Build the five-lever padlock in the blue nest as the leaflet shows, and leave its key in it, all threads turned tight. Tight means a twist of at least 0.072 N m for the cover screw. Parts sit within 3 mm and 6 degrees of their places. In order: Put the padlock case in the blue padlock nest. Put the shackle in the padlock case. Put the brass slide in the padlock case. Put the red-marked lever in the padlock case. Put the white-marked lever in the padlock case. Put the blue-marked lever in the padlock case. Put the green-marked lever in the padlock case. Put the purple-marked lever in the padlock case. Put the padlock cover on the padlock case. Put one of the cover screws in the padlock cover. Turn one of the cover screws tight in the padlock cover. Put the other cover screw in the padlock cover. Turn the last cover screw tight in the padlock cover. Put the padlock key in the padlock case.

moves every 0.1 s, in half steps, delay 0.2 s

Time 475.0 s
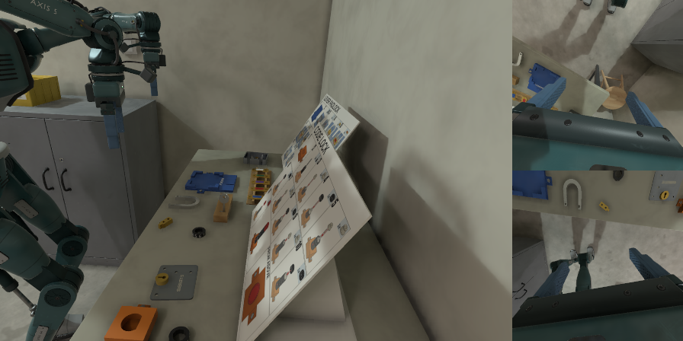C523 R420558411499600500530500405110e372478359 L409549514500600500470500595110e351494562

hold
B501499499
B504496496
B509491493
B513486489
B517482485
B521478482
B525474479
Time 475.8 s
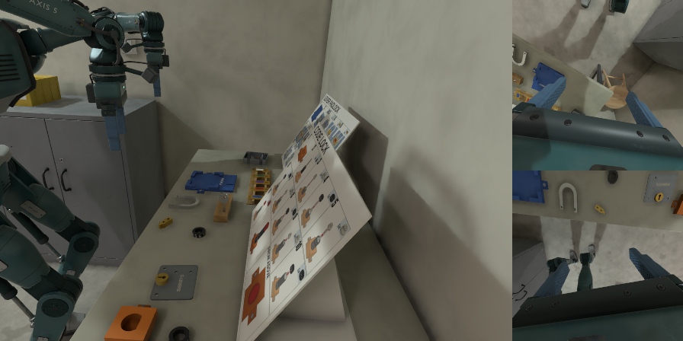C523 R424558405499600500528500404110e376478353 L416549508500600500472500596110e360494556

B528471477
B530468474
B532465472
B533463471
B535462470
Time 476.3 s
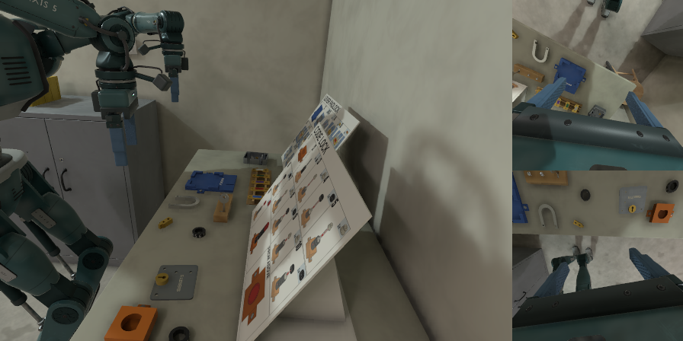C523 R437558384499600500519500402110e385478335 L438549488500600500481500598110e388494539

B536462469
B536461468
B536461468
B536462469
B534463470
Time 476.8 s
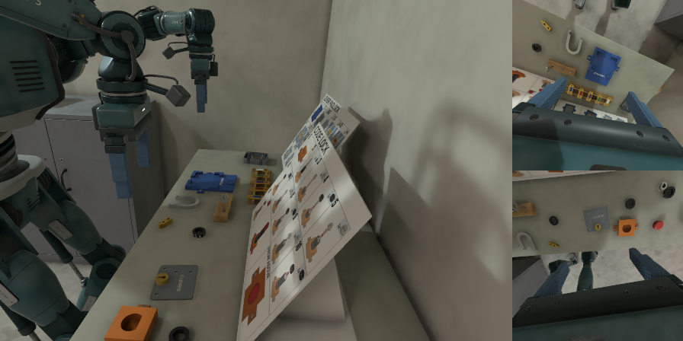C523 R451558354499600500508500400110e394478311 L464549456500600500492500600110e421494513

B532465472
B530467474
B528471476
B525474479
B522477482
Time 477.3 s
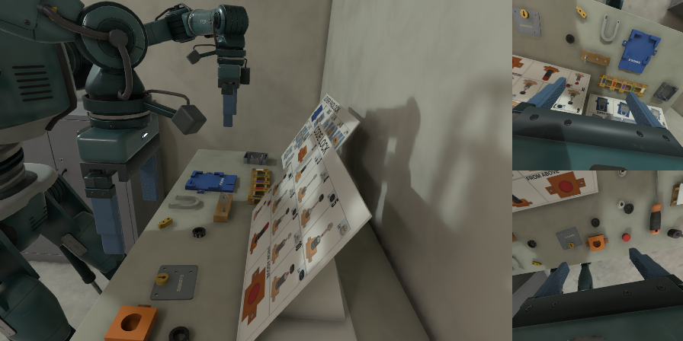C523 R462558324499600500497500400110e400478289 L485549425500600500503500600110e448494487

B518481485
B514486488
B509490491
B505494495
hold
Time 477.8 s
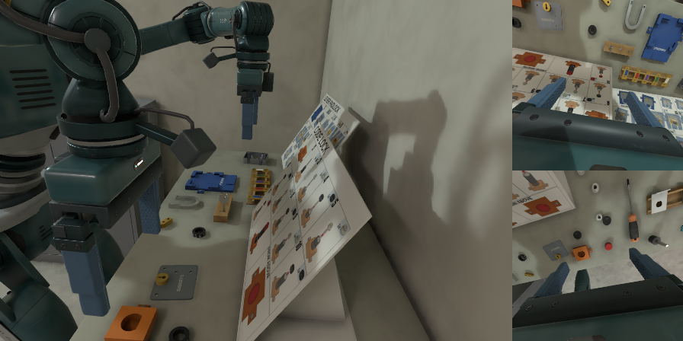C523 R466559308499600500491500400110e402478277 L496549407500600500509500600110e460494473

hold
hold
hold
hold
hold
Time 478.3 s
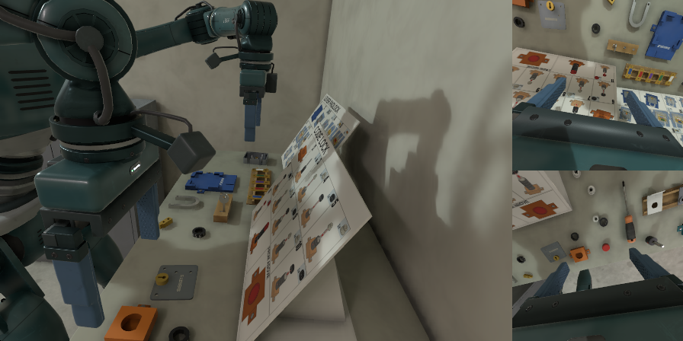C523 R466558307499600500491500400110e402478276 L496549406500600500509500600110e461494472

hold
E501500
E516501
E544502
E579503
E607504
E622505
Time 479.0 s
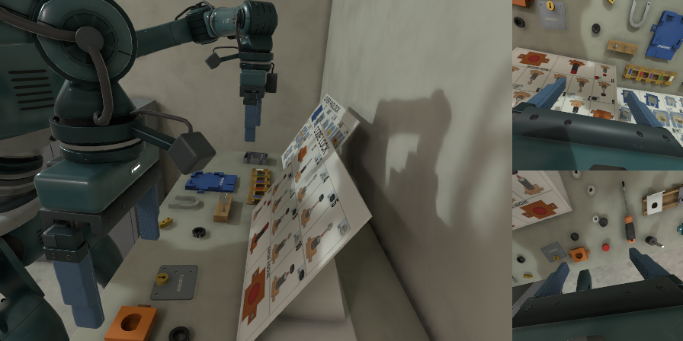C523 R466558306499600500491500400110e402478276 L496549405500600500509500600110e461494472

E619505
E599504
E565503
hold
hold
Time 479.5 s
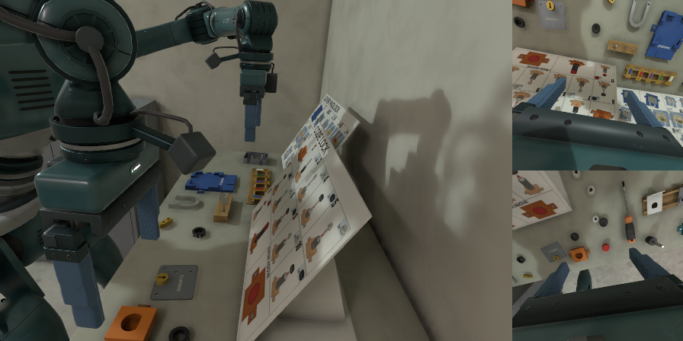C523 R466558306499600500491500400110e402478276 L496549405500600500509500600110e461494472

hold
hold
hold
hold
L501516542500484500494
L500530581500470500500
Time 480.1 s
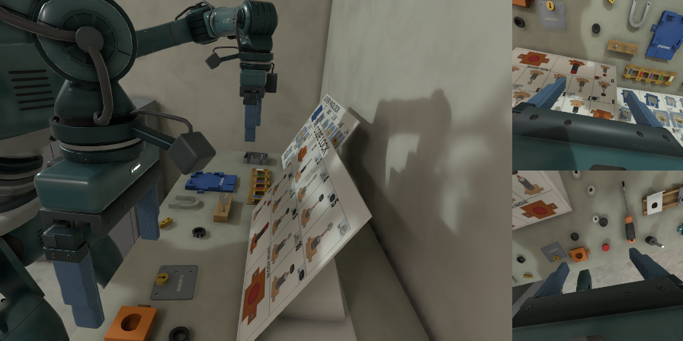C523 R466558306499600500491500400110e402478276 L496549405500600500509500600110e461494472

L501538602500464500500
L500538599500462500500
L500538598500462500500
L500536598500464500500e463514567
L502536598500464500500
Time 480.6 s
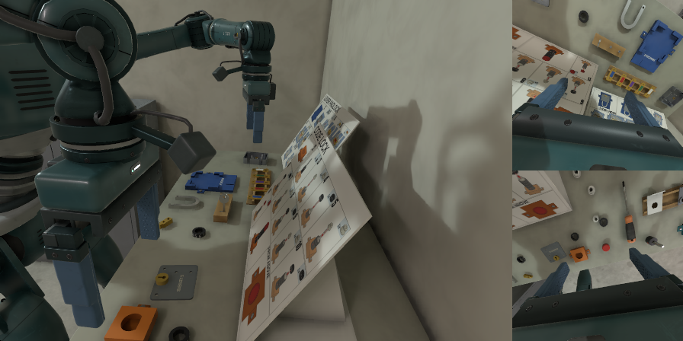C523 R466558306499600500491500400110e402478276 L497558430500600500477500597104e454499492

L502536598500464500500
L500538598500464500500
L500538598500464500500
L500536598500464500500
L502536598502462501500
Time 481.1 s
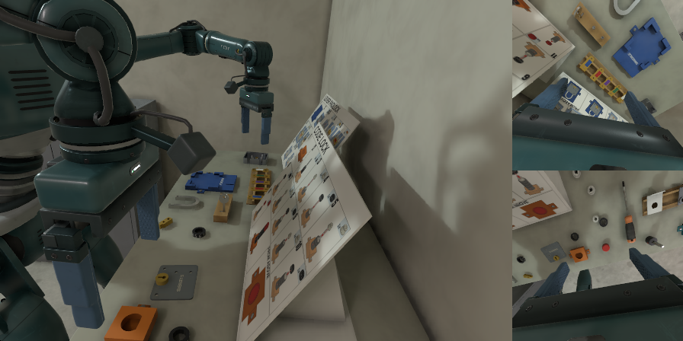C523 R466558306499600500491500400110e402478276 L497567453500600500449500586104e445504505

L502538598502462501500e462516533
L500538598500464500500e463510529
L500536598500464500500e463514527
L500536598500464500500
L502536598500464500500
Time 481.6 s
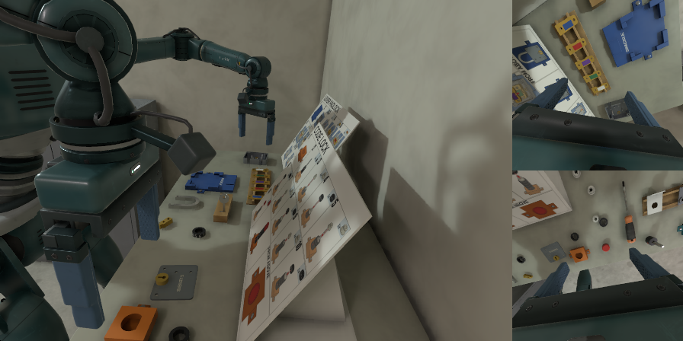C523 R466558306499600500491500400110e402478276 L498578483500600500421500561104e432510517

L502536598500464500500
L500536598500464500500
L500536598500462500500
L501536594502462499500
L501538587502466499500
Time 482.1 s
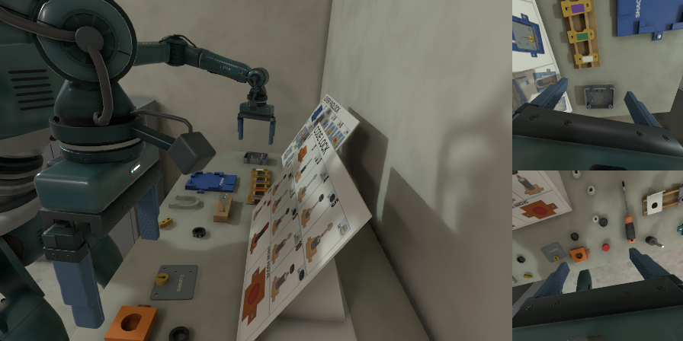C523 R466558306499600500491500400110e402478276 L498588509499600499405500530104e427515521

L500542560500478500500
L500544529500490500500
L501528511
hold
hold
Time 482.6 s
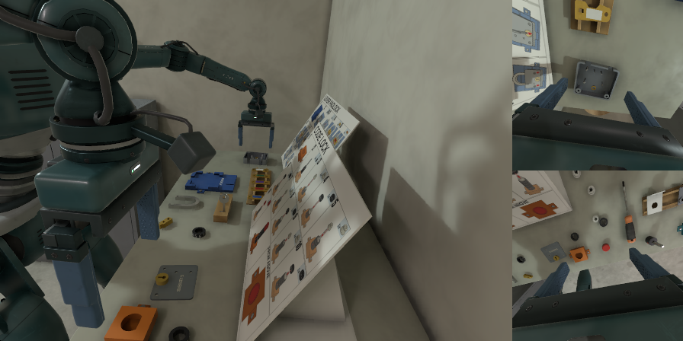C523 R466558306499600500491500400110e402478276 L499598523500600500401500513104e427518521

L501500498
hold
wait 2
L503516503e512498495
L507532506500502500500
L507536506
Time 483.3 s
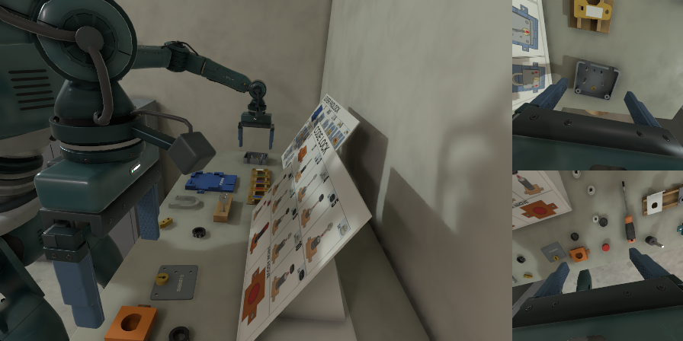C523 R466558306500600500491500400110e402478276 L499599523500600500401500513104e428518520

L501532502
L502526501
L500524500
L500524500
L500524500
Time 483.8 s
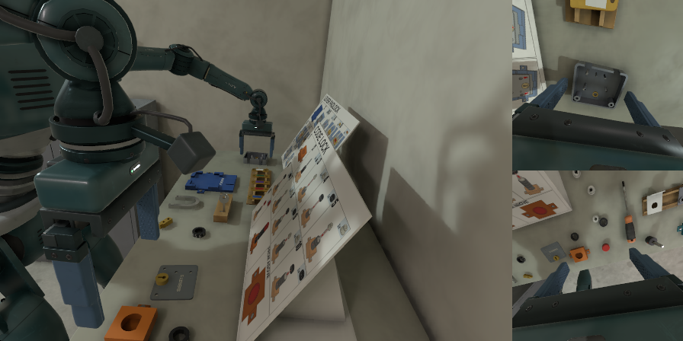C523 R466558306499600500491500400110e402478276 L500608524500600500401500514104e432521518

hold
L499504502
hold
L500500500500500500460
L500500500500500500460
L500500500500500500460
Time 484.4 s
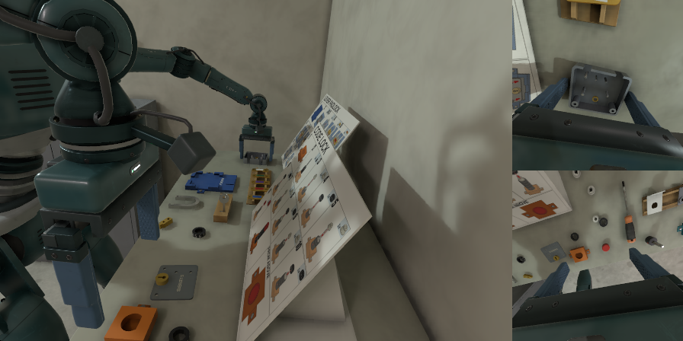C523 R466558306499600500491500400110e402478276 L500611524500600500401500514104e433522517

L500500500500500500460
L500500500500500500490
L500500500500500500490
L500500500500500500490
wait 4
L500476500
L497454497500496500500
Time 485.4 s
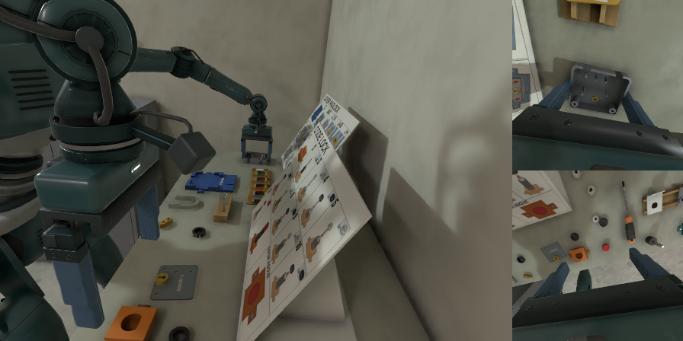C523 R466558306499600500491500400110e402478276 L500611524500600500401500514090e433522517

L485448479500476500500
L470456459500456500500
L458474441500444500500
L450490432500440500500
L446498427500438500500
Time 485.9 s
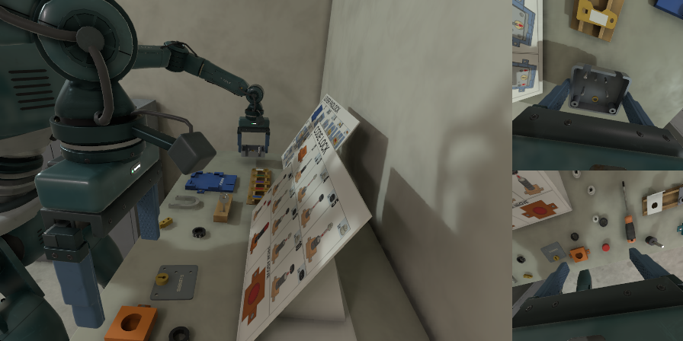C523 R466558306499600500491500400110e402478276 L494601516500600500401500486090e424518522

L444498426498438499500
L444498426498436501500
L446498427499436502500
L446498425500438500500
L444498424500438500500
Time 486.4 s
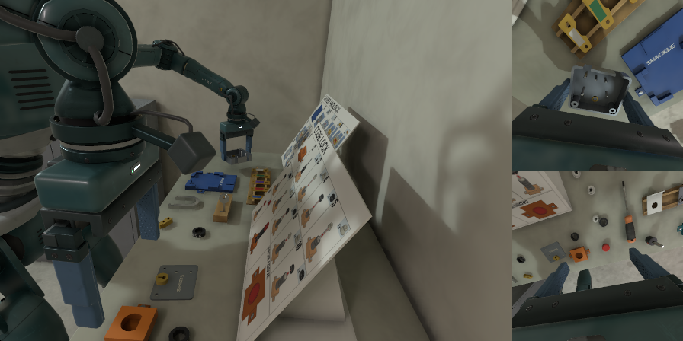C523 R466558307499600500491500400110e402478276 L479600497500600500425500434090e415518526

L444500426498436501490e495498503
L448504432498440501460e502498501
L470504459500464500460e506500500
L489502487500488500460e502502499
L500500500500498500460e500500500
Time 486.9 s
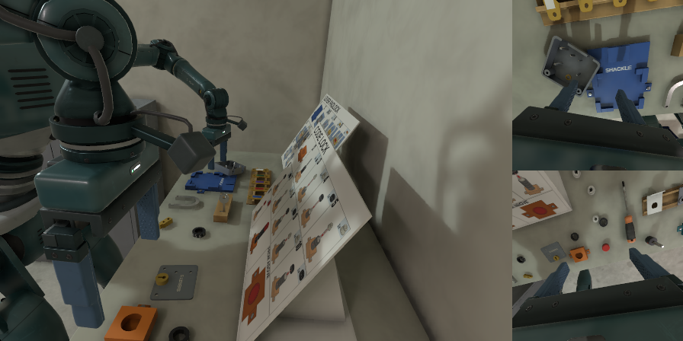C523 R466559306499600500491500400110e402478276 L466601479500600500465501406061e414518527

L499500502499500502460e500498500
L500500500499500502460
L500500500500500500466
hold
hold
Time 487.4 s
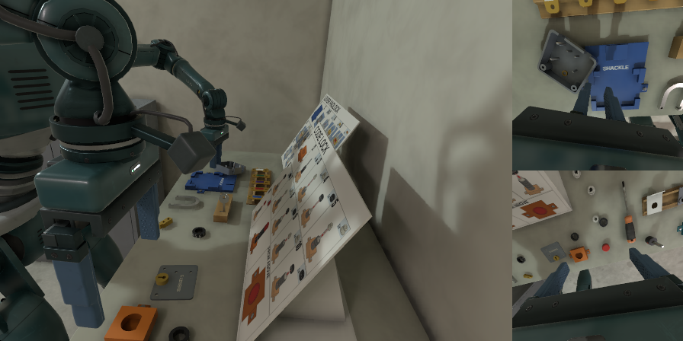C523 R466558306499600500491500400110e402477276 L466600479500600500466500406016e414517527

hold
L505486505500500500540
L511472513500500500540
L516472519498506501540
L519482522493512502540
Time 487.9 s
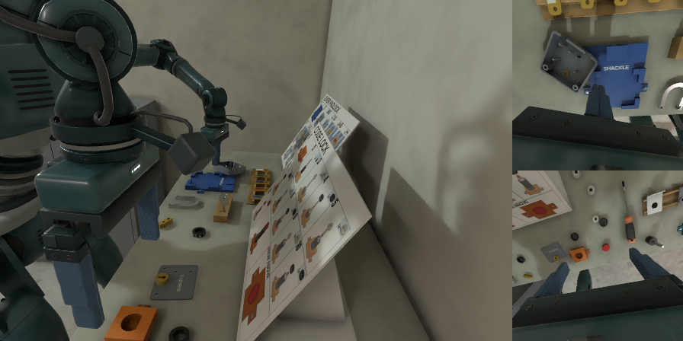C523 R466558306499600500491500400110e402478276 L467598481500600500466500406008e413517527

L522492525490518506540
L524496527488522507540
L525500530488524507540
L525500530488524507540
L525500530488526507540
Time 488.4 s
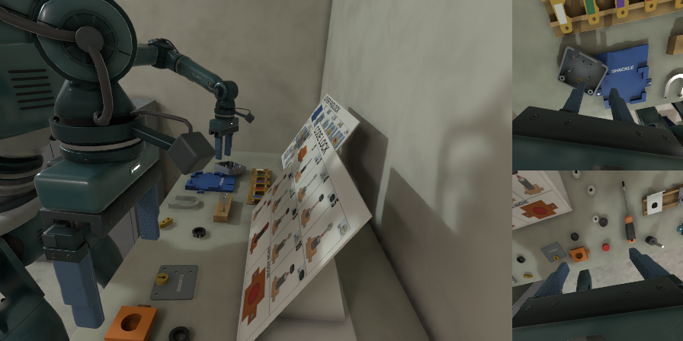C523 R466558306499600500491500400110e402478276 L473595488494600492451490413053e413517527

L523502529488524505540
L517508521493518504533
L509514511497510503500
L503512503
hold
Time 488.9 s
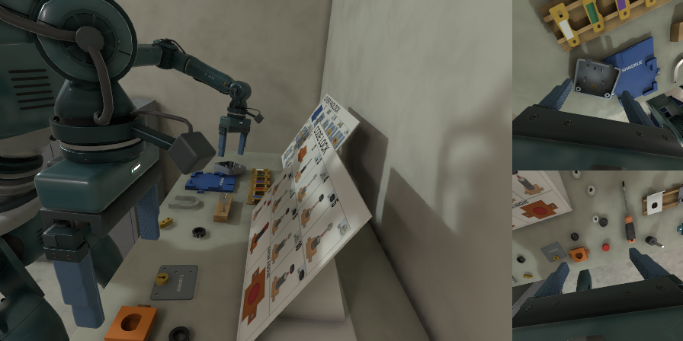C523 R466558306499600500491500400110e402478276 L478597494487598485437480425098e418517525

hold
hold
hold
L498518499
L495534496
L495538495
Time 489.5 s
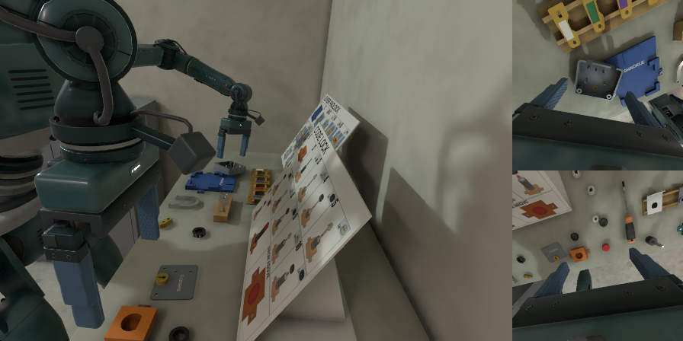C523 R466558306499600500491500400110e402478276 L478599494487598485437480425104e418517525

L497532495
L497528497
L497524497
L497514497
hold
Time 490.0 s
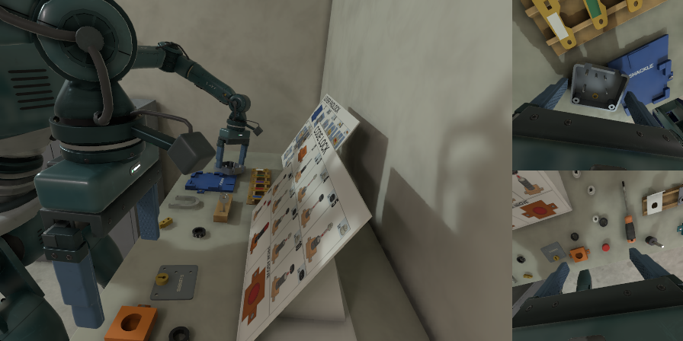C523 R466558306499600500491500400110e402478276 L476607492487598485437480425104e421519524

L500500500
L499500502499500498460
L500500500498500499460
L500500500500500500460
L500500500500500500460
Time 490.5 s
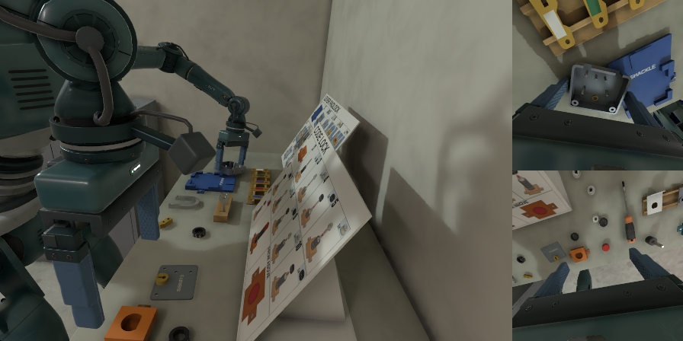C523 R466558306499600500491500400110e402478276 L476608492488598484437480425094e420519524

L500500500500500500490
L500500500500500500490
L500500500500500500490
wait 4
L500476500
L498456499505498497500
L494458492518490486500
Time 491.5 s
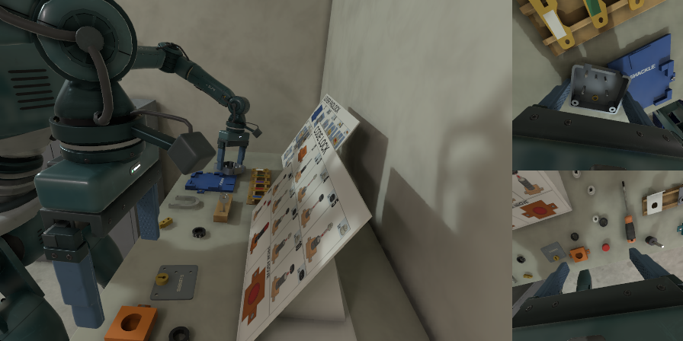C523 R466558306499600500491500400110e402478276 L476608492487598485437480425090e420519524

L485472479531478479500
L467484454523460484500
L449492430508444494500
L436498418500436500500e502498501
L435502420499438502500e514498495
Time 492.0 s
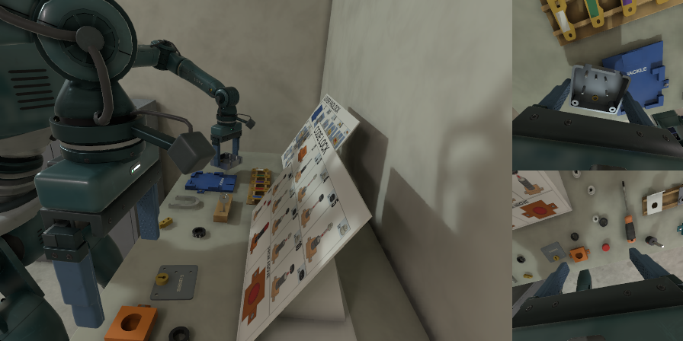C523 R466558306499600500491500400110e402478276 L471600485501600500455500411090e413518527

L449514436499452502500e521500493
L468524458499470502500
L485518479500484500500
hold
L498498499
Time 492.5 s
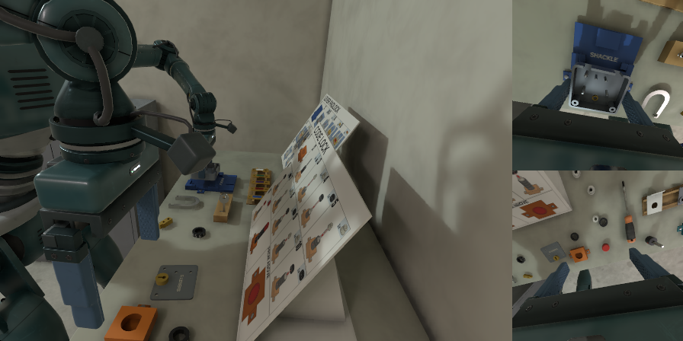C523 R466558306499600500491500400110e402477276 L458603469500600500495500400090e418518525

hold
hold
L501504504498502499500
L502512507
L502518507500502500500
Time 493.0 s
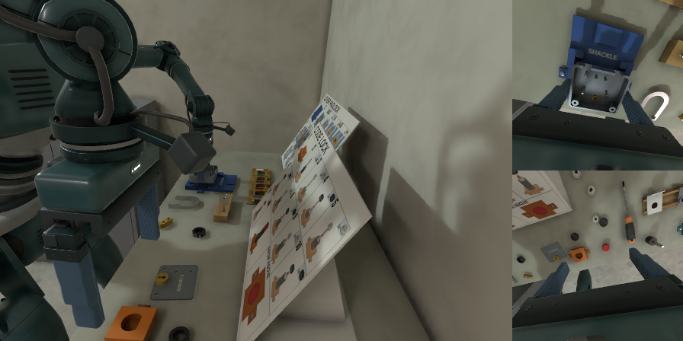C523 R466558306499600500491500400110e402477276 L457604469500600500496500400090e417519525

L501516502
L500510500
hold
hold
hold
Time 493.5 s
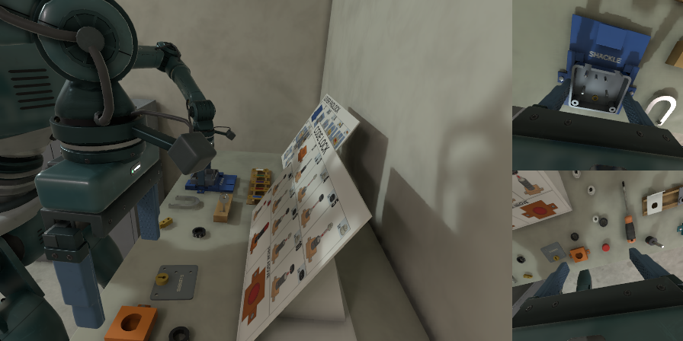C523 R466558306499600500491500400110e402477276 L458608470500600500495500400090e418519525

L500500500500500500510
L500500500500500500509
hold
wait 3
L498470499
L498444491500500500473
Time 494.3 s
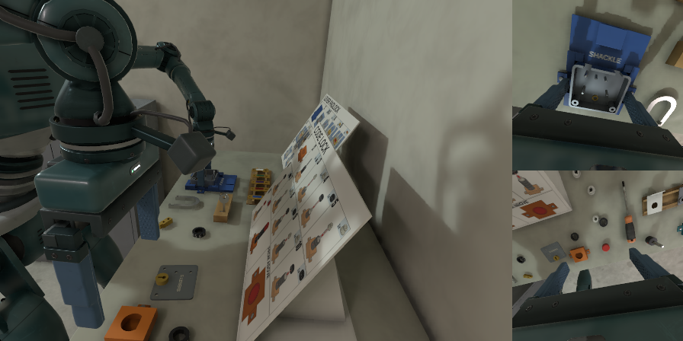C523 R466558306499600500491500400110e402477276 L458608470500600500495500400099e418519525

L495452459
L488478424500498500500
L484494400e591494457
L484498392499498502500
L486500392500498500500
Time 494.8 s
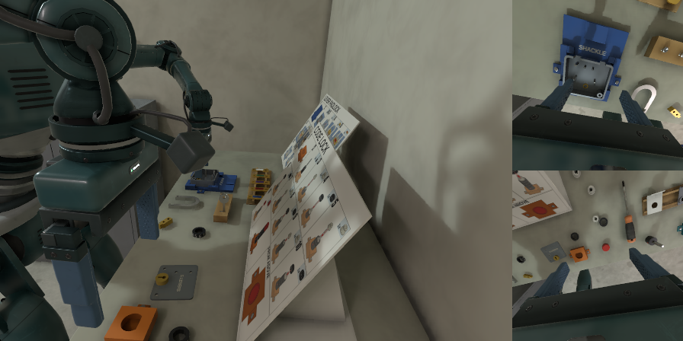C523 R466558307499600500491500400110e402477276 L456599462501600500496500400081e422518524

L484504400500498500500
L488520430
L496532464
L499526487
hold
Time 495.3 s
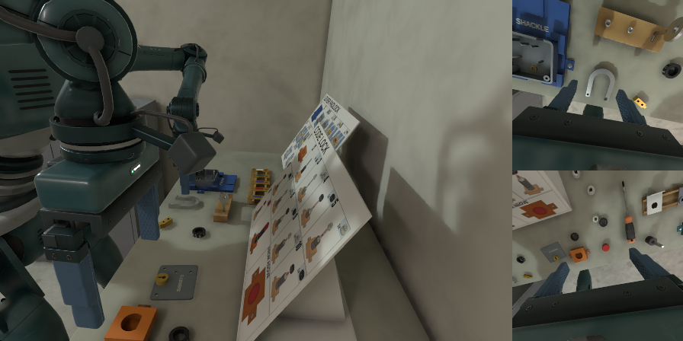C523 R466558306499600500491500400110e402477276 L452601435500600500497500400072e447521505

hold
hold
hold
L499516502e504502495
L497532503
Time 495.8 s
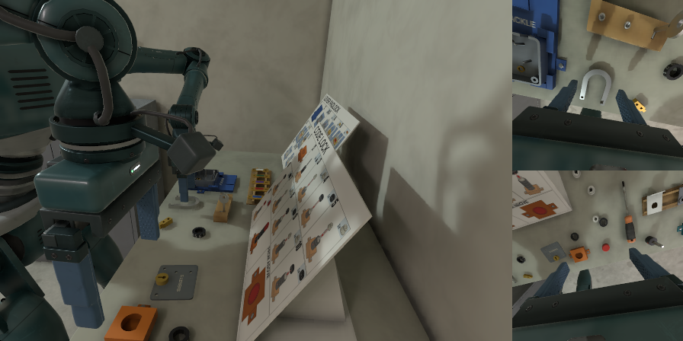C523 R466558306499600500491500400110e402477276 L452604434500600500497500400072e447522505

L499536502
L500528500
L500516500
hold
hold
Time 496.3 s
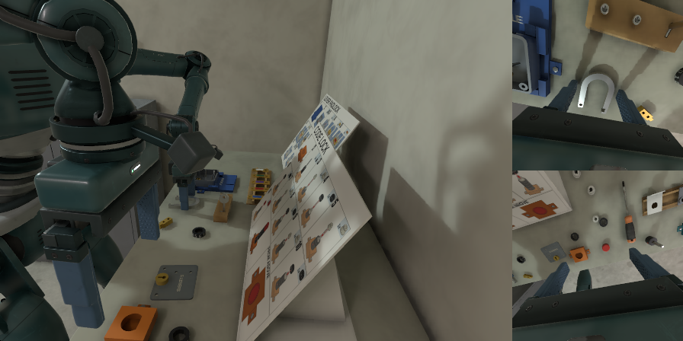C523 R466558306499600500491500400110e402478276 L452611435500600500497500400072e448525504

L500500500500500500460
L500500500502500501460
L500500500502500501460
L500500500500500500460
L500500500500500500490
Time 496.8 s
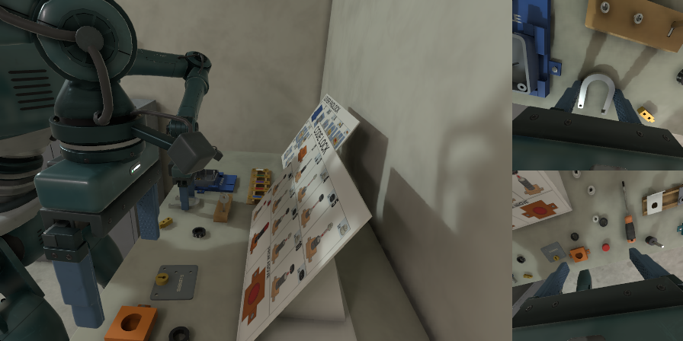C523 R466558306499600500491500400110e402478276 L452611435500600501497501400058e448525503

L500500500500500500490
L500500500500500500490
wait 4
L500476500
L503452503
L512436516
L521434535
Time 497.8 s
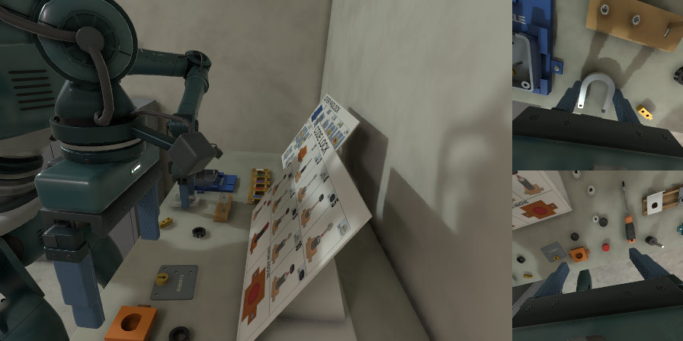C523 R466558306499600500491500400110e402478276 L452606435500600500497500400058e447523505

L535452555498502499500e452466547
L544476572e445478549
Re501496502 L552490583e445488543
L553496585
L555500586502502501500
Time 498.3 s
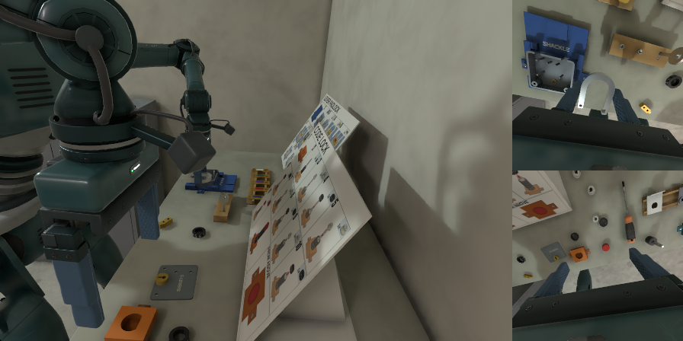C523 R466558306499600500491500400110e403477276 L462596450500600500496500400058e434516516

L552502583
L539514563
L525524538
L512518518
L503506505500500500500
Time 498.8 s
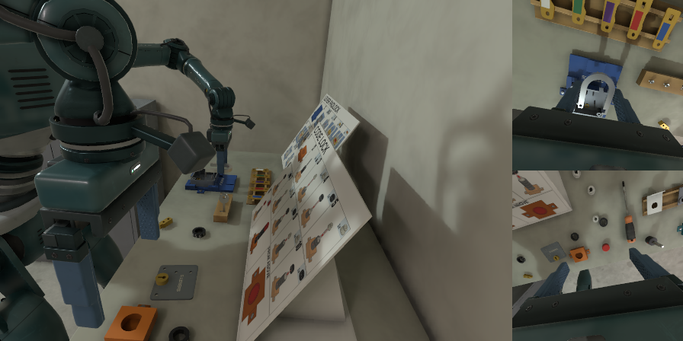C523 R466558307500600500491500400110e402477277 L474599468500600500496500400058e427517521

hold
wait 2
L500508500
L498516501
L498520501
L500520500
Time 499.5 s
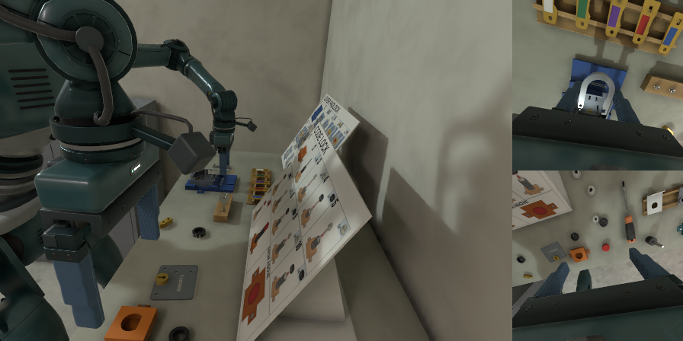C523 R466558306499600500491500400110e402477277 L474601469500600500496500400058e427517521

L500520500
L500520500
L500520500
L500518500
L500510500
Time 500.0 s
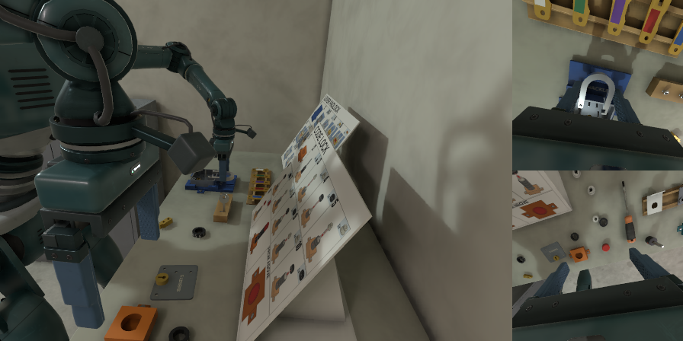C523 R466558306499600500491500400110e402477277 L474606469500600500496500400058e429519520

hold
hold
L500500500500500500510
L500500500500500500509
hold
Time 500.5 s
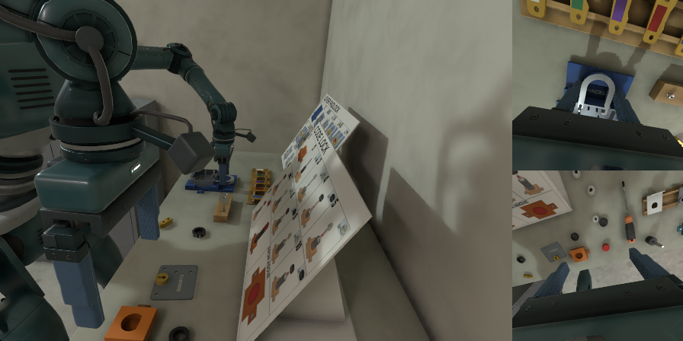C523 R466558306499600500491500400110e402477277 L474608469500600500496500400060e429520520

hold
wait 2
L500470500
L497442495500506500461e490478508
L484446467500534500500
L470470436500564500500
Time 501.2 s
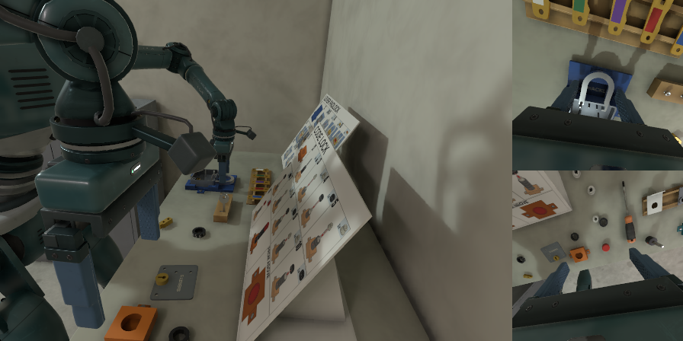C523 R466558307499600500491500400110e403477277 L474602469500600500494500400065e428517521

L461486417500582500500
Re499500502 L457496407500588500500e553494465
L454500404500590500500e563492453
L454500404500592500500
L454500402499590502500
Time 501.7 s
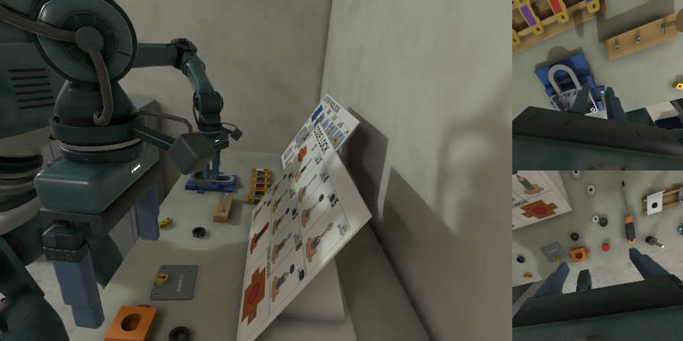C523 R466558306499600500491500400110e402477277 L463598448500600500429500429028e438515513

L454500402500590500500
L454500404500590500500e569496415
Re499506496 L454500404500590500500
L456502405500590500500
L458506412501584502500
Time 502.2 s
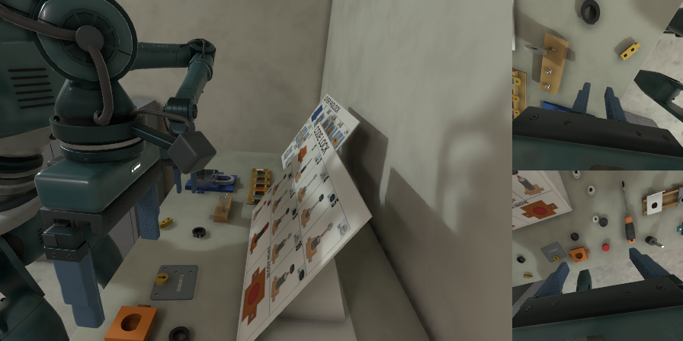C523 R466558307500600500491500400110e403477277 L450598422501600500400501507028e457515492

L471518438499558502500
L484532469498528499500e514516456
L494526490498510499500
hold
L500502500
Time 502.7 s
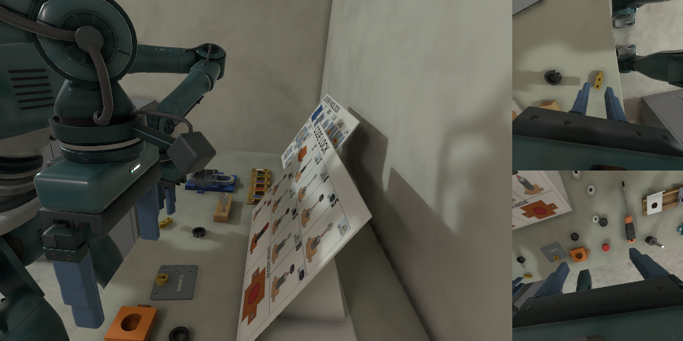C523 R466558307499600500491500400110e402477276 L443603408500600500414500551028e464518474

hold
hold
L499514502500498500500
L497528503
L497532503502498501500
L499524502
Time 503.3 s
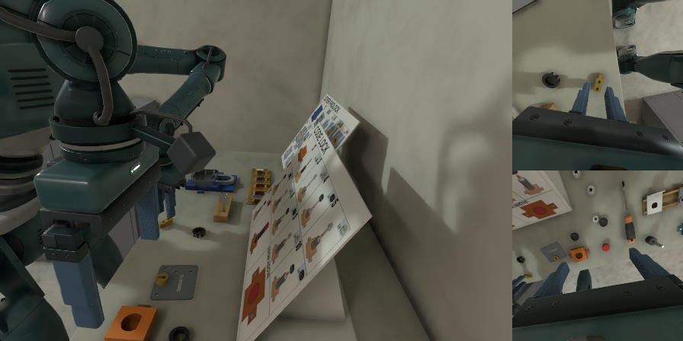C523 R466558306499600500491500400110e402477276 L443606408500600500413500550028e464521474

L500514500
hold
hold
L500500500500500500472
hold
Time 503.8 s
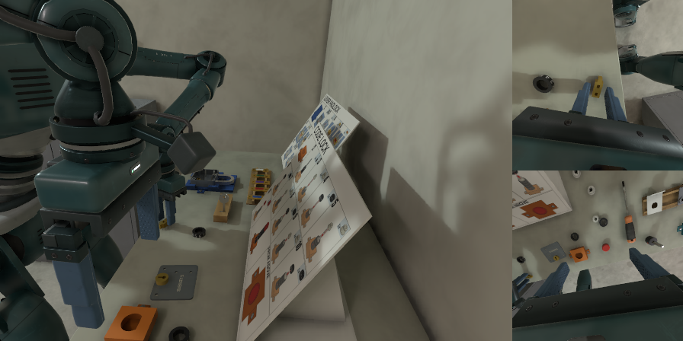C523 R466558306499600500491500400110e402477276 L443609408500600501413500549028e464523473

hold
hold
hold
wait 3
L500476500
L501452502
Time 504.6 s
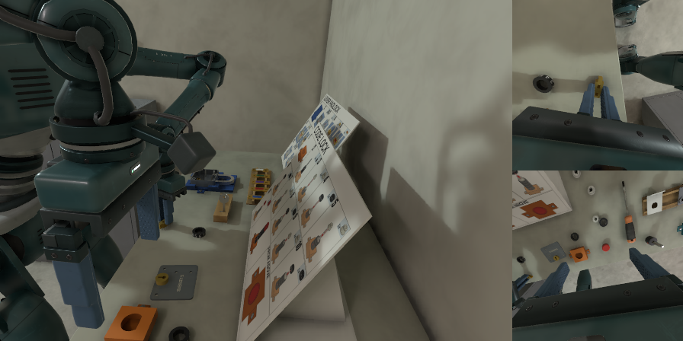C523 R466558306499600500491500400110e402477276 L443610408500600501413500549013e464523473

L507438521498492499500
L514436541498484499500
L521454566500480500500
L527478584502480501500e454472593
L530494595501480502500e440484598
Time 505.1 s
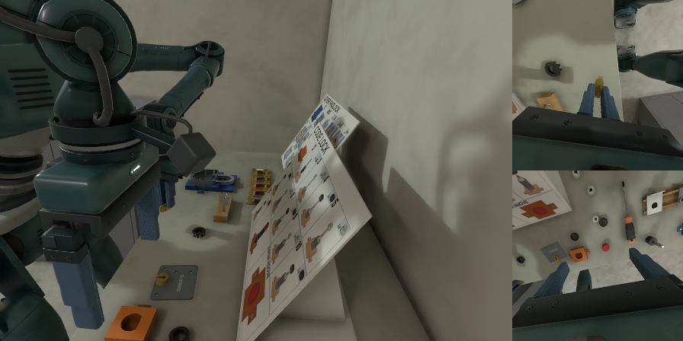C523 R466558306499600500491500400110e402477276 L445596414500600499410501543013e459514486

L533498598500480500500e430488597
L532500600500480500500
L532500600500480500500
L531500600502480501500
L531500598502480501500
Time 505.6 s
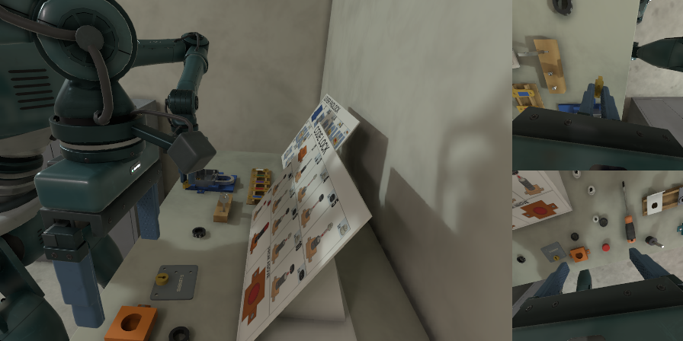C523 R466558306500600500491500400110e402477276 L453595437500600499404500527013e445511507

L533500598500480500500
L532502596500482500500
L522514572502486499500
L515526544502492499500
L507520521502496501500
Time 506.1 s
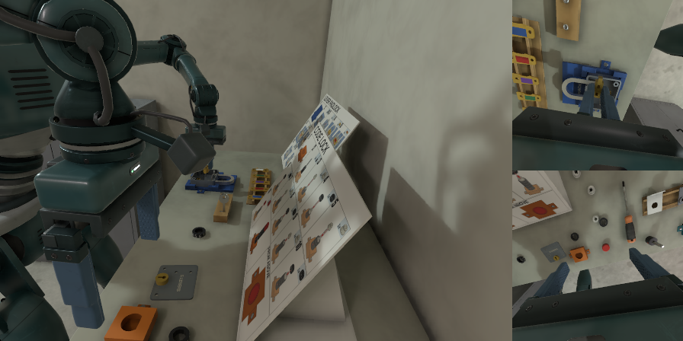C523 R466558307499600500491500400110e402477276 L463595466500600499400500507013e421514524

hold
hold
L501500498
hold
hold
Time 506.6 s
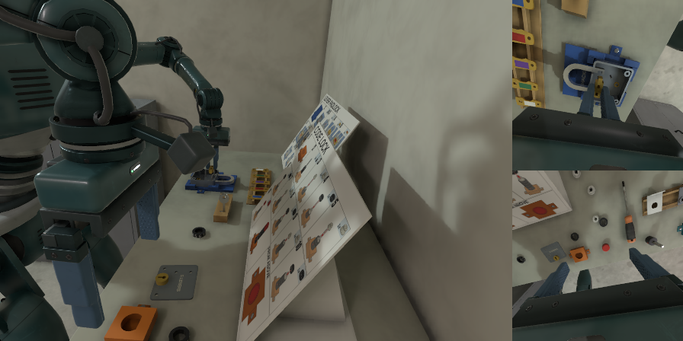C523 R466558306499600500491500400110e402477276 L464598470500600500400500505013e420515524

hold
L500506500
L500514500
L500518500
L500518500
L500516500
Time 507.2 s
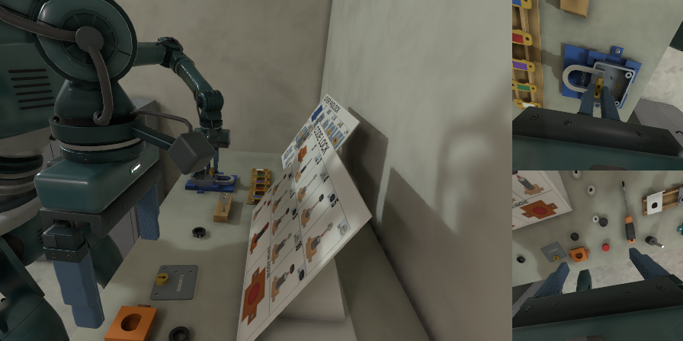C523 R466558306499600500491500400110e402477276 L464601470500600500400500505013e421516524

L500514500
L500510500
hold
L500500500
hold
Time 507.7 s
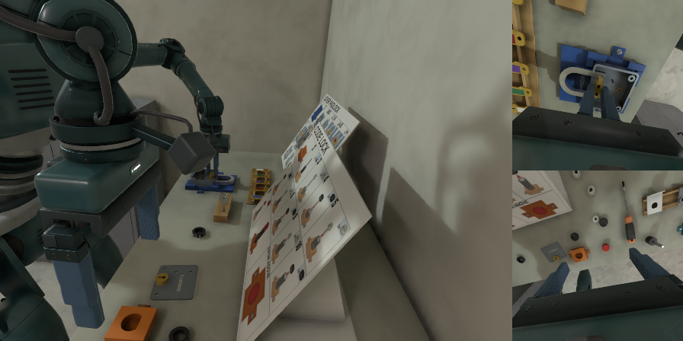C523 R466558306499600500491500400110e402477276 L464604470500600500400500505013e423516523

L500500500500502500510
L500500500500502500505
hold
hold
hold
hold
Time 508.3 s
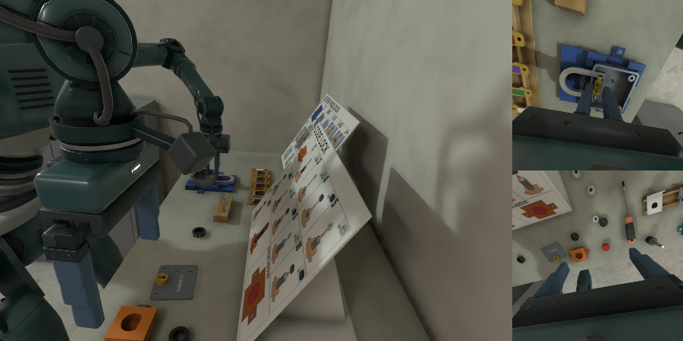C523 R466558306499600500491500400110e402477276 L464604470500600500400500506018e423516523

L500480500
L504460499500494500511
L523464492500468500500
L542478483500440500500
L558490477500424500500
L565496476500420500500
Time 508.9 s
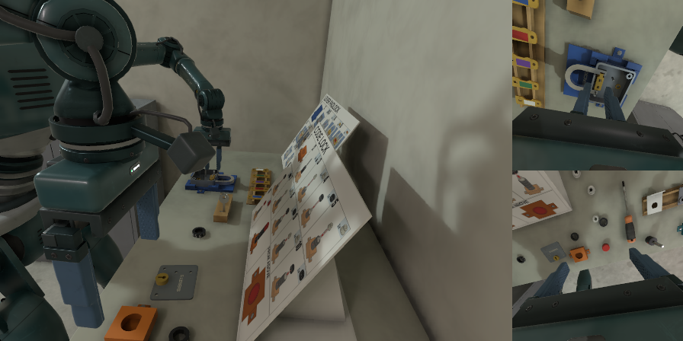C523 R466558306500600500491500400110e402477276 L467598468500600500401500489029e425515522

L565500474500420500500
L565500474501420498500
L565500474501420498500e550496462
L565500476498420499500e549494459
L565500476498420499500
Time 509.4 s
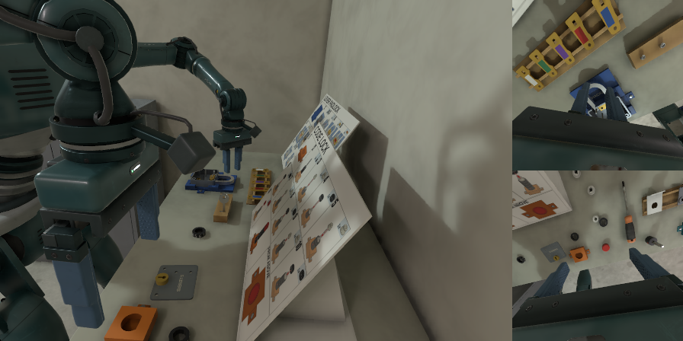C523 R466558306499600500491500400110e402477276 L483597462499600500428500430029e436515515

L561504475501424498500
L549520480501436498500
L534532489501450498500
L516526496500472500500
hold
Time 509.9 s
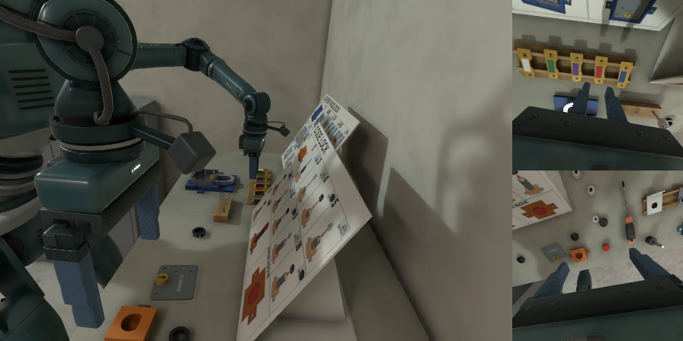C523 R466558306499600500491500400110e402478276 L499600455500600500495500400029e449517502

hold
L500500500501500498500
L500500500
hold
hold
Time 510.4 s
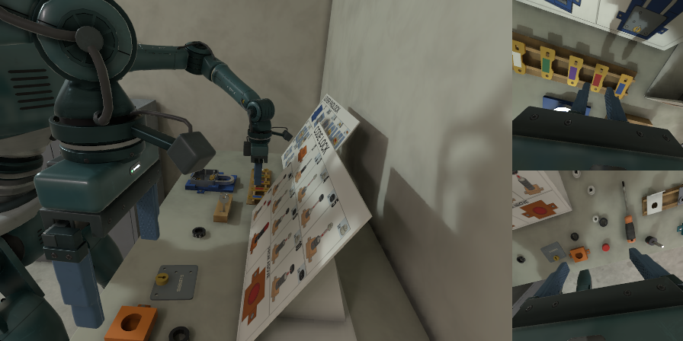C523 R466558306499600500491500400110e402478276 L501602455500600500503500400029e450517502

L500516500
L499532502
L498534501
L498526499
L500514500
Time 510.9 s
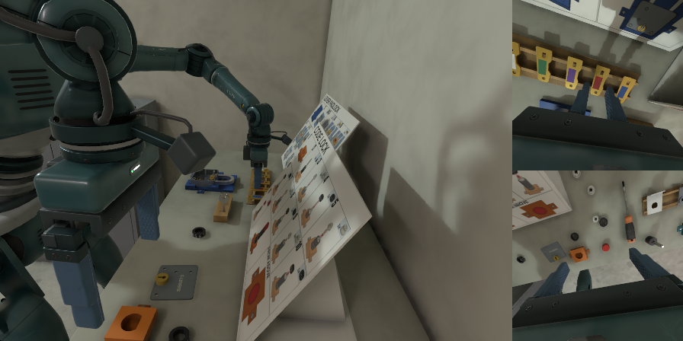C523 R466558306499600500491500400110e402478276 L500607455500600500503500400029e450520501

L500506500
hold
L500502500500500500471
hold
hold
hold
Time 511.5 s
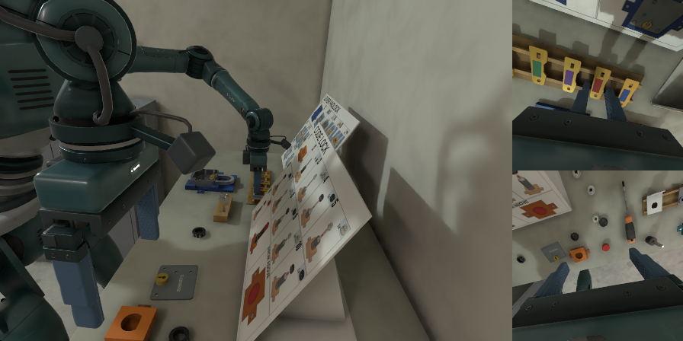C523 R466558306499600500491500400110e402478276 L500609455500600500503500400022e450521501

hold
hold
L499484502
L497466503500506500500
L484450506498530499500
L466450511500558500500
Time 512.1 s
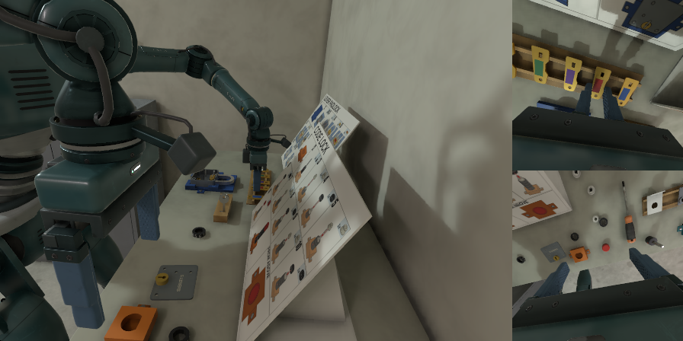C523 R466558306499600500491500400110e402478276 L500606456500600500501500400021e450519502

L447464521500572500500e460478541
L434482528499576502500e452484545
L426494529501576502500e448494546
L421498530502576501500e442498544
L421500532500576500500e436500545
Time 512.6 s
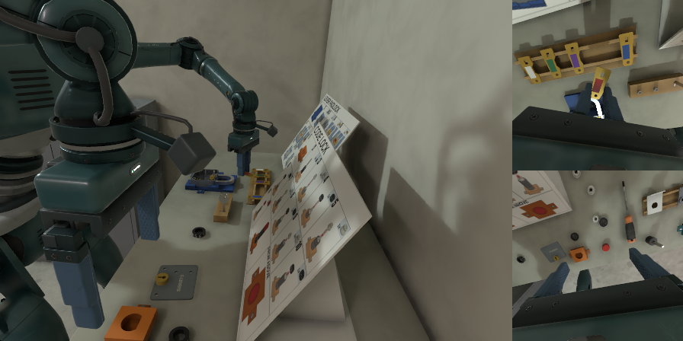C523 R466558306499600500491500400110e402477276 L486598461500600500442500419021e438515513

L421502532499576502500
L421502532501576502500
L423504531502572501500
L435512524500562500500
L451520520499548502500
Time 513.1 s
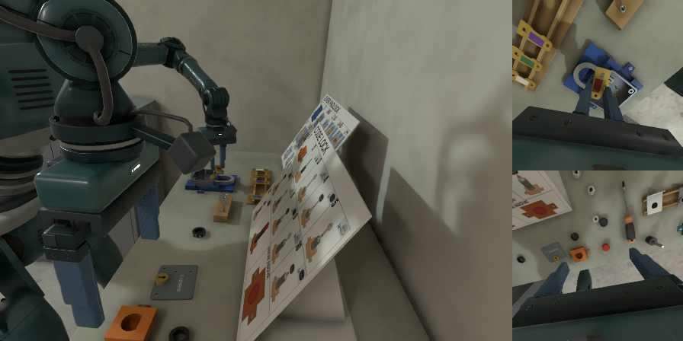C523 R466558306499600500491500400110e402478276 L464598470500600500403501475021e420516525

L472516511499528502500
hold
hold
hold
hold
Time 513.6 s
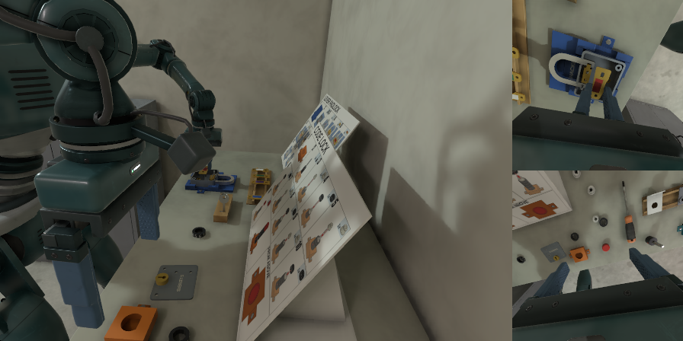C523 R466558306499600500491500400110e402478276 L458600473500600500400500498021e413517527

L499508502
L499514502
L499518502
L499516502
L500516500
L500516500
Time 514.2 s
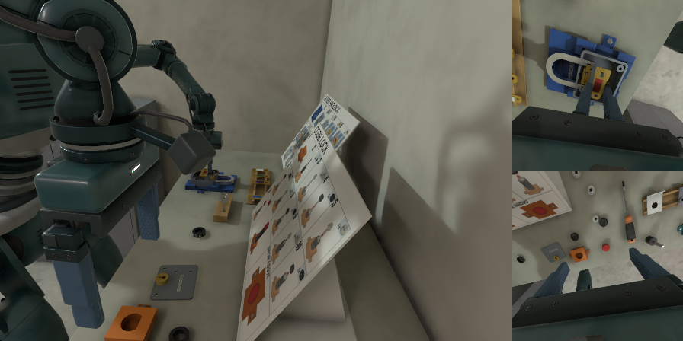C523 R466558306499600500491500400110e402478276 L458604473500600500400500498021e414518527

hold
hold
L500500500
hold
L500500500500500500510
L500500500500500500504
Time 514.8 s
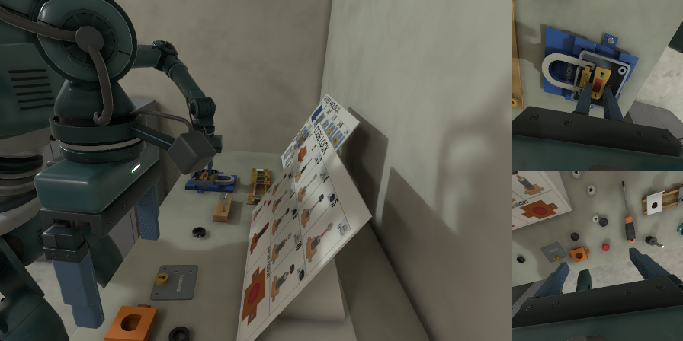C523 R466558306499600500491500400110e402478276 L458606473500600500400500498021e415518526

hold
hold
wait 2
L500480500
L504460501500496500504
L522458510500472500500
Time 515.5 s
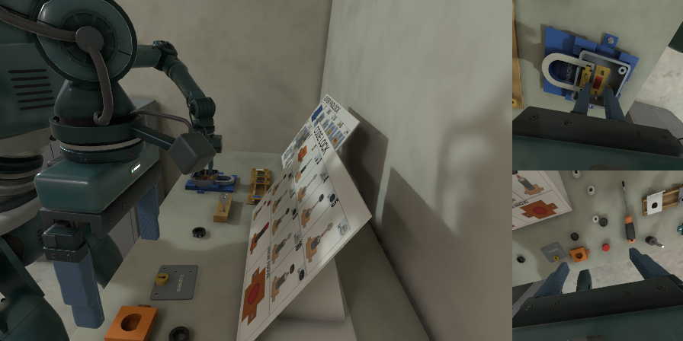C523 R466558306499600500491500400110e402478276 L458604473500600500400500498025e414518527

L544466520500444500500
L563480528500428500500
L574492533500424500500
L577498536500424500500
L577500536500424500500e540492482
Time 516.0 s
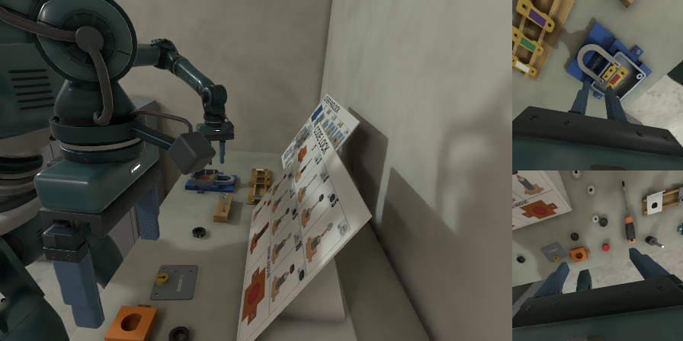C523 R466558306499600500491500400110e402478276 L470597479500600500413500451029e417517526

L577500536500424500500e543490479
L579498536500422500500e546492477
L579500538500422500500
L575504535501426498500
L557522526501438498500
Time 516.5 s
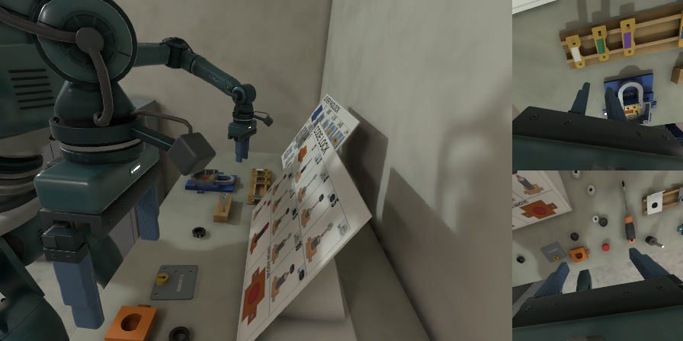C523 R466558306499600500491500400110e402477276 L492597488499600499468499405029e429515520

L539534517501454498500
L520526510500474500500
hold
hold
hold
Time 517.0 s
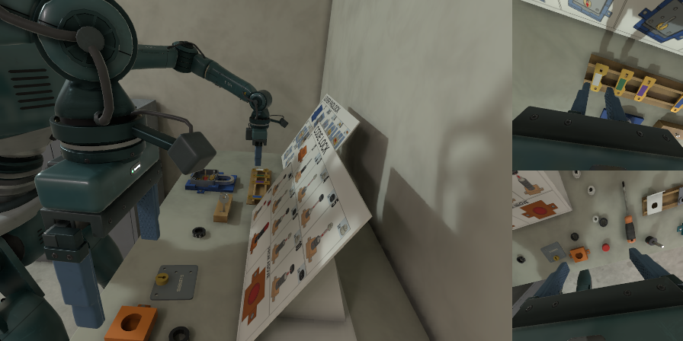C523 R466558306499600500491500400110e402477276 L501602492499600499503499400029e436518515

hold
L500516500502502499500
L499532502
L499536502
L500528500
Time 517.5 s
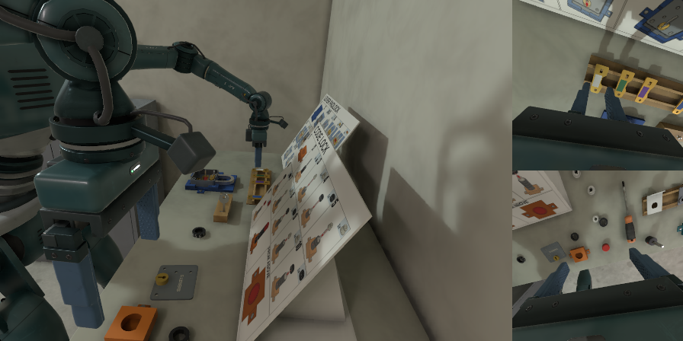C523 R466558306499600500491500400110e402477276 L501606493500600500502500400029e436519515

hold
L500504500
L500502500500500500471
hold
hold
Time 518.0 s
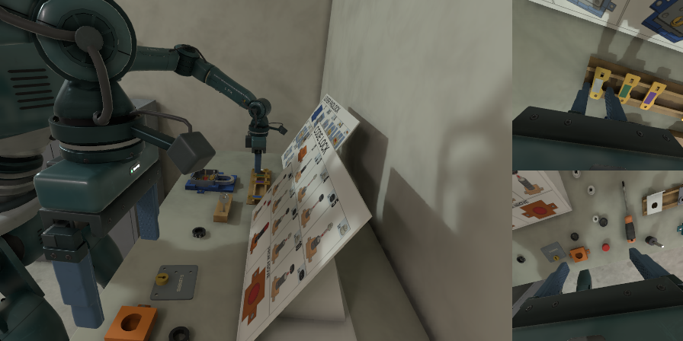C523 R466558306500600500491500400110e402477276 L501609492500600500502500400026e437520514

hold
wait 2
L499486502
L496466501502504501500
L484450491500530500500
L466448480498558499500
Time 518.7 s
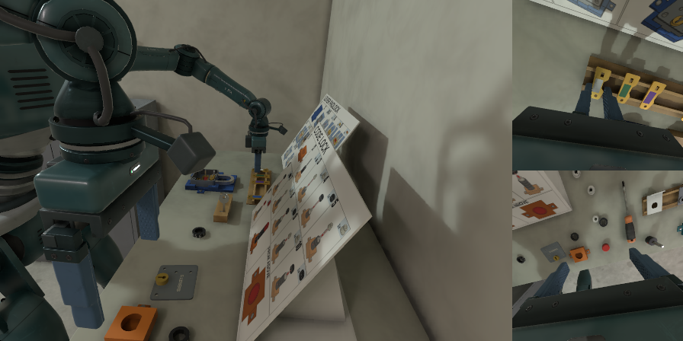C523 R466558306499600500491500400110e402477276 L501608493500600500502500400021e437520515

Re498500499 L447464475498572499500e460480526
L432482469499574502500
L425494465501576502500
L423498462501576502500
L421500462500576500500
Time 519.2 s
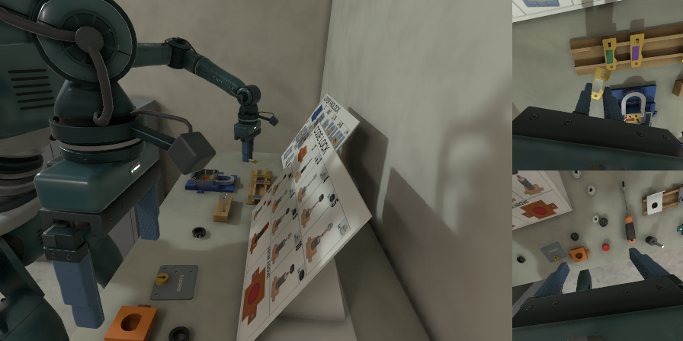C523 R466558306499600500491500400110e402478276 L488598487500600500448500415021e425516522

L421502462499574502500
L421502462499574502500
L423504464499574502500
L434512469499562502500
L451520476499546502500
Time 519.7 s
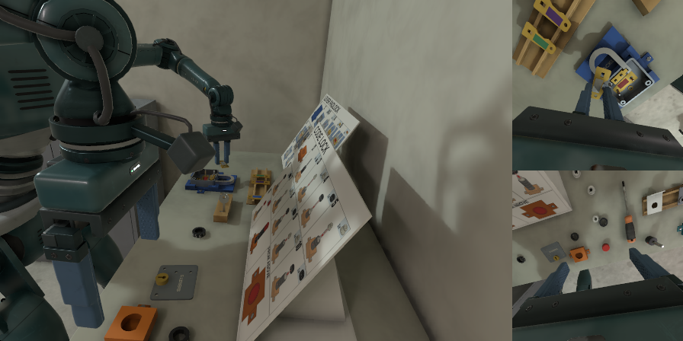C523 R466558306499600500491500400110e402477276 L467597477500600500405500469021e415517526

L473516486500526500500
hold
hold
hold
hold
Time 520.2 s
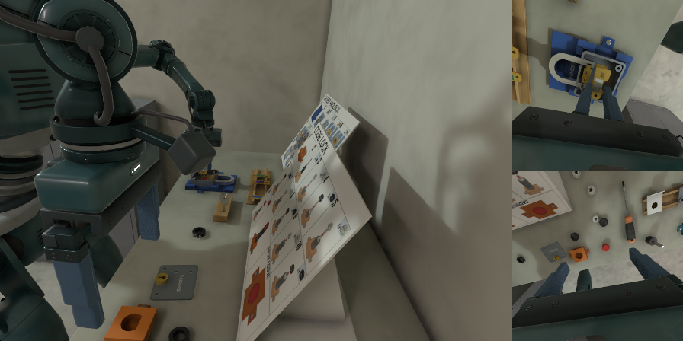C523 R466558306499600500491500400110e402477276 L458600473500600500400500498021e413518527

hold
L499508502
L499514502501502502500
L500516500
L500516500
L500518500
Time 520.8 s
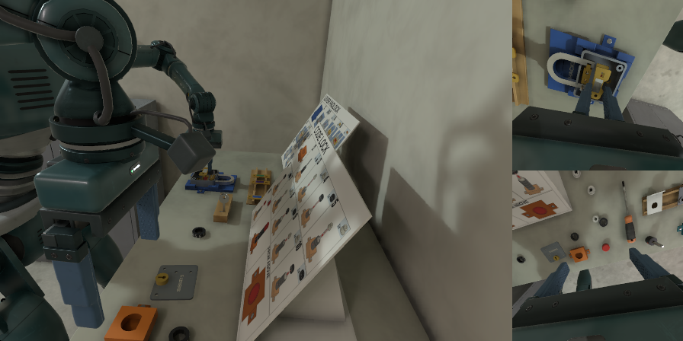C523 R466558306499600500491500400110e402477276 L458603473499600501400499499021e415519526

L500516500e509498498
L500510500e507496498
hold
hold
hold
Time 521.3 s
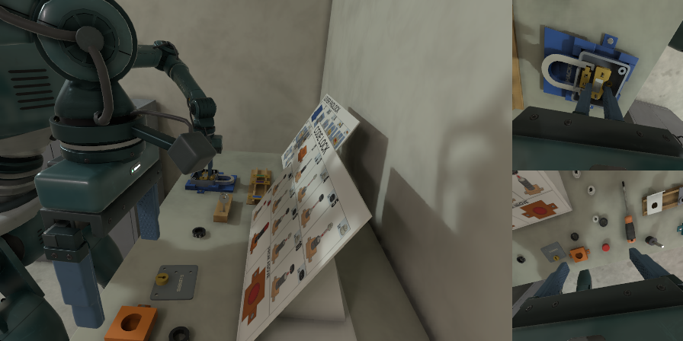C523 R466558306499600500491500400110e402477276 L458606473499600501400499498021e416518526

L500500500500500500510
L500500500500500500504
hold
hold
hold
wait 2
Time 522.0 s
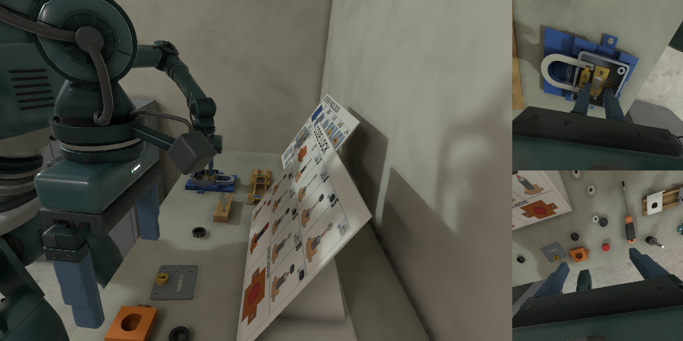C523 R466558306499600500491500400110e402477276 L458606473499600501400499498025e416518526

hold
L500480500
L503460497500494500504
L523456484501470498500
L544466469501444498500
L562480455500430500500
L573492447498424499500e585490457
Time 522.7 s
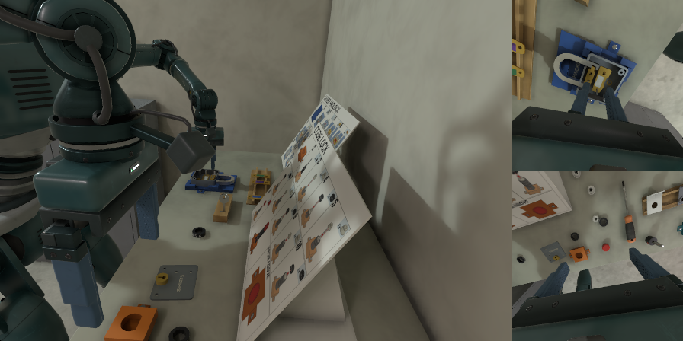C523 R466558306500600500491500400110e402477276 L462598470500600501403500477029e419517525

L576498444498422499500e584492453
L576500444501422498500e579494447
L575500446501422498500e574498444
L577498447501422498500
L575500446498424499500
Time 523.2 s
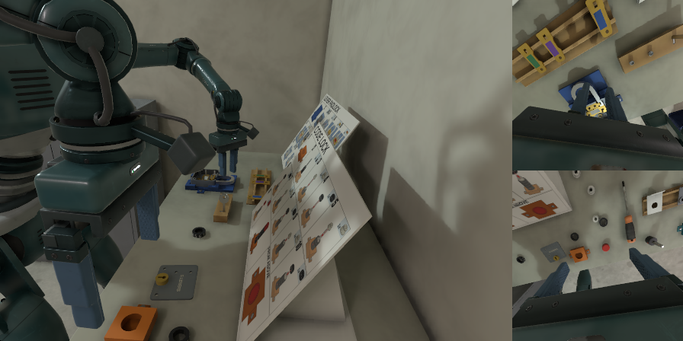C523 R466558306499600500491500400110e402478276 L482597455500600501442500419029e441515511

L571506447498426499500
L557520458501436498500
L539534471501452498500
L520526487501474498500
hold
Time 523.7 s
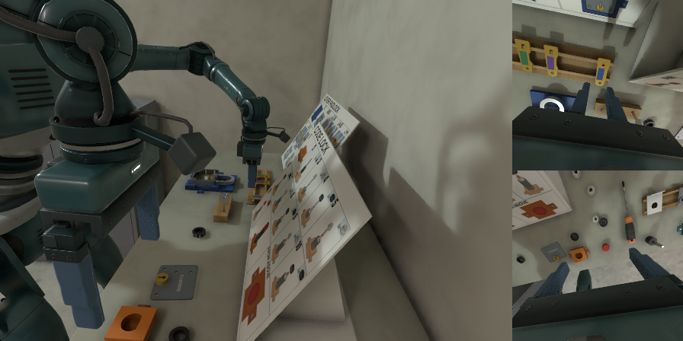C523 R466558306499600500491500400110e402477276 L498601442499600500499500400029e454519496

hold
hold
hold
L498516499498500499500
L498532501
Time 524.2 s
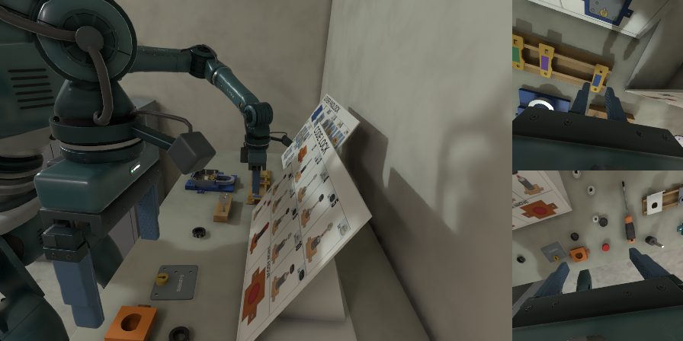C523 R466558306499600500491500400110e402477276 L499602442500600500503500400029e454520496

L497536503
L500526500
L500514500
L500504500
L500502500500502500471
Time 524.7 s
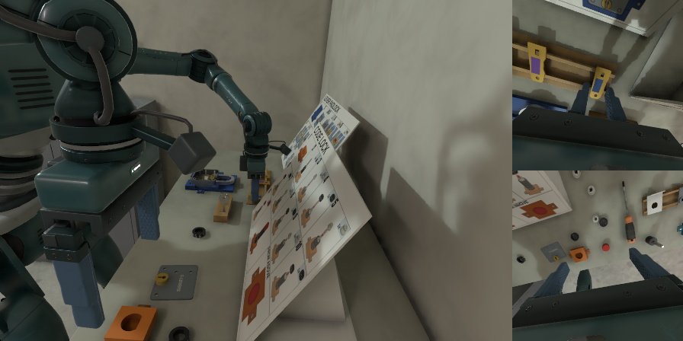C523 R466558306499600500491500400110e402477276 L499609442500600500503500400029e454523495

hold
L500502500500500500500
hold
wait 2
L500484500e499486504
L497466503500504500500e495478509
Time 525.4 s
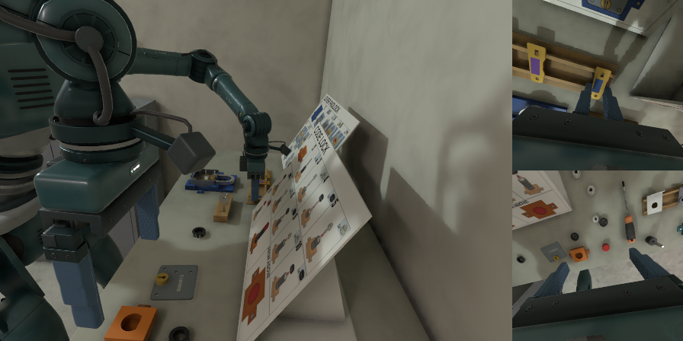C523 R466558306499600500491500400110e402477276 L499609442500600500502500400021e454523495

L482450512500530500500e485470525
L464448523500558500500
L446464539502572501500
L437480549502574501500
L427496553499576502500
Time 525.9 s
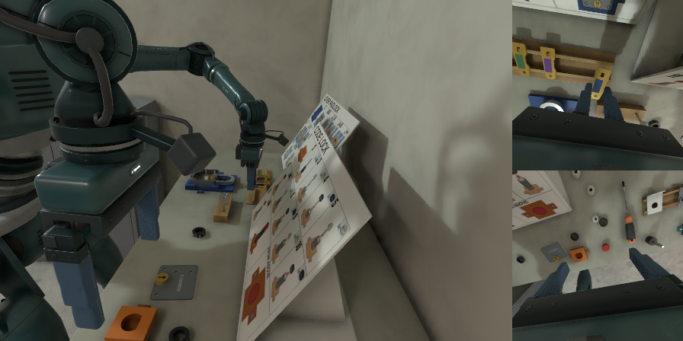C523 R466558306499600500491500400110e402478276 L494599446501600500474500403021e449516503

L425500554499576502500
L424502556502576501500e428496557
L424500556502576501500e426498550
L423500553501576502500e418502548
L425504552499574502500e414508543
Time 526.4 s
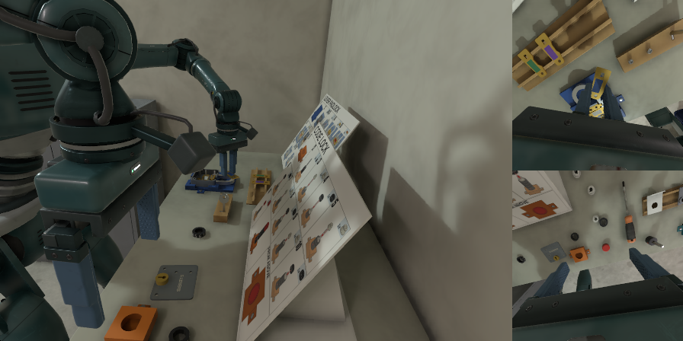C523 R466558306499600500491500400110e402477276 L474597461501600500417501444021e430516519

L438514545499562502500e427510532
L453520535502548501500e448506523
L474516520502528501500
L492506506
hold
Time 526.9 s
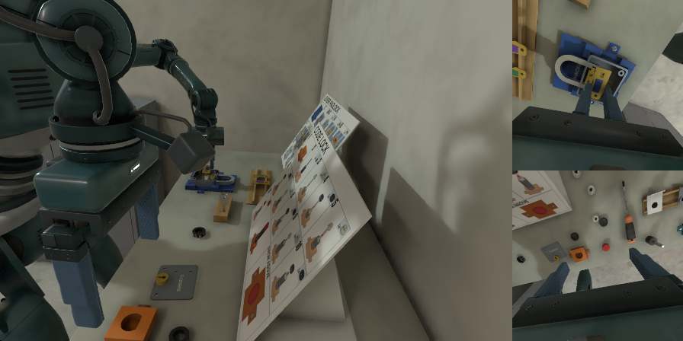C523 R466558306499600500491500400110e402477276 L458600472500600500400500496021e413517527

hold
hold
L502506501
L502512501501500502500
L502516501
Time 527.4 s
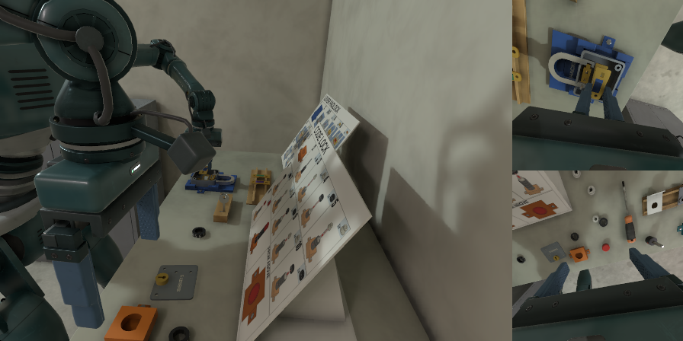C523 R466558306499600500491500400110e402477276 L458601473500600500400500498021e414517527

L500516500
L500516500
L500516500
L500510500
hold
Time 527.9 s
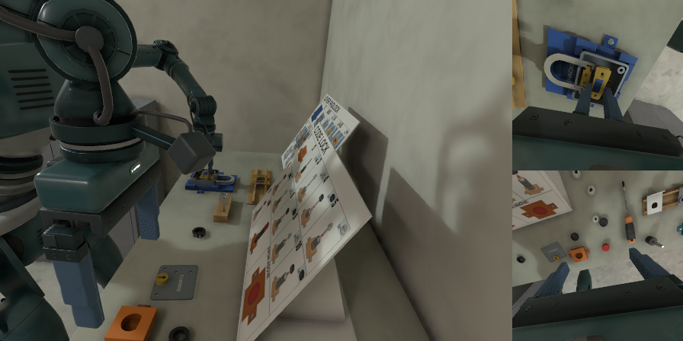C523 R466558306499600500491500400110e402477276 L458605473499600501400499498021e416518526

hold
L500500500500500500510
L500500500500500500504
hold
hold
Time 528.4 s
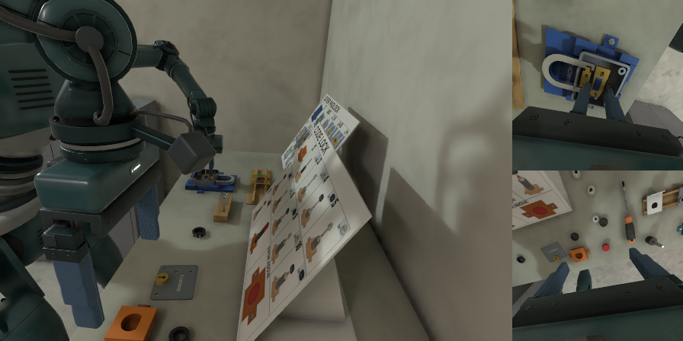C523 R466558306500600500491500400110e402477276 L458606473499600501400499498027e416518526

hold
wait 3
L500480500
L504462501500496500504
L522458504499472498500
L546466506499444498500
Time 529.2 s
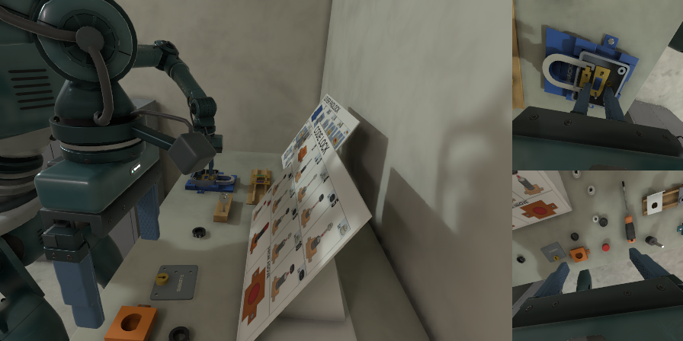C523 R466558306499600500491500400110e402477276 L458603473499600501400499498026e415518526

L563482511500428500500
L573494512500424500500
L577498513500422500500e548492478
L579498514500422500500e548490478
L579498514500422500500e551492473
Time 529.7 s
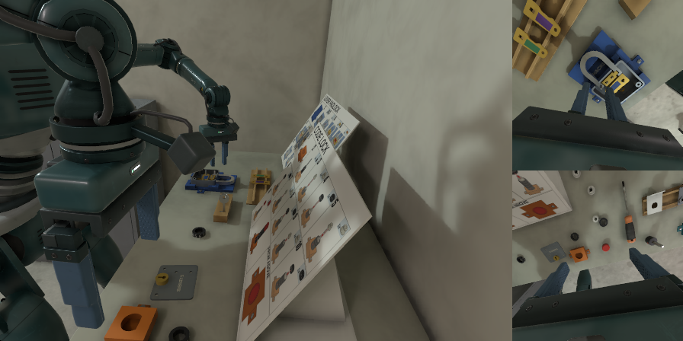C523 R466558306499600500491500400110e402477276 L473597475500600500417500444029e423516523

L579500514501424498500
L579500514501424498500
L575504514501426498500
L557520512501436498500
L540534507501452498500
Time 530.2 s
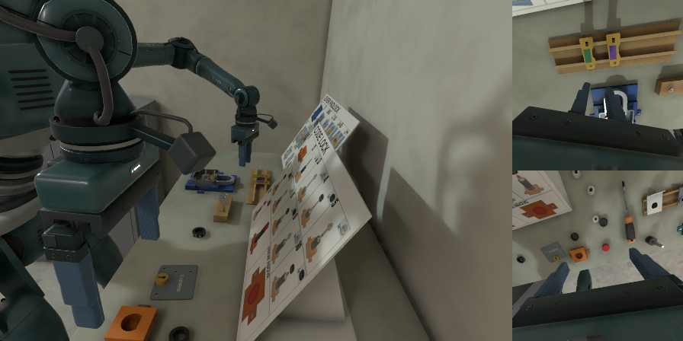C523 R466558306500600500491500400110e402477276 L494597479499600500475500403029e436516515

L520526503500474500500
L506510502
hold
hold
hold
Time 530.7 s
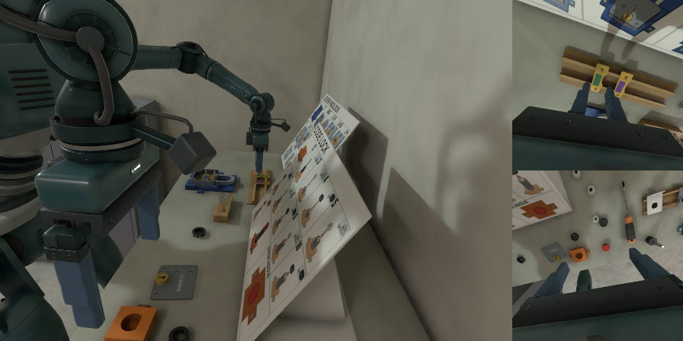C523 R466558306499600500491500400110e402477276 L501602480499600500504500400029e440518512

hold
L502516501499502498500
L502530501
L499534502
L500526500
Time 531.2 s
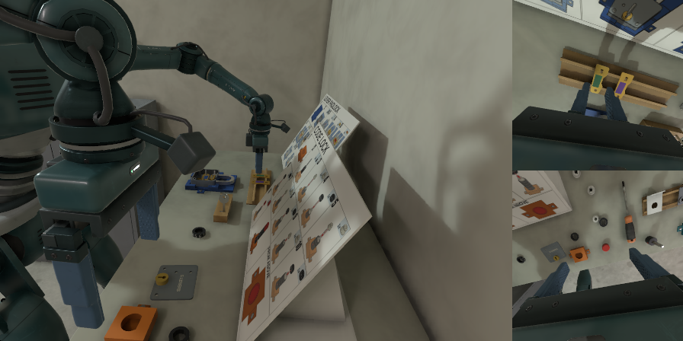C523 R466558306499600500491500400110e402478276 L502606480500600500503500400029e440519512

L500514500
L500504500
hold
L500502500500500500471
hold
hold
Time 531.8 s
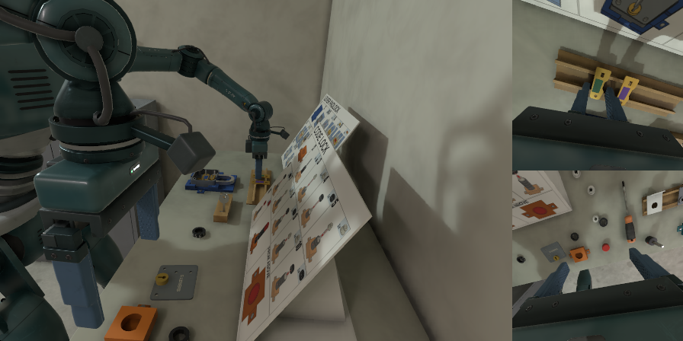C523 R466558306499600500491500400110e402478276 L501609480500600500503500400029e441521511

hold
hold
hold
L500484500
L496466499500506500500
L482452497500530500500e483472518
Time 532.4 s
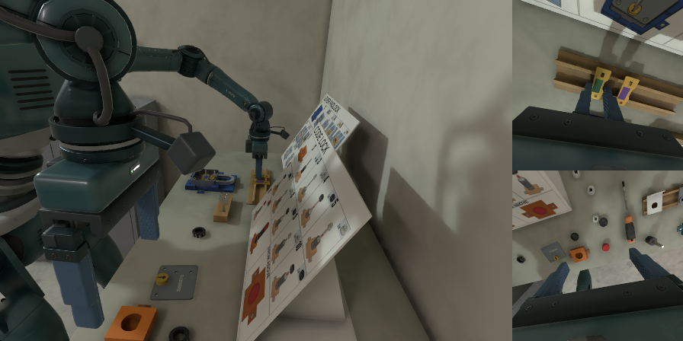C523 R466558306499600500491500400110e402478276 L501608480500600500503500400021e441520511

L464450494500558500500
L447464489500572500500
L433482488502574501500
L425494487501576502500
L421498486499576502500
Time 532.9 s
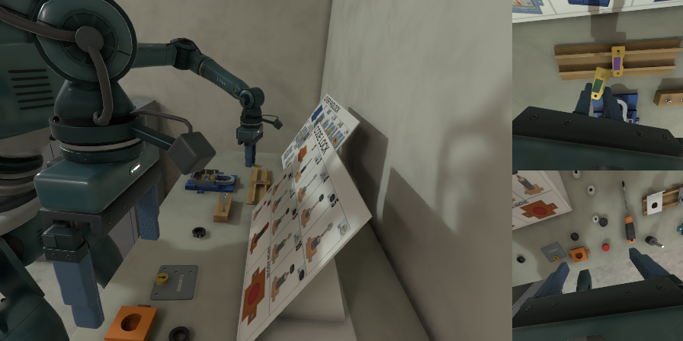C523 R466558306499600500491500400110e402477276 L491598478501600500454501411021e432516518

L419502484499576502500
L419502484500576500500
L421500486500574500500
L423502487501572502500
L433512488501562502500
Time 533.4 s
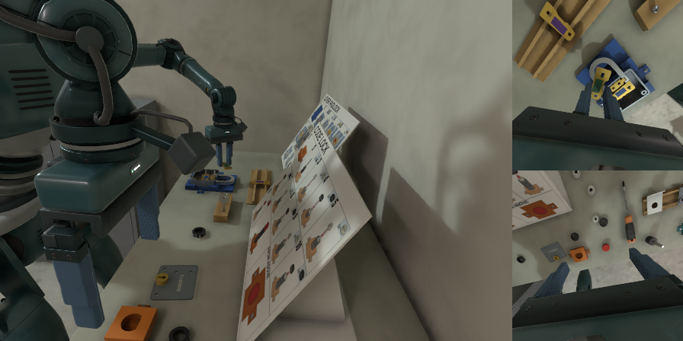C523 R466558306499600500491500400110e402477276 L469597475501600500407501462021e419517525

L449522490499548502500
L472516494499526502500
L492506498500508500500
L500500500
L500500500500500500500
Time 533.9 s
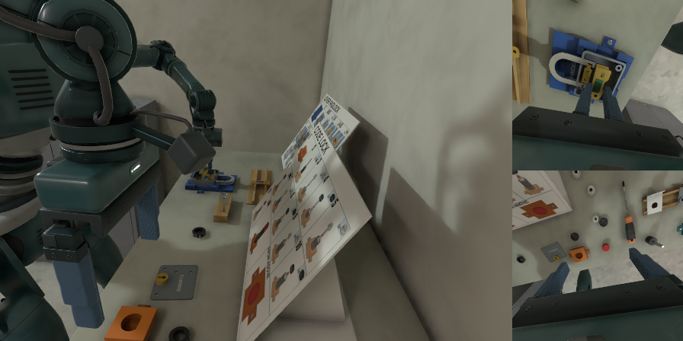C523 R466558306499600500491500400110e402477276 L458601473500600500400500498021e413518527

hold
hold
L499506502
L499514504
L499518502499500502500e508498500
L500516500e511496497
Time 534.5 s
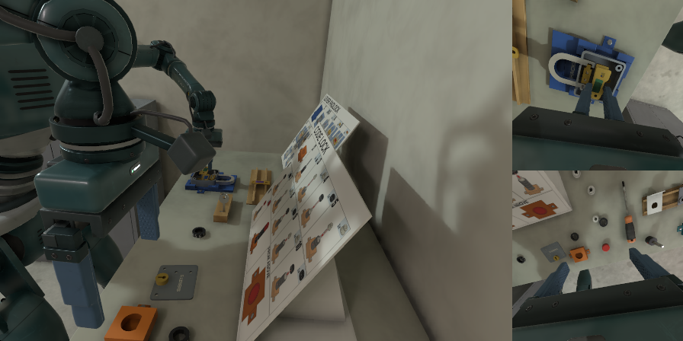C523 R466558306499600500491500400110e402477276 L458602473500600500400500498021e414519527

L502514501
L500514500
L500510500
L500504500
hold
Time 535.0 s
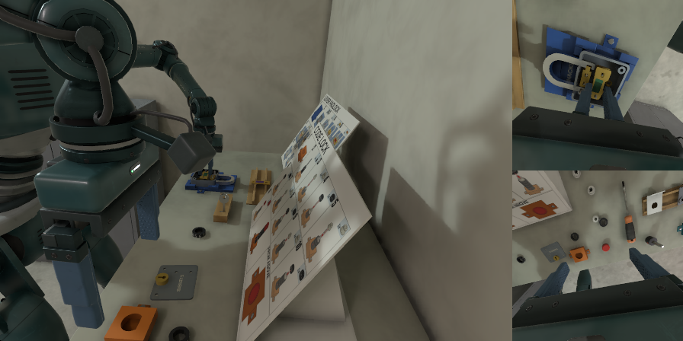C523 R466558306499600500491500400110e402477276 L458606473499600500400499498021e416518526

hold
L500500500500500500510
L500500500500500500504
hold
hold
hold
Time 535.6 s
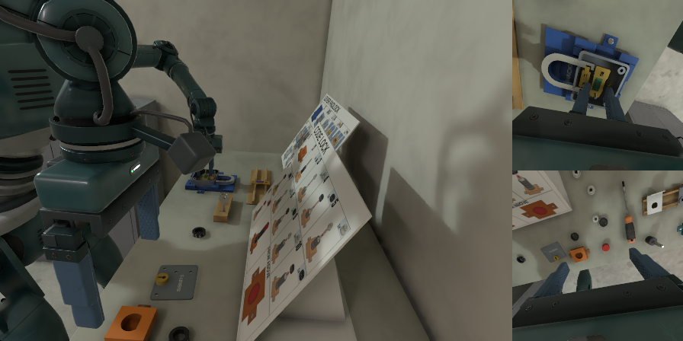C523 R466558306499600500491500400110e402477276 L458606473499600500400499498025e416518526

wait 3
L500480500
L504462499500494500504
L521458498501470498500
L543466495501444498500
L562480492500430500500
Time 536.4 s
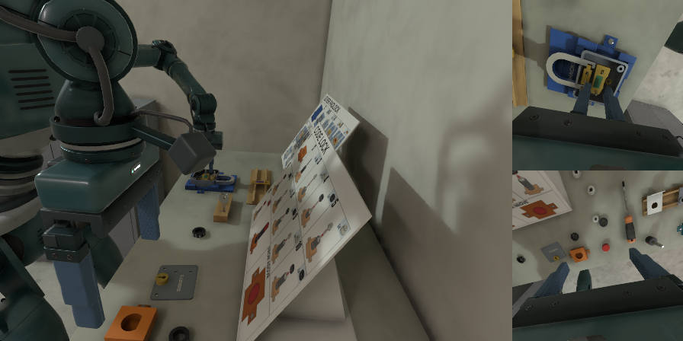C523 R466558306499600500491500400110e402477276 L459601473499600500400499493029e415517526

L573492491500424500500e557488474
L579498491500424500500
L579498491500424500500
L579500491500424500500
L579500491501422498500
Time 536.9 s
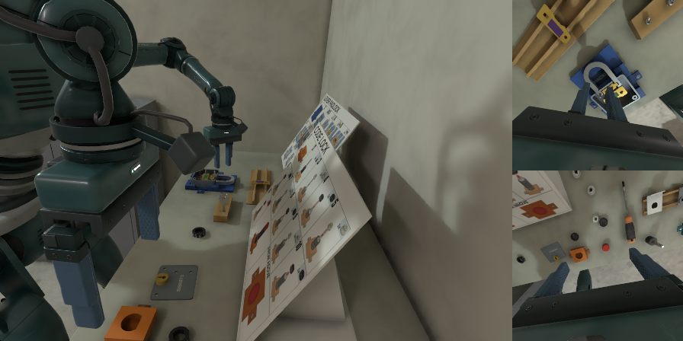C523 R466558306499600500491500400110e402477276 L477597471500600500426500433029e429515520

L577502490501422498500
L575504490501426498500e548498461
L558520493500438500500e543504464
L541532495500452500500e531510471
L519526499501474498500
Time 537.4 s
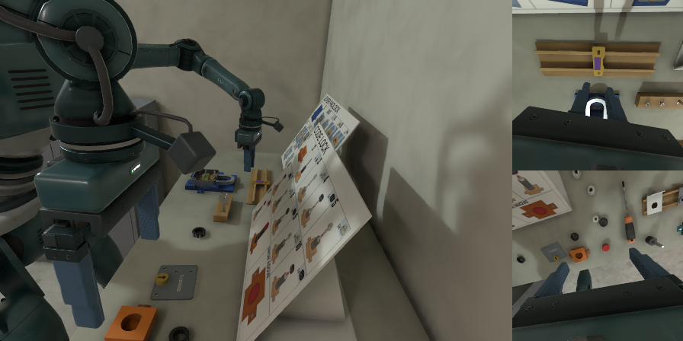C523 R466558306500600500491500400110e402477276 L497598468500600500486500401029e443516509

L506510500
hold
hold
hold
L498516501
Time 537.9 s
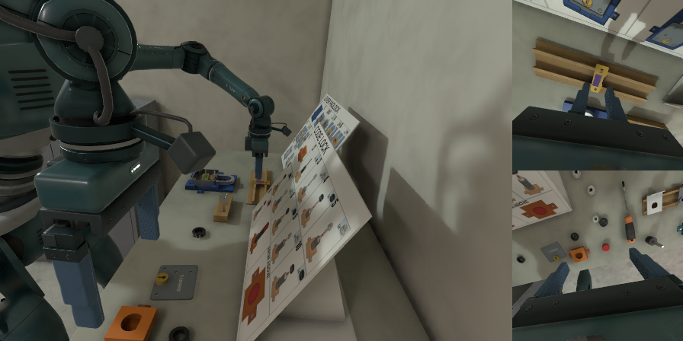C523 R466558306499600500491500400110e402478276 L501602467500600500503500400029e445518507

L498530501498500499500
L498534501
L500526500
L500514500
hold
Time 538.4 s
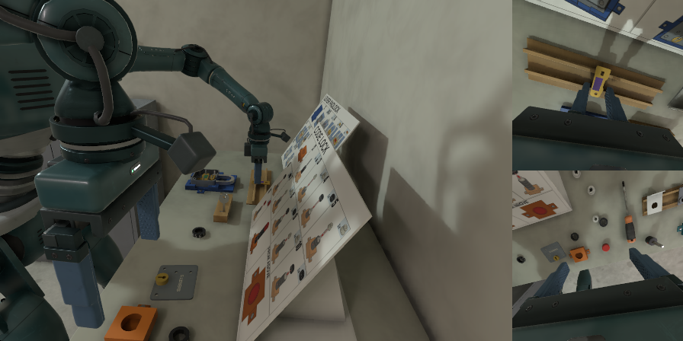C523 R466558306499600500491500400110e402478276 L501609467500600499503499400029e445520507

hold
L500502500500502500471
hold
L501502498500500500500
hold
hold
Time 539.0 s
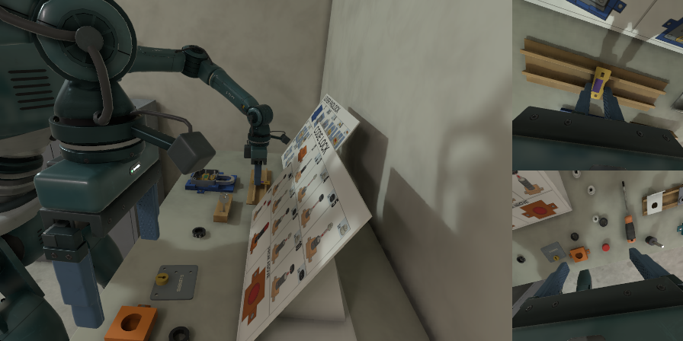C523 R466558306500600500491500400110e402478276 L501609468500600500502500400021e445520507

hold
L500484500
L496466501500504500500
L483452502500530500500
L466450503500558500500
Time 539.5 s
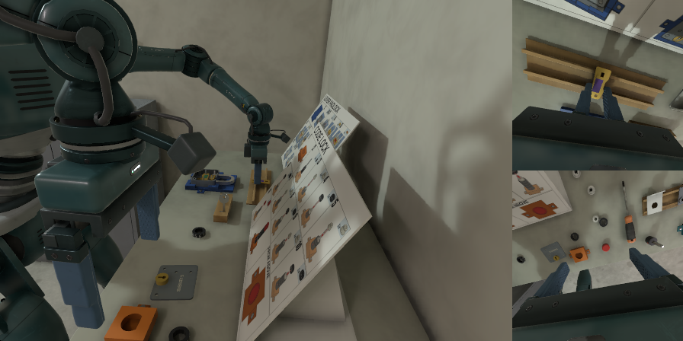C523 R466558306499600500491500400110e402478276 L501606467500600500501500400021e445519507

L448464507500572500500
L433482509499574502500
L425494508501576502500e454490533
L421498507502576501500
L421500507500576500500
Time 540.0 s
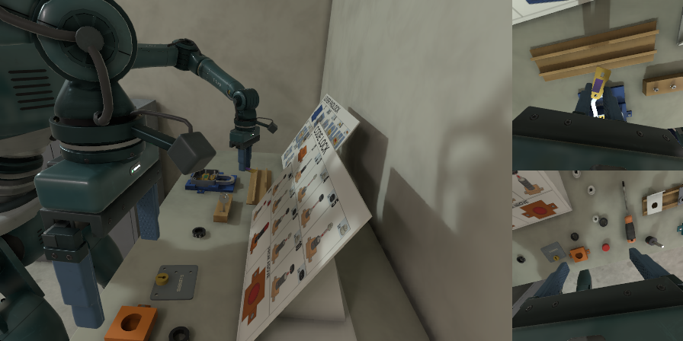C523 R466558306499600500491500400110e402478276 L486598469500600500442500419021e434515517

L421502509499576502500
L421502509499576502500
L423502510502572501500
L434512507502562501500
L449520505499548502500
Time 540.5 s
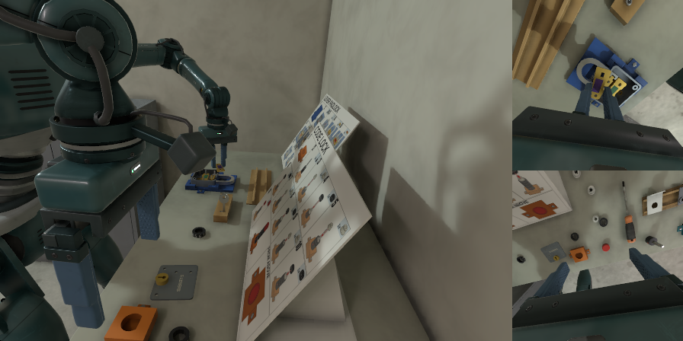C523 R466558306499600500491500400110e402478276 L465598472501600500403501475021e418517525

L472516503499526502500
L491506502
hold
L500500500500500500500
hold
hold
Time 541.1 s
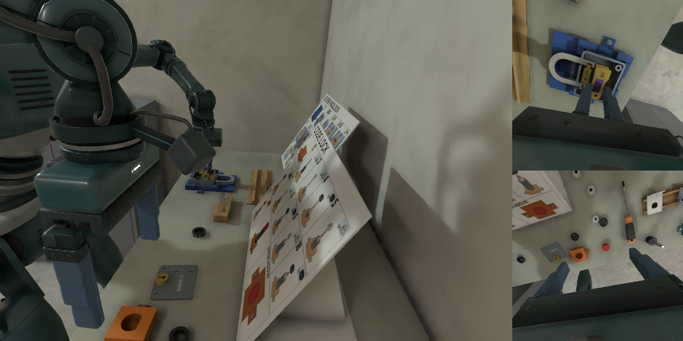C523 R466558306499600500491500400110e402478276 L458600473500600500400500498021e413518527

L502508501
L501514502502502501500
L499516502
L500516500
L500516500
L500516500
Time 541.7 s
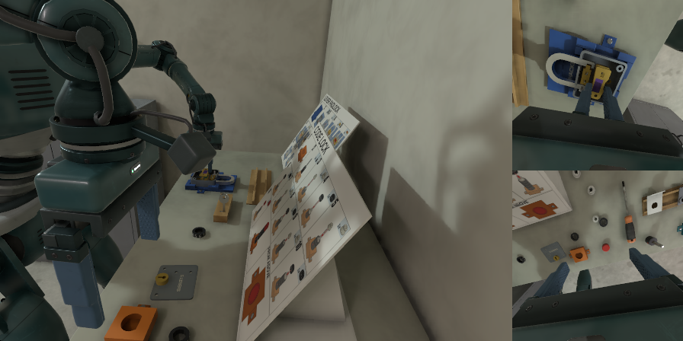C523 R466558306499600500491500400110e402478276 L458604473500600501400500499021e415519526

hold
hold
L500500500
hold
L500500500500500500510
L500500500500500500504
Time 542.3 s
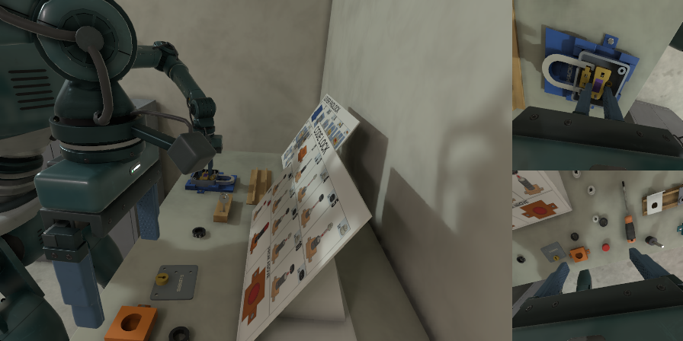C523 R466558306499600500491500400110e402478276 L458606473500600501400500499021e416519526

hold
hold
hold
hold
hold
hold
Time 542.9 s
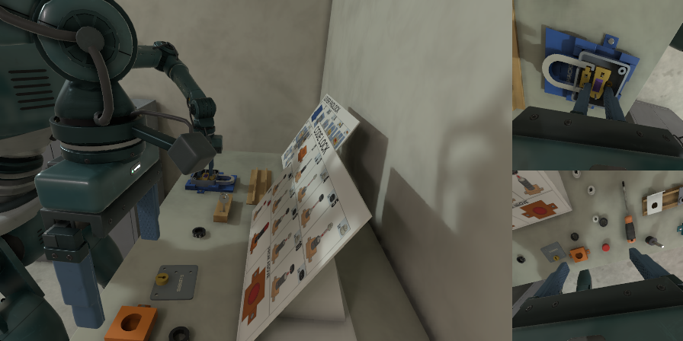C523 R466558306499600500491500400110e402478276 L458606473500600501400500499025e416519526

L501474498
L500450492500500500513
L499458458e525486492
L498482423e567488475
L502496401e592490459
L500500394500498500500e600496447
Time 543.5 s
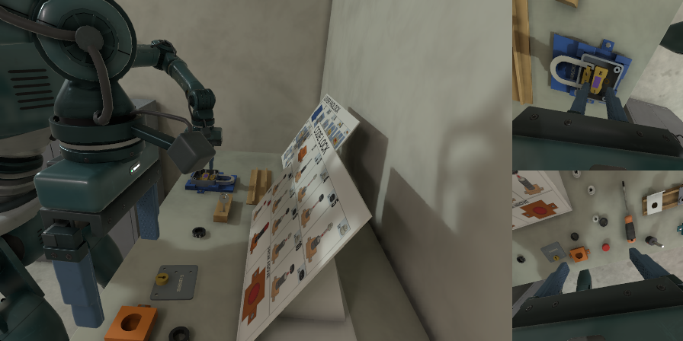C523 R466558307500600500491500400110e402477276 L458598467500600501400500499038e421517524

L498500394e598496438
L498500394e594502429
L500500394e588506421
L500500394e578508414
L498500394498498499500e571504410
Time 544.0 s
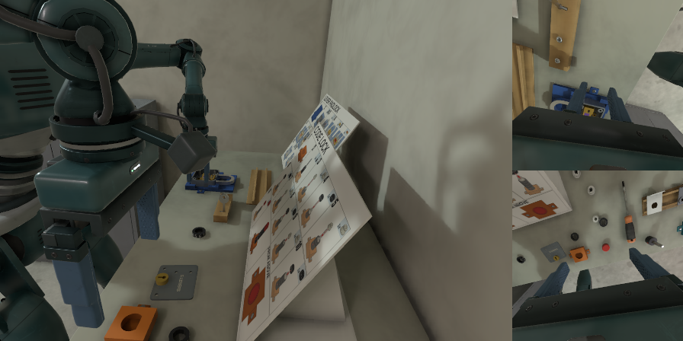C523 R466558306500600500491500400110e402477276 L457598439500600501400500498038e447517505

L498500396
L500498396
L500498394
L500500394
L498500394
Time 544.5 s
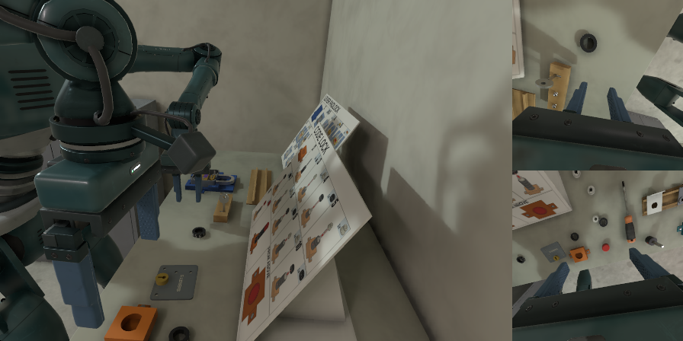C523 R466558306499600500491500400110e402477276 L457598413500600501400500497038e460518484

L498500396498498499500
L500500396
L500498396e503506397
L498500396
L499500398
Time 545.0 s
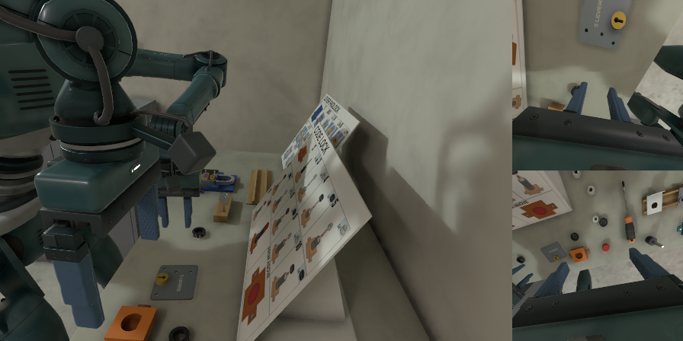C523 R466558306499600500491500400110e402477276 L456598382500600500400500496038e467523451

L499504406
L499518435
L501532467
L503526490
L501510498
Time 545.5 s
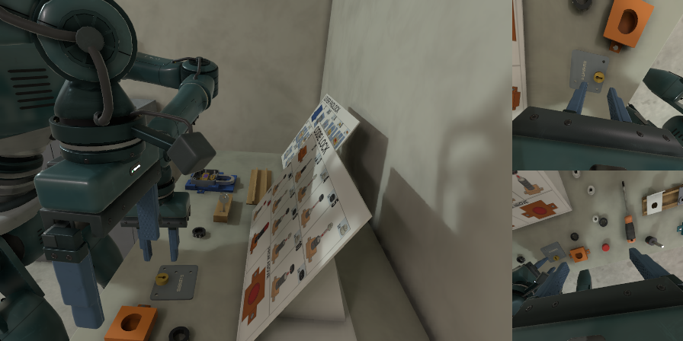C523 R466558306499600500491500400110e402477276 L455601359500600501400500496038e463527431

hold
hold
hold
L499518504
L498536506
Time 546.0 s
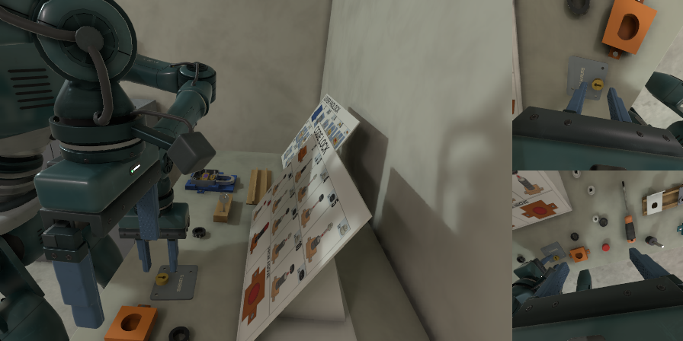C523 R466558306499600500491500400110e402477276 L455603359500600500400500496038e463528431

L499540504
L499532502
L500516500
hold
L500500500
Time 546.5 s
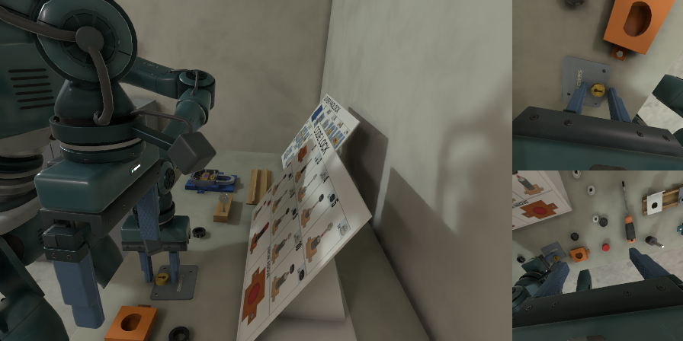C523 R466558306499600500491500400110e402477276 L455611360500600500400500496038e462532431

L500500500500500500462
hold
hold
hold
hold
hold
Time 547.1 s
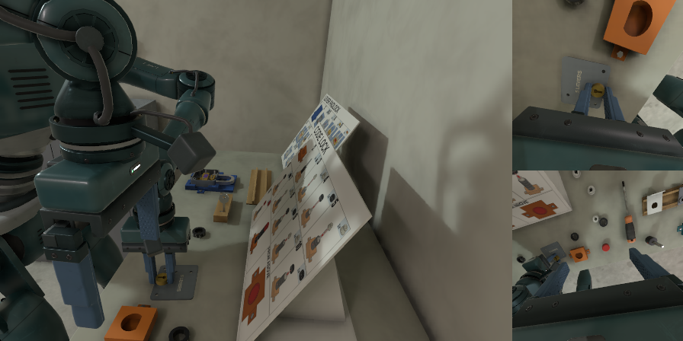C523 R466558306499600500491500400110e402477276 L455611359500600500400500496023e462532431

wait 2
L500476500
L499450504
L498430522
L498426545500502500500
L499444572
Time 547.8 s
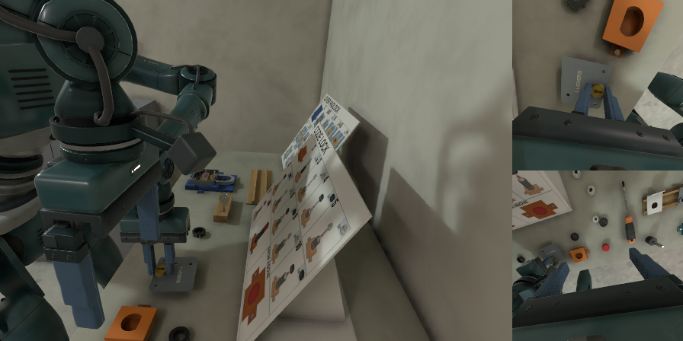C523 R466558306499600500491500400110e402477276 L455604360500600500400500496023e463529432

L498470591500502500500
L497490603500502500500
L497498609502504501500
L496500611
L496500611502502501500
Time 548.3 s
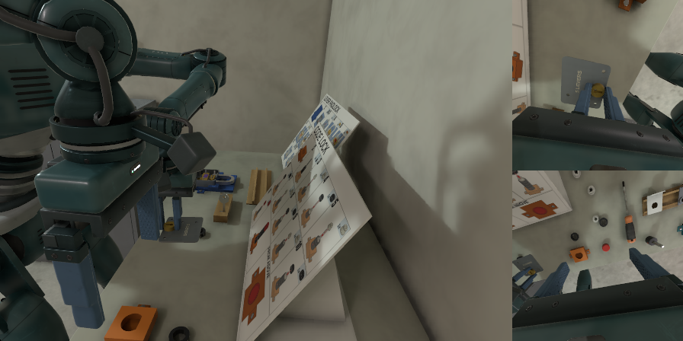C523 R466558306499600500491500400110e402477276 L454594385500600499400500498023e467520458

L496500611500502500500e474486609
L496500613502504501500e466482609
L496500611502504501500e456488608
L496500611e444490607
L496500611500502500500e431488607
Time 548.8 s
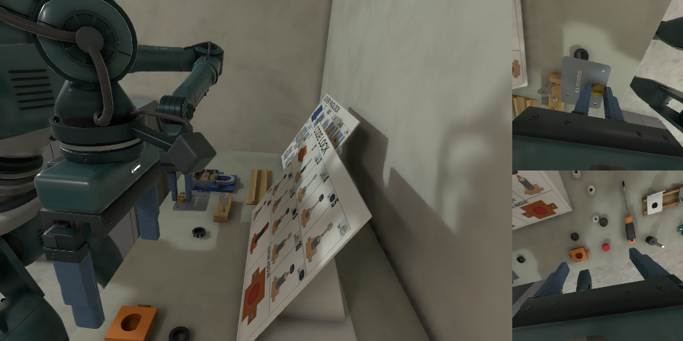C523 R466558306500600500491500400110e402477276 L454594415500600500400500501023e459517487

L496500611500504500500
L494500610
L494500610502502501500
L495500609502502501500
L497500609502502501500
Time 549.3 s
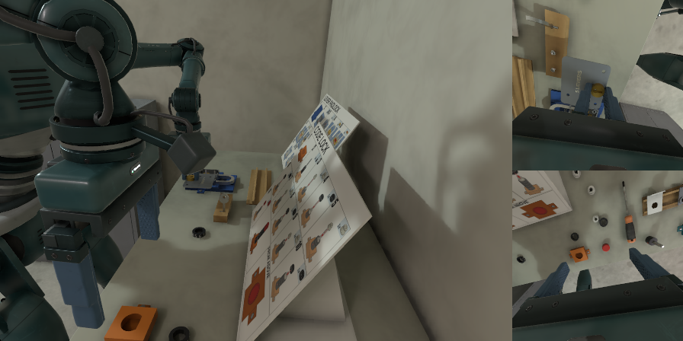C523 R466558306499600500491500400110e402477276 L453594445500600499400500504023e436515515

L496500611502502501500
L495502607500504500500
L496514582
L498524551
L499518525
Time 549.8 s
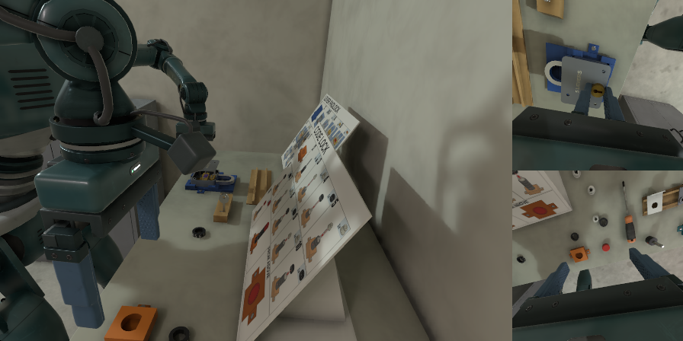C523 R466558307500600500491500400110e402477276 L452595472500600499400500506023e407518529

hold
hold
hold
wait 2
L500506484
L500514471502500499500
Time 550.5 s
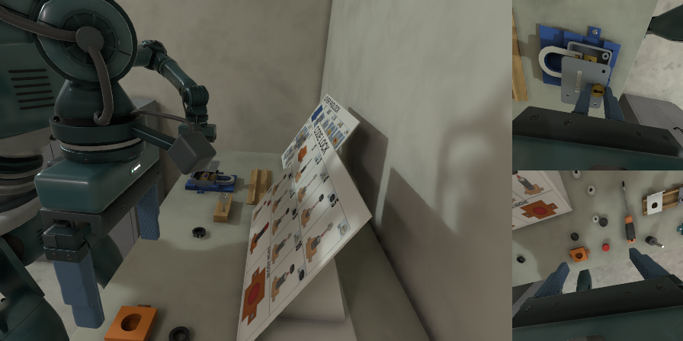C523 R466558306499600500491500400110e402477276 L452598476500600500400500506023e405518529

L499516473
L501514482
L500510492
hold
hold
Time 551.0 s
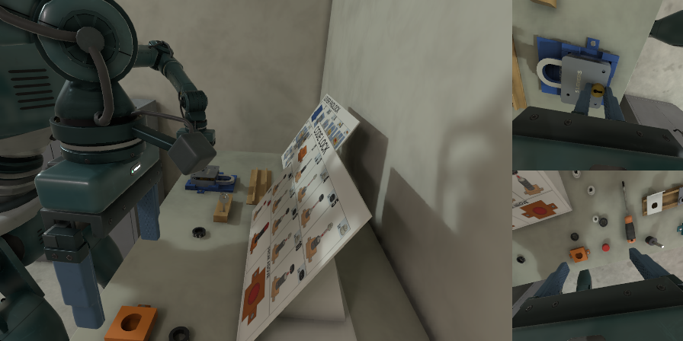C523 R466558306499600500491500400110e402477276 L452601470500600501400500506023e412519527

hold
hold
L500500500
L499504502
L499510502
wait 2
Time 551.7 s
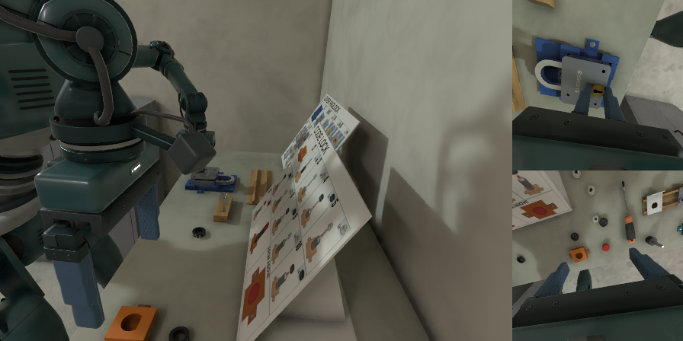C523 R466558306499600500491500400110e402477276 L452603470500600501400500506023e412519527

hold
L500500500500500500510
hold
hold
hold
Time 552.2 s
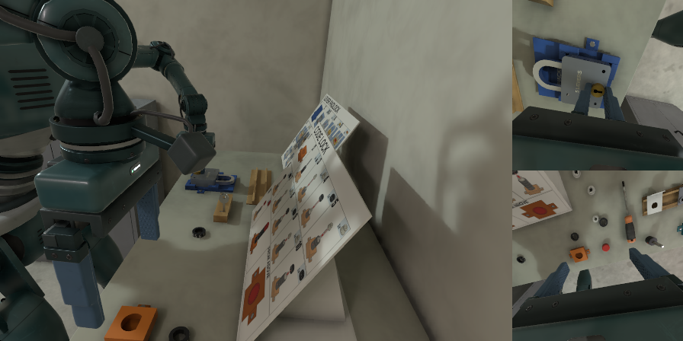C523 R466558306499600500491500400110e402477276 L452603470500600501400500506032e412519527

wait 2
L501480498
L504464495500494500489
L519466476500458500500e529486491
L538478454500418500500e568484477
L552490440500398500500e589488462
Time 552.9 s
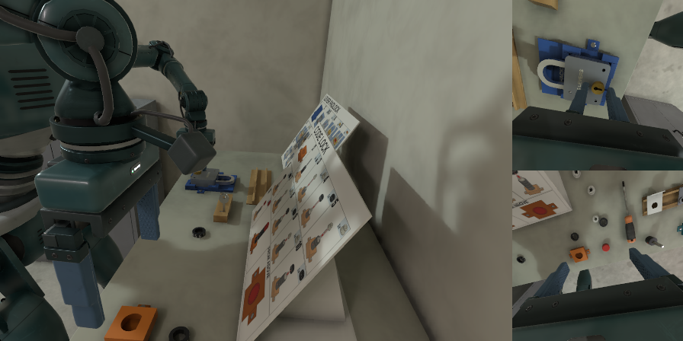C523 R466558306500600500491500400110e403477276 L453598470500600501400500501028e414518527

L558498433498394499500e591494455
L558500431498394499500e586494451
L557500431498394499500
L557502431501394498500
L555504434501398498500
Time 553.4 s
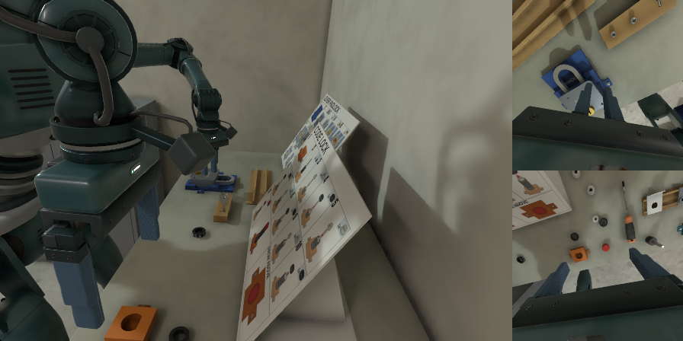C523 R466558306499600500491500400110e402477276 L467597453499600500440500420022e437516514

L546512446498416499500
L532520461498440499500
L516516480499468498500e518502480
L506506493501488498500e506498493
Le499500502
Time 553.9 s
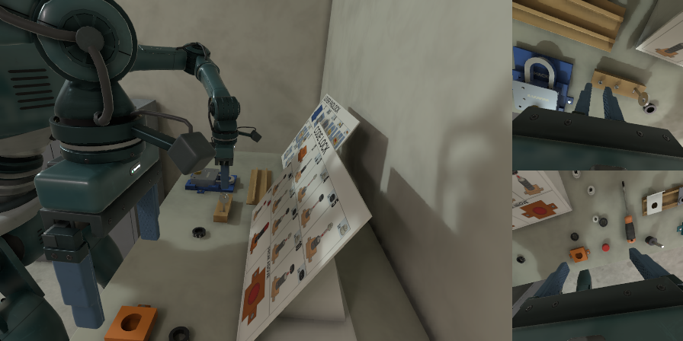C523 R466558306499600500491500400110e402477276 L478600438499600500511500401022e449519502

L499500502
hold
hold
hold
hold
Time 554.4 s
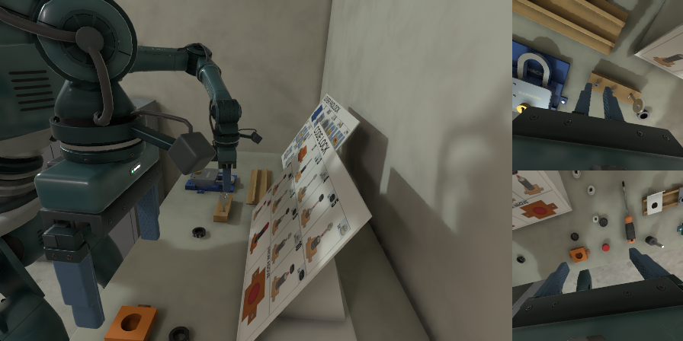C523 R466558306500600500491500400110e402478276 L479600438500600500513500401022e449519502

L498516501
L495528503
L497530503
L499524502
L499514502
L500504500
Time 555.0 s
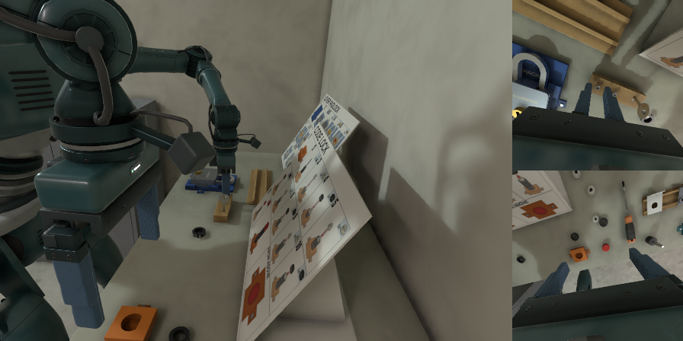C523 R466558306499600500491500400110e402478276 L478605438500600500513500401022e449521502

hold
L500500500500500500478
hold
hold
hold
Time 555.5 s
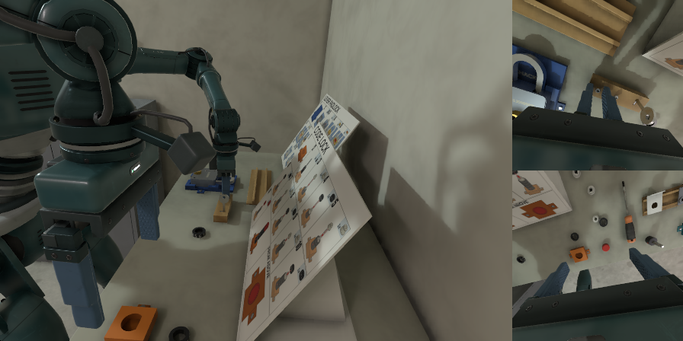C523 R466558306499600500491500400110e402478276 L478606439500600500513500401009e450522502

hold
hold
L500482500
L497462503500494500500
L484450512500458500500e481476524
L468450524500418500500e470476535
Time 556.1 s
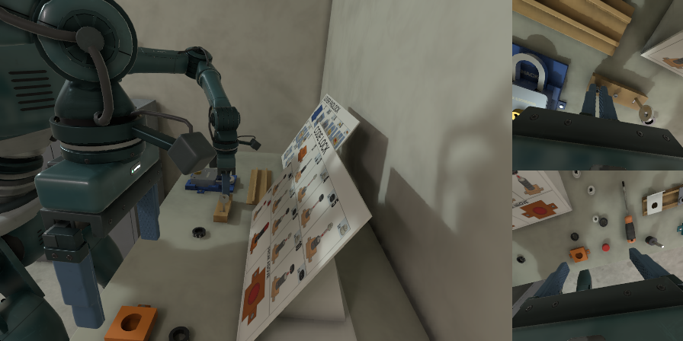C523 R466558306499600500491500400110e402478276 L478602439500600500515500401008e449520503

L454464537498400499500e454486545
L444484547500396500500e444498551
L438494553499394502500e436502553
L435500555499394502500
L435502555500394500500
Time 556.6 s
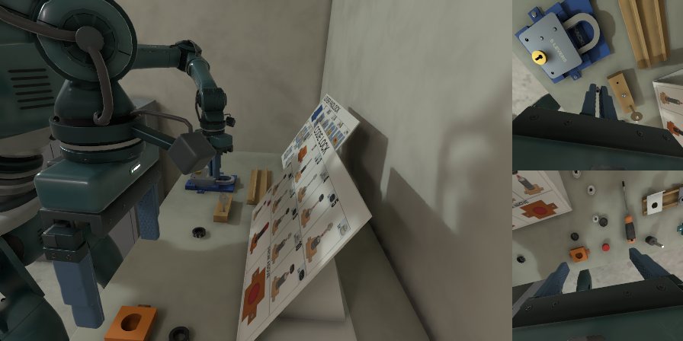C523 R466558306499600500491500400110e402477276 L466594449500600500585500448008e436517515

L440504552500400500500
L461506535500432500500
L484510514499468502500
L493512504501486502500
L495510505502488501500
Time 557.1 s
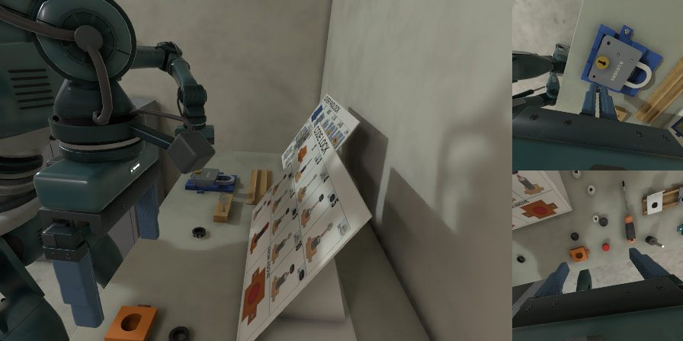C523 R466558307500600500491500400110e402477276 L453596460500600500599500516008e420519524

L495510505500488500500
L495510503498490499500
L494512500498490499500e487522503
L493510502500488500500e480538505
L496508507502490501500e480536505
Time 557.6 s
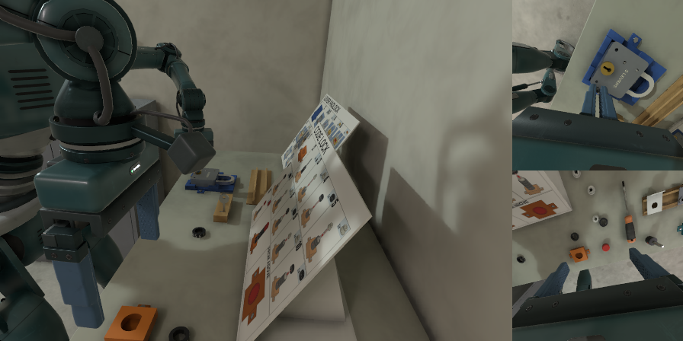C523 R466558306499600500491500400110e402478276 L452598461500600499596500526008e418521525

L498504508500494500500e487516501
Le491508502
hold
hold
hold
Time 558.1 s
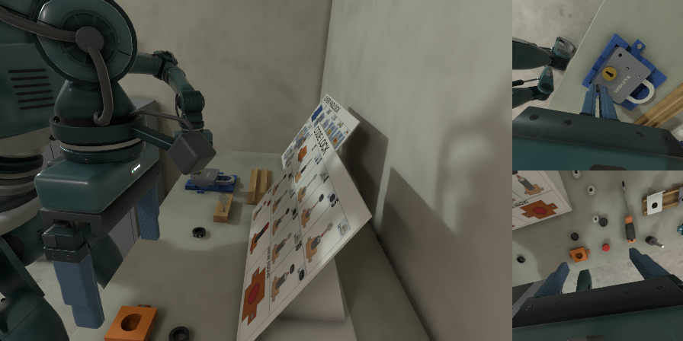C523 R466558306499600500491500400110e402478276 L451600462500600500595500531008e415527526

hold
L501506498502500501500
L501512498e503516497
L501510498e499518498
hold
hold
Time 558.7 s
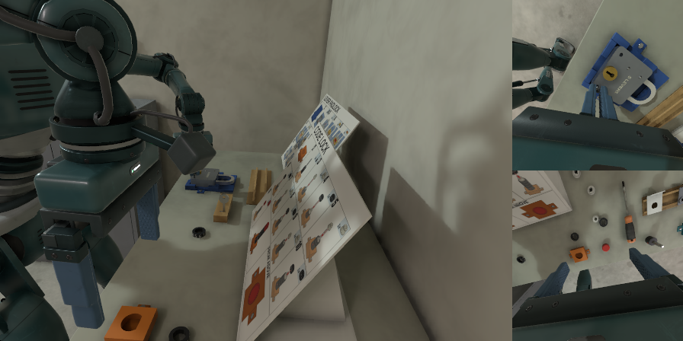C523 R466558306499600500491500400110e402477276 L451601462499600500595500531008e415529525

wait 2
L500502500
L499504502
L499508502
L500508500
L500508500
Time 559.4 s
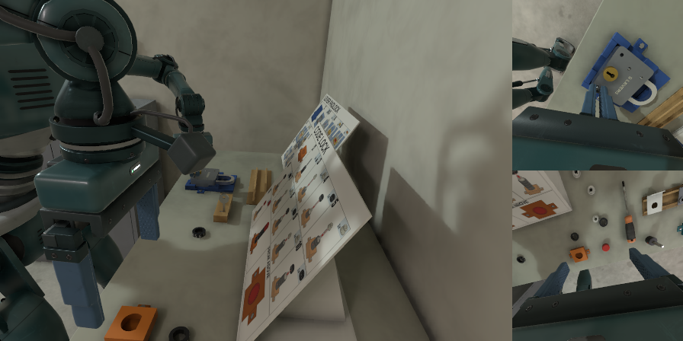C523 R466558306499600500491500400110e402477276 L451602462500600500595500531008e415529525

L500508500
hold
hold
L502502501500550500500
L502502501500600500500
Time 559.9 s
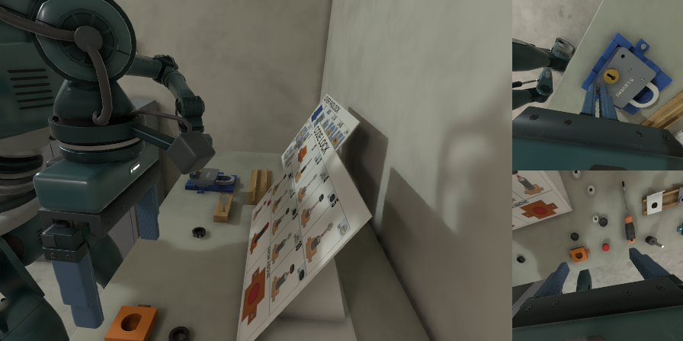C523 R466558306500600500491500400110e402477276 L451603462500600500595500531008e415530525

L502502501500620500500
L502502499500622500500
L502502499500622500500
L502502499500622500500
L502502499500622500500e504492501
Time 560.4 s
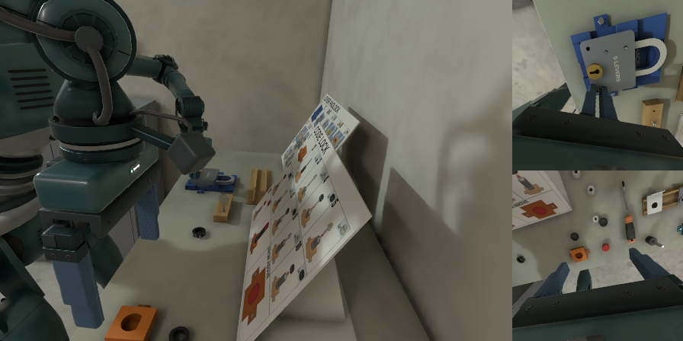C523 R466558306499600500491500400110e402477276 L451603462500600500576500435008e415530525

L502502499500620500500
L502502499498620499500
L502502499498622499500
L501502498500622500500
L501502498500622500500
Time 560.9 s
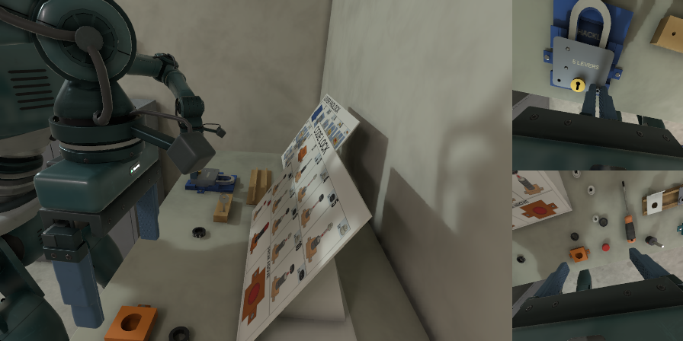C523 R466558306500600500491500400110e402478276 L451603462500600500474500403008e416528525

L501502498500622500500
L501502498500620500500e504494499
L501502498499620502500
L501502498499622502500
L501502498499622502500
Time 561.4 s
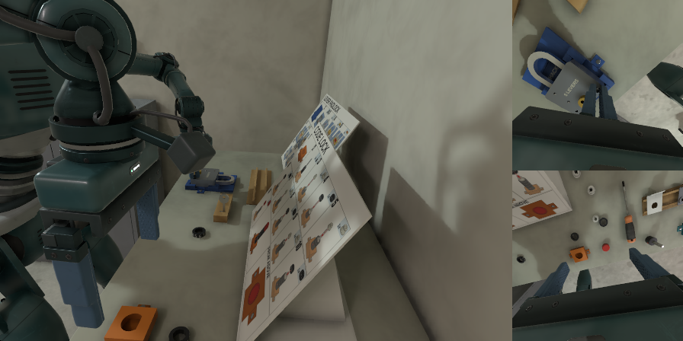C523 R466558306499600500491500400110e402478276 L451603462500600500402500481008e416527525

L501502498499620502500
L500502500499620502500
L500502500500622500500e505494497
L500502500500622500500
L501502498499620502500
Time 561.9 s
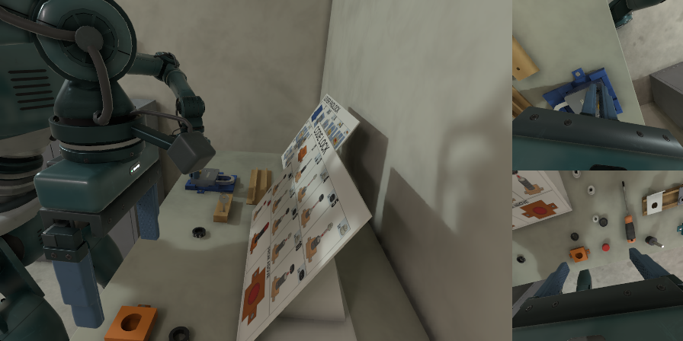C523 R466558306500600500491500400110e402478276 L451603462500600500441499580008e417527525

L500502500499620502500
L500502500500622500500
L502502501500622500500
L502502501500612500510
L502502501500570500507
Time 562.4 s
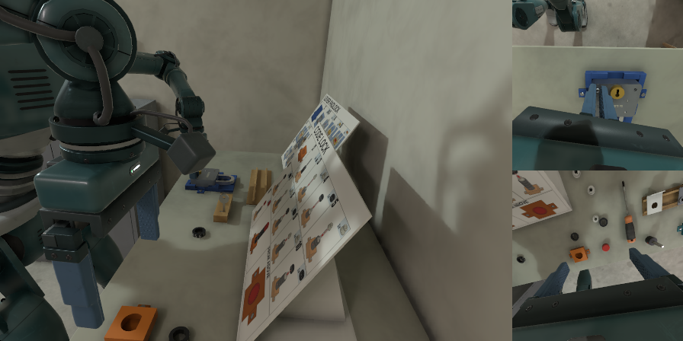C523 R466558306499600500491500400110e402477276 L451603462500600500547500588008e417526525

L500502500500526500500
hold
L498498499
L500492500
L500488500
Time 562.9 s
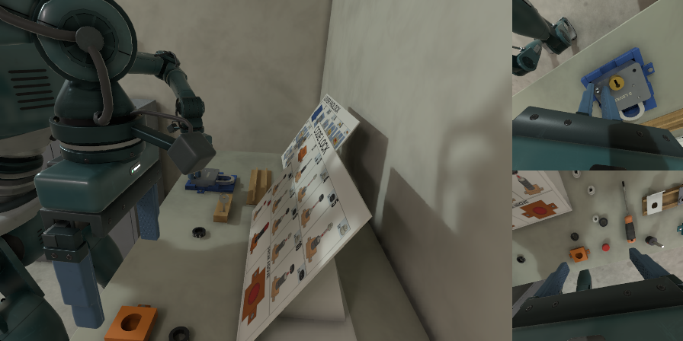C523 R466558306499600500491500400110e402477276 L451603462500600500572500569015e417526525

L500492500
hold
hold
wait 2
L500498500500450500500e502494501
L500496500500400500500
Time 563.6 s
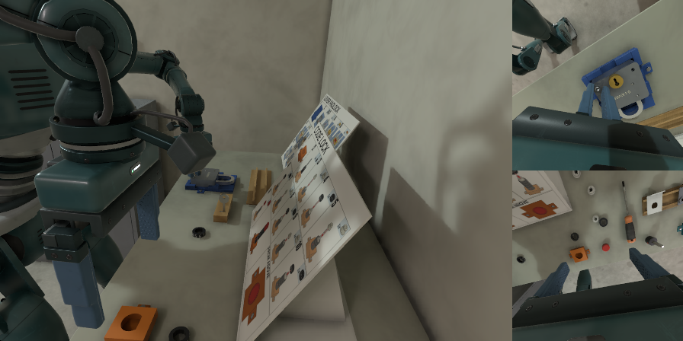C523 R466558306499600500491500400110e402477276 L451602462500600500572500570015e417526525

L502498501500382500500
L500500500500380500500
L500500500500378500500
L500500500500380500500
L500500500500380500500
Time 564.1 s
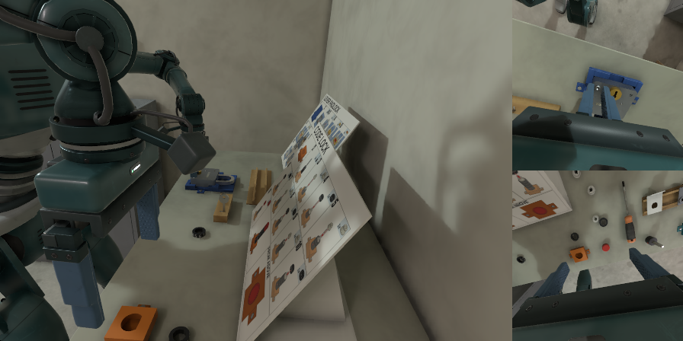C523 R466558306499600500491500400110e402477276 L451601462499600500477500597015e417526525

L500500500501378498500
L500502500501378498500e499496502
L500500500498380499500
L500500500498380499500
L500500500500378500500
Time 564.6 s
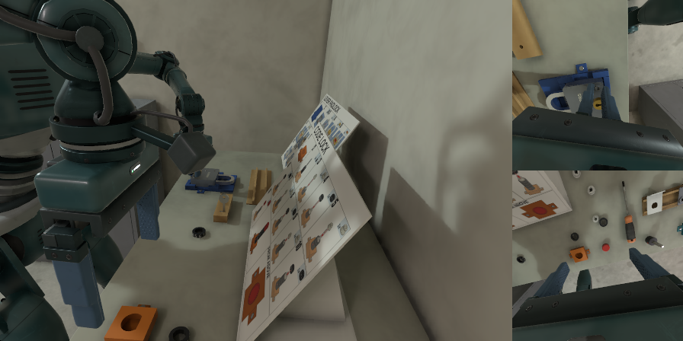C523 R466558306499600500491500400110e402477276 L451601462500600500403500522015e416526525

L500500500500378500500
L501500498501380498500
L500502500501380498500
L500500500500380500500
L500500500500380500500e499500502
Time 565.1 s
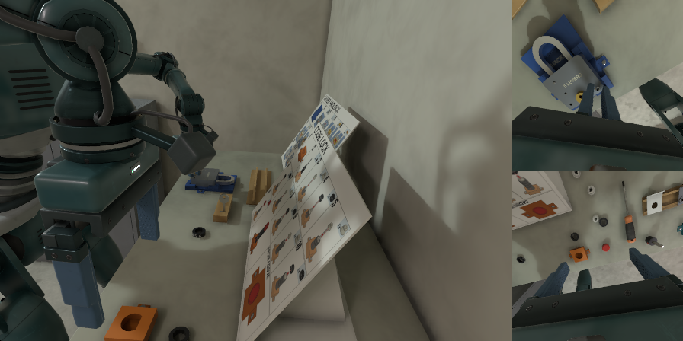C523 R466558306499600500491500400110e402477276 L451602462500600500438500422015e416528525

L500500500500380500500
L500500500501378498500
L500500500501378498500
L500502500500380500500
L500500500498380499500e500498500
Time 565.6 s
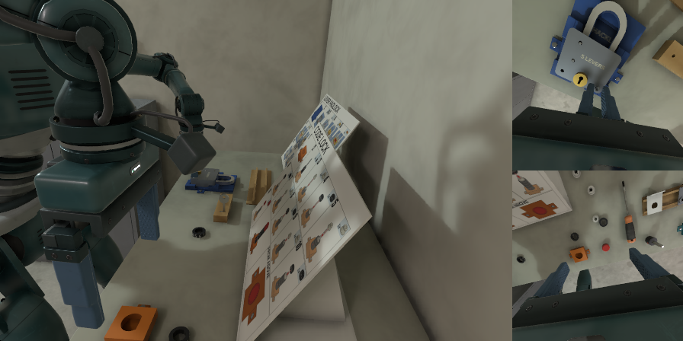C523 R466558306499600500491500400110e402478276 L451602462501600500543500410015e415528525

L500500500498378499500
L500500500500378500500
L500502500500380500500
L500500500500388500500
L498500499500428500500
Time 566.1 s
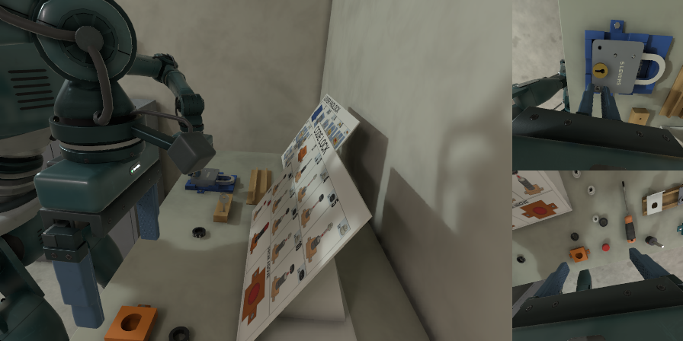C523 R466558306499600500491500400110e402477276 L451602462500600500600500500015e415529525

hold
hold
L500500500500500500500
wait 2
L500506500
L499512502500500500485
hold
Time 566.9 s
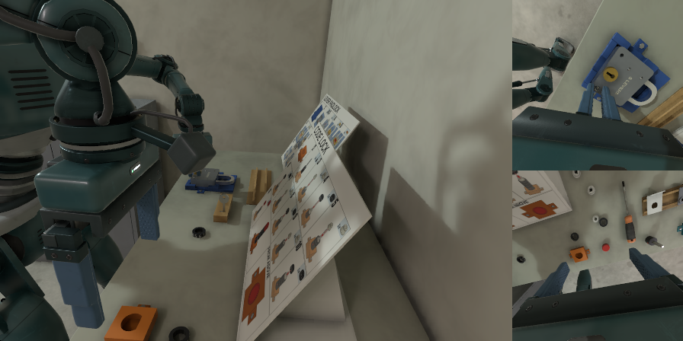C523 R466558306499600500491500400110e402477276 L451602462500600501595500531015e415530525

hold
hold
L502500501500508500500
L502500501500550500500
L502500501500596500500
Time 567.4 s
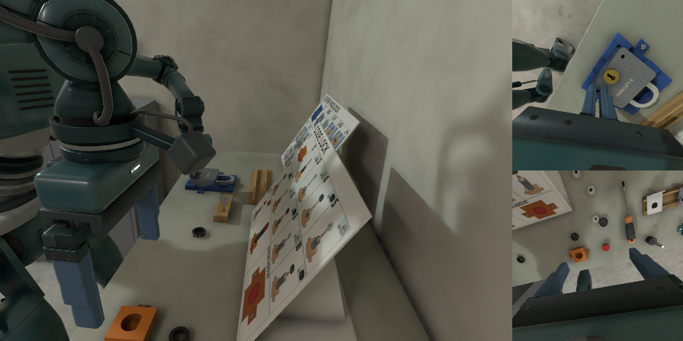C523 R466558306499600500491500400110e402477276 L451603462500600501595500531008e415530525

L502500501500616500500e504490499
L502500501500620500500
L502500501500620500500
L502500501500620500500
L500500500500620500500
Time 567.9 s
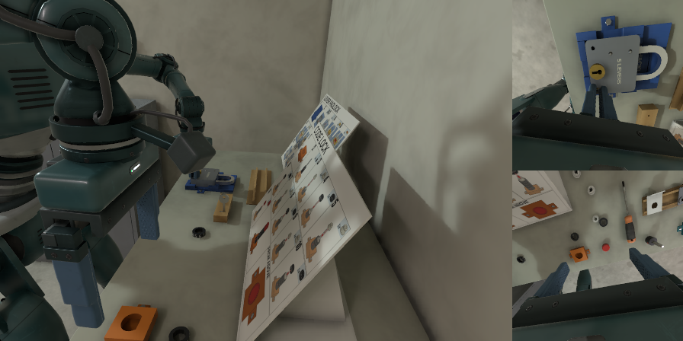C523 R466558306500600500491500400110e402477276 L451603462500600500583500443008e415528525

L500500500500622500500
L500500500500622500500
L500500500500620500500
L500500500500620500500
L500500500500622500500e504492499
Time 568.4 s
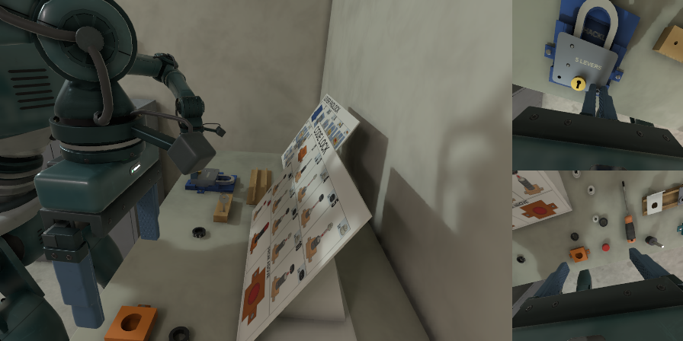C523 R466558306499600500491500400110e402477276 L451603462500600499485499401008e415528525

L500500500500622500500
L502500501500620500500
L502500501500620500500
L502500501500620500500
L502500501500622500500
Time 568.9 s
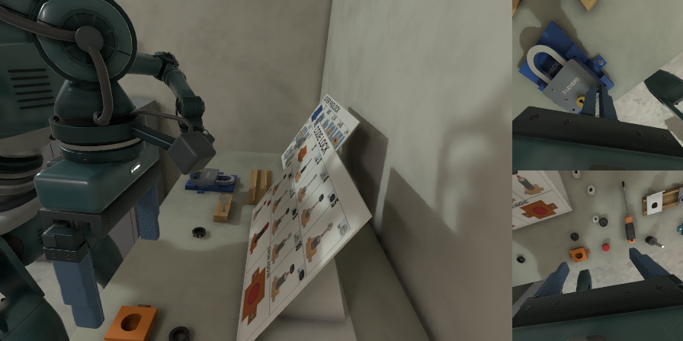C523 R466558306499600500491500400110e402477276 L451603462499600499405499470008e416527525

L502500501500622500500
L502500501500620500500e506492500
L502500501501620498500
L502500501501622498500
L502500501500622500500
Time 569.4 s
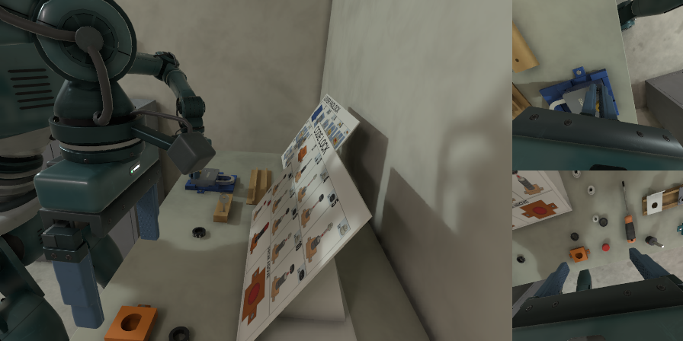C523 R466558306499600500491500400110e402478276 L451603462499600500432500573008e417526525

L502498501502620501500
L502498501500620500500
L502498501500622500500
L502498501500614500510
L502498501501570498507
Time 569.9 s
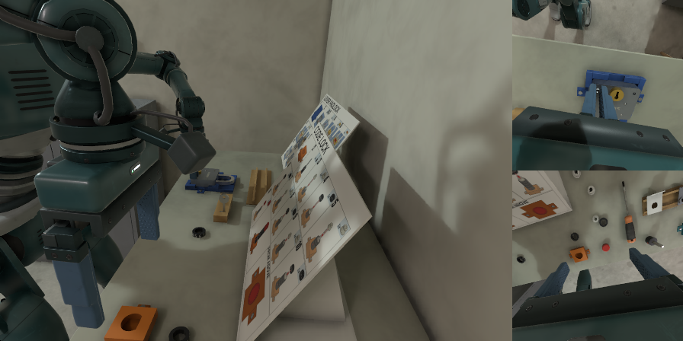C523 R466558306499600500491500400110e402478276 L451603462499600500536500593008e417526525

L502498499501526498500
hold
hold
L499494502
L500490500500490500500e502492499
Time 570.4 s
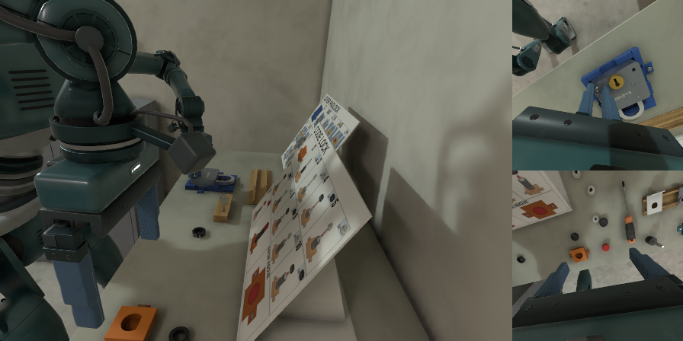C523 R466558306499600500491500400110e402478276 L451603462500600500572500569015e417526525

L500492500500450500500e502494499
L498496499500406500500e500498500
L498500501500384500500
L500500500500380500500
L500500500498378499500
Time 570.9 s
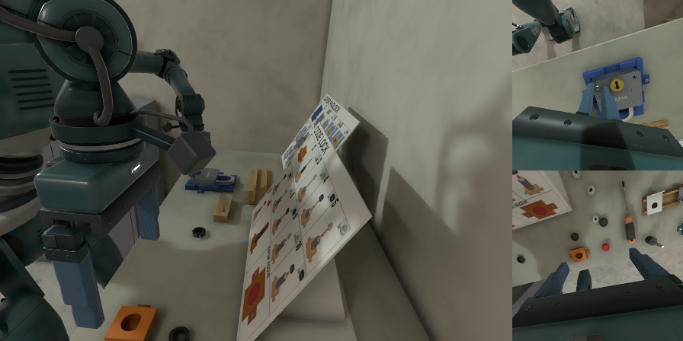C523 R466558306499600500491500400110e402477276 L451601462500600501533499594015e417525525

L500500500498378499500
L500500500500380500500
L500500500500380500500
L500500500500378500500
L500502500500378500500e499494504
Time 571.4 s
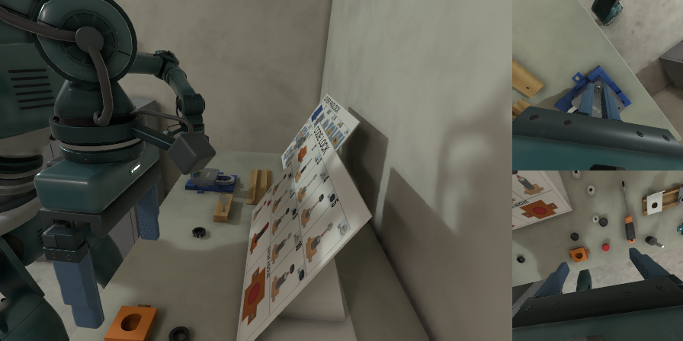C523 R466558306499600500491500400110e402477276 L451601462499600500429499571015e416526525

L500500500501380498500
L500500500501380498500
L498500499498380499500
L500500500498378499500
L500500500500378500500
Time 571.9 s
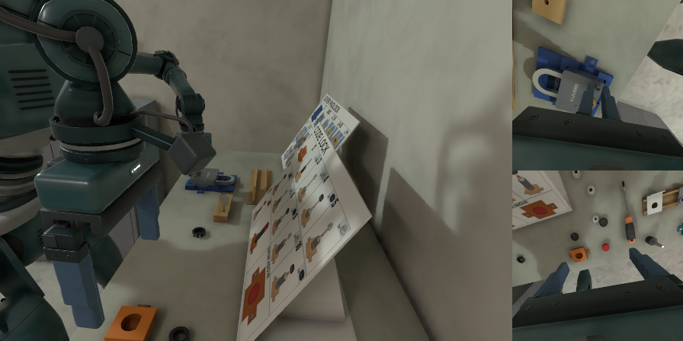C523 R466558306499600500491500400110e402477276 L451602462500600500406500467015e416526525

L500500500500380500500
L501500498501380498500
L500500500501380498500
L502500501500380500500e504496499
L500500500500378500500
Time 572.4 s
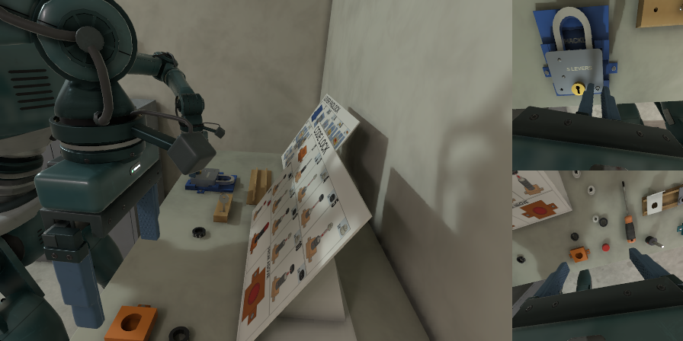C523 R466558306499600500491500400110e402477276 L451602462501600500489500401015e415528525

L500500500500378500500
L498502499500380500500
L500500500500380500500
L500500500500380500500
L500500500500378500500
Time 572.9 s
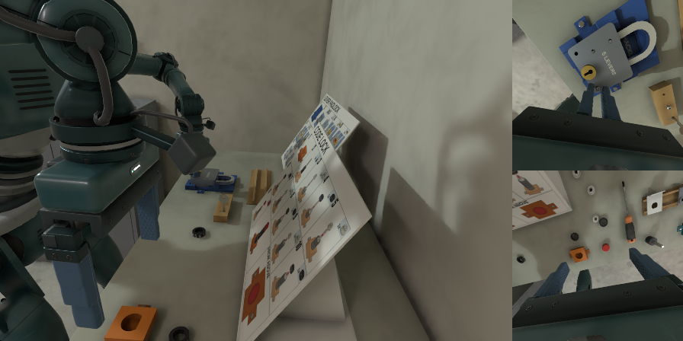C523 R466558306499600500491500400110e402477276 L451602462500600500584500446015e416528525

L500500500500386500500
L500500500501428498500
hold
hold
hold
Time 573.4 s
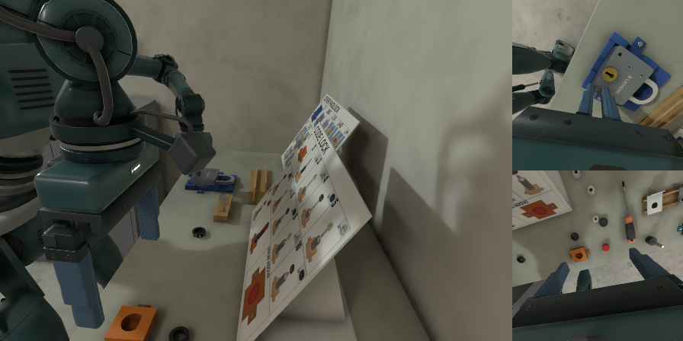C523 R466558306499600500491500400110e402477276 L451602462500600501595500531015e415529525

hold
L502506501
L502512501500500500485
hold
hold
hold
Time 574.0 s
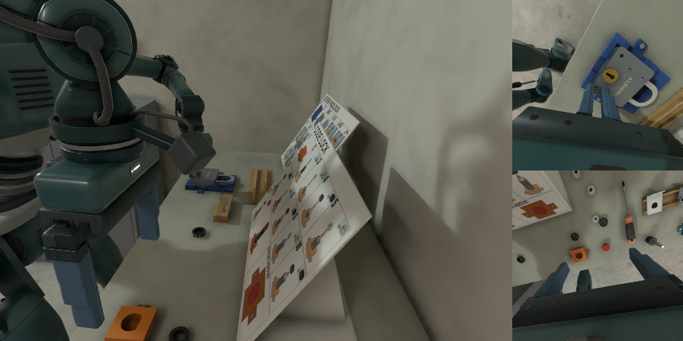C523 R466558306500600500491500400110e402477276 L451603462500600501595500531008e416530525

L502504501500508500500
L502504501500550500500
L502504501500594500500
L502504501500616500500
L502504501500622500500e501490502
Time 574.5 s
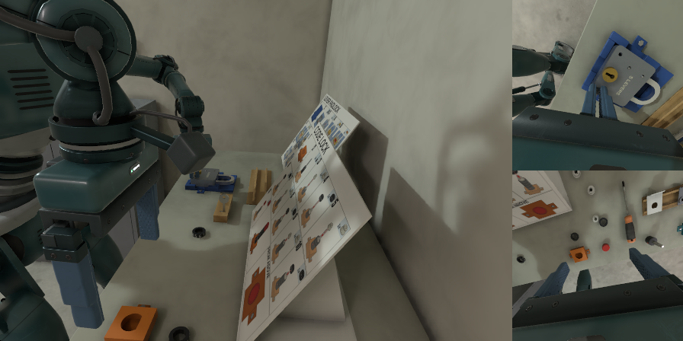C523 R466558306500600500491500400110e402477276 L451603462500600501600500507007e415530525

L502504501500622500500
L502502501500622500500
L502502501500622500500
L502502501500622500500
L502502501500622500500
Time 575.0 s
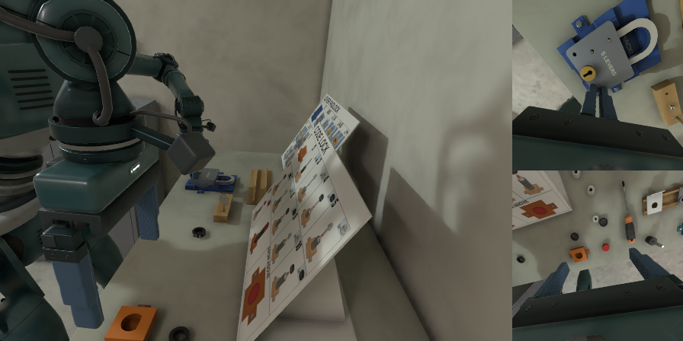C523 R466558306499600500491500400110e402477276 L451603462500600500551500414007e416528525

L502502501500622500500
L502502501500622500500
L502502501500622500500e507490498
L502502499500620500500
L502502499500620500500
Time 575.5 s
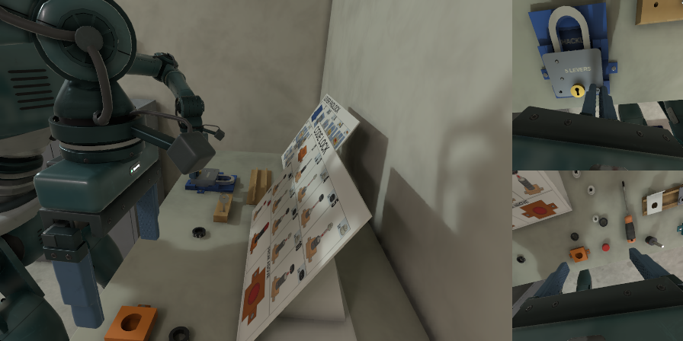C523 R466558306500600500491500400110e402477276 L451603462500600499444499417007e416527525

L502502499500620500500
L502502501500622500500
L502502501500622500500
L502502501500620500500
L502502501500620500500
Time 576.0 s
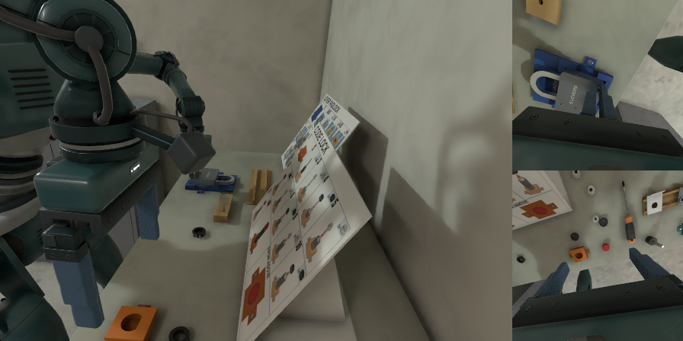C523 R466558306499600500491500400110e402477276 L451603462499600500401499515007e416527525

L502502501500622500500
L502502501500622500500
L502502501500620500500e507492498
L502500501500620500500
L502500501502620501500
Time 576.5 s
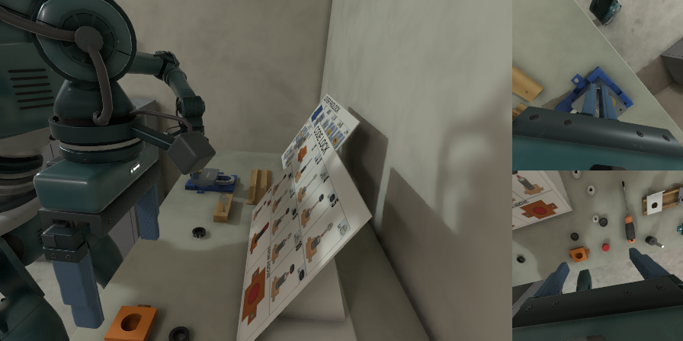C523 R466558306499600500491500400110e402477276 L451603462499600500470500596007e417526525

L502500501502622501500
L502500501500614500510
L502500501500570500507
L500502500500526500500
hold
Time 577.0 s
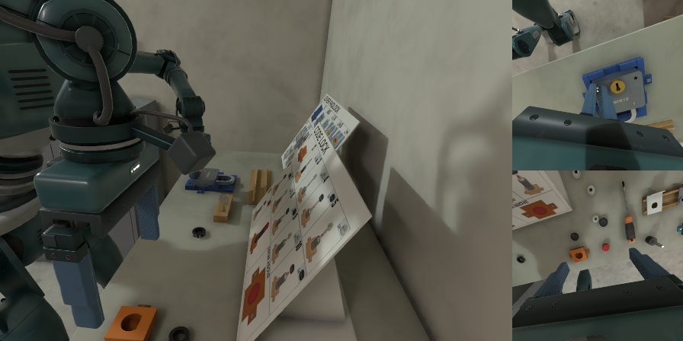C523 R466558306499600500491500400110e402477276 L451603462500600500568500573014e418525525

L500498500
L500494500
L500490500500490500500
L500492500500450500500
L500496500500406500500
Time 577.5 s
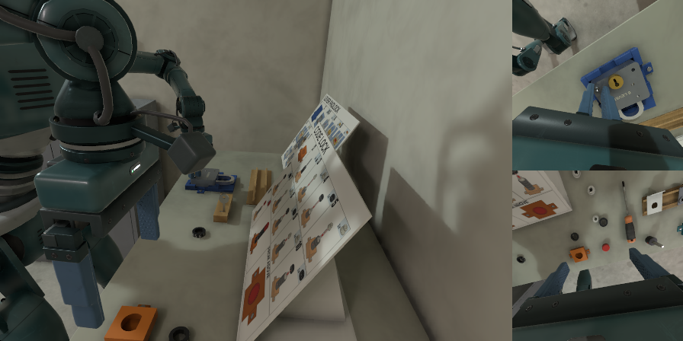C523 R466558306499600500491500400110e402477276 L451602462499600500572500570014e417525525

L498500499500384500500
L500500500500380500500
L500500500501378498500e499496502
L500500500501378498500
L500500500500380500500
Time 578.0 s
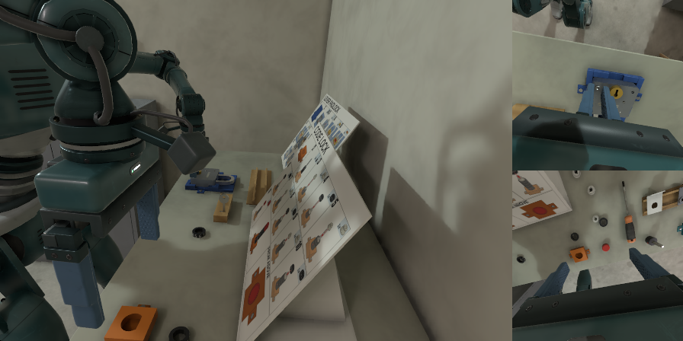C523 R466558306499600500491500400110e402477276 L451602462499600500489500599014e417526525

L498502499498380499500
L500502500498378499500
L500500500500378500500
L500500500500380500500
L500500500500380500500
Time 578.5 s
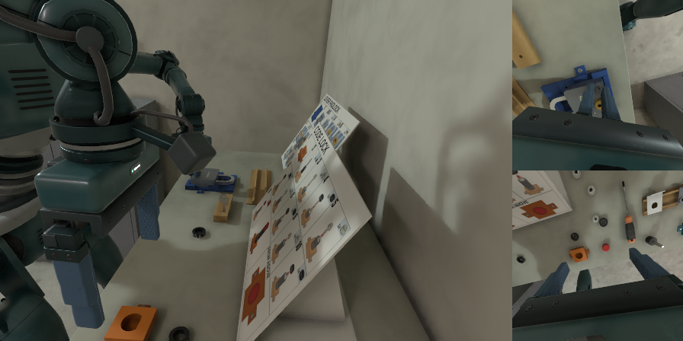C523 R466558306499600500491500400110e402477276 L451602462499600499405500533014e416526525

L500500500501380498500e502494501
L500500500501378498500
L502500501498378499500
L500500500500380500500
L500500500500380500500
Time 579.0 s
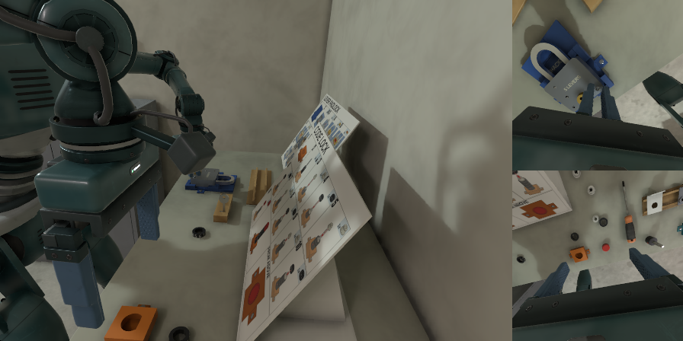C523 R466558306499600500491500400110e402477276 L451602462500600500429500429014e416526525

L500500500500380500500
L500500500500378500500
L500500500501378498500
L500500500501380498500
L500500500500380500500
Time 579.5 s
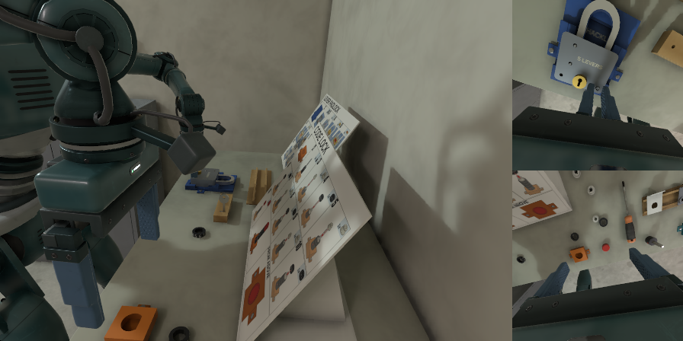C523 R466558306499600500491500400110e402477276 L451602462500600500533500406014e416528525

L500500500500380500500e502500501
L500502500500378500500
L500500500500378500500
L498500499500388500500
L498500499500430500500
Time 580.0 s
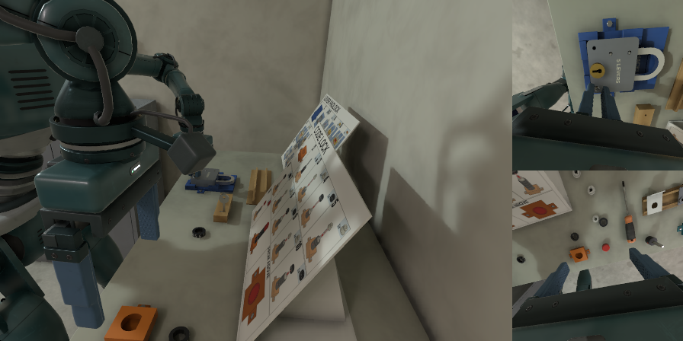C523 R466558306499600500491500400110e402478276 L451602462500600501599500489014e416529525

L500500500500474500500
hold
hold
hold
L500506500
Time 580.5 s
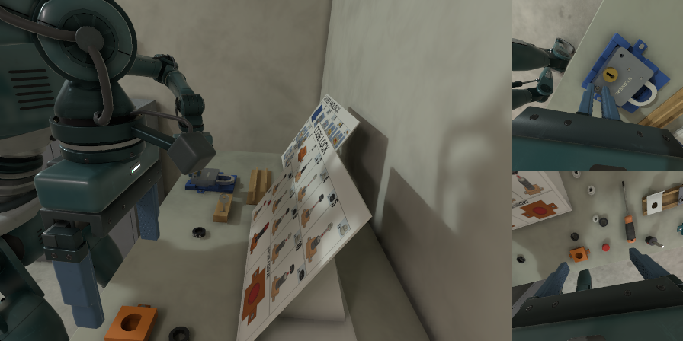C523 R466558306499600500491500400110e402477276 L451602462500600501595500531014e415529525

L500512500500500500486
L500510500
hold
hold
L502500501501508498500
L502500501501550498500
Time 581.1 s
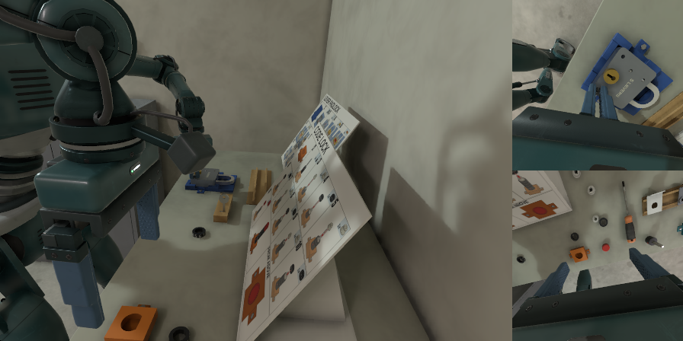C523 R466558306499600500491500400110e402477276 L451603462499600501595500531008e416530525

L502500501500594500500
L502500501500616500500
L502500501500620500500
L502500501500622500500
L502500501500620500500e504490499
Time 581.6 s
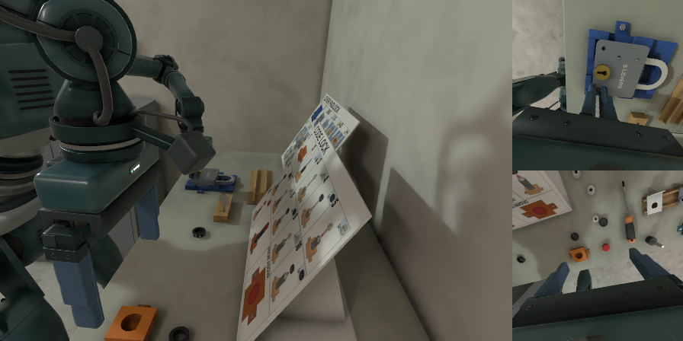C523 R466558306499600500491500400110e402478276 L451603462500600501593500463008e415529525

L502500501500620500500
L502500501500620500500
L500498500500622500500
L500498500500622500500
L500498500500620500500
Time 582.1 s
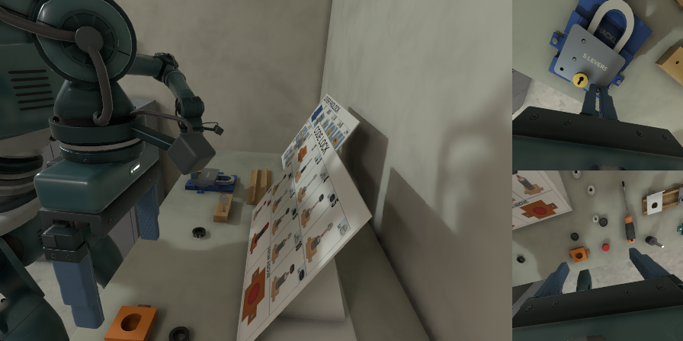C523 R466558306499600500491500400110e402478276 L451603462500600500508500400008e416528525

L500498500500620500500
L502498501502620501500
L502498501502622501500e506492500
L502498501500622500500
L502498501500620500500
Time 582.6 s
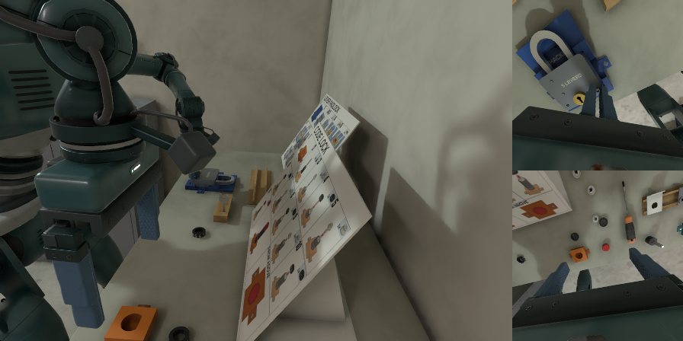C523 R466558306499600500491500400110e402478276 L451603462500600499420499440008e416528525

L502498501500620500500
L502498501500622500500
L502498501500622500500
L502498501500620500500
L502498501500620500500
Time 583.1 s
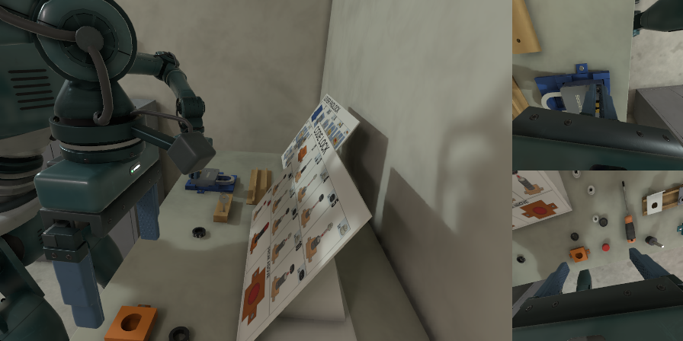C523 R466558306499600500491500400110e402477276 L451603462499600500417499556008e417527525

L502498501500622500500e504494499
L502498501501622498500
L502498501501620498500
L502498501502620501500
L502498501502614501510
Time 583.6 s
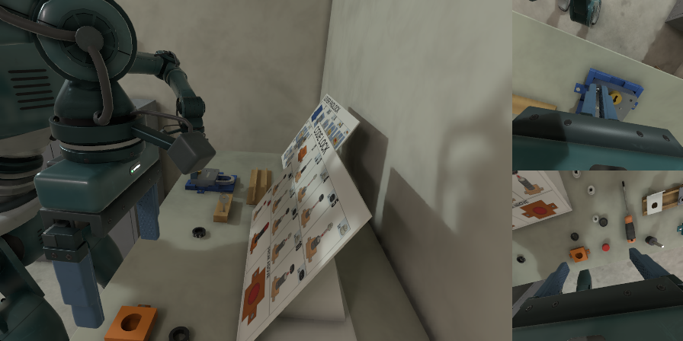C523 R466558306499600500491500400110e402477276 L451603462499600500515500599008e417526525

L502498501500572500507
L502498501501526498500
hold
L498500499
L498496499
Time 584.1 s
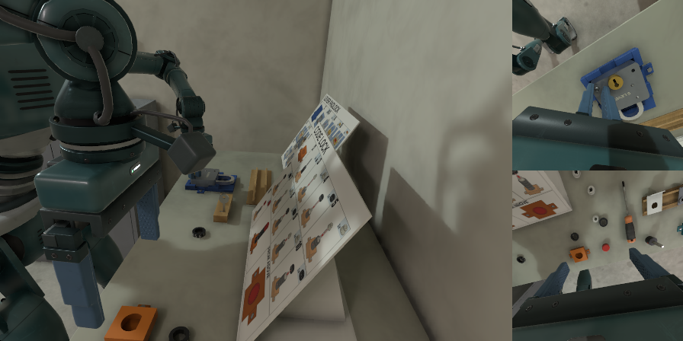C523 R466558306499600500491500400110e402477276 L452603462500600500572499570015e417526525

L498490499499492502500
L500492500500452500500e502492501
L500498500500410500500
L500500500500390500500
L500500500500386500500
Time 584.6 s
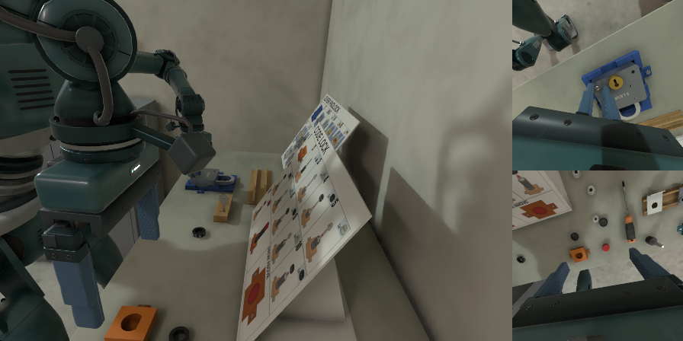C523 R466558306499600500491500400110e402478276 L451602462500600501561500579015e417525525

L500500500500384500500
L500500500500384500500
L500500500498384499500
L500500500499384498500
L500500500500384500500e500498500
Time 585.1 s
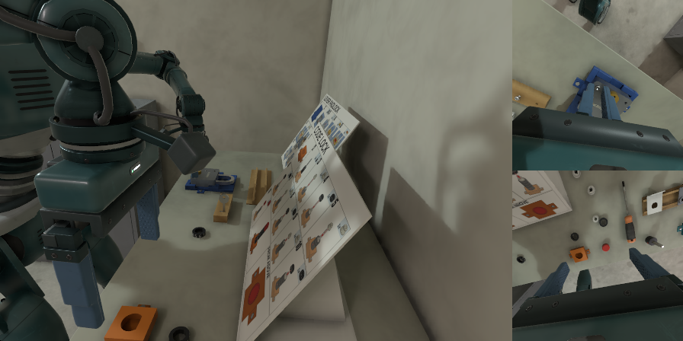C523 R466558306499600500491500400110e402478276 L451602462499600500452499588015e417526525

L500500500500386500500
L501502498500386500500
L498502499500384500500
L500500500501384498500
L500500500501384498500
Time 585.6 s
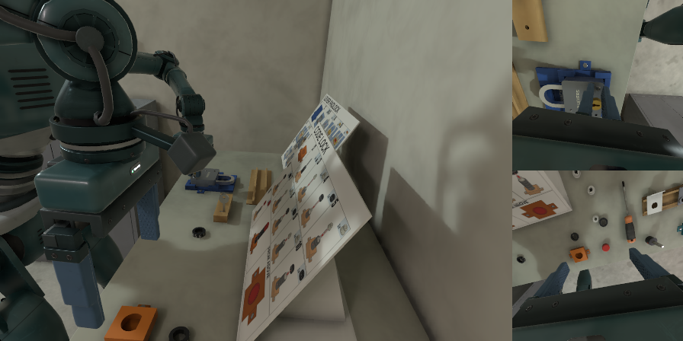C523 R466558306499600500491500400110e402477276 L451602462499600500400499500015e416527525

L500500500498384499500
L500500500498386499500e500496500
L500500500500386500500
L502498501500384500500
L500500500500384500500
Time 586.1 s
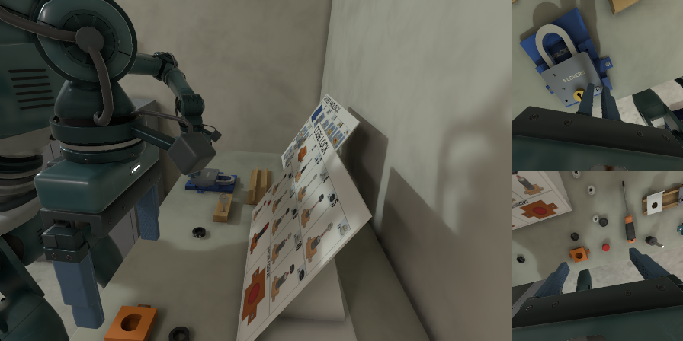C523 R466558306499600500491500400110e402478276 L451602462500600499452499412015e416527525

L500500500500384500500
L500500500500386500500
L500500500500386500500
L500502500500384500500
L500500500501384498500e502500499
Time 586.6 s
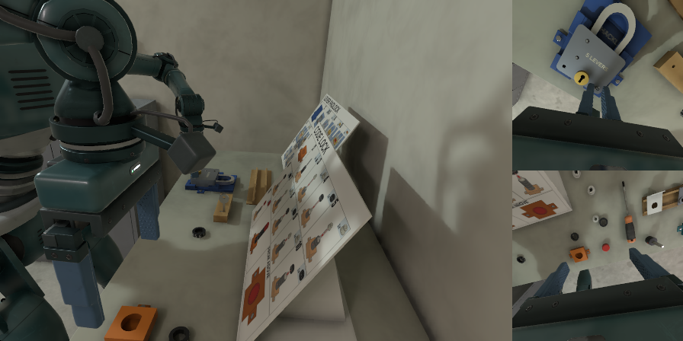C523 R466558306499600500491500400110e402477276 L451602462500600500554500416015e415528525

L500500500500384500500
L500500500500392500500
L498500501500432500500
L500500500500476500500
hold
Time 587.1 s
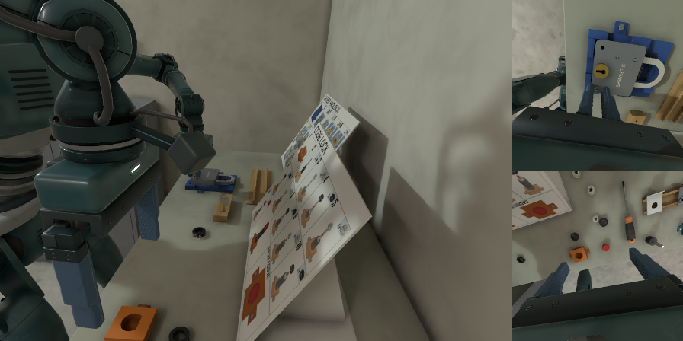C523 R466558306499600500491500400110e402477276 L451602462500600501600500501015e415529525

hold
L500500500
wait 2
L498504499
L498510499500500500485
hold
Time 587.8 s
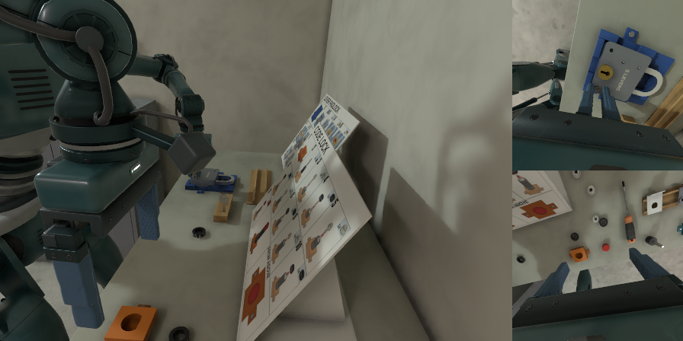C523 R466558306499600500491500400110e402477276 L451602462500600501600500505015e415529525

hold
hold
L500502500500508500500
L500502500500546500500
L500502500500590500500
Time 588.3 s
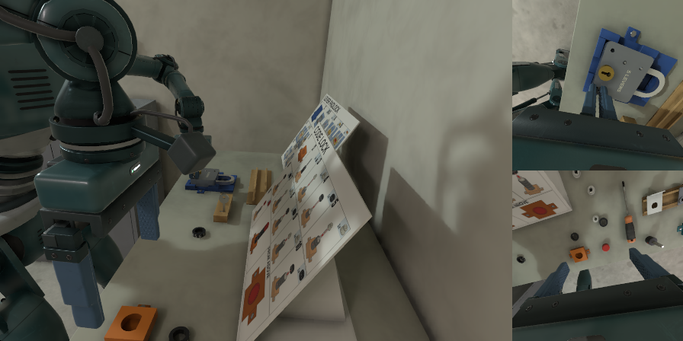C523 R466558306499600500491500400110e402477276 L451603462500600500600500505007e416529525

L500500500500612500500
L500500500500616500500e502492501
L500500500500614500500
L502500501500614500500
L502500501500616500500
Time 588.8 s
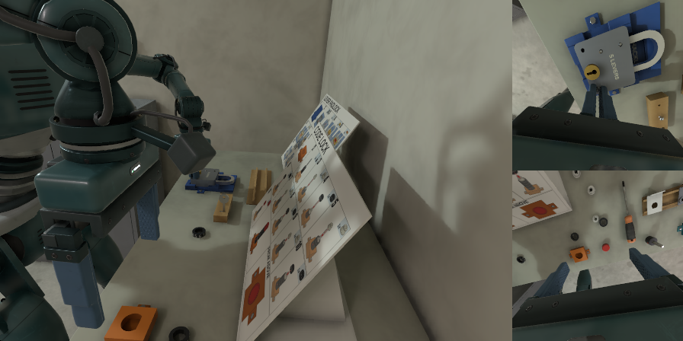C523 R466558306499600500491500400110e402478276 L451603462500600500568500427007e416528525

L502500501500616500500
L502500501500616500500
L502500499500616500500
L502500499500616500500e504492501
L501500498500614500500
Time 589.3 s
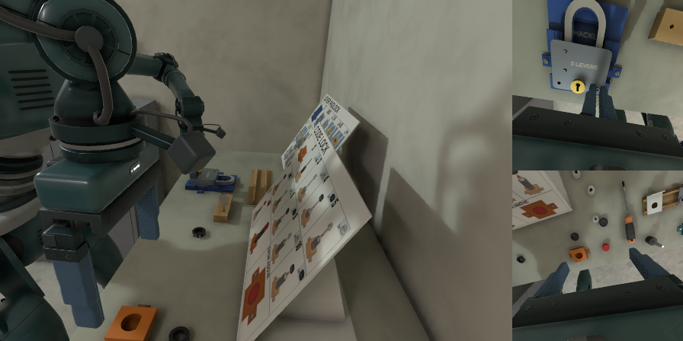C523 R466558306500600500491500400110e402478276 L451603462500600500468500405007e416528525

L501500498500614500500
L501500498500616500500
L500500500500616500500
L500500500500616500500
L500500500500616500500
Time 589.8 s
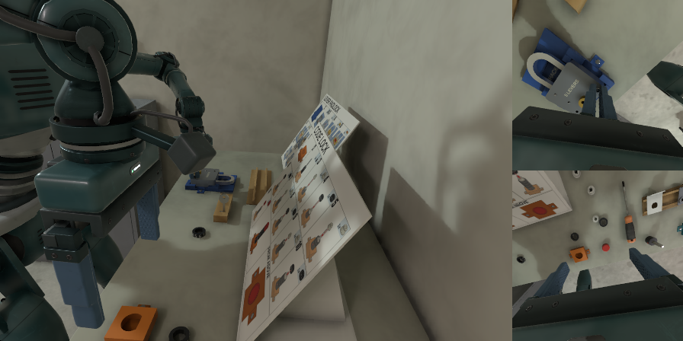C523 R466558306499600500491500400110e402477276 L451603462500600500402500482007e416527525

L500500500499616502500e504492501
L500500500499616502500
L500500500500616500500
L500500500500616500500
L502500501500618500500
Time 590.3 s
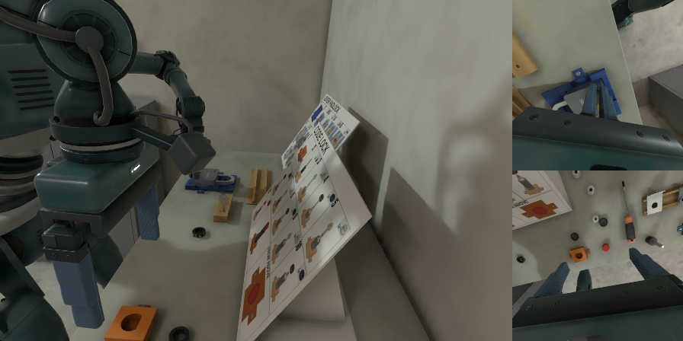C523 R466558306499600500491500400110e402478276 L451603462499600500436500577008e417526525

L502498501502616501500
L500498500500616500500
L501498498500616500500e504490501
L500500500500608500500
L500500500500570500500
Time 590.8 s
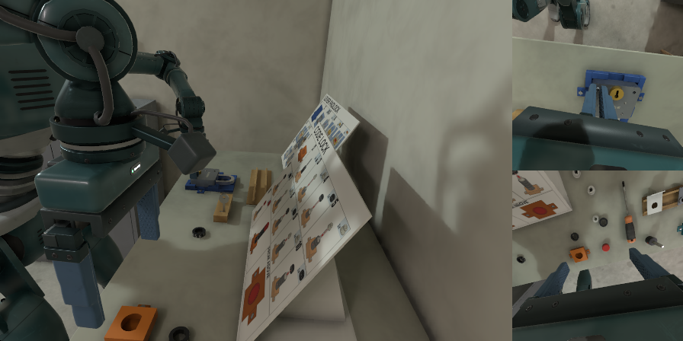C523 R466558306499600500491500400110e402477276 L451603462499600500538500593008e417525525

L500500500
hold
hold
hold
L500500500500500500510
L500500500500500500507
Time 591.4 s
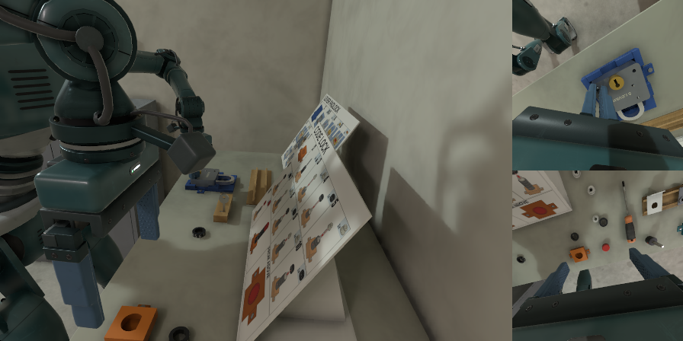C523 R466558306499600500491500400110e402477276 L451603462500600500572500570007e418525525

hold
hold
L500490500
L500472500
L504466495500482500508
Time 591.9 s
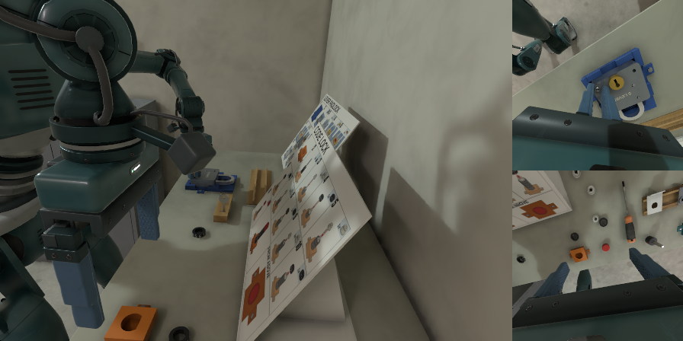C523 R466558306499600500491500400110e402477276 L451603462500600500572500570014e418525525

L513472485500446500500
L521484475500418500500
L527492468500406500500
L529498464500404500500
L531500463500402500500
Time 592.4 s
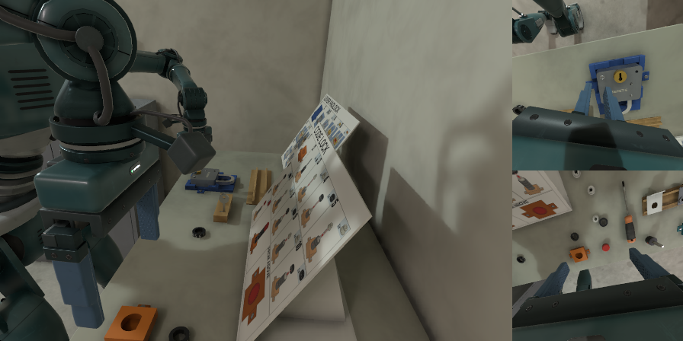C523 R466558306499600500491500400110e402477276 L455596457500600500527500596022e423525523

L533502463498402499500e545510471
L530502465498402499500
L530500465501402498500
L531500463501402498500
L531500463500402500500
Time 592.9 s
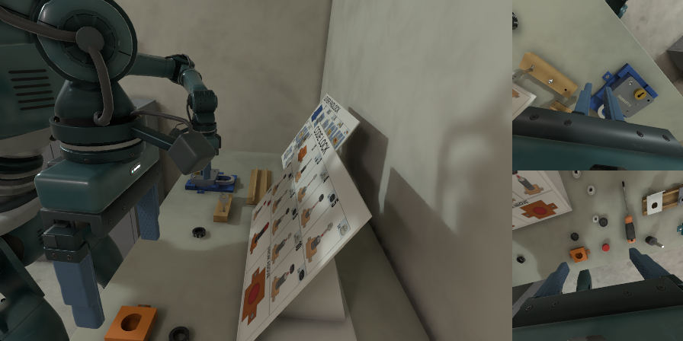C523 R466558306499600500491500400110e402478276 L463597447499600500441500581022e434529515

L530502465500402500500
L531502463499402498500
L531500463499402498500e532508467
L530500465500402500500e530512465
L530500465500402500500e529514464
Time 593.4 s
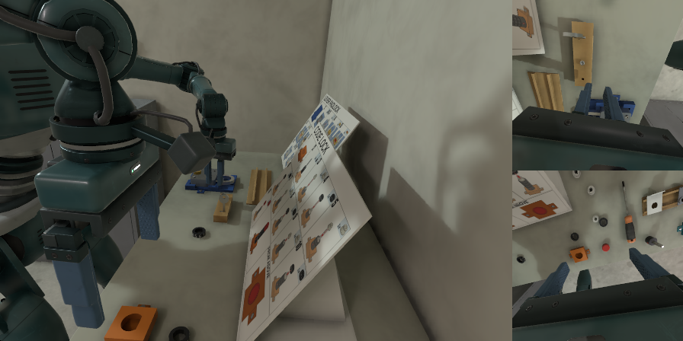C523 R466558306499600500491500400110e402478276 L472597437500600500400500502022e443533506

L526508468500414500500
L521518475501436498500
L513520485501462498500
L505510495498484499500
hold
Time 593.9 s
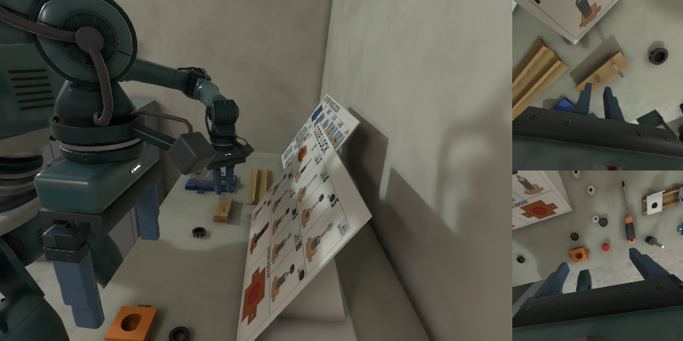C523 R466558306499600500491500400110e402477276 L478599430500600500419500441022e448537499

L500500500500500500500
hold
L500500500
hold
hold
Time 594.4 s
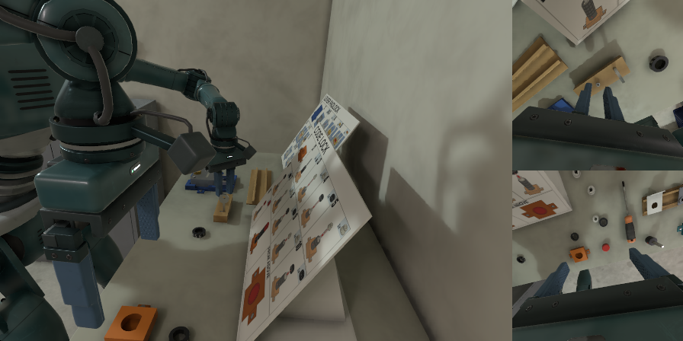C523 R466558306499600500491500400110e402477276 L478600430500600500421500438022e449538498

hold
L500514500
L498526499501500498500
L498528499
L501522498
L500514500
hold
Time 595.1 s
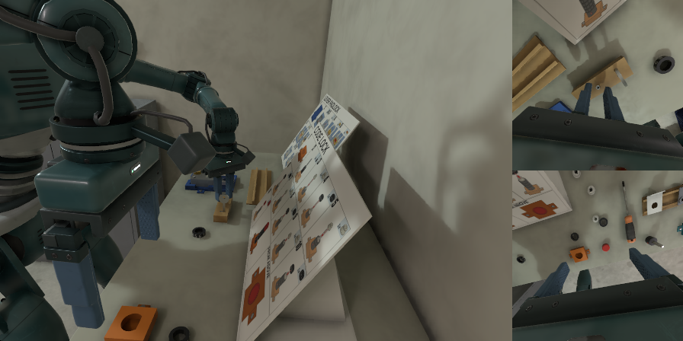C523 R466558306499600500491500400110e402477276 L478604430500600500421500438022e448540498

hold
L501500498500500500478
hold
hold
hold
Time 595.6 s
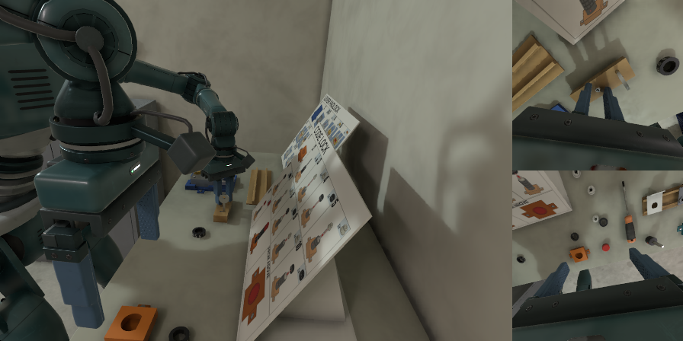C523 R466558306499600500491500400110e402477276 L478606429500600500421500438016e448540498

hold
hold
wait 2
L500482500
L499466504500494500500
L495454511500464500500
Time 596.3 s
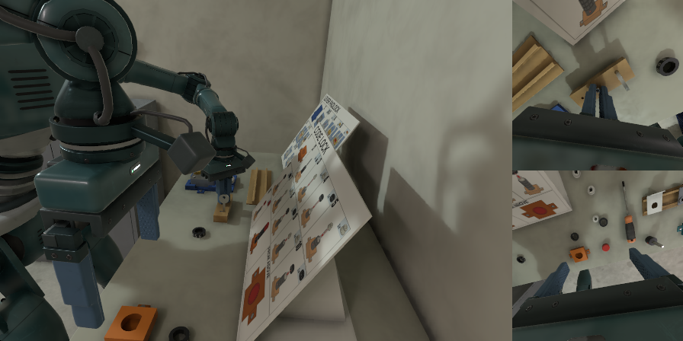C523 R466558306499600500491500400110e402477276 L478605429500600500421500438008e448540498

L488454522499430502500
L480464536500412500500
L475480547500404500500
L471490554500402500500
L469496558499402502500
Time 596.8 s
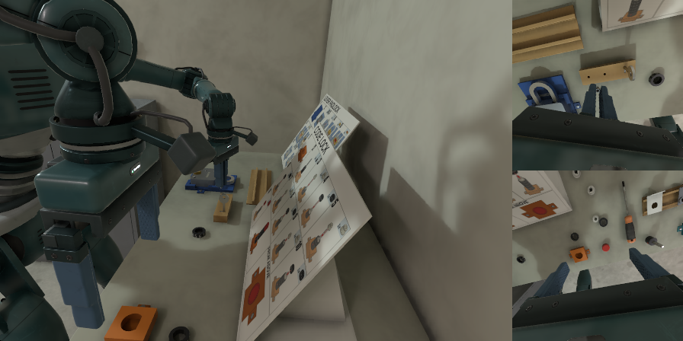C523 R466558306499600500491500400110e402477276 L475595435501600500463500407008e445537503

L469500560500402500500e447484548
L467502559500402500500
L467500559500404500500
L468500562500404500500
L468500562500402500500
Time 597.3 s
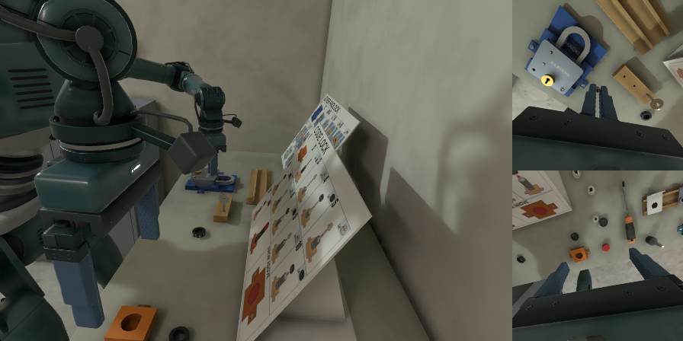C523 R466558306499600500491500400110e402477276 L466594453500600500558500419008e428533518

L467500559500402500500
L467500559500402500500
L469500560500402500500
L469502560499402502500
L470506556499408502500
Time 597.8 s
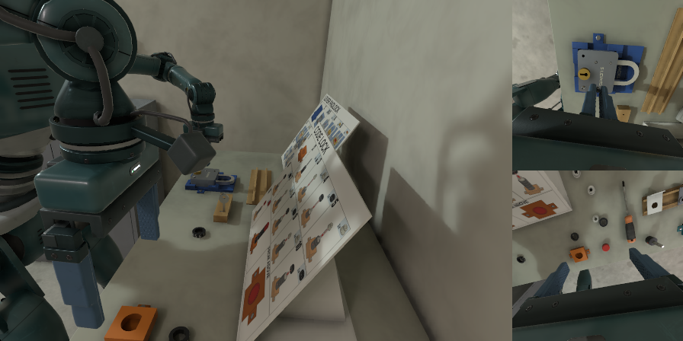C523 R466558306499600500491500400110e402477276 L457594469500600500600500497008e411526527

L478520542500426500500
L487532525500448500500
L494524513500472500500
hold
hold
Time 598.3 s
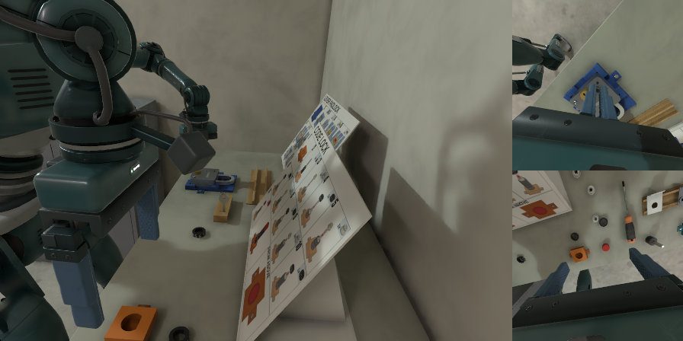C523 R466558306499600500491500400110e402477276 L452599479500600500585500553008e402520530

hold
hold
L499508498
L497516497501500498500
L498512499
hold
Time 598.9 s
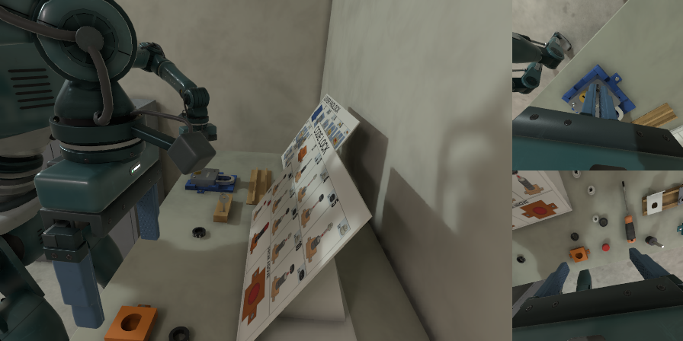C523 R466558306499600500491500400110e402477276 L452601478500600500585500553008e403521529

hold
L500500500
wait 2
L500502500
L499504502
L499506502
L499508502
L500508500
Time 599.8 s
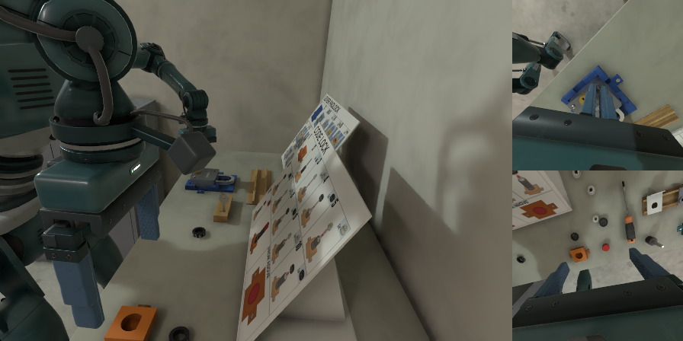C523 R466558306499600500491500400110e402477276 L452602479501600500585499553008e403521529

L500506500
L500504500
hold
hold
L500502500500550500500
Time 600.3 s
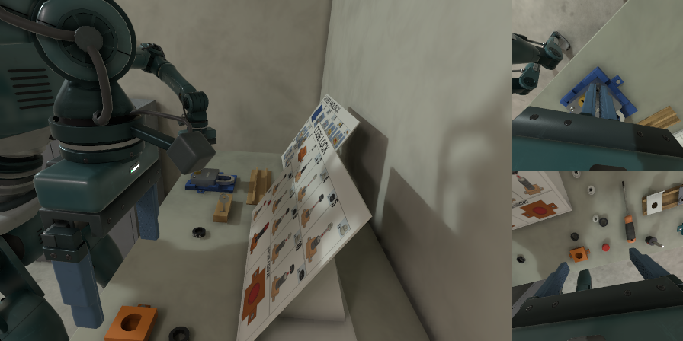C523 R466558306500600500491500400110e402477276 L452603479501600500585499553008e403521529

L500502500500600500500
L500502500502620501500
L500502500502620501500
L500502500501622502500
L500502500499622502500
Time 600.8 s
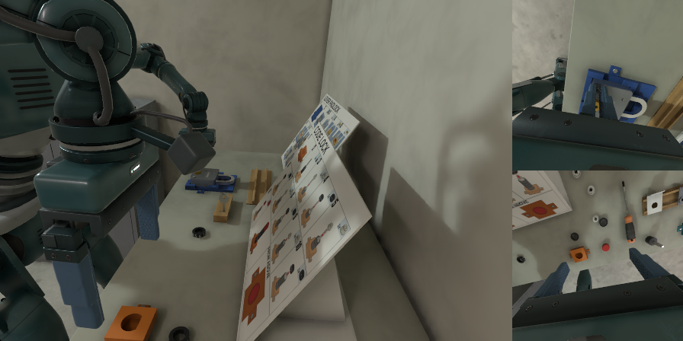C523 R466558306499600500491500400110e402477276 L452603479501600500597499477008e403521529

L500502500500622500500
L500502500500622500500
L500502500500622500500
L500502500500620500500
L500502500500620500500
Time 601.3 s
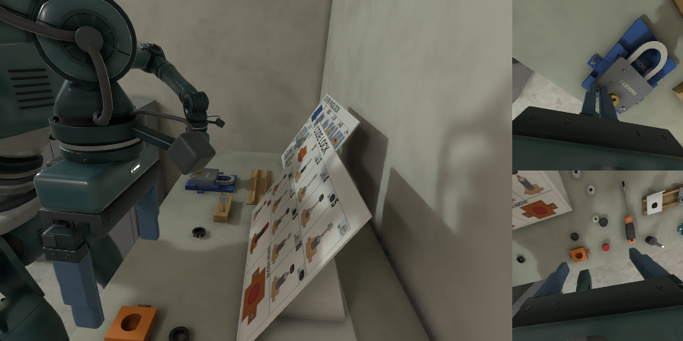C523 R466558306499600500491500400110e402477276 L452603479500600500521500402008e403521529

L500502500500622500500
L500502500500622500500
L500502500502620501500
L500502500502620501500
L500500500499622502500
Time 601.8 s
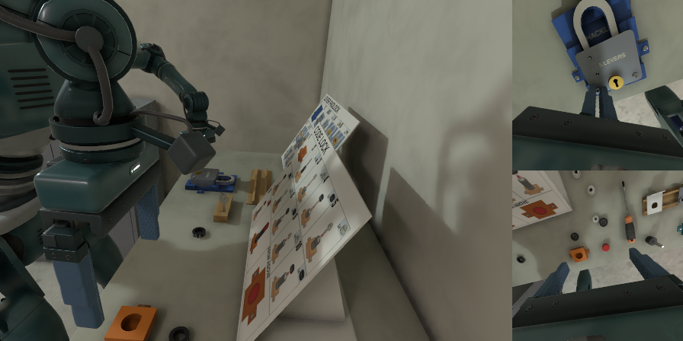C523 R466558306499600500491500400110e402477276 L452603479500600500421500438008e403521529

L501500498499622502500
L500500500500620500500
L500500500500620500500
L500500500500622500500
L500500500502622501500
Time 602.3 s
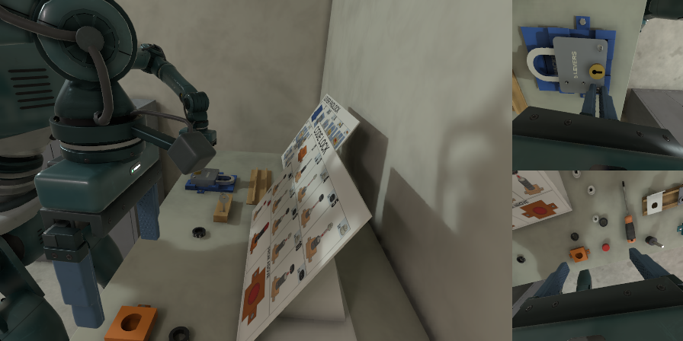C523 R466558306499600500491500400110e402477276 L452603479500600500410500544008e403521529

L500500500502620501500
L500500500501620502500
L500500500499620502500
L500500500500620500500
L500500500500614500510
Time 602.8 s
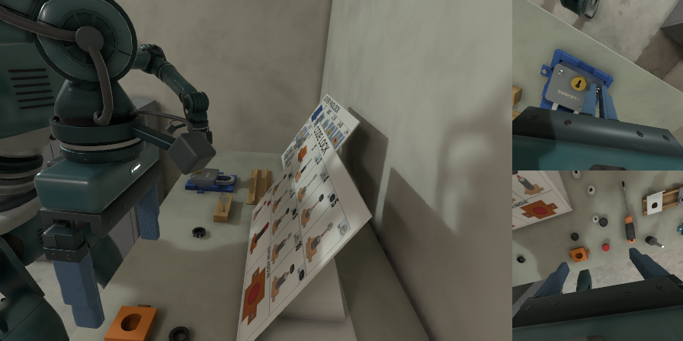C523 R466558306499600500491500400110e402477276 L452603479500600500501500600008e403522529

L500500500500572500507
L500500500500526500500
hold
hold
L500494500
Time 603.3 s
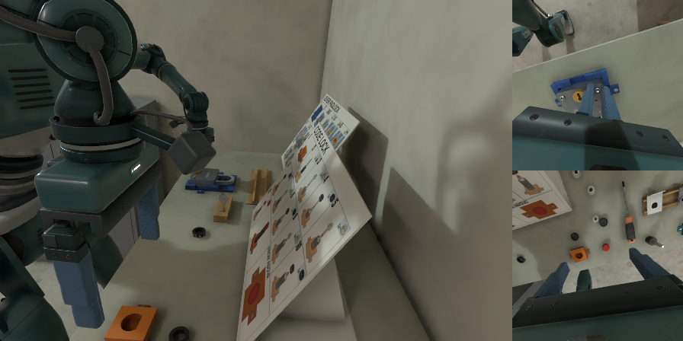C523 R466558306499600500491500400110e402477276 L452603479500600500553500585015e403521529

L500488500500492500500
L500490500500450500500
L500498500500406500500
L500500500500384500500
L502500501500380500500
L500500500500378500500
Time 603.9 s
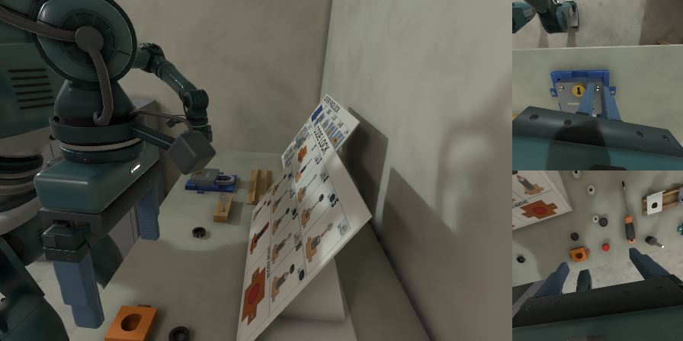C523 R466558306499600500491500400110e402477276 L452602479500600500509500600015e403521529

L500502500500378500500
L500500500500380500500
L500500500500380500500
L500500500501378498500
L500500500501378498500
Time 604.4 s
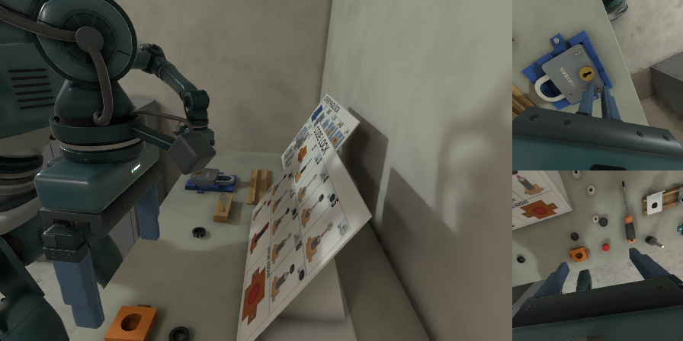C523 R466558306499600500491500400110e402477276 L452601479499600500414499551015e403521529

L500500500498380499500
L500500500498380499500
L500500500500380500500
L500500500500380500500
L500500500500378500500
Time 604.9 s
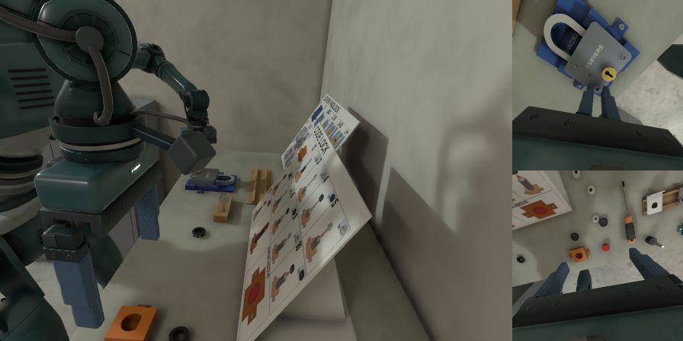C523 R466558306499600500491500400110e402477276 L452602479500600499417499445015e402521529

L500500500500378500500
L500500500501380498500
L500500500501380498500
L500500500500378500500
L500500500500378500500
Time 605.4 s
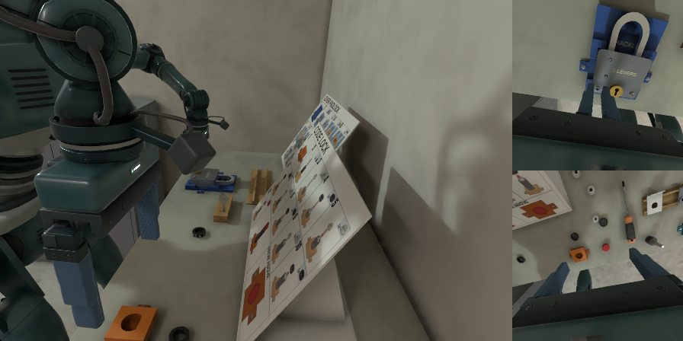C523 R466558306499600500491500400110e402477276 L452602479500600500513500401015e402521530

L500502500500380500500
L500500500500380500500
L500500500500380500500
L500500500500380500500
L500500500501378498500
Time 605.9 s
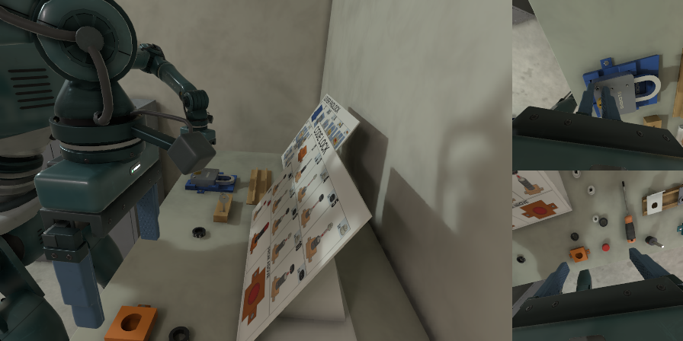C523 R466558306499600500491500400110e402477276 L452602479500600500595500469015e402521529

L500500500501386498500
L500500500500428500500
hold
hold
hold
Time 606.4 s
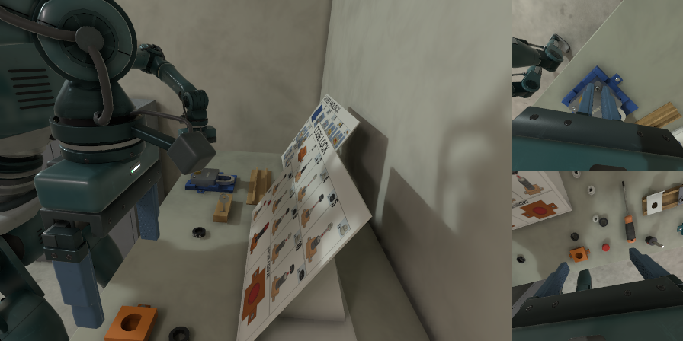C523 R466558306499600500491500400110e402477276 L452602479500600501584500554015e402522529

hold
L500508500
L500512500500500500485
L498510499
hold
hold
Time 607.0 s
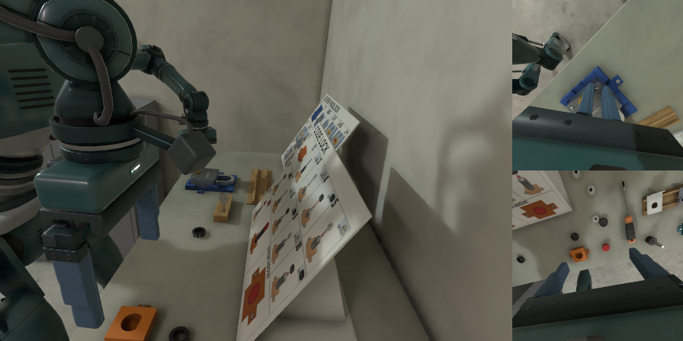C523 R466558306499600500491500400110e402477276 L452603479500600501585500553009e403522529

L500502500498508499500
L500502500500550500500
L500502500500594500500
L500502500500616500500
L500502500500622500500
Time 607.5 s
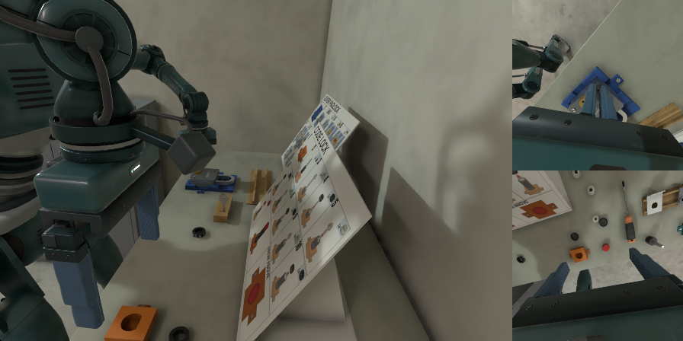C523 R466558306499600500491500400110e402477276 L452603479500600500595499531008e402522529

L500502500500622500500
L500502500500622500500
L500502500502622501500
L500502500502622501500
L500502500500622500500
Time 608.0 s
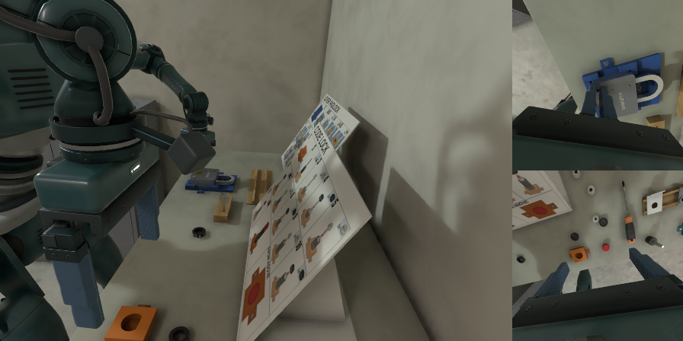C523 R466558306499600500491500400110e402477276 L452603479501600499570499429008e402522529

L500502500499622502500
L500502500500622500500
L501502498500620500500
L501502498500620500500
L501502498500622500500
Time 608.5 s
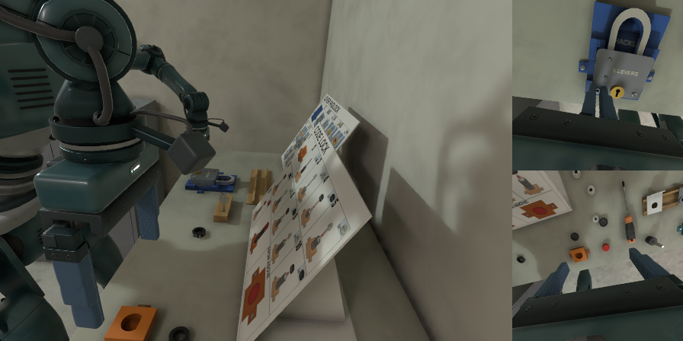C523 R466558306499600500491500400110e402477276 L452603479500600500477500403008e402522529

L501502498500622500500
L501502498500620500500
L501500498499620502500
L501500498499622502500
L501500498500622500500
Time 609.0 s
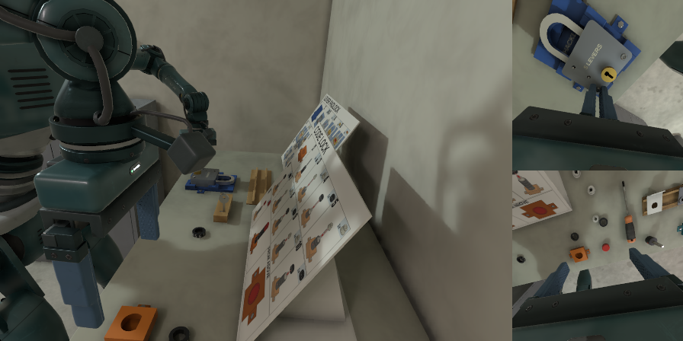C523 R466558306499600500491500400110e402477276 L452603479500600500401500489008e403522529

L501500498500622500500
L500500500500620500500
L500500500500620500500
L500500500502620501500
L500500500502622501500
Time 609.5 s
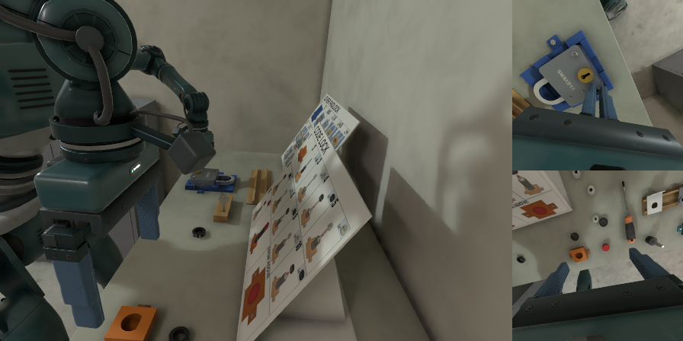C523 R466558306499600500491500400110e402477276 L452603479500600500447500585008e403522529

L500500500501622502500
L500500500499612502510
L500500500500570500507
L500500500500526500500
hold
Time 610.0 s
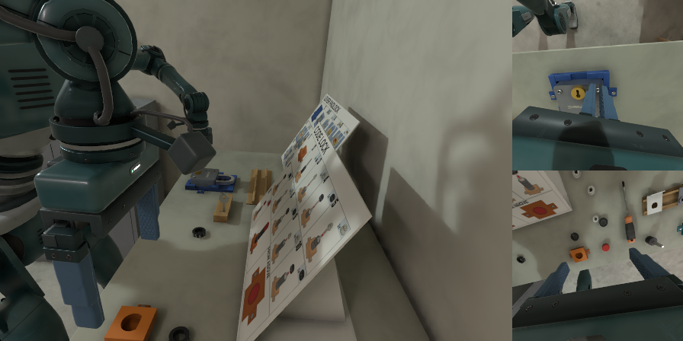C523 R466558306499600500491500400110e402477276 L452603479500600500548500588017e403522529

hold
L500494500
L500488500500492500500
L500490500500450500500
L499496502500406500500
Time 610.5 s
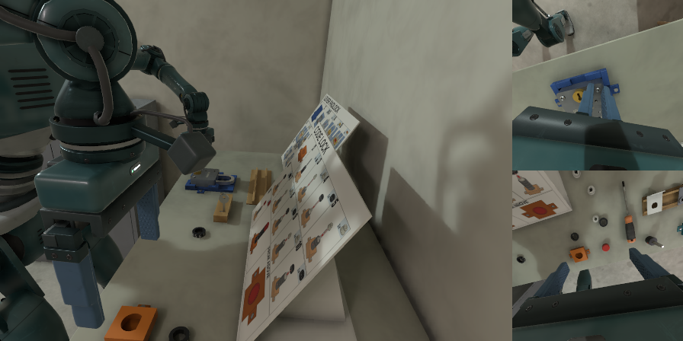C523 R466558306499600500491500400110e402477276 L452602479500600500552500586015e402522529

L499500502500384500500
L500502500500380500500
L500502500500378500500
L500500500500378500500
L500500500500380500500
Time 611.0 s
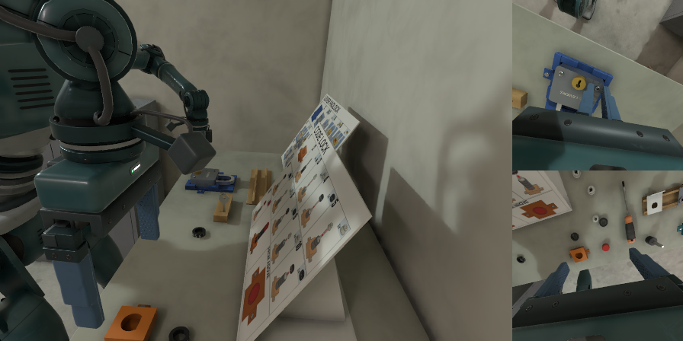C523 R466558306499600500491500400110e402477276 L452602479500600500465500594015e402522529

L500500500500380500500
L500500500501378498500
L500500500501378498500
L500500500500380500500
L500500500498380499500
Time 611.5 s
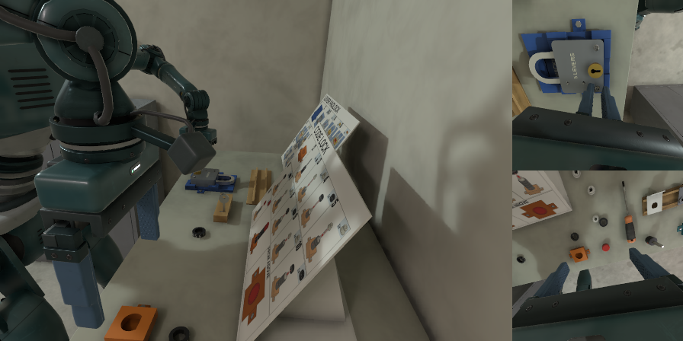C523 R466558306499600500491500400110e402477276 L452602479500600500400500508015e402522529

L500500500498380499500
L500500500500380500500
L500500500500378500500
L500500500500378500500
L500500500500380500500
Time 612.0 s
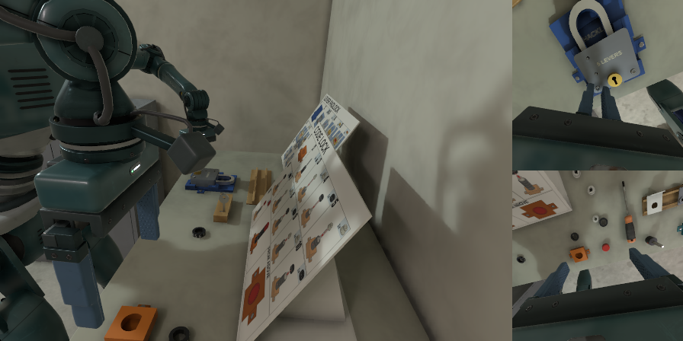C523 R466558306499600500491500400110e402477276 L452602479500600499449499414015e402522530

L500500500500380500500
L500500500500378500500
L500500500500378500500
L500502500500380500500
L500502500500380500500
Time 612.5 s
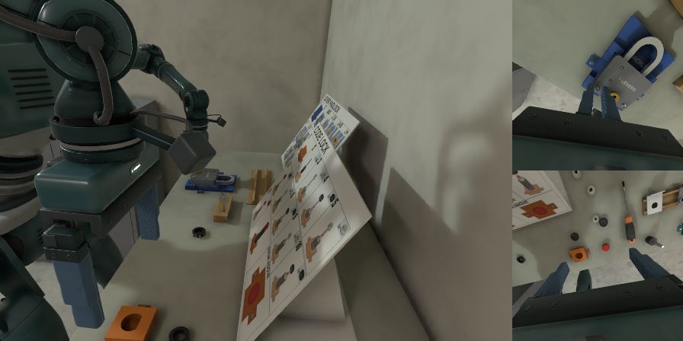C523 R466558306499600500491500400110e402477276 L452602479500600499556499417015e402522530

L500500500500380500500
L500500500500380500500
L500500500500378500500
L500500500500386500500
L500500500500428500500
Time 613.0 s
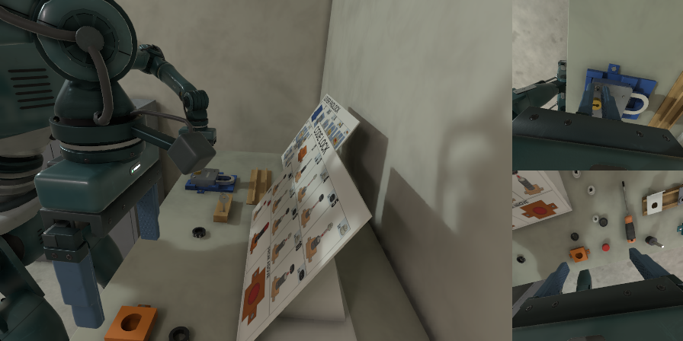C523 R466558306499600500491500400110e402477276 L452602479500600500599500513015e402522530

hold
hold
hold
L500500500500500500500
hold
hold
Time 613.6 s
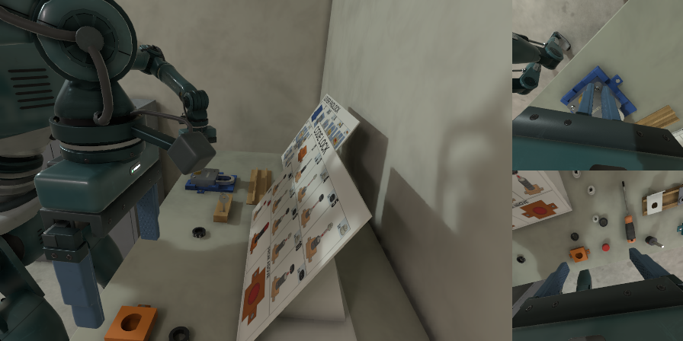C523 R466558306499600500491500400110e402477276 L452602479500600500584500554015e402522529

L500506500
L500510500500500500485
L498508499
L500504500
hold
L500504500500508500500
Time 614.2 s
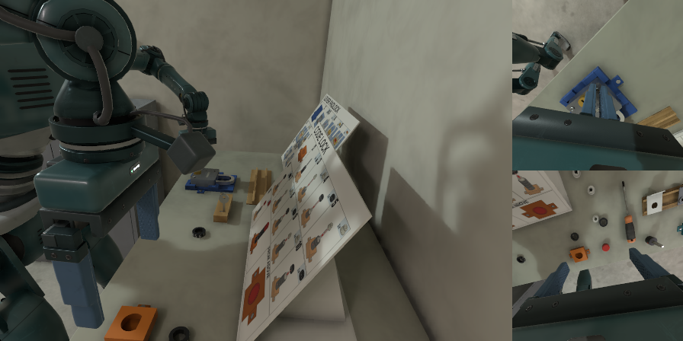C523 R466558306500600500491500400110e402477276 L452603479500600500584500554007e402523529

L500504500500550500500
L500504500500596500500
L500504500500618500500
L500504500500620500500
L500504500502622501500
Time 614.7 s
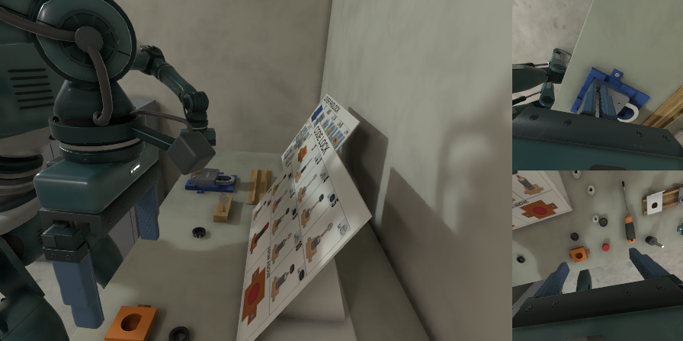C523 R466558306499600500491500400110e402477276 L452603479500600500600500499007e402523529

L500504500502622501500
L500504500500622500500
L500504500499622502500
L500502500499622502500
L501502498500622500500
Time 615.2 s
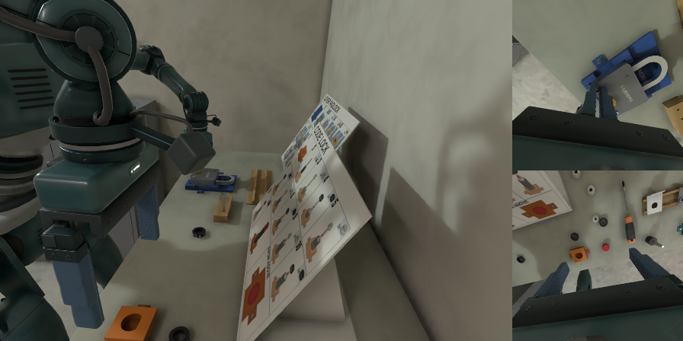C523 R466558306499600500491500400110e402477276 L452603479500600500543500410007e402523529

L501502498500622500500
L501502498500622500500
L501502498500622500500
L501502498500622500500
L501502498500622500500
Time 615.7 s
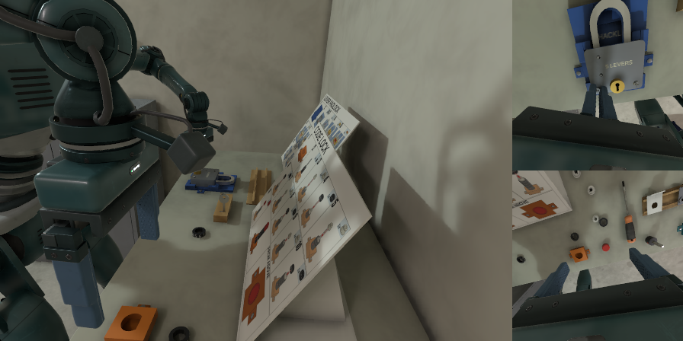C523 R466558306499600500491500400110e402477276 L452603479500600500437500422007e402523529

L501502498500622500500
L501502498499622502500
L501502498499620502500
L500502500500620500500
L500502500500622500500
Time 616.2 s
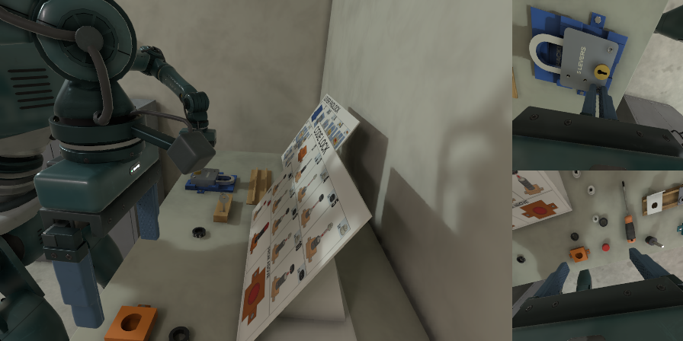C523 R466558306499600500491500400110e402477276 L452603479499600500403499523007e402523529

L500502500499622502500
L500502500499620502500
L500502500500620500500
L500502500500622500500
L500502500502622501500
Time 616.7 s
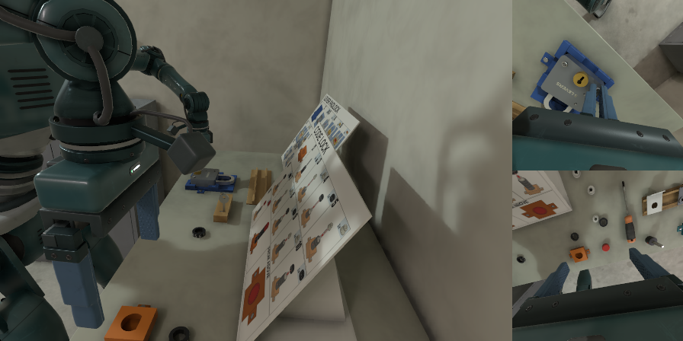C523 R466558306499600500491500400110e402477276 L452603479500600500468500595007e402523529

L500502500502612501510
L500500500500570500507
L500500500500526500500
L500500500
hold
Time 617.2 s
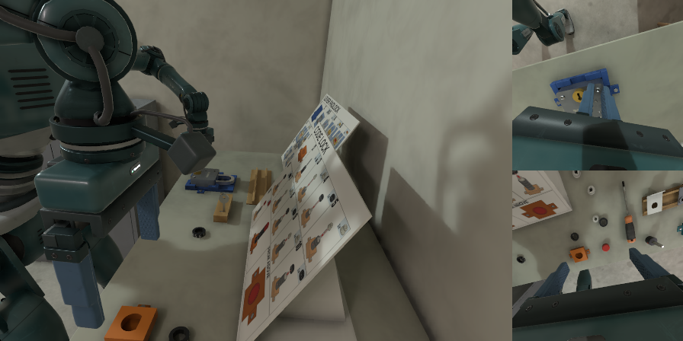C523 R466558306499600500491500400110e402477276 L452603479500600500552500585014e402523529

L500494500
L500488500500492500500
L500492500500450500500
L500498500500406500500
L500500500500384500500
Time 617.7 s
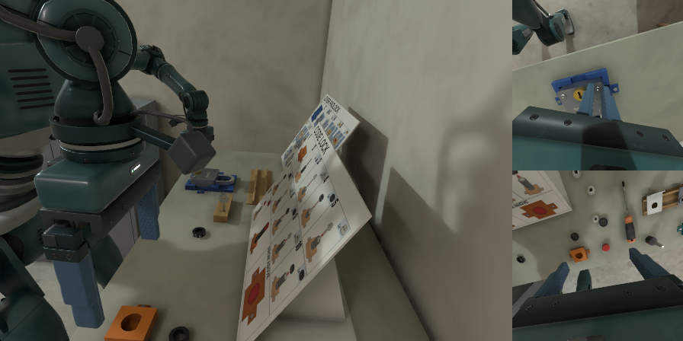C523 R466558306499600500491500400110e402477276 L452602479500600500539500592014e402522529

L500500500500380500500
L500500500500378500500
L500500500501378498500
L500500500501378498500
L500500500498380499500
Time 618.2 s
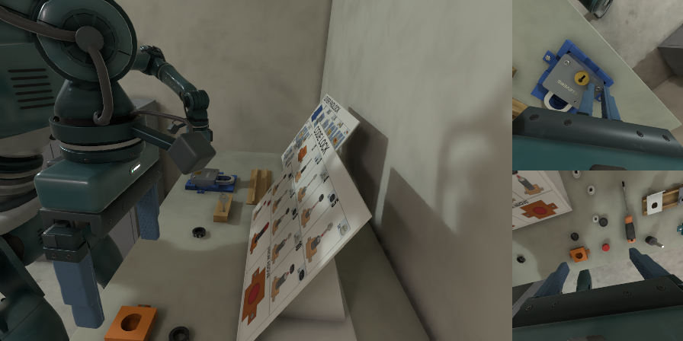C523 R466558306499600500491500400110e402477276 L452602479499600501435499576014e402523529

L500500500498380499500
L500500500500380500500
L500500500500380500500
L500502500501378498500
L500500500501378498500
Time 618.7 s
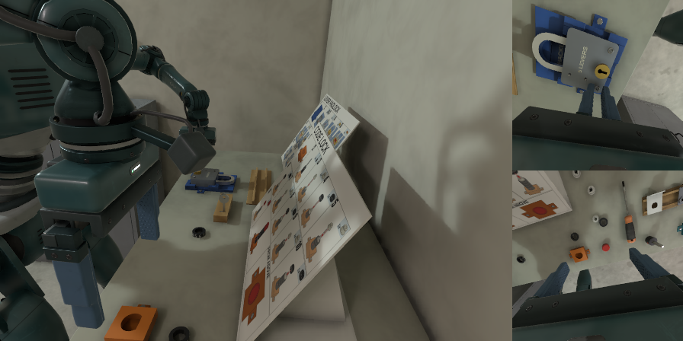C523 R466558306499600500491500400110e402477276 L452602479499600500403499476014e402523529

L500500500500380500500
L500500500500380500500
L500500500500378500500
L500500500501378498500
L500500500501380498500
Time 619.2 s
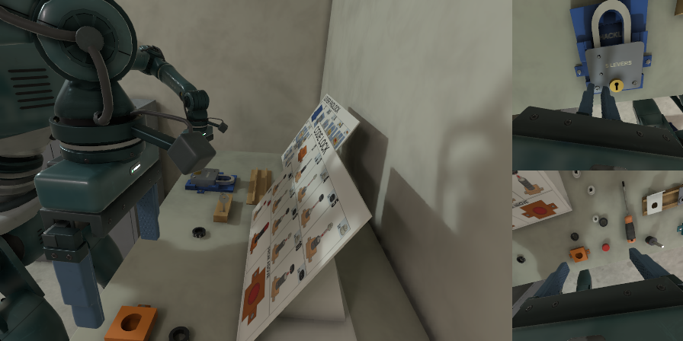C523 R466558306499600500491500400110e402477276 L452602479500600500480500402014e402523529

L500500500498380499500
L500500500498380499500
L502500501500378500500
L500500500500378500500
L500502500500380500500
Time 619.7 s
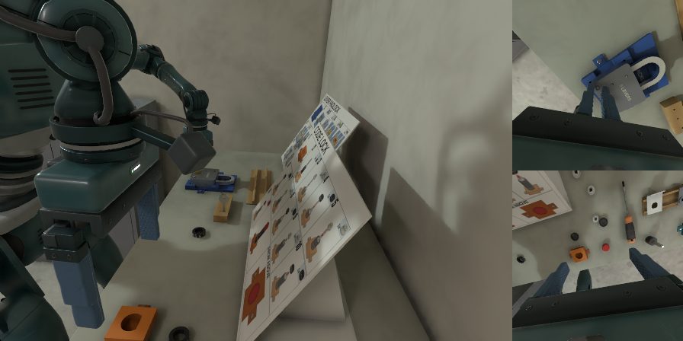C523 R466558306499600500491500400110e402477276 L452602479500600499572499431014e402522530

L500500500500380500500
L500500500500378500500
L500500500500388500500
L500500500500430500500
L500500500500474500500
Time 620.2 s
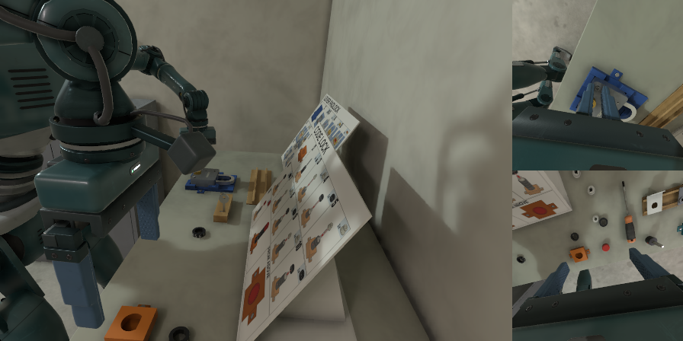C523 R466558306499600500491500400110e402477276 L452602479500600500594500535014e402523529

hold
L500500500500500500500
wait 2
L500506500
L500512500500500500486
hold
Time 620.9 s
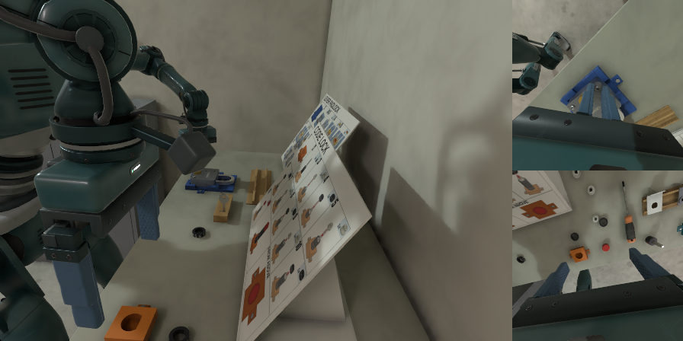C523 R466558306499600500491500400110e402477276 L452602479500600500584500554014e402523529

hold
hold
L500500500500508500500
L500500500500550500500
L500500500500594500500
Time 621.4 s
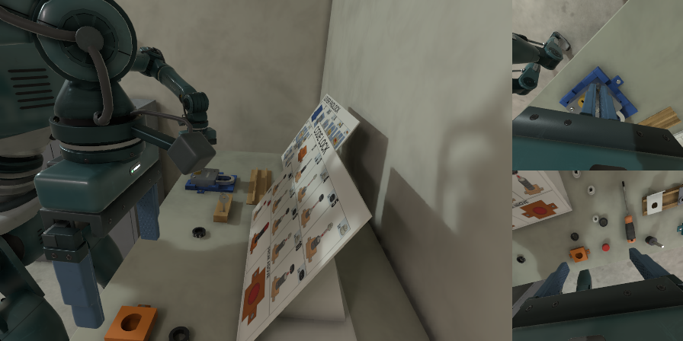C523 R466558306499600500491500400110e402477276 L452603479500600500585500552008e402524529

L500500500500616500500
L500500500500620500500
L500500500500622500500
L500500500500622500500
L500500500500620500500
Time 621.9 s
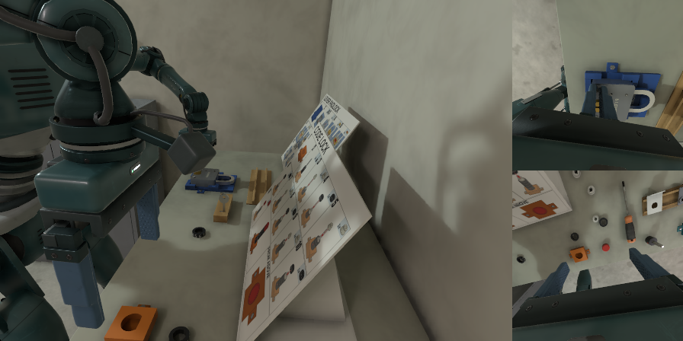C523 R466558306499600500491500400110e402477276 L452603479500600500590499455008e402523529

L500500500500620500500
L500500500502622501500
L500500500502622501500
L501500498500620500500
L501500498500620500500
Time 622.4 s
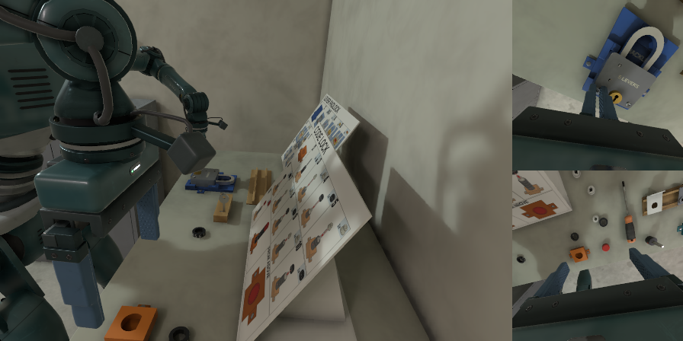C523 R466558306499600500491500400110e402477276 L452603479500600500499500400008e402524529

L501500498500622500500
L501500498499622502500
L501500498499620502500
L500500500500620500500
L500500500500620500500
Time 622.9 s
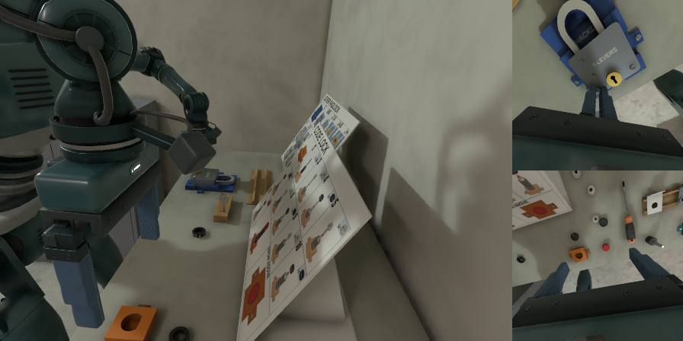C523 R466558306499600500491500400110e402477276 L452603479499600500409500457008e402524529

L500498500500622500500
L500498500499622502500
L500498500499620502500
L500498500500620500500
L500498500500622500500
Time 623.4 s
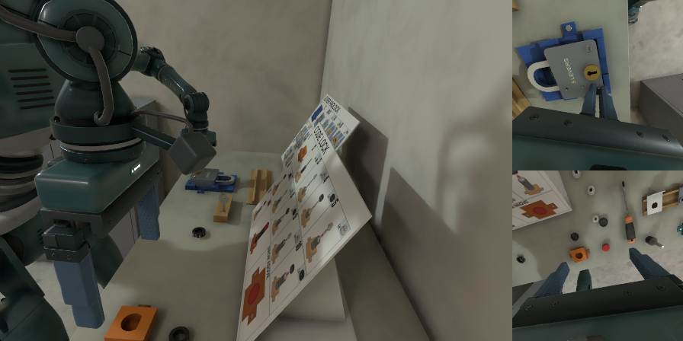C523 R466558306499600500491500400110e402477276 L452603479500600500422500563008e402524529

L500498500502622501500
L500498500502620501500
L500498500502620501500
L500498500500612500510
L500498500500572500507
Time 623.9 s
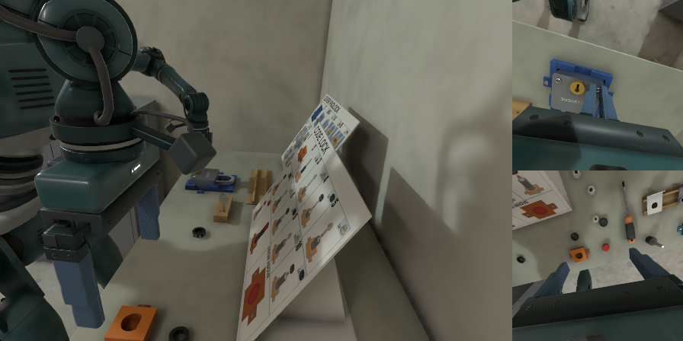C523 R466558306499600500491500400110e402477276 L452603479500600500523500597008e402524529

hold
hold
hold
L500496500500500500500
L500490500500492500500
L499492502500452500500
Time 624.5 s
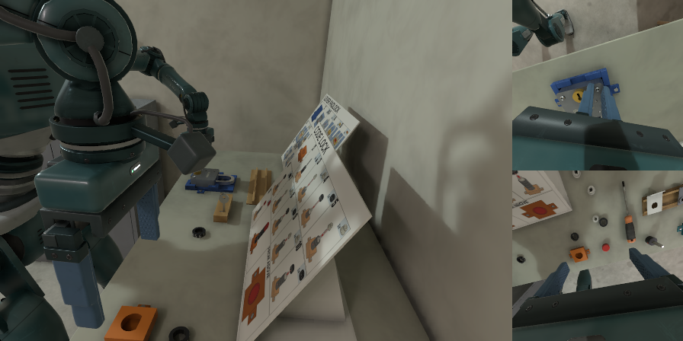C523 R466558306499600500491500400110e402477276 L452603479500600500552500585015e402523529

L500498500500410500500
L500500500500390500500
L500500500500386500500
L498500499500384500500
L498500499498384499500
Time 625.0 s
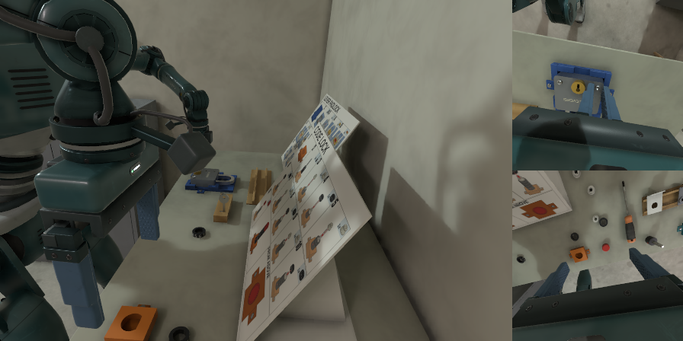C523 R466558306499600500491500400110e402477276 L452602479500600501489499599015e402523529

L500500500498384499500
L502500501500384500500
L500502500500384500500
L500502500500384500500
L500500500500386500500
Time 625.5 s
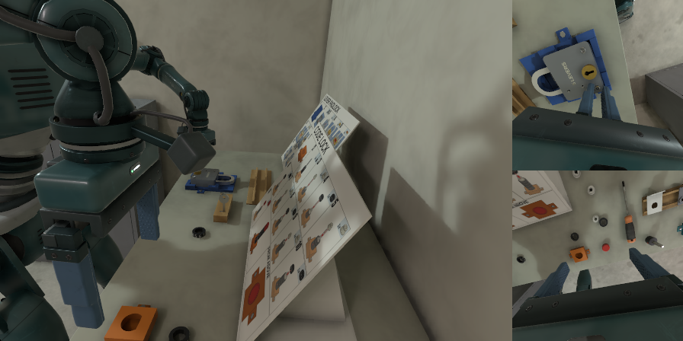C523 R466558306499600500491500400110e402477276 L452602479499600500407499538015e402523529

L500500500501386498500
L500500500501384498500
L500500500500384500500
L500500500500384500500
L500500500500384500500
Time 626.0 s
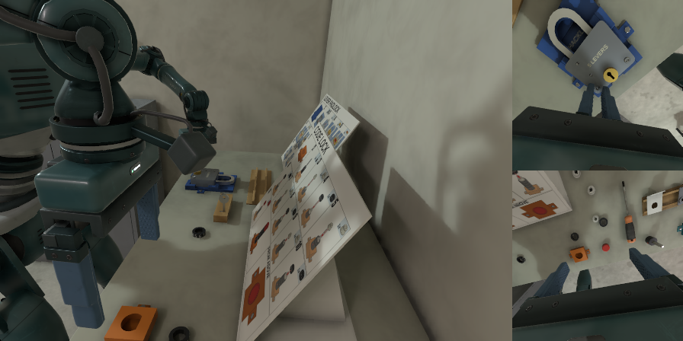C523 R466558306499600500491500400110e402477276 L452602479500600500422500437015e402523529

L500500500500386500500
L500500500501386498500
L500500500501384498500
L500500500498384499500
L500500500498384499500
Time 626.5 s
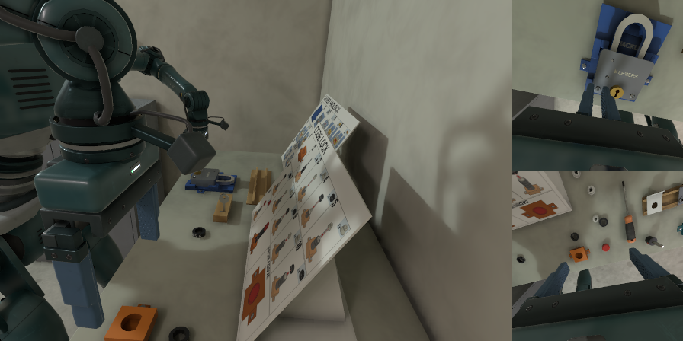C523 R466558306499600500491500400110e402477276 L452602479500600500518500402015e402523529

L500500500500384500500
L500500500500386500500
L500500500500386500500
L500500500500384500500
L500500500500392500500
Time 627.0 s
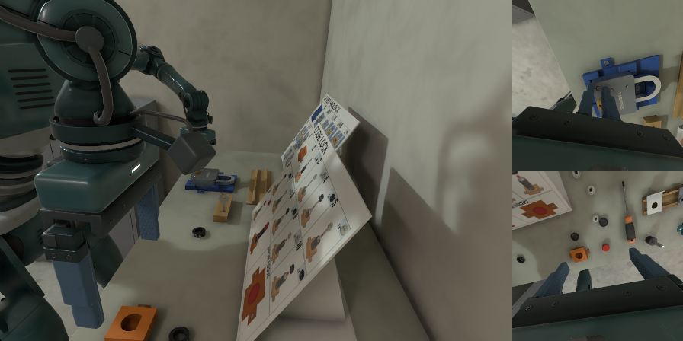C523 R466558306499600500491500400110e402477276 L452602479501600500595499468015e402523530

L500500500500432500500
hold
L500500500500496500500
hold
hold
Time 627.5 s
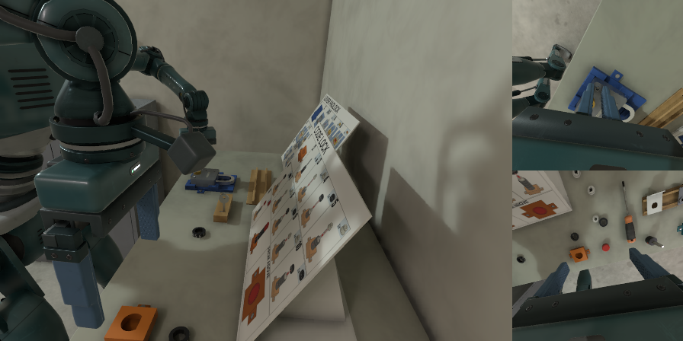C523 R466558306499600500491500400110e402477276 L452602479500600500595500530015e402523529

L501506498
L501512496500500500485
hold
hold
hold
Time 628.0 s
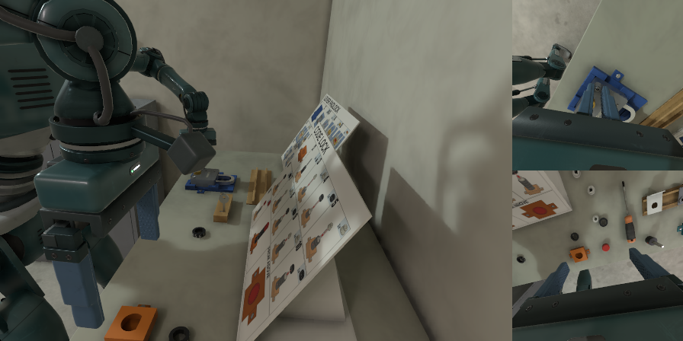C523 R466558306499600500491500400110e402477276 L452603478500600500595500530009e402525529

L500502500500508500500
L500502500500548500500
L500502500500590500500
L500502500500612500500
L500502500500616500500
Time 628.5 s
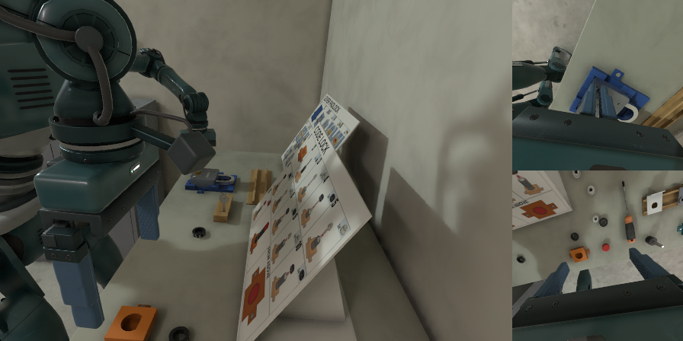C523 R466558306499600500491500400110e402477276 L452603478500600500600500507007e402525529

L502502501500616500500
L502502501500618500500
L502502501500618500500
L504502499500616500500
L504502499500616500500
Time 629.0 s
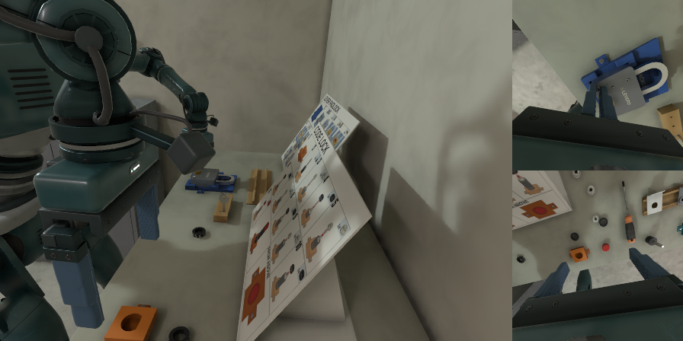C523 R466558306500600500491500400110e402477276 L452603478500600500554500416007e402524529

L504502499498616499500
L505502497498616499500
L503502497499616498500
L503502497499618498500
L504502495498618499500
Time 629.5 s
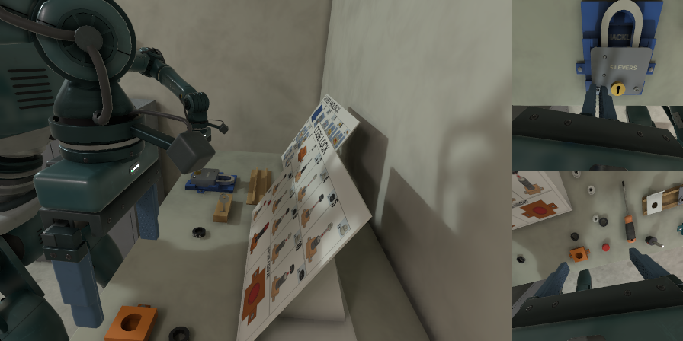C523 R466558307500600500491500400110e402477276 L452603479499600500453500412007e402524529

L504502495500618500500
L504500495498618499500
L501502496498618501500
L501502496499616502500
L501502498500616500500
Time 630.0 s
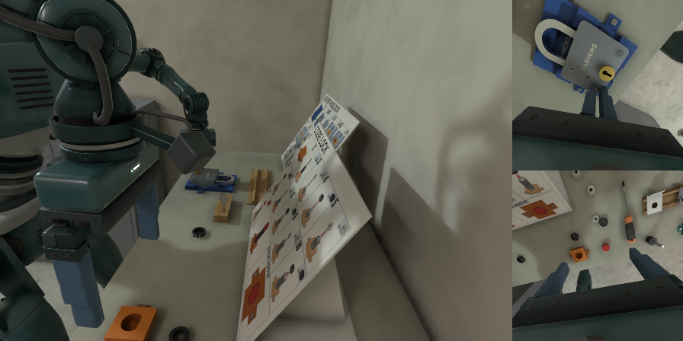C523 R466558306499600500491500400110e402477276 L452603479500600500400500499008e402524529

L502502499500618500500
L502502501500618500500
L502502499500618500500
L502502499500616500500
L501500498500616500500
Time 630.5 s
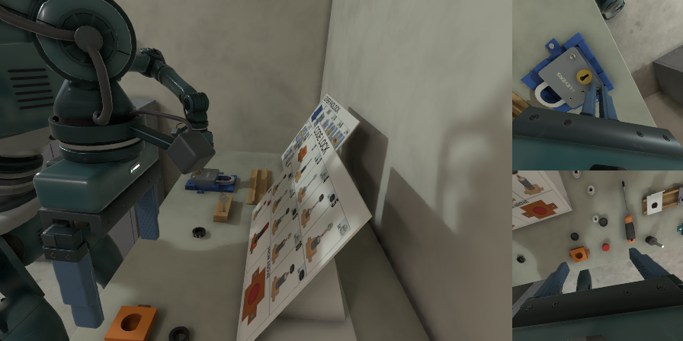C523 R466558306500600500491500400110e402477276 L452603479500600501451499587008e402524529

L501500498500618500500
L501500498500610500500
L501500498499568502500
L501500498499526502500
hold
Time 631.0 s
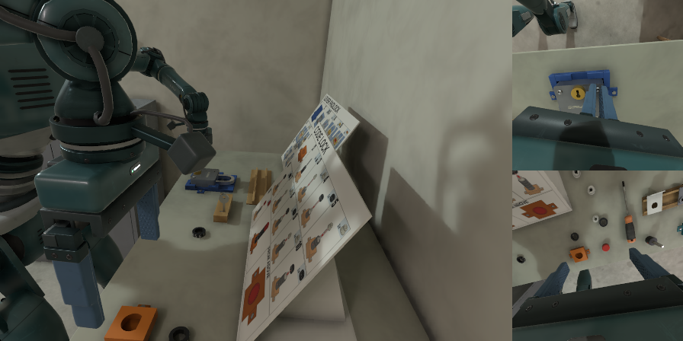C523 R466558306499600500491500400110e402477276 L452603478500600500548500588008e402524529

hold
hold
L500500500501500498510
L500500500501500498507
hold
hold
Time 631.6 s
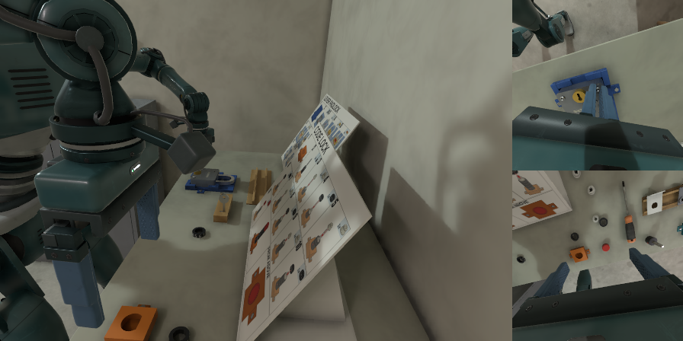C523 R466558306499600500491500400110e402477276 L452603478500600500553499585012e402524529

L500492500
L500474500
L505452491500494500509
L511436474499488502500
L519442453498482501500e530540490
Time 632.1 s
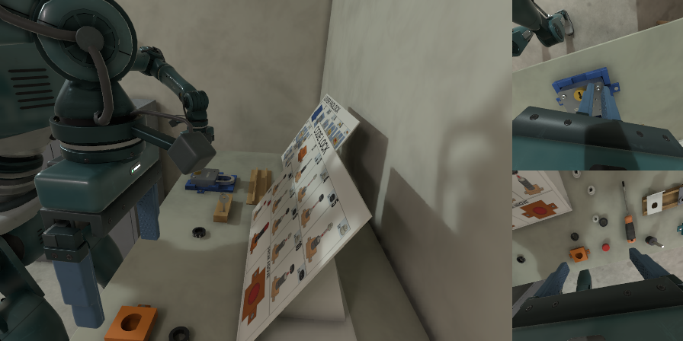C523 R466558306499600500491500400110e402477276 L452601478501600501553499585015e402523529

L531462434498480499500e556572476
L539482419500480500500e580598458
L542494410500480500500e589604440
L543500406500480500500e591588427
L543502406500480500500e591558426
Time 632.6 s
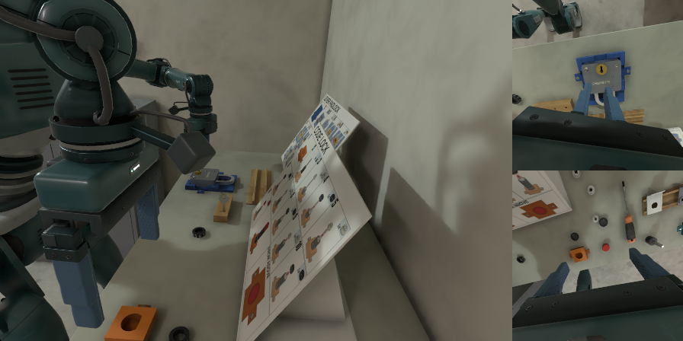C523 R466558306499600500491500400110e402477276 L459589462500600500537500593024e418542521

L544502406500480500500e590524429
L545500406500480500500e589498433
L544500406500478500500e581492433
L544500408500478500500e574490427
L540504416498482499500e559494429
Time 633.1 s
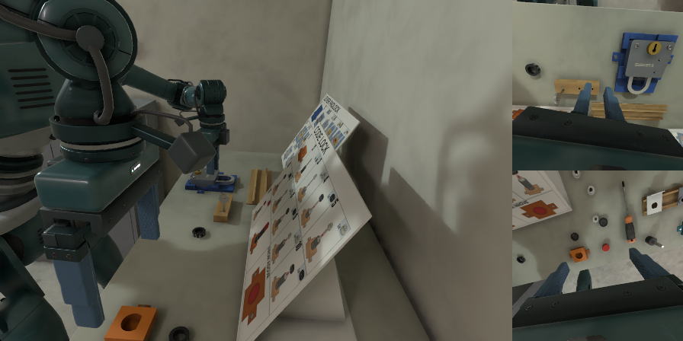C523 R466558306499600500491500400110e403477276 L471589437500600500519500598024e441548501

L532512428498486499500
L522514452499490498500
L510508478
L503502497500498500500
hold
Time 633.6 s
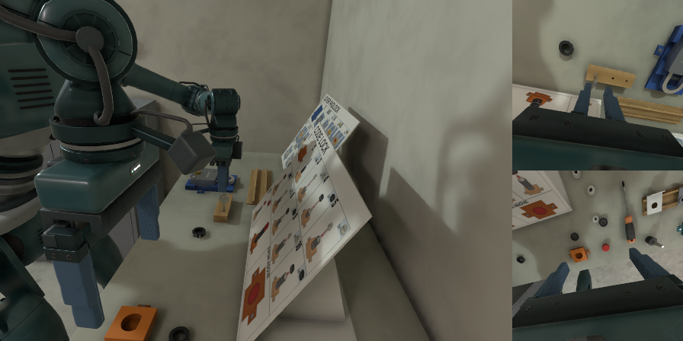C523 R466558306499600500491500400110e403477276 L479591418500600500505500600024e451549487

hold
hold
L498516499
L498532499498500499500
L498538499
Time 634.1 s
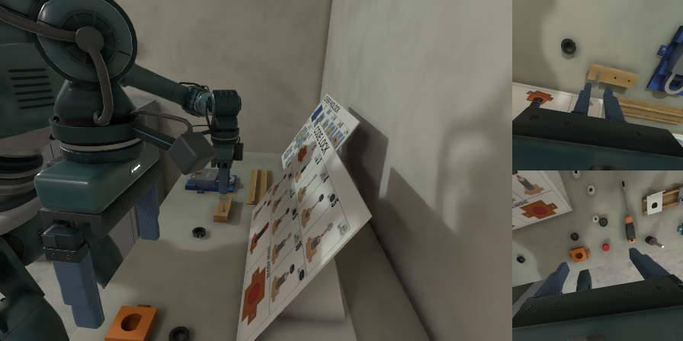C523 R466558306499600500491500400110e402477276 L479592418500600500504500600024e451549487

L500532500
L500520500
hold
hold
L500500500501502498476
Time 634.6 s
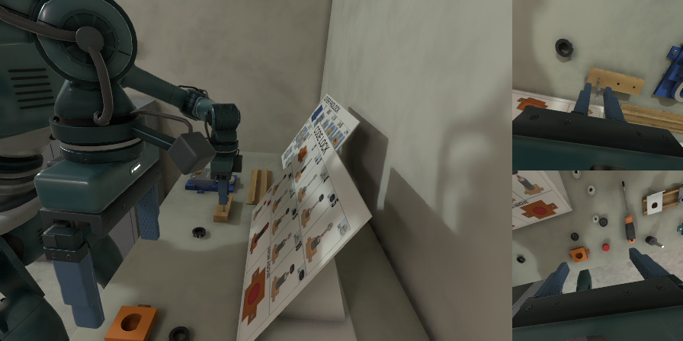C523 R466558306499600500491500400110e402477276 L479599418500600499504501600024e450551487

hold
L500500500500500500500
hold
hold
hold
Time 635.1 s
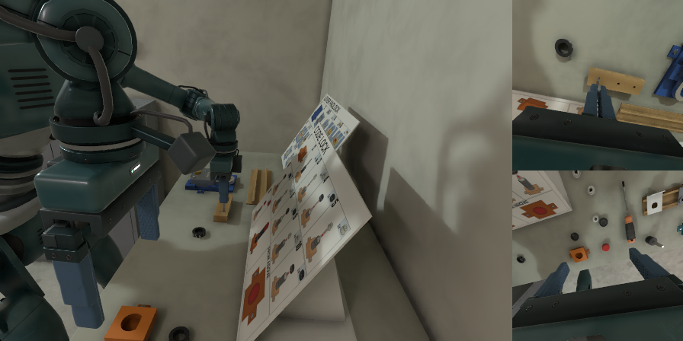C523 R466558306499600500491500400110e402477276 L479599418500600500505500600004e449551487

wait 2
L500478500
L497456503
L490438520
L479434540e497454541
L468450562e479454563
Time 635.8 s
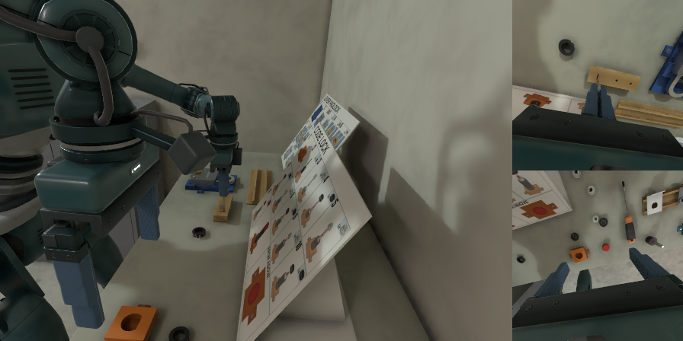C523 R466558306499600500491500400110e402477276 L478591420501600500505500600004e450548489

L459474580
L452492591
L451500596
L451502596
L451500596
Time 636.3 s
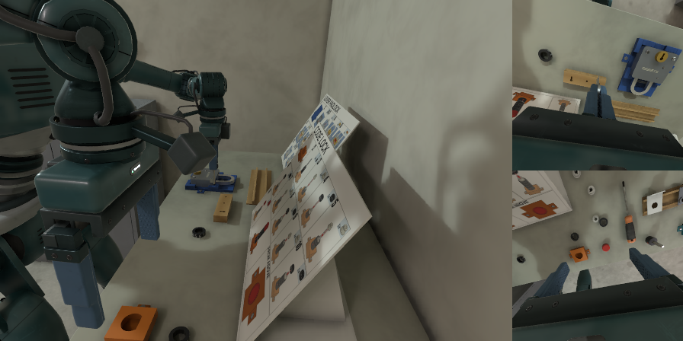C523 R466558306499600500491500400110e403477276 L468584441501600499505501600004e437539510

L451500596
L452502592
L460512578
L471518560
L485514533
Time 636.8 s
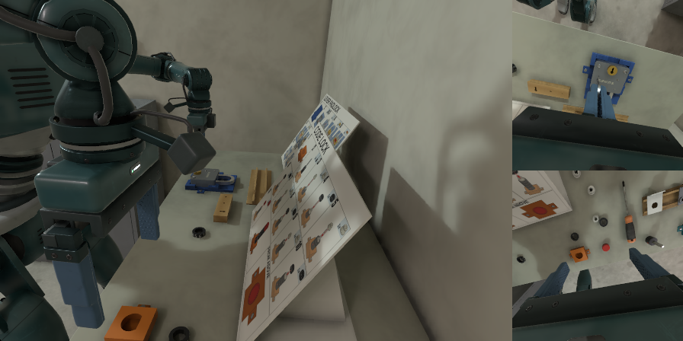C523 R466558307499600500491500400110e403477276 L455585466501600499505501600004e411525527

L495504511
hold
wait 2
L501508498
L501516498
L500518500501500502500
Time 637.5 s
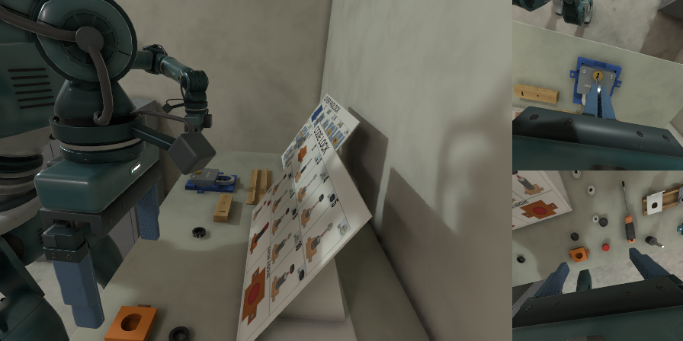C523 R466558306499600500491500400110e403477276 L453587470500600500505500600004e407522529

L500514500
L500508500500500500500
hold
hold
hold
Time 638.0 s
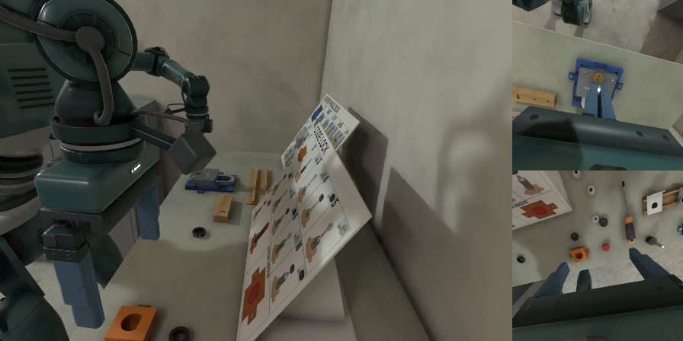C523 R466558306499600500491500400110e403477276 L453590470499600500505500600004e407524528

L500508500
L500518500
L500522500
L500522500
L498522501
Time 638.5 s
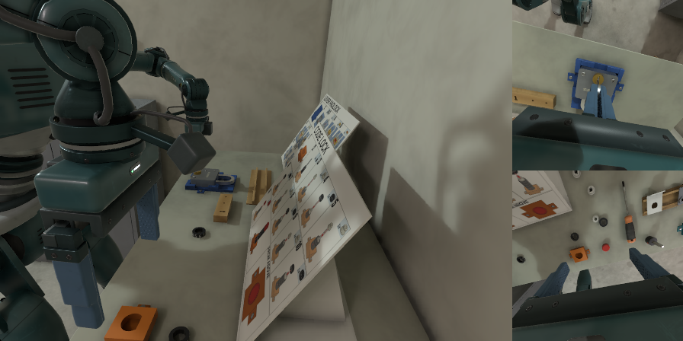C523 R466558306499600500491500400110e403477276 L453593470500600500505500600004e408524528

L498520499
L500512500
hold
hold
L500502500500500500518
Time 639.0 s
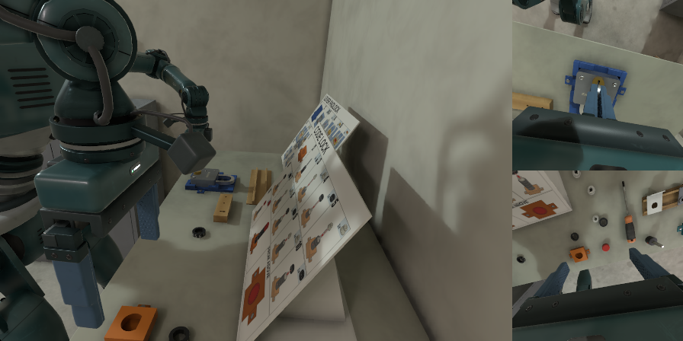C523 R466558306499600500491500400110e403477276 L453597470500600500505500600004e408525528

hold
hold
hold
L500484500
L500458500
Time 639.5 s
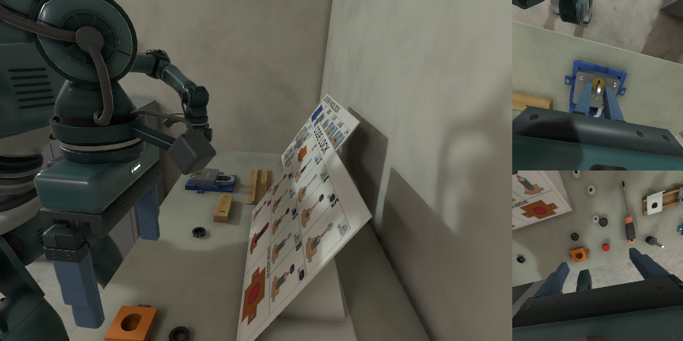C523 R466558306499600500491500400110e403477276 L453597470500600500505500600022e408526528

L501442504
L501440513
L503450534
L504466561
L507478581
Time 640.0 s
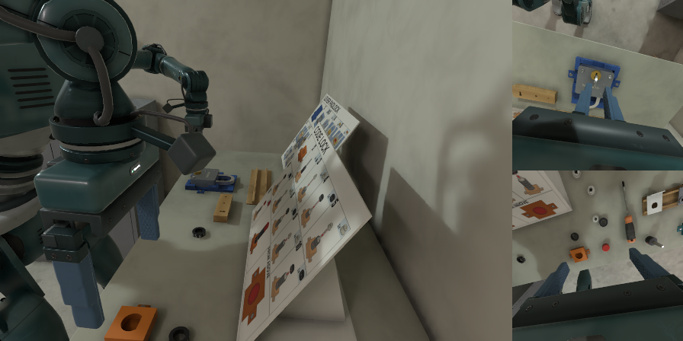C523 R466558306499600500491500400110e403477276 L453584473500600500505500600022e404520529

L507482593
L506484597
L506484597
L504488576
L502494538
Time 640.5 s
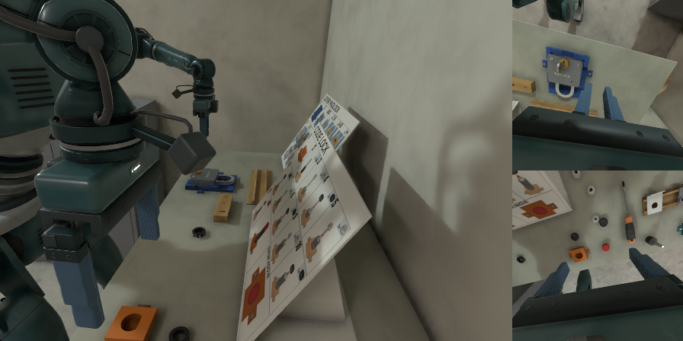C523 R466558306499600500491500400110e403477276 L456579498500600500505500600022e390508530

L502500509
hold
hold
hold
hold
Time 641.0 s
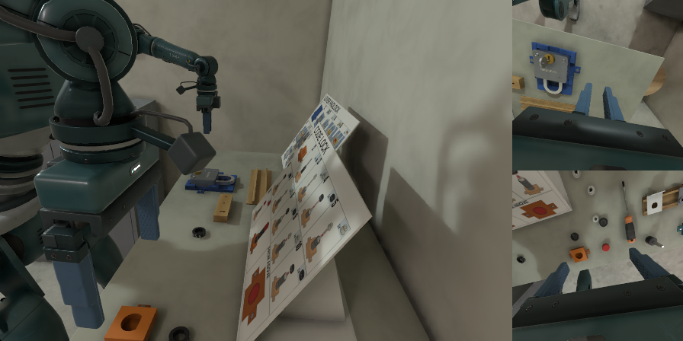C523 R466558306499600500491500400110e403477276 L456579502500600500505500600022e388506530

hold
hold
hold
hold
hold
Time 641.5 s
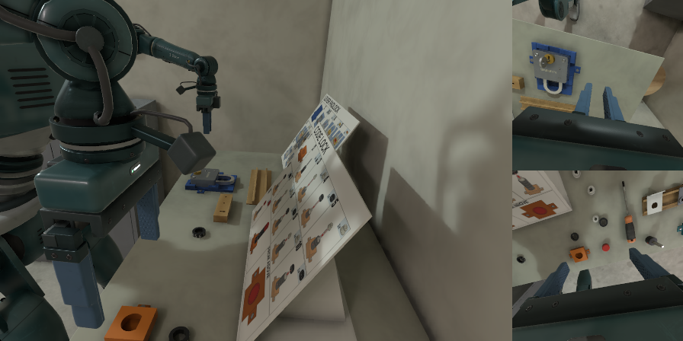C523 R466558306499600500491500400110e403477276 L456579502500600500505500600022e388506530

hold
hold
hold
hold
hold
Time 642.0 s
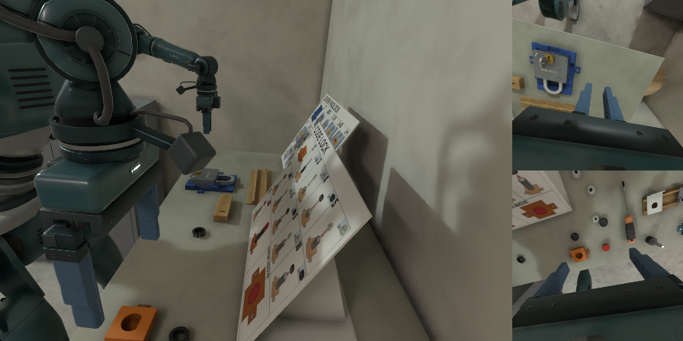C523 R466558306499600500491500400110e403477276 L456579502500600500505500600022e388506530

done
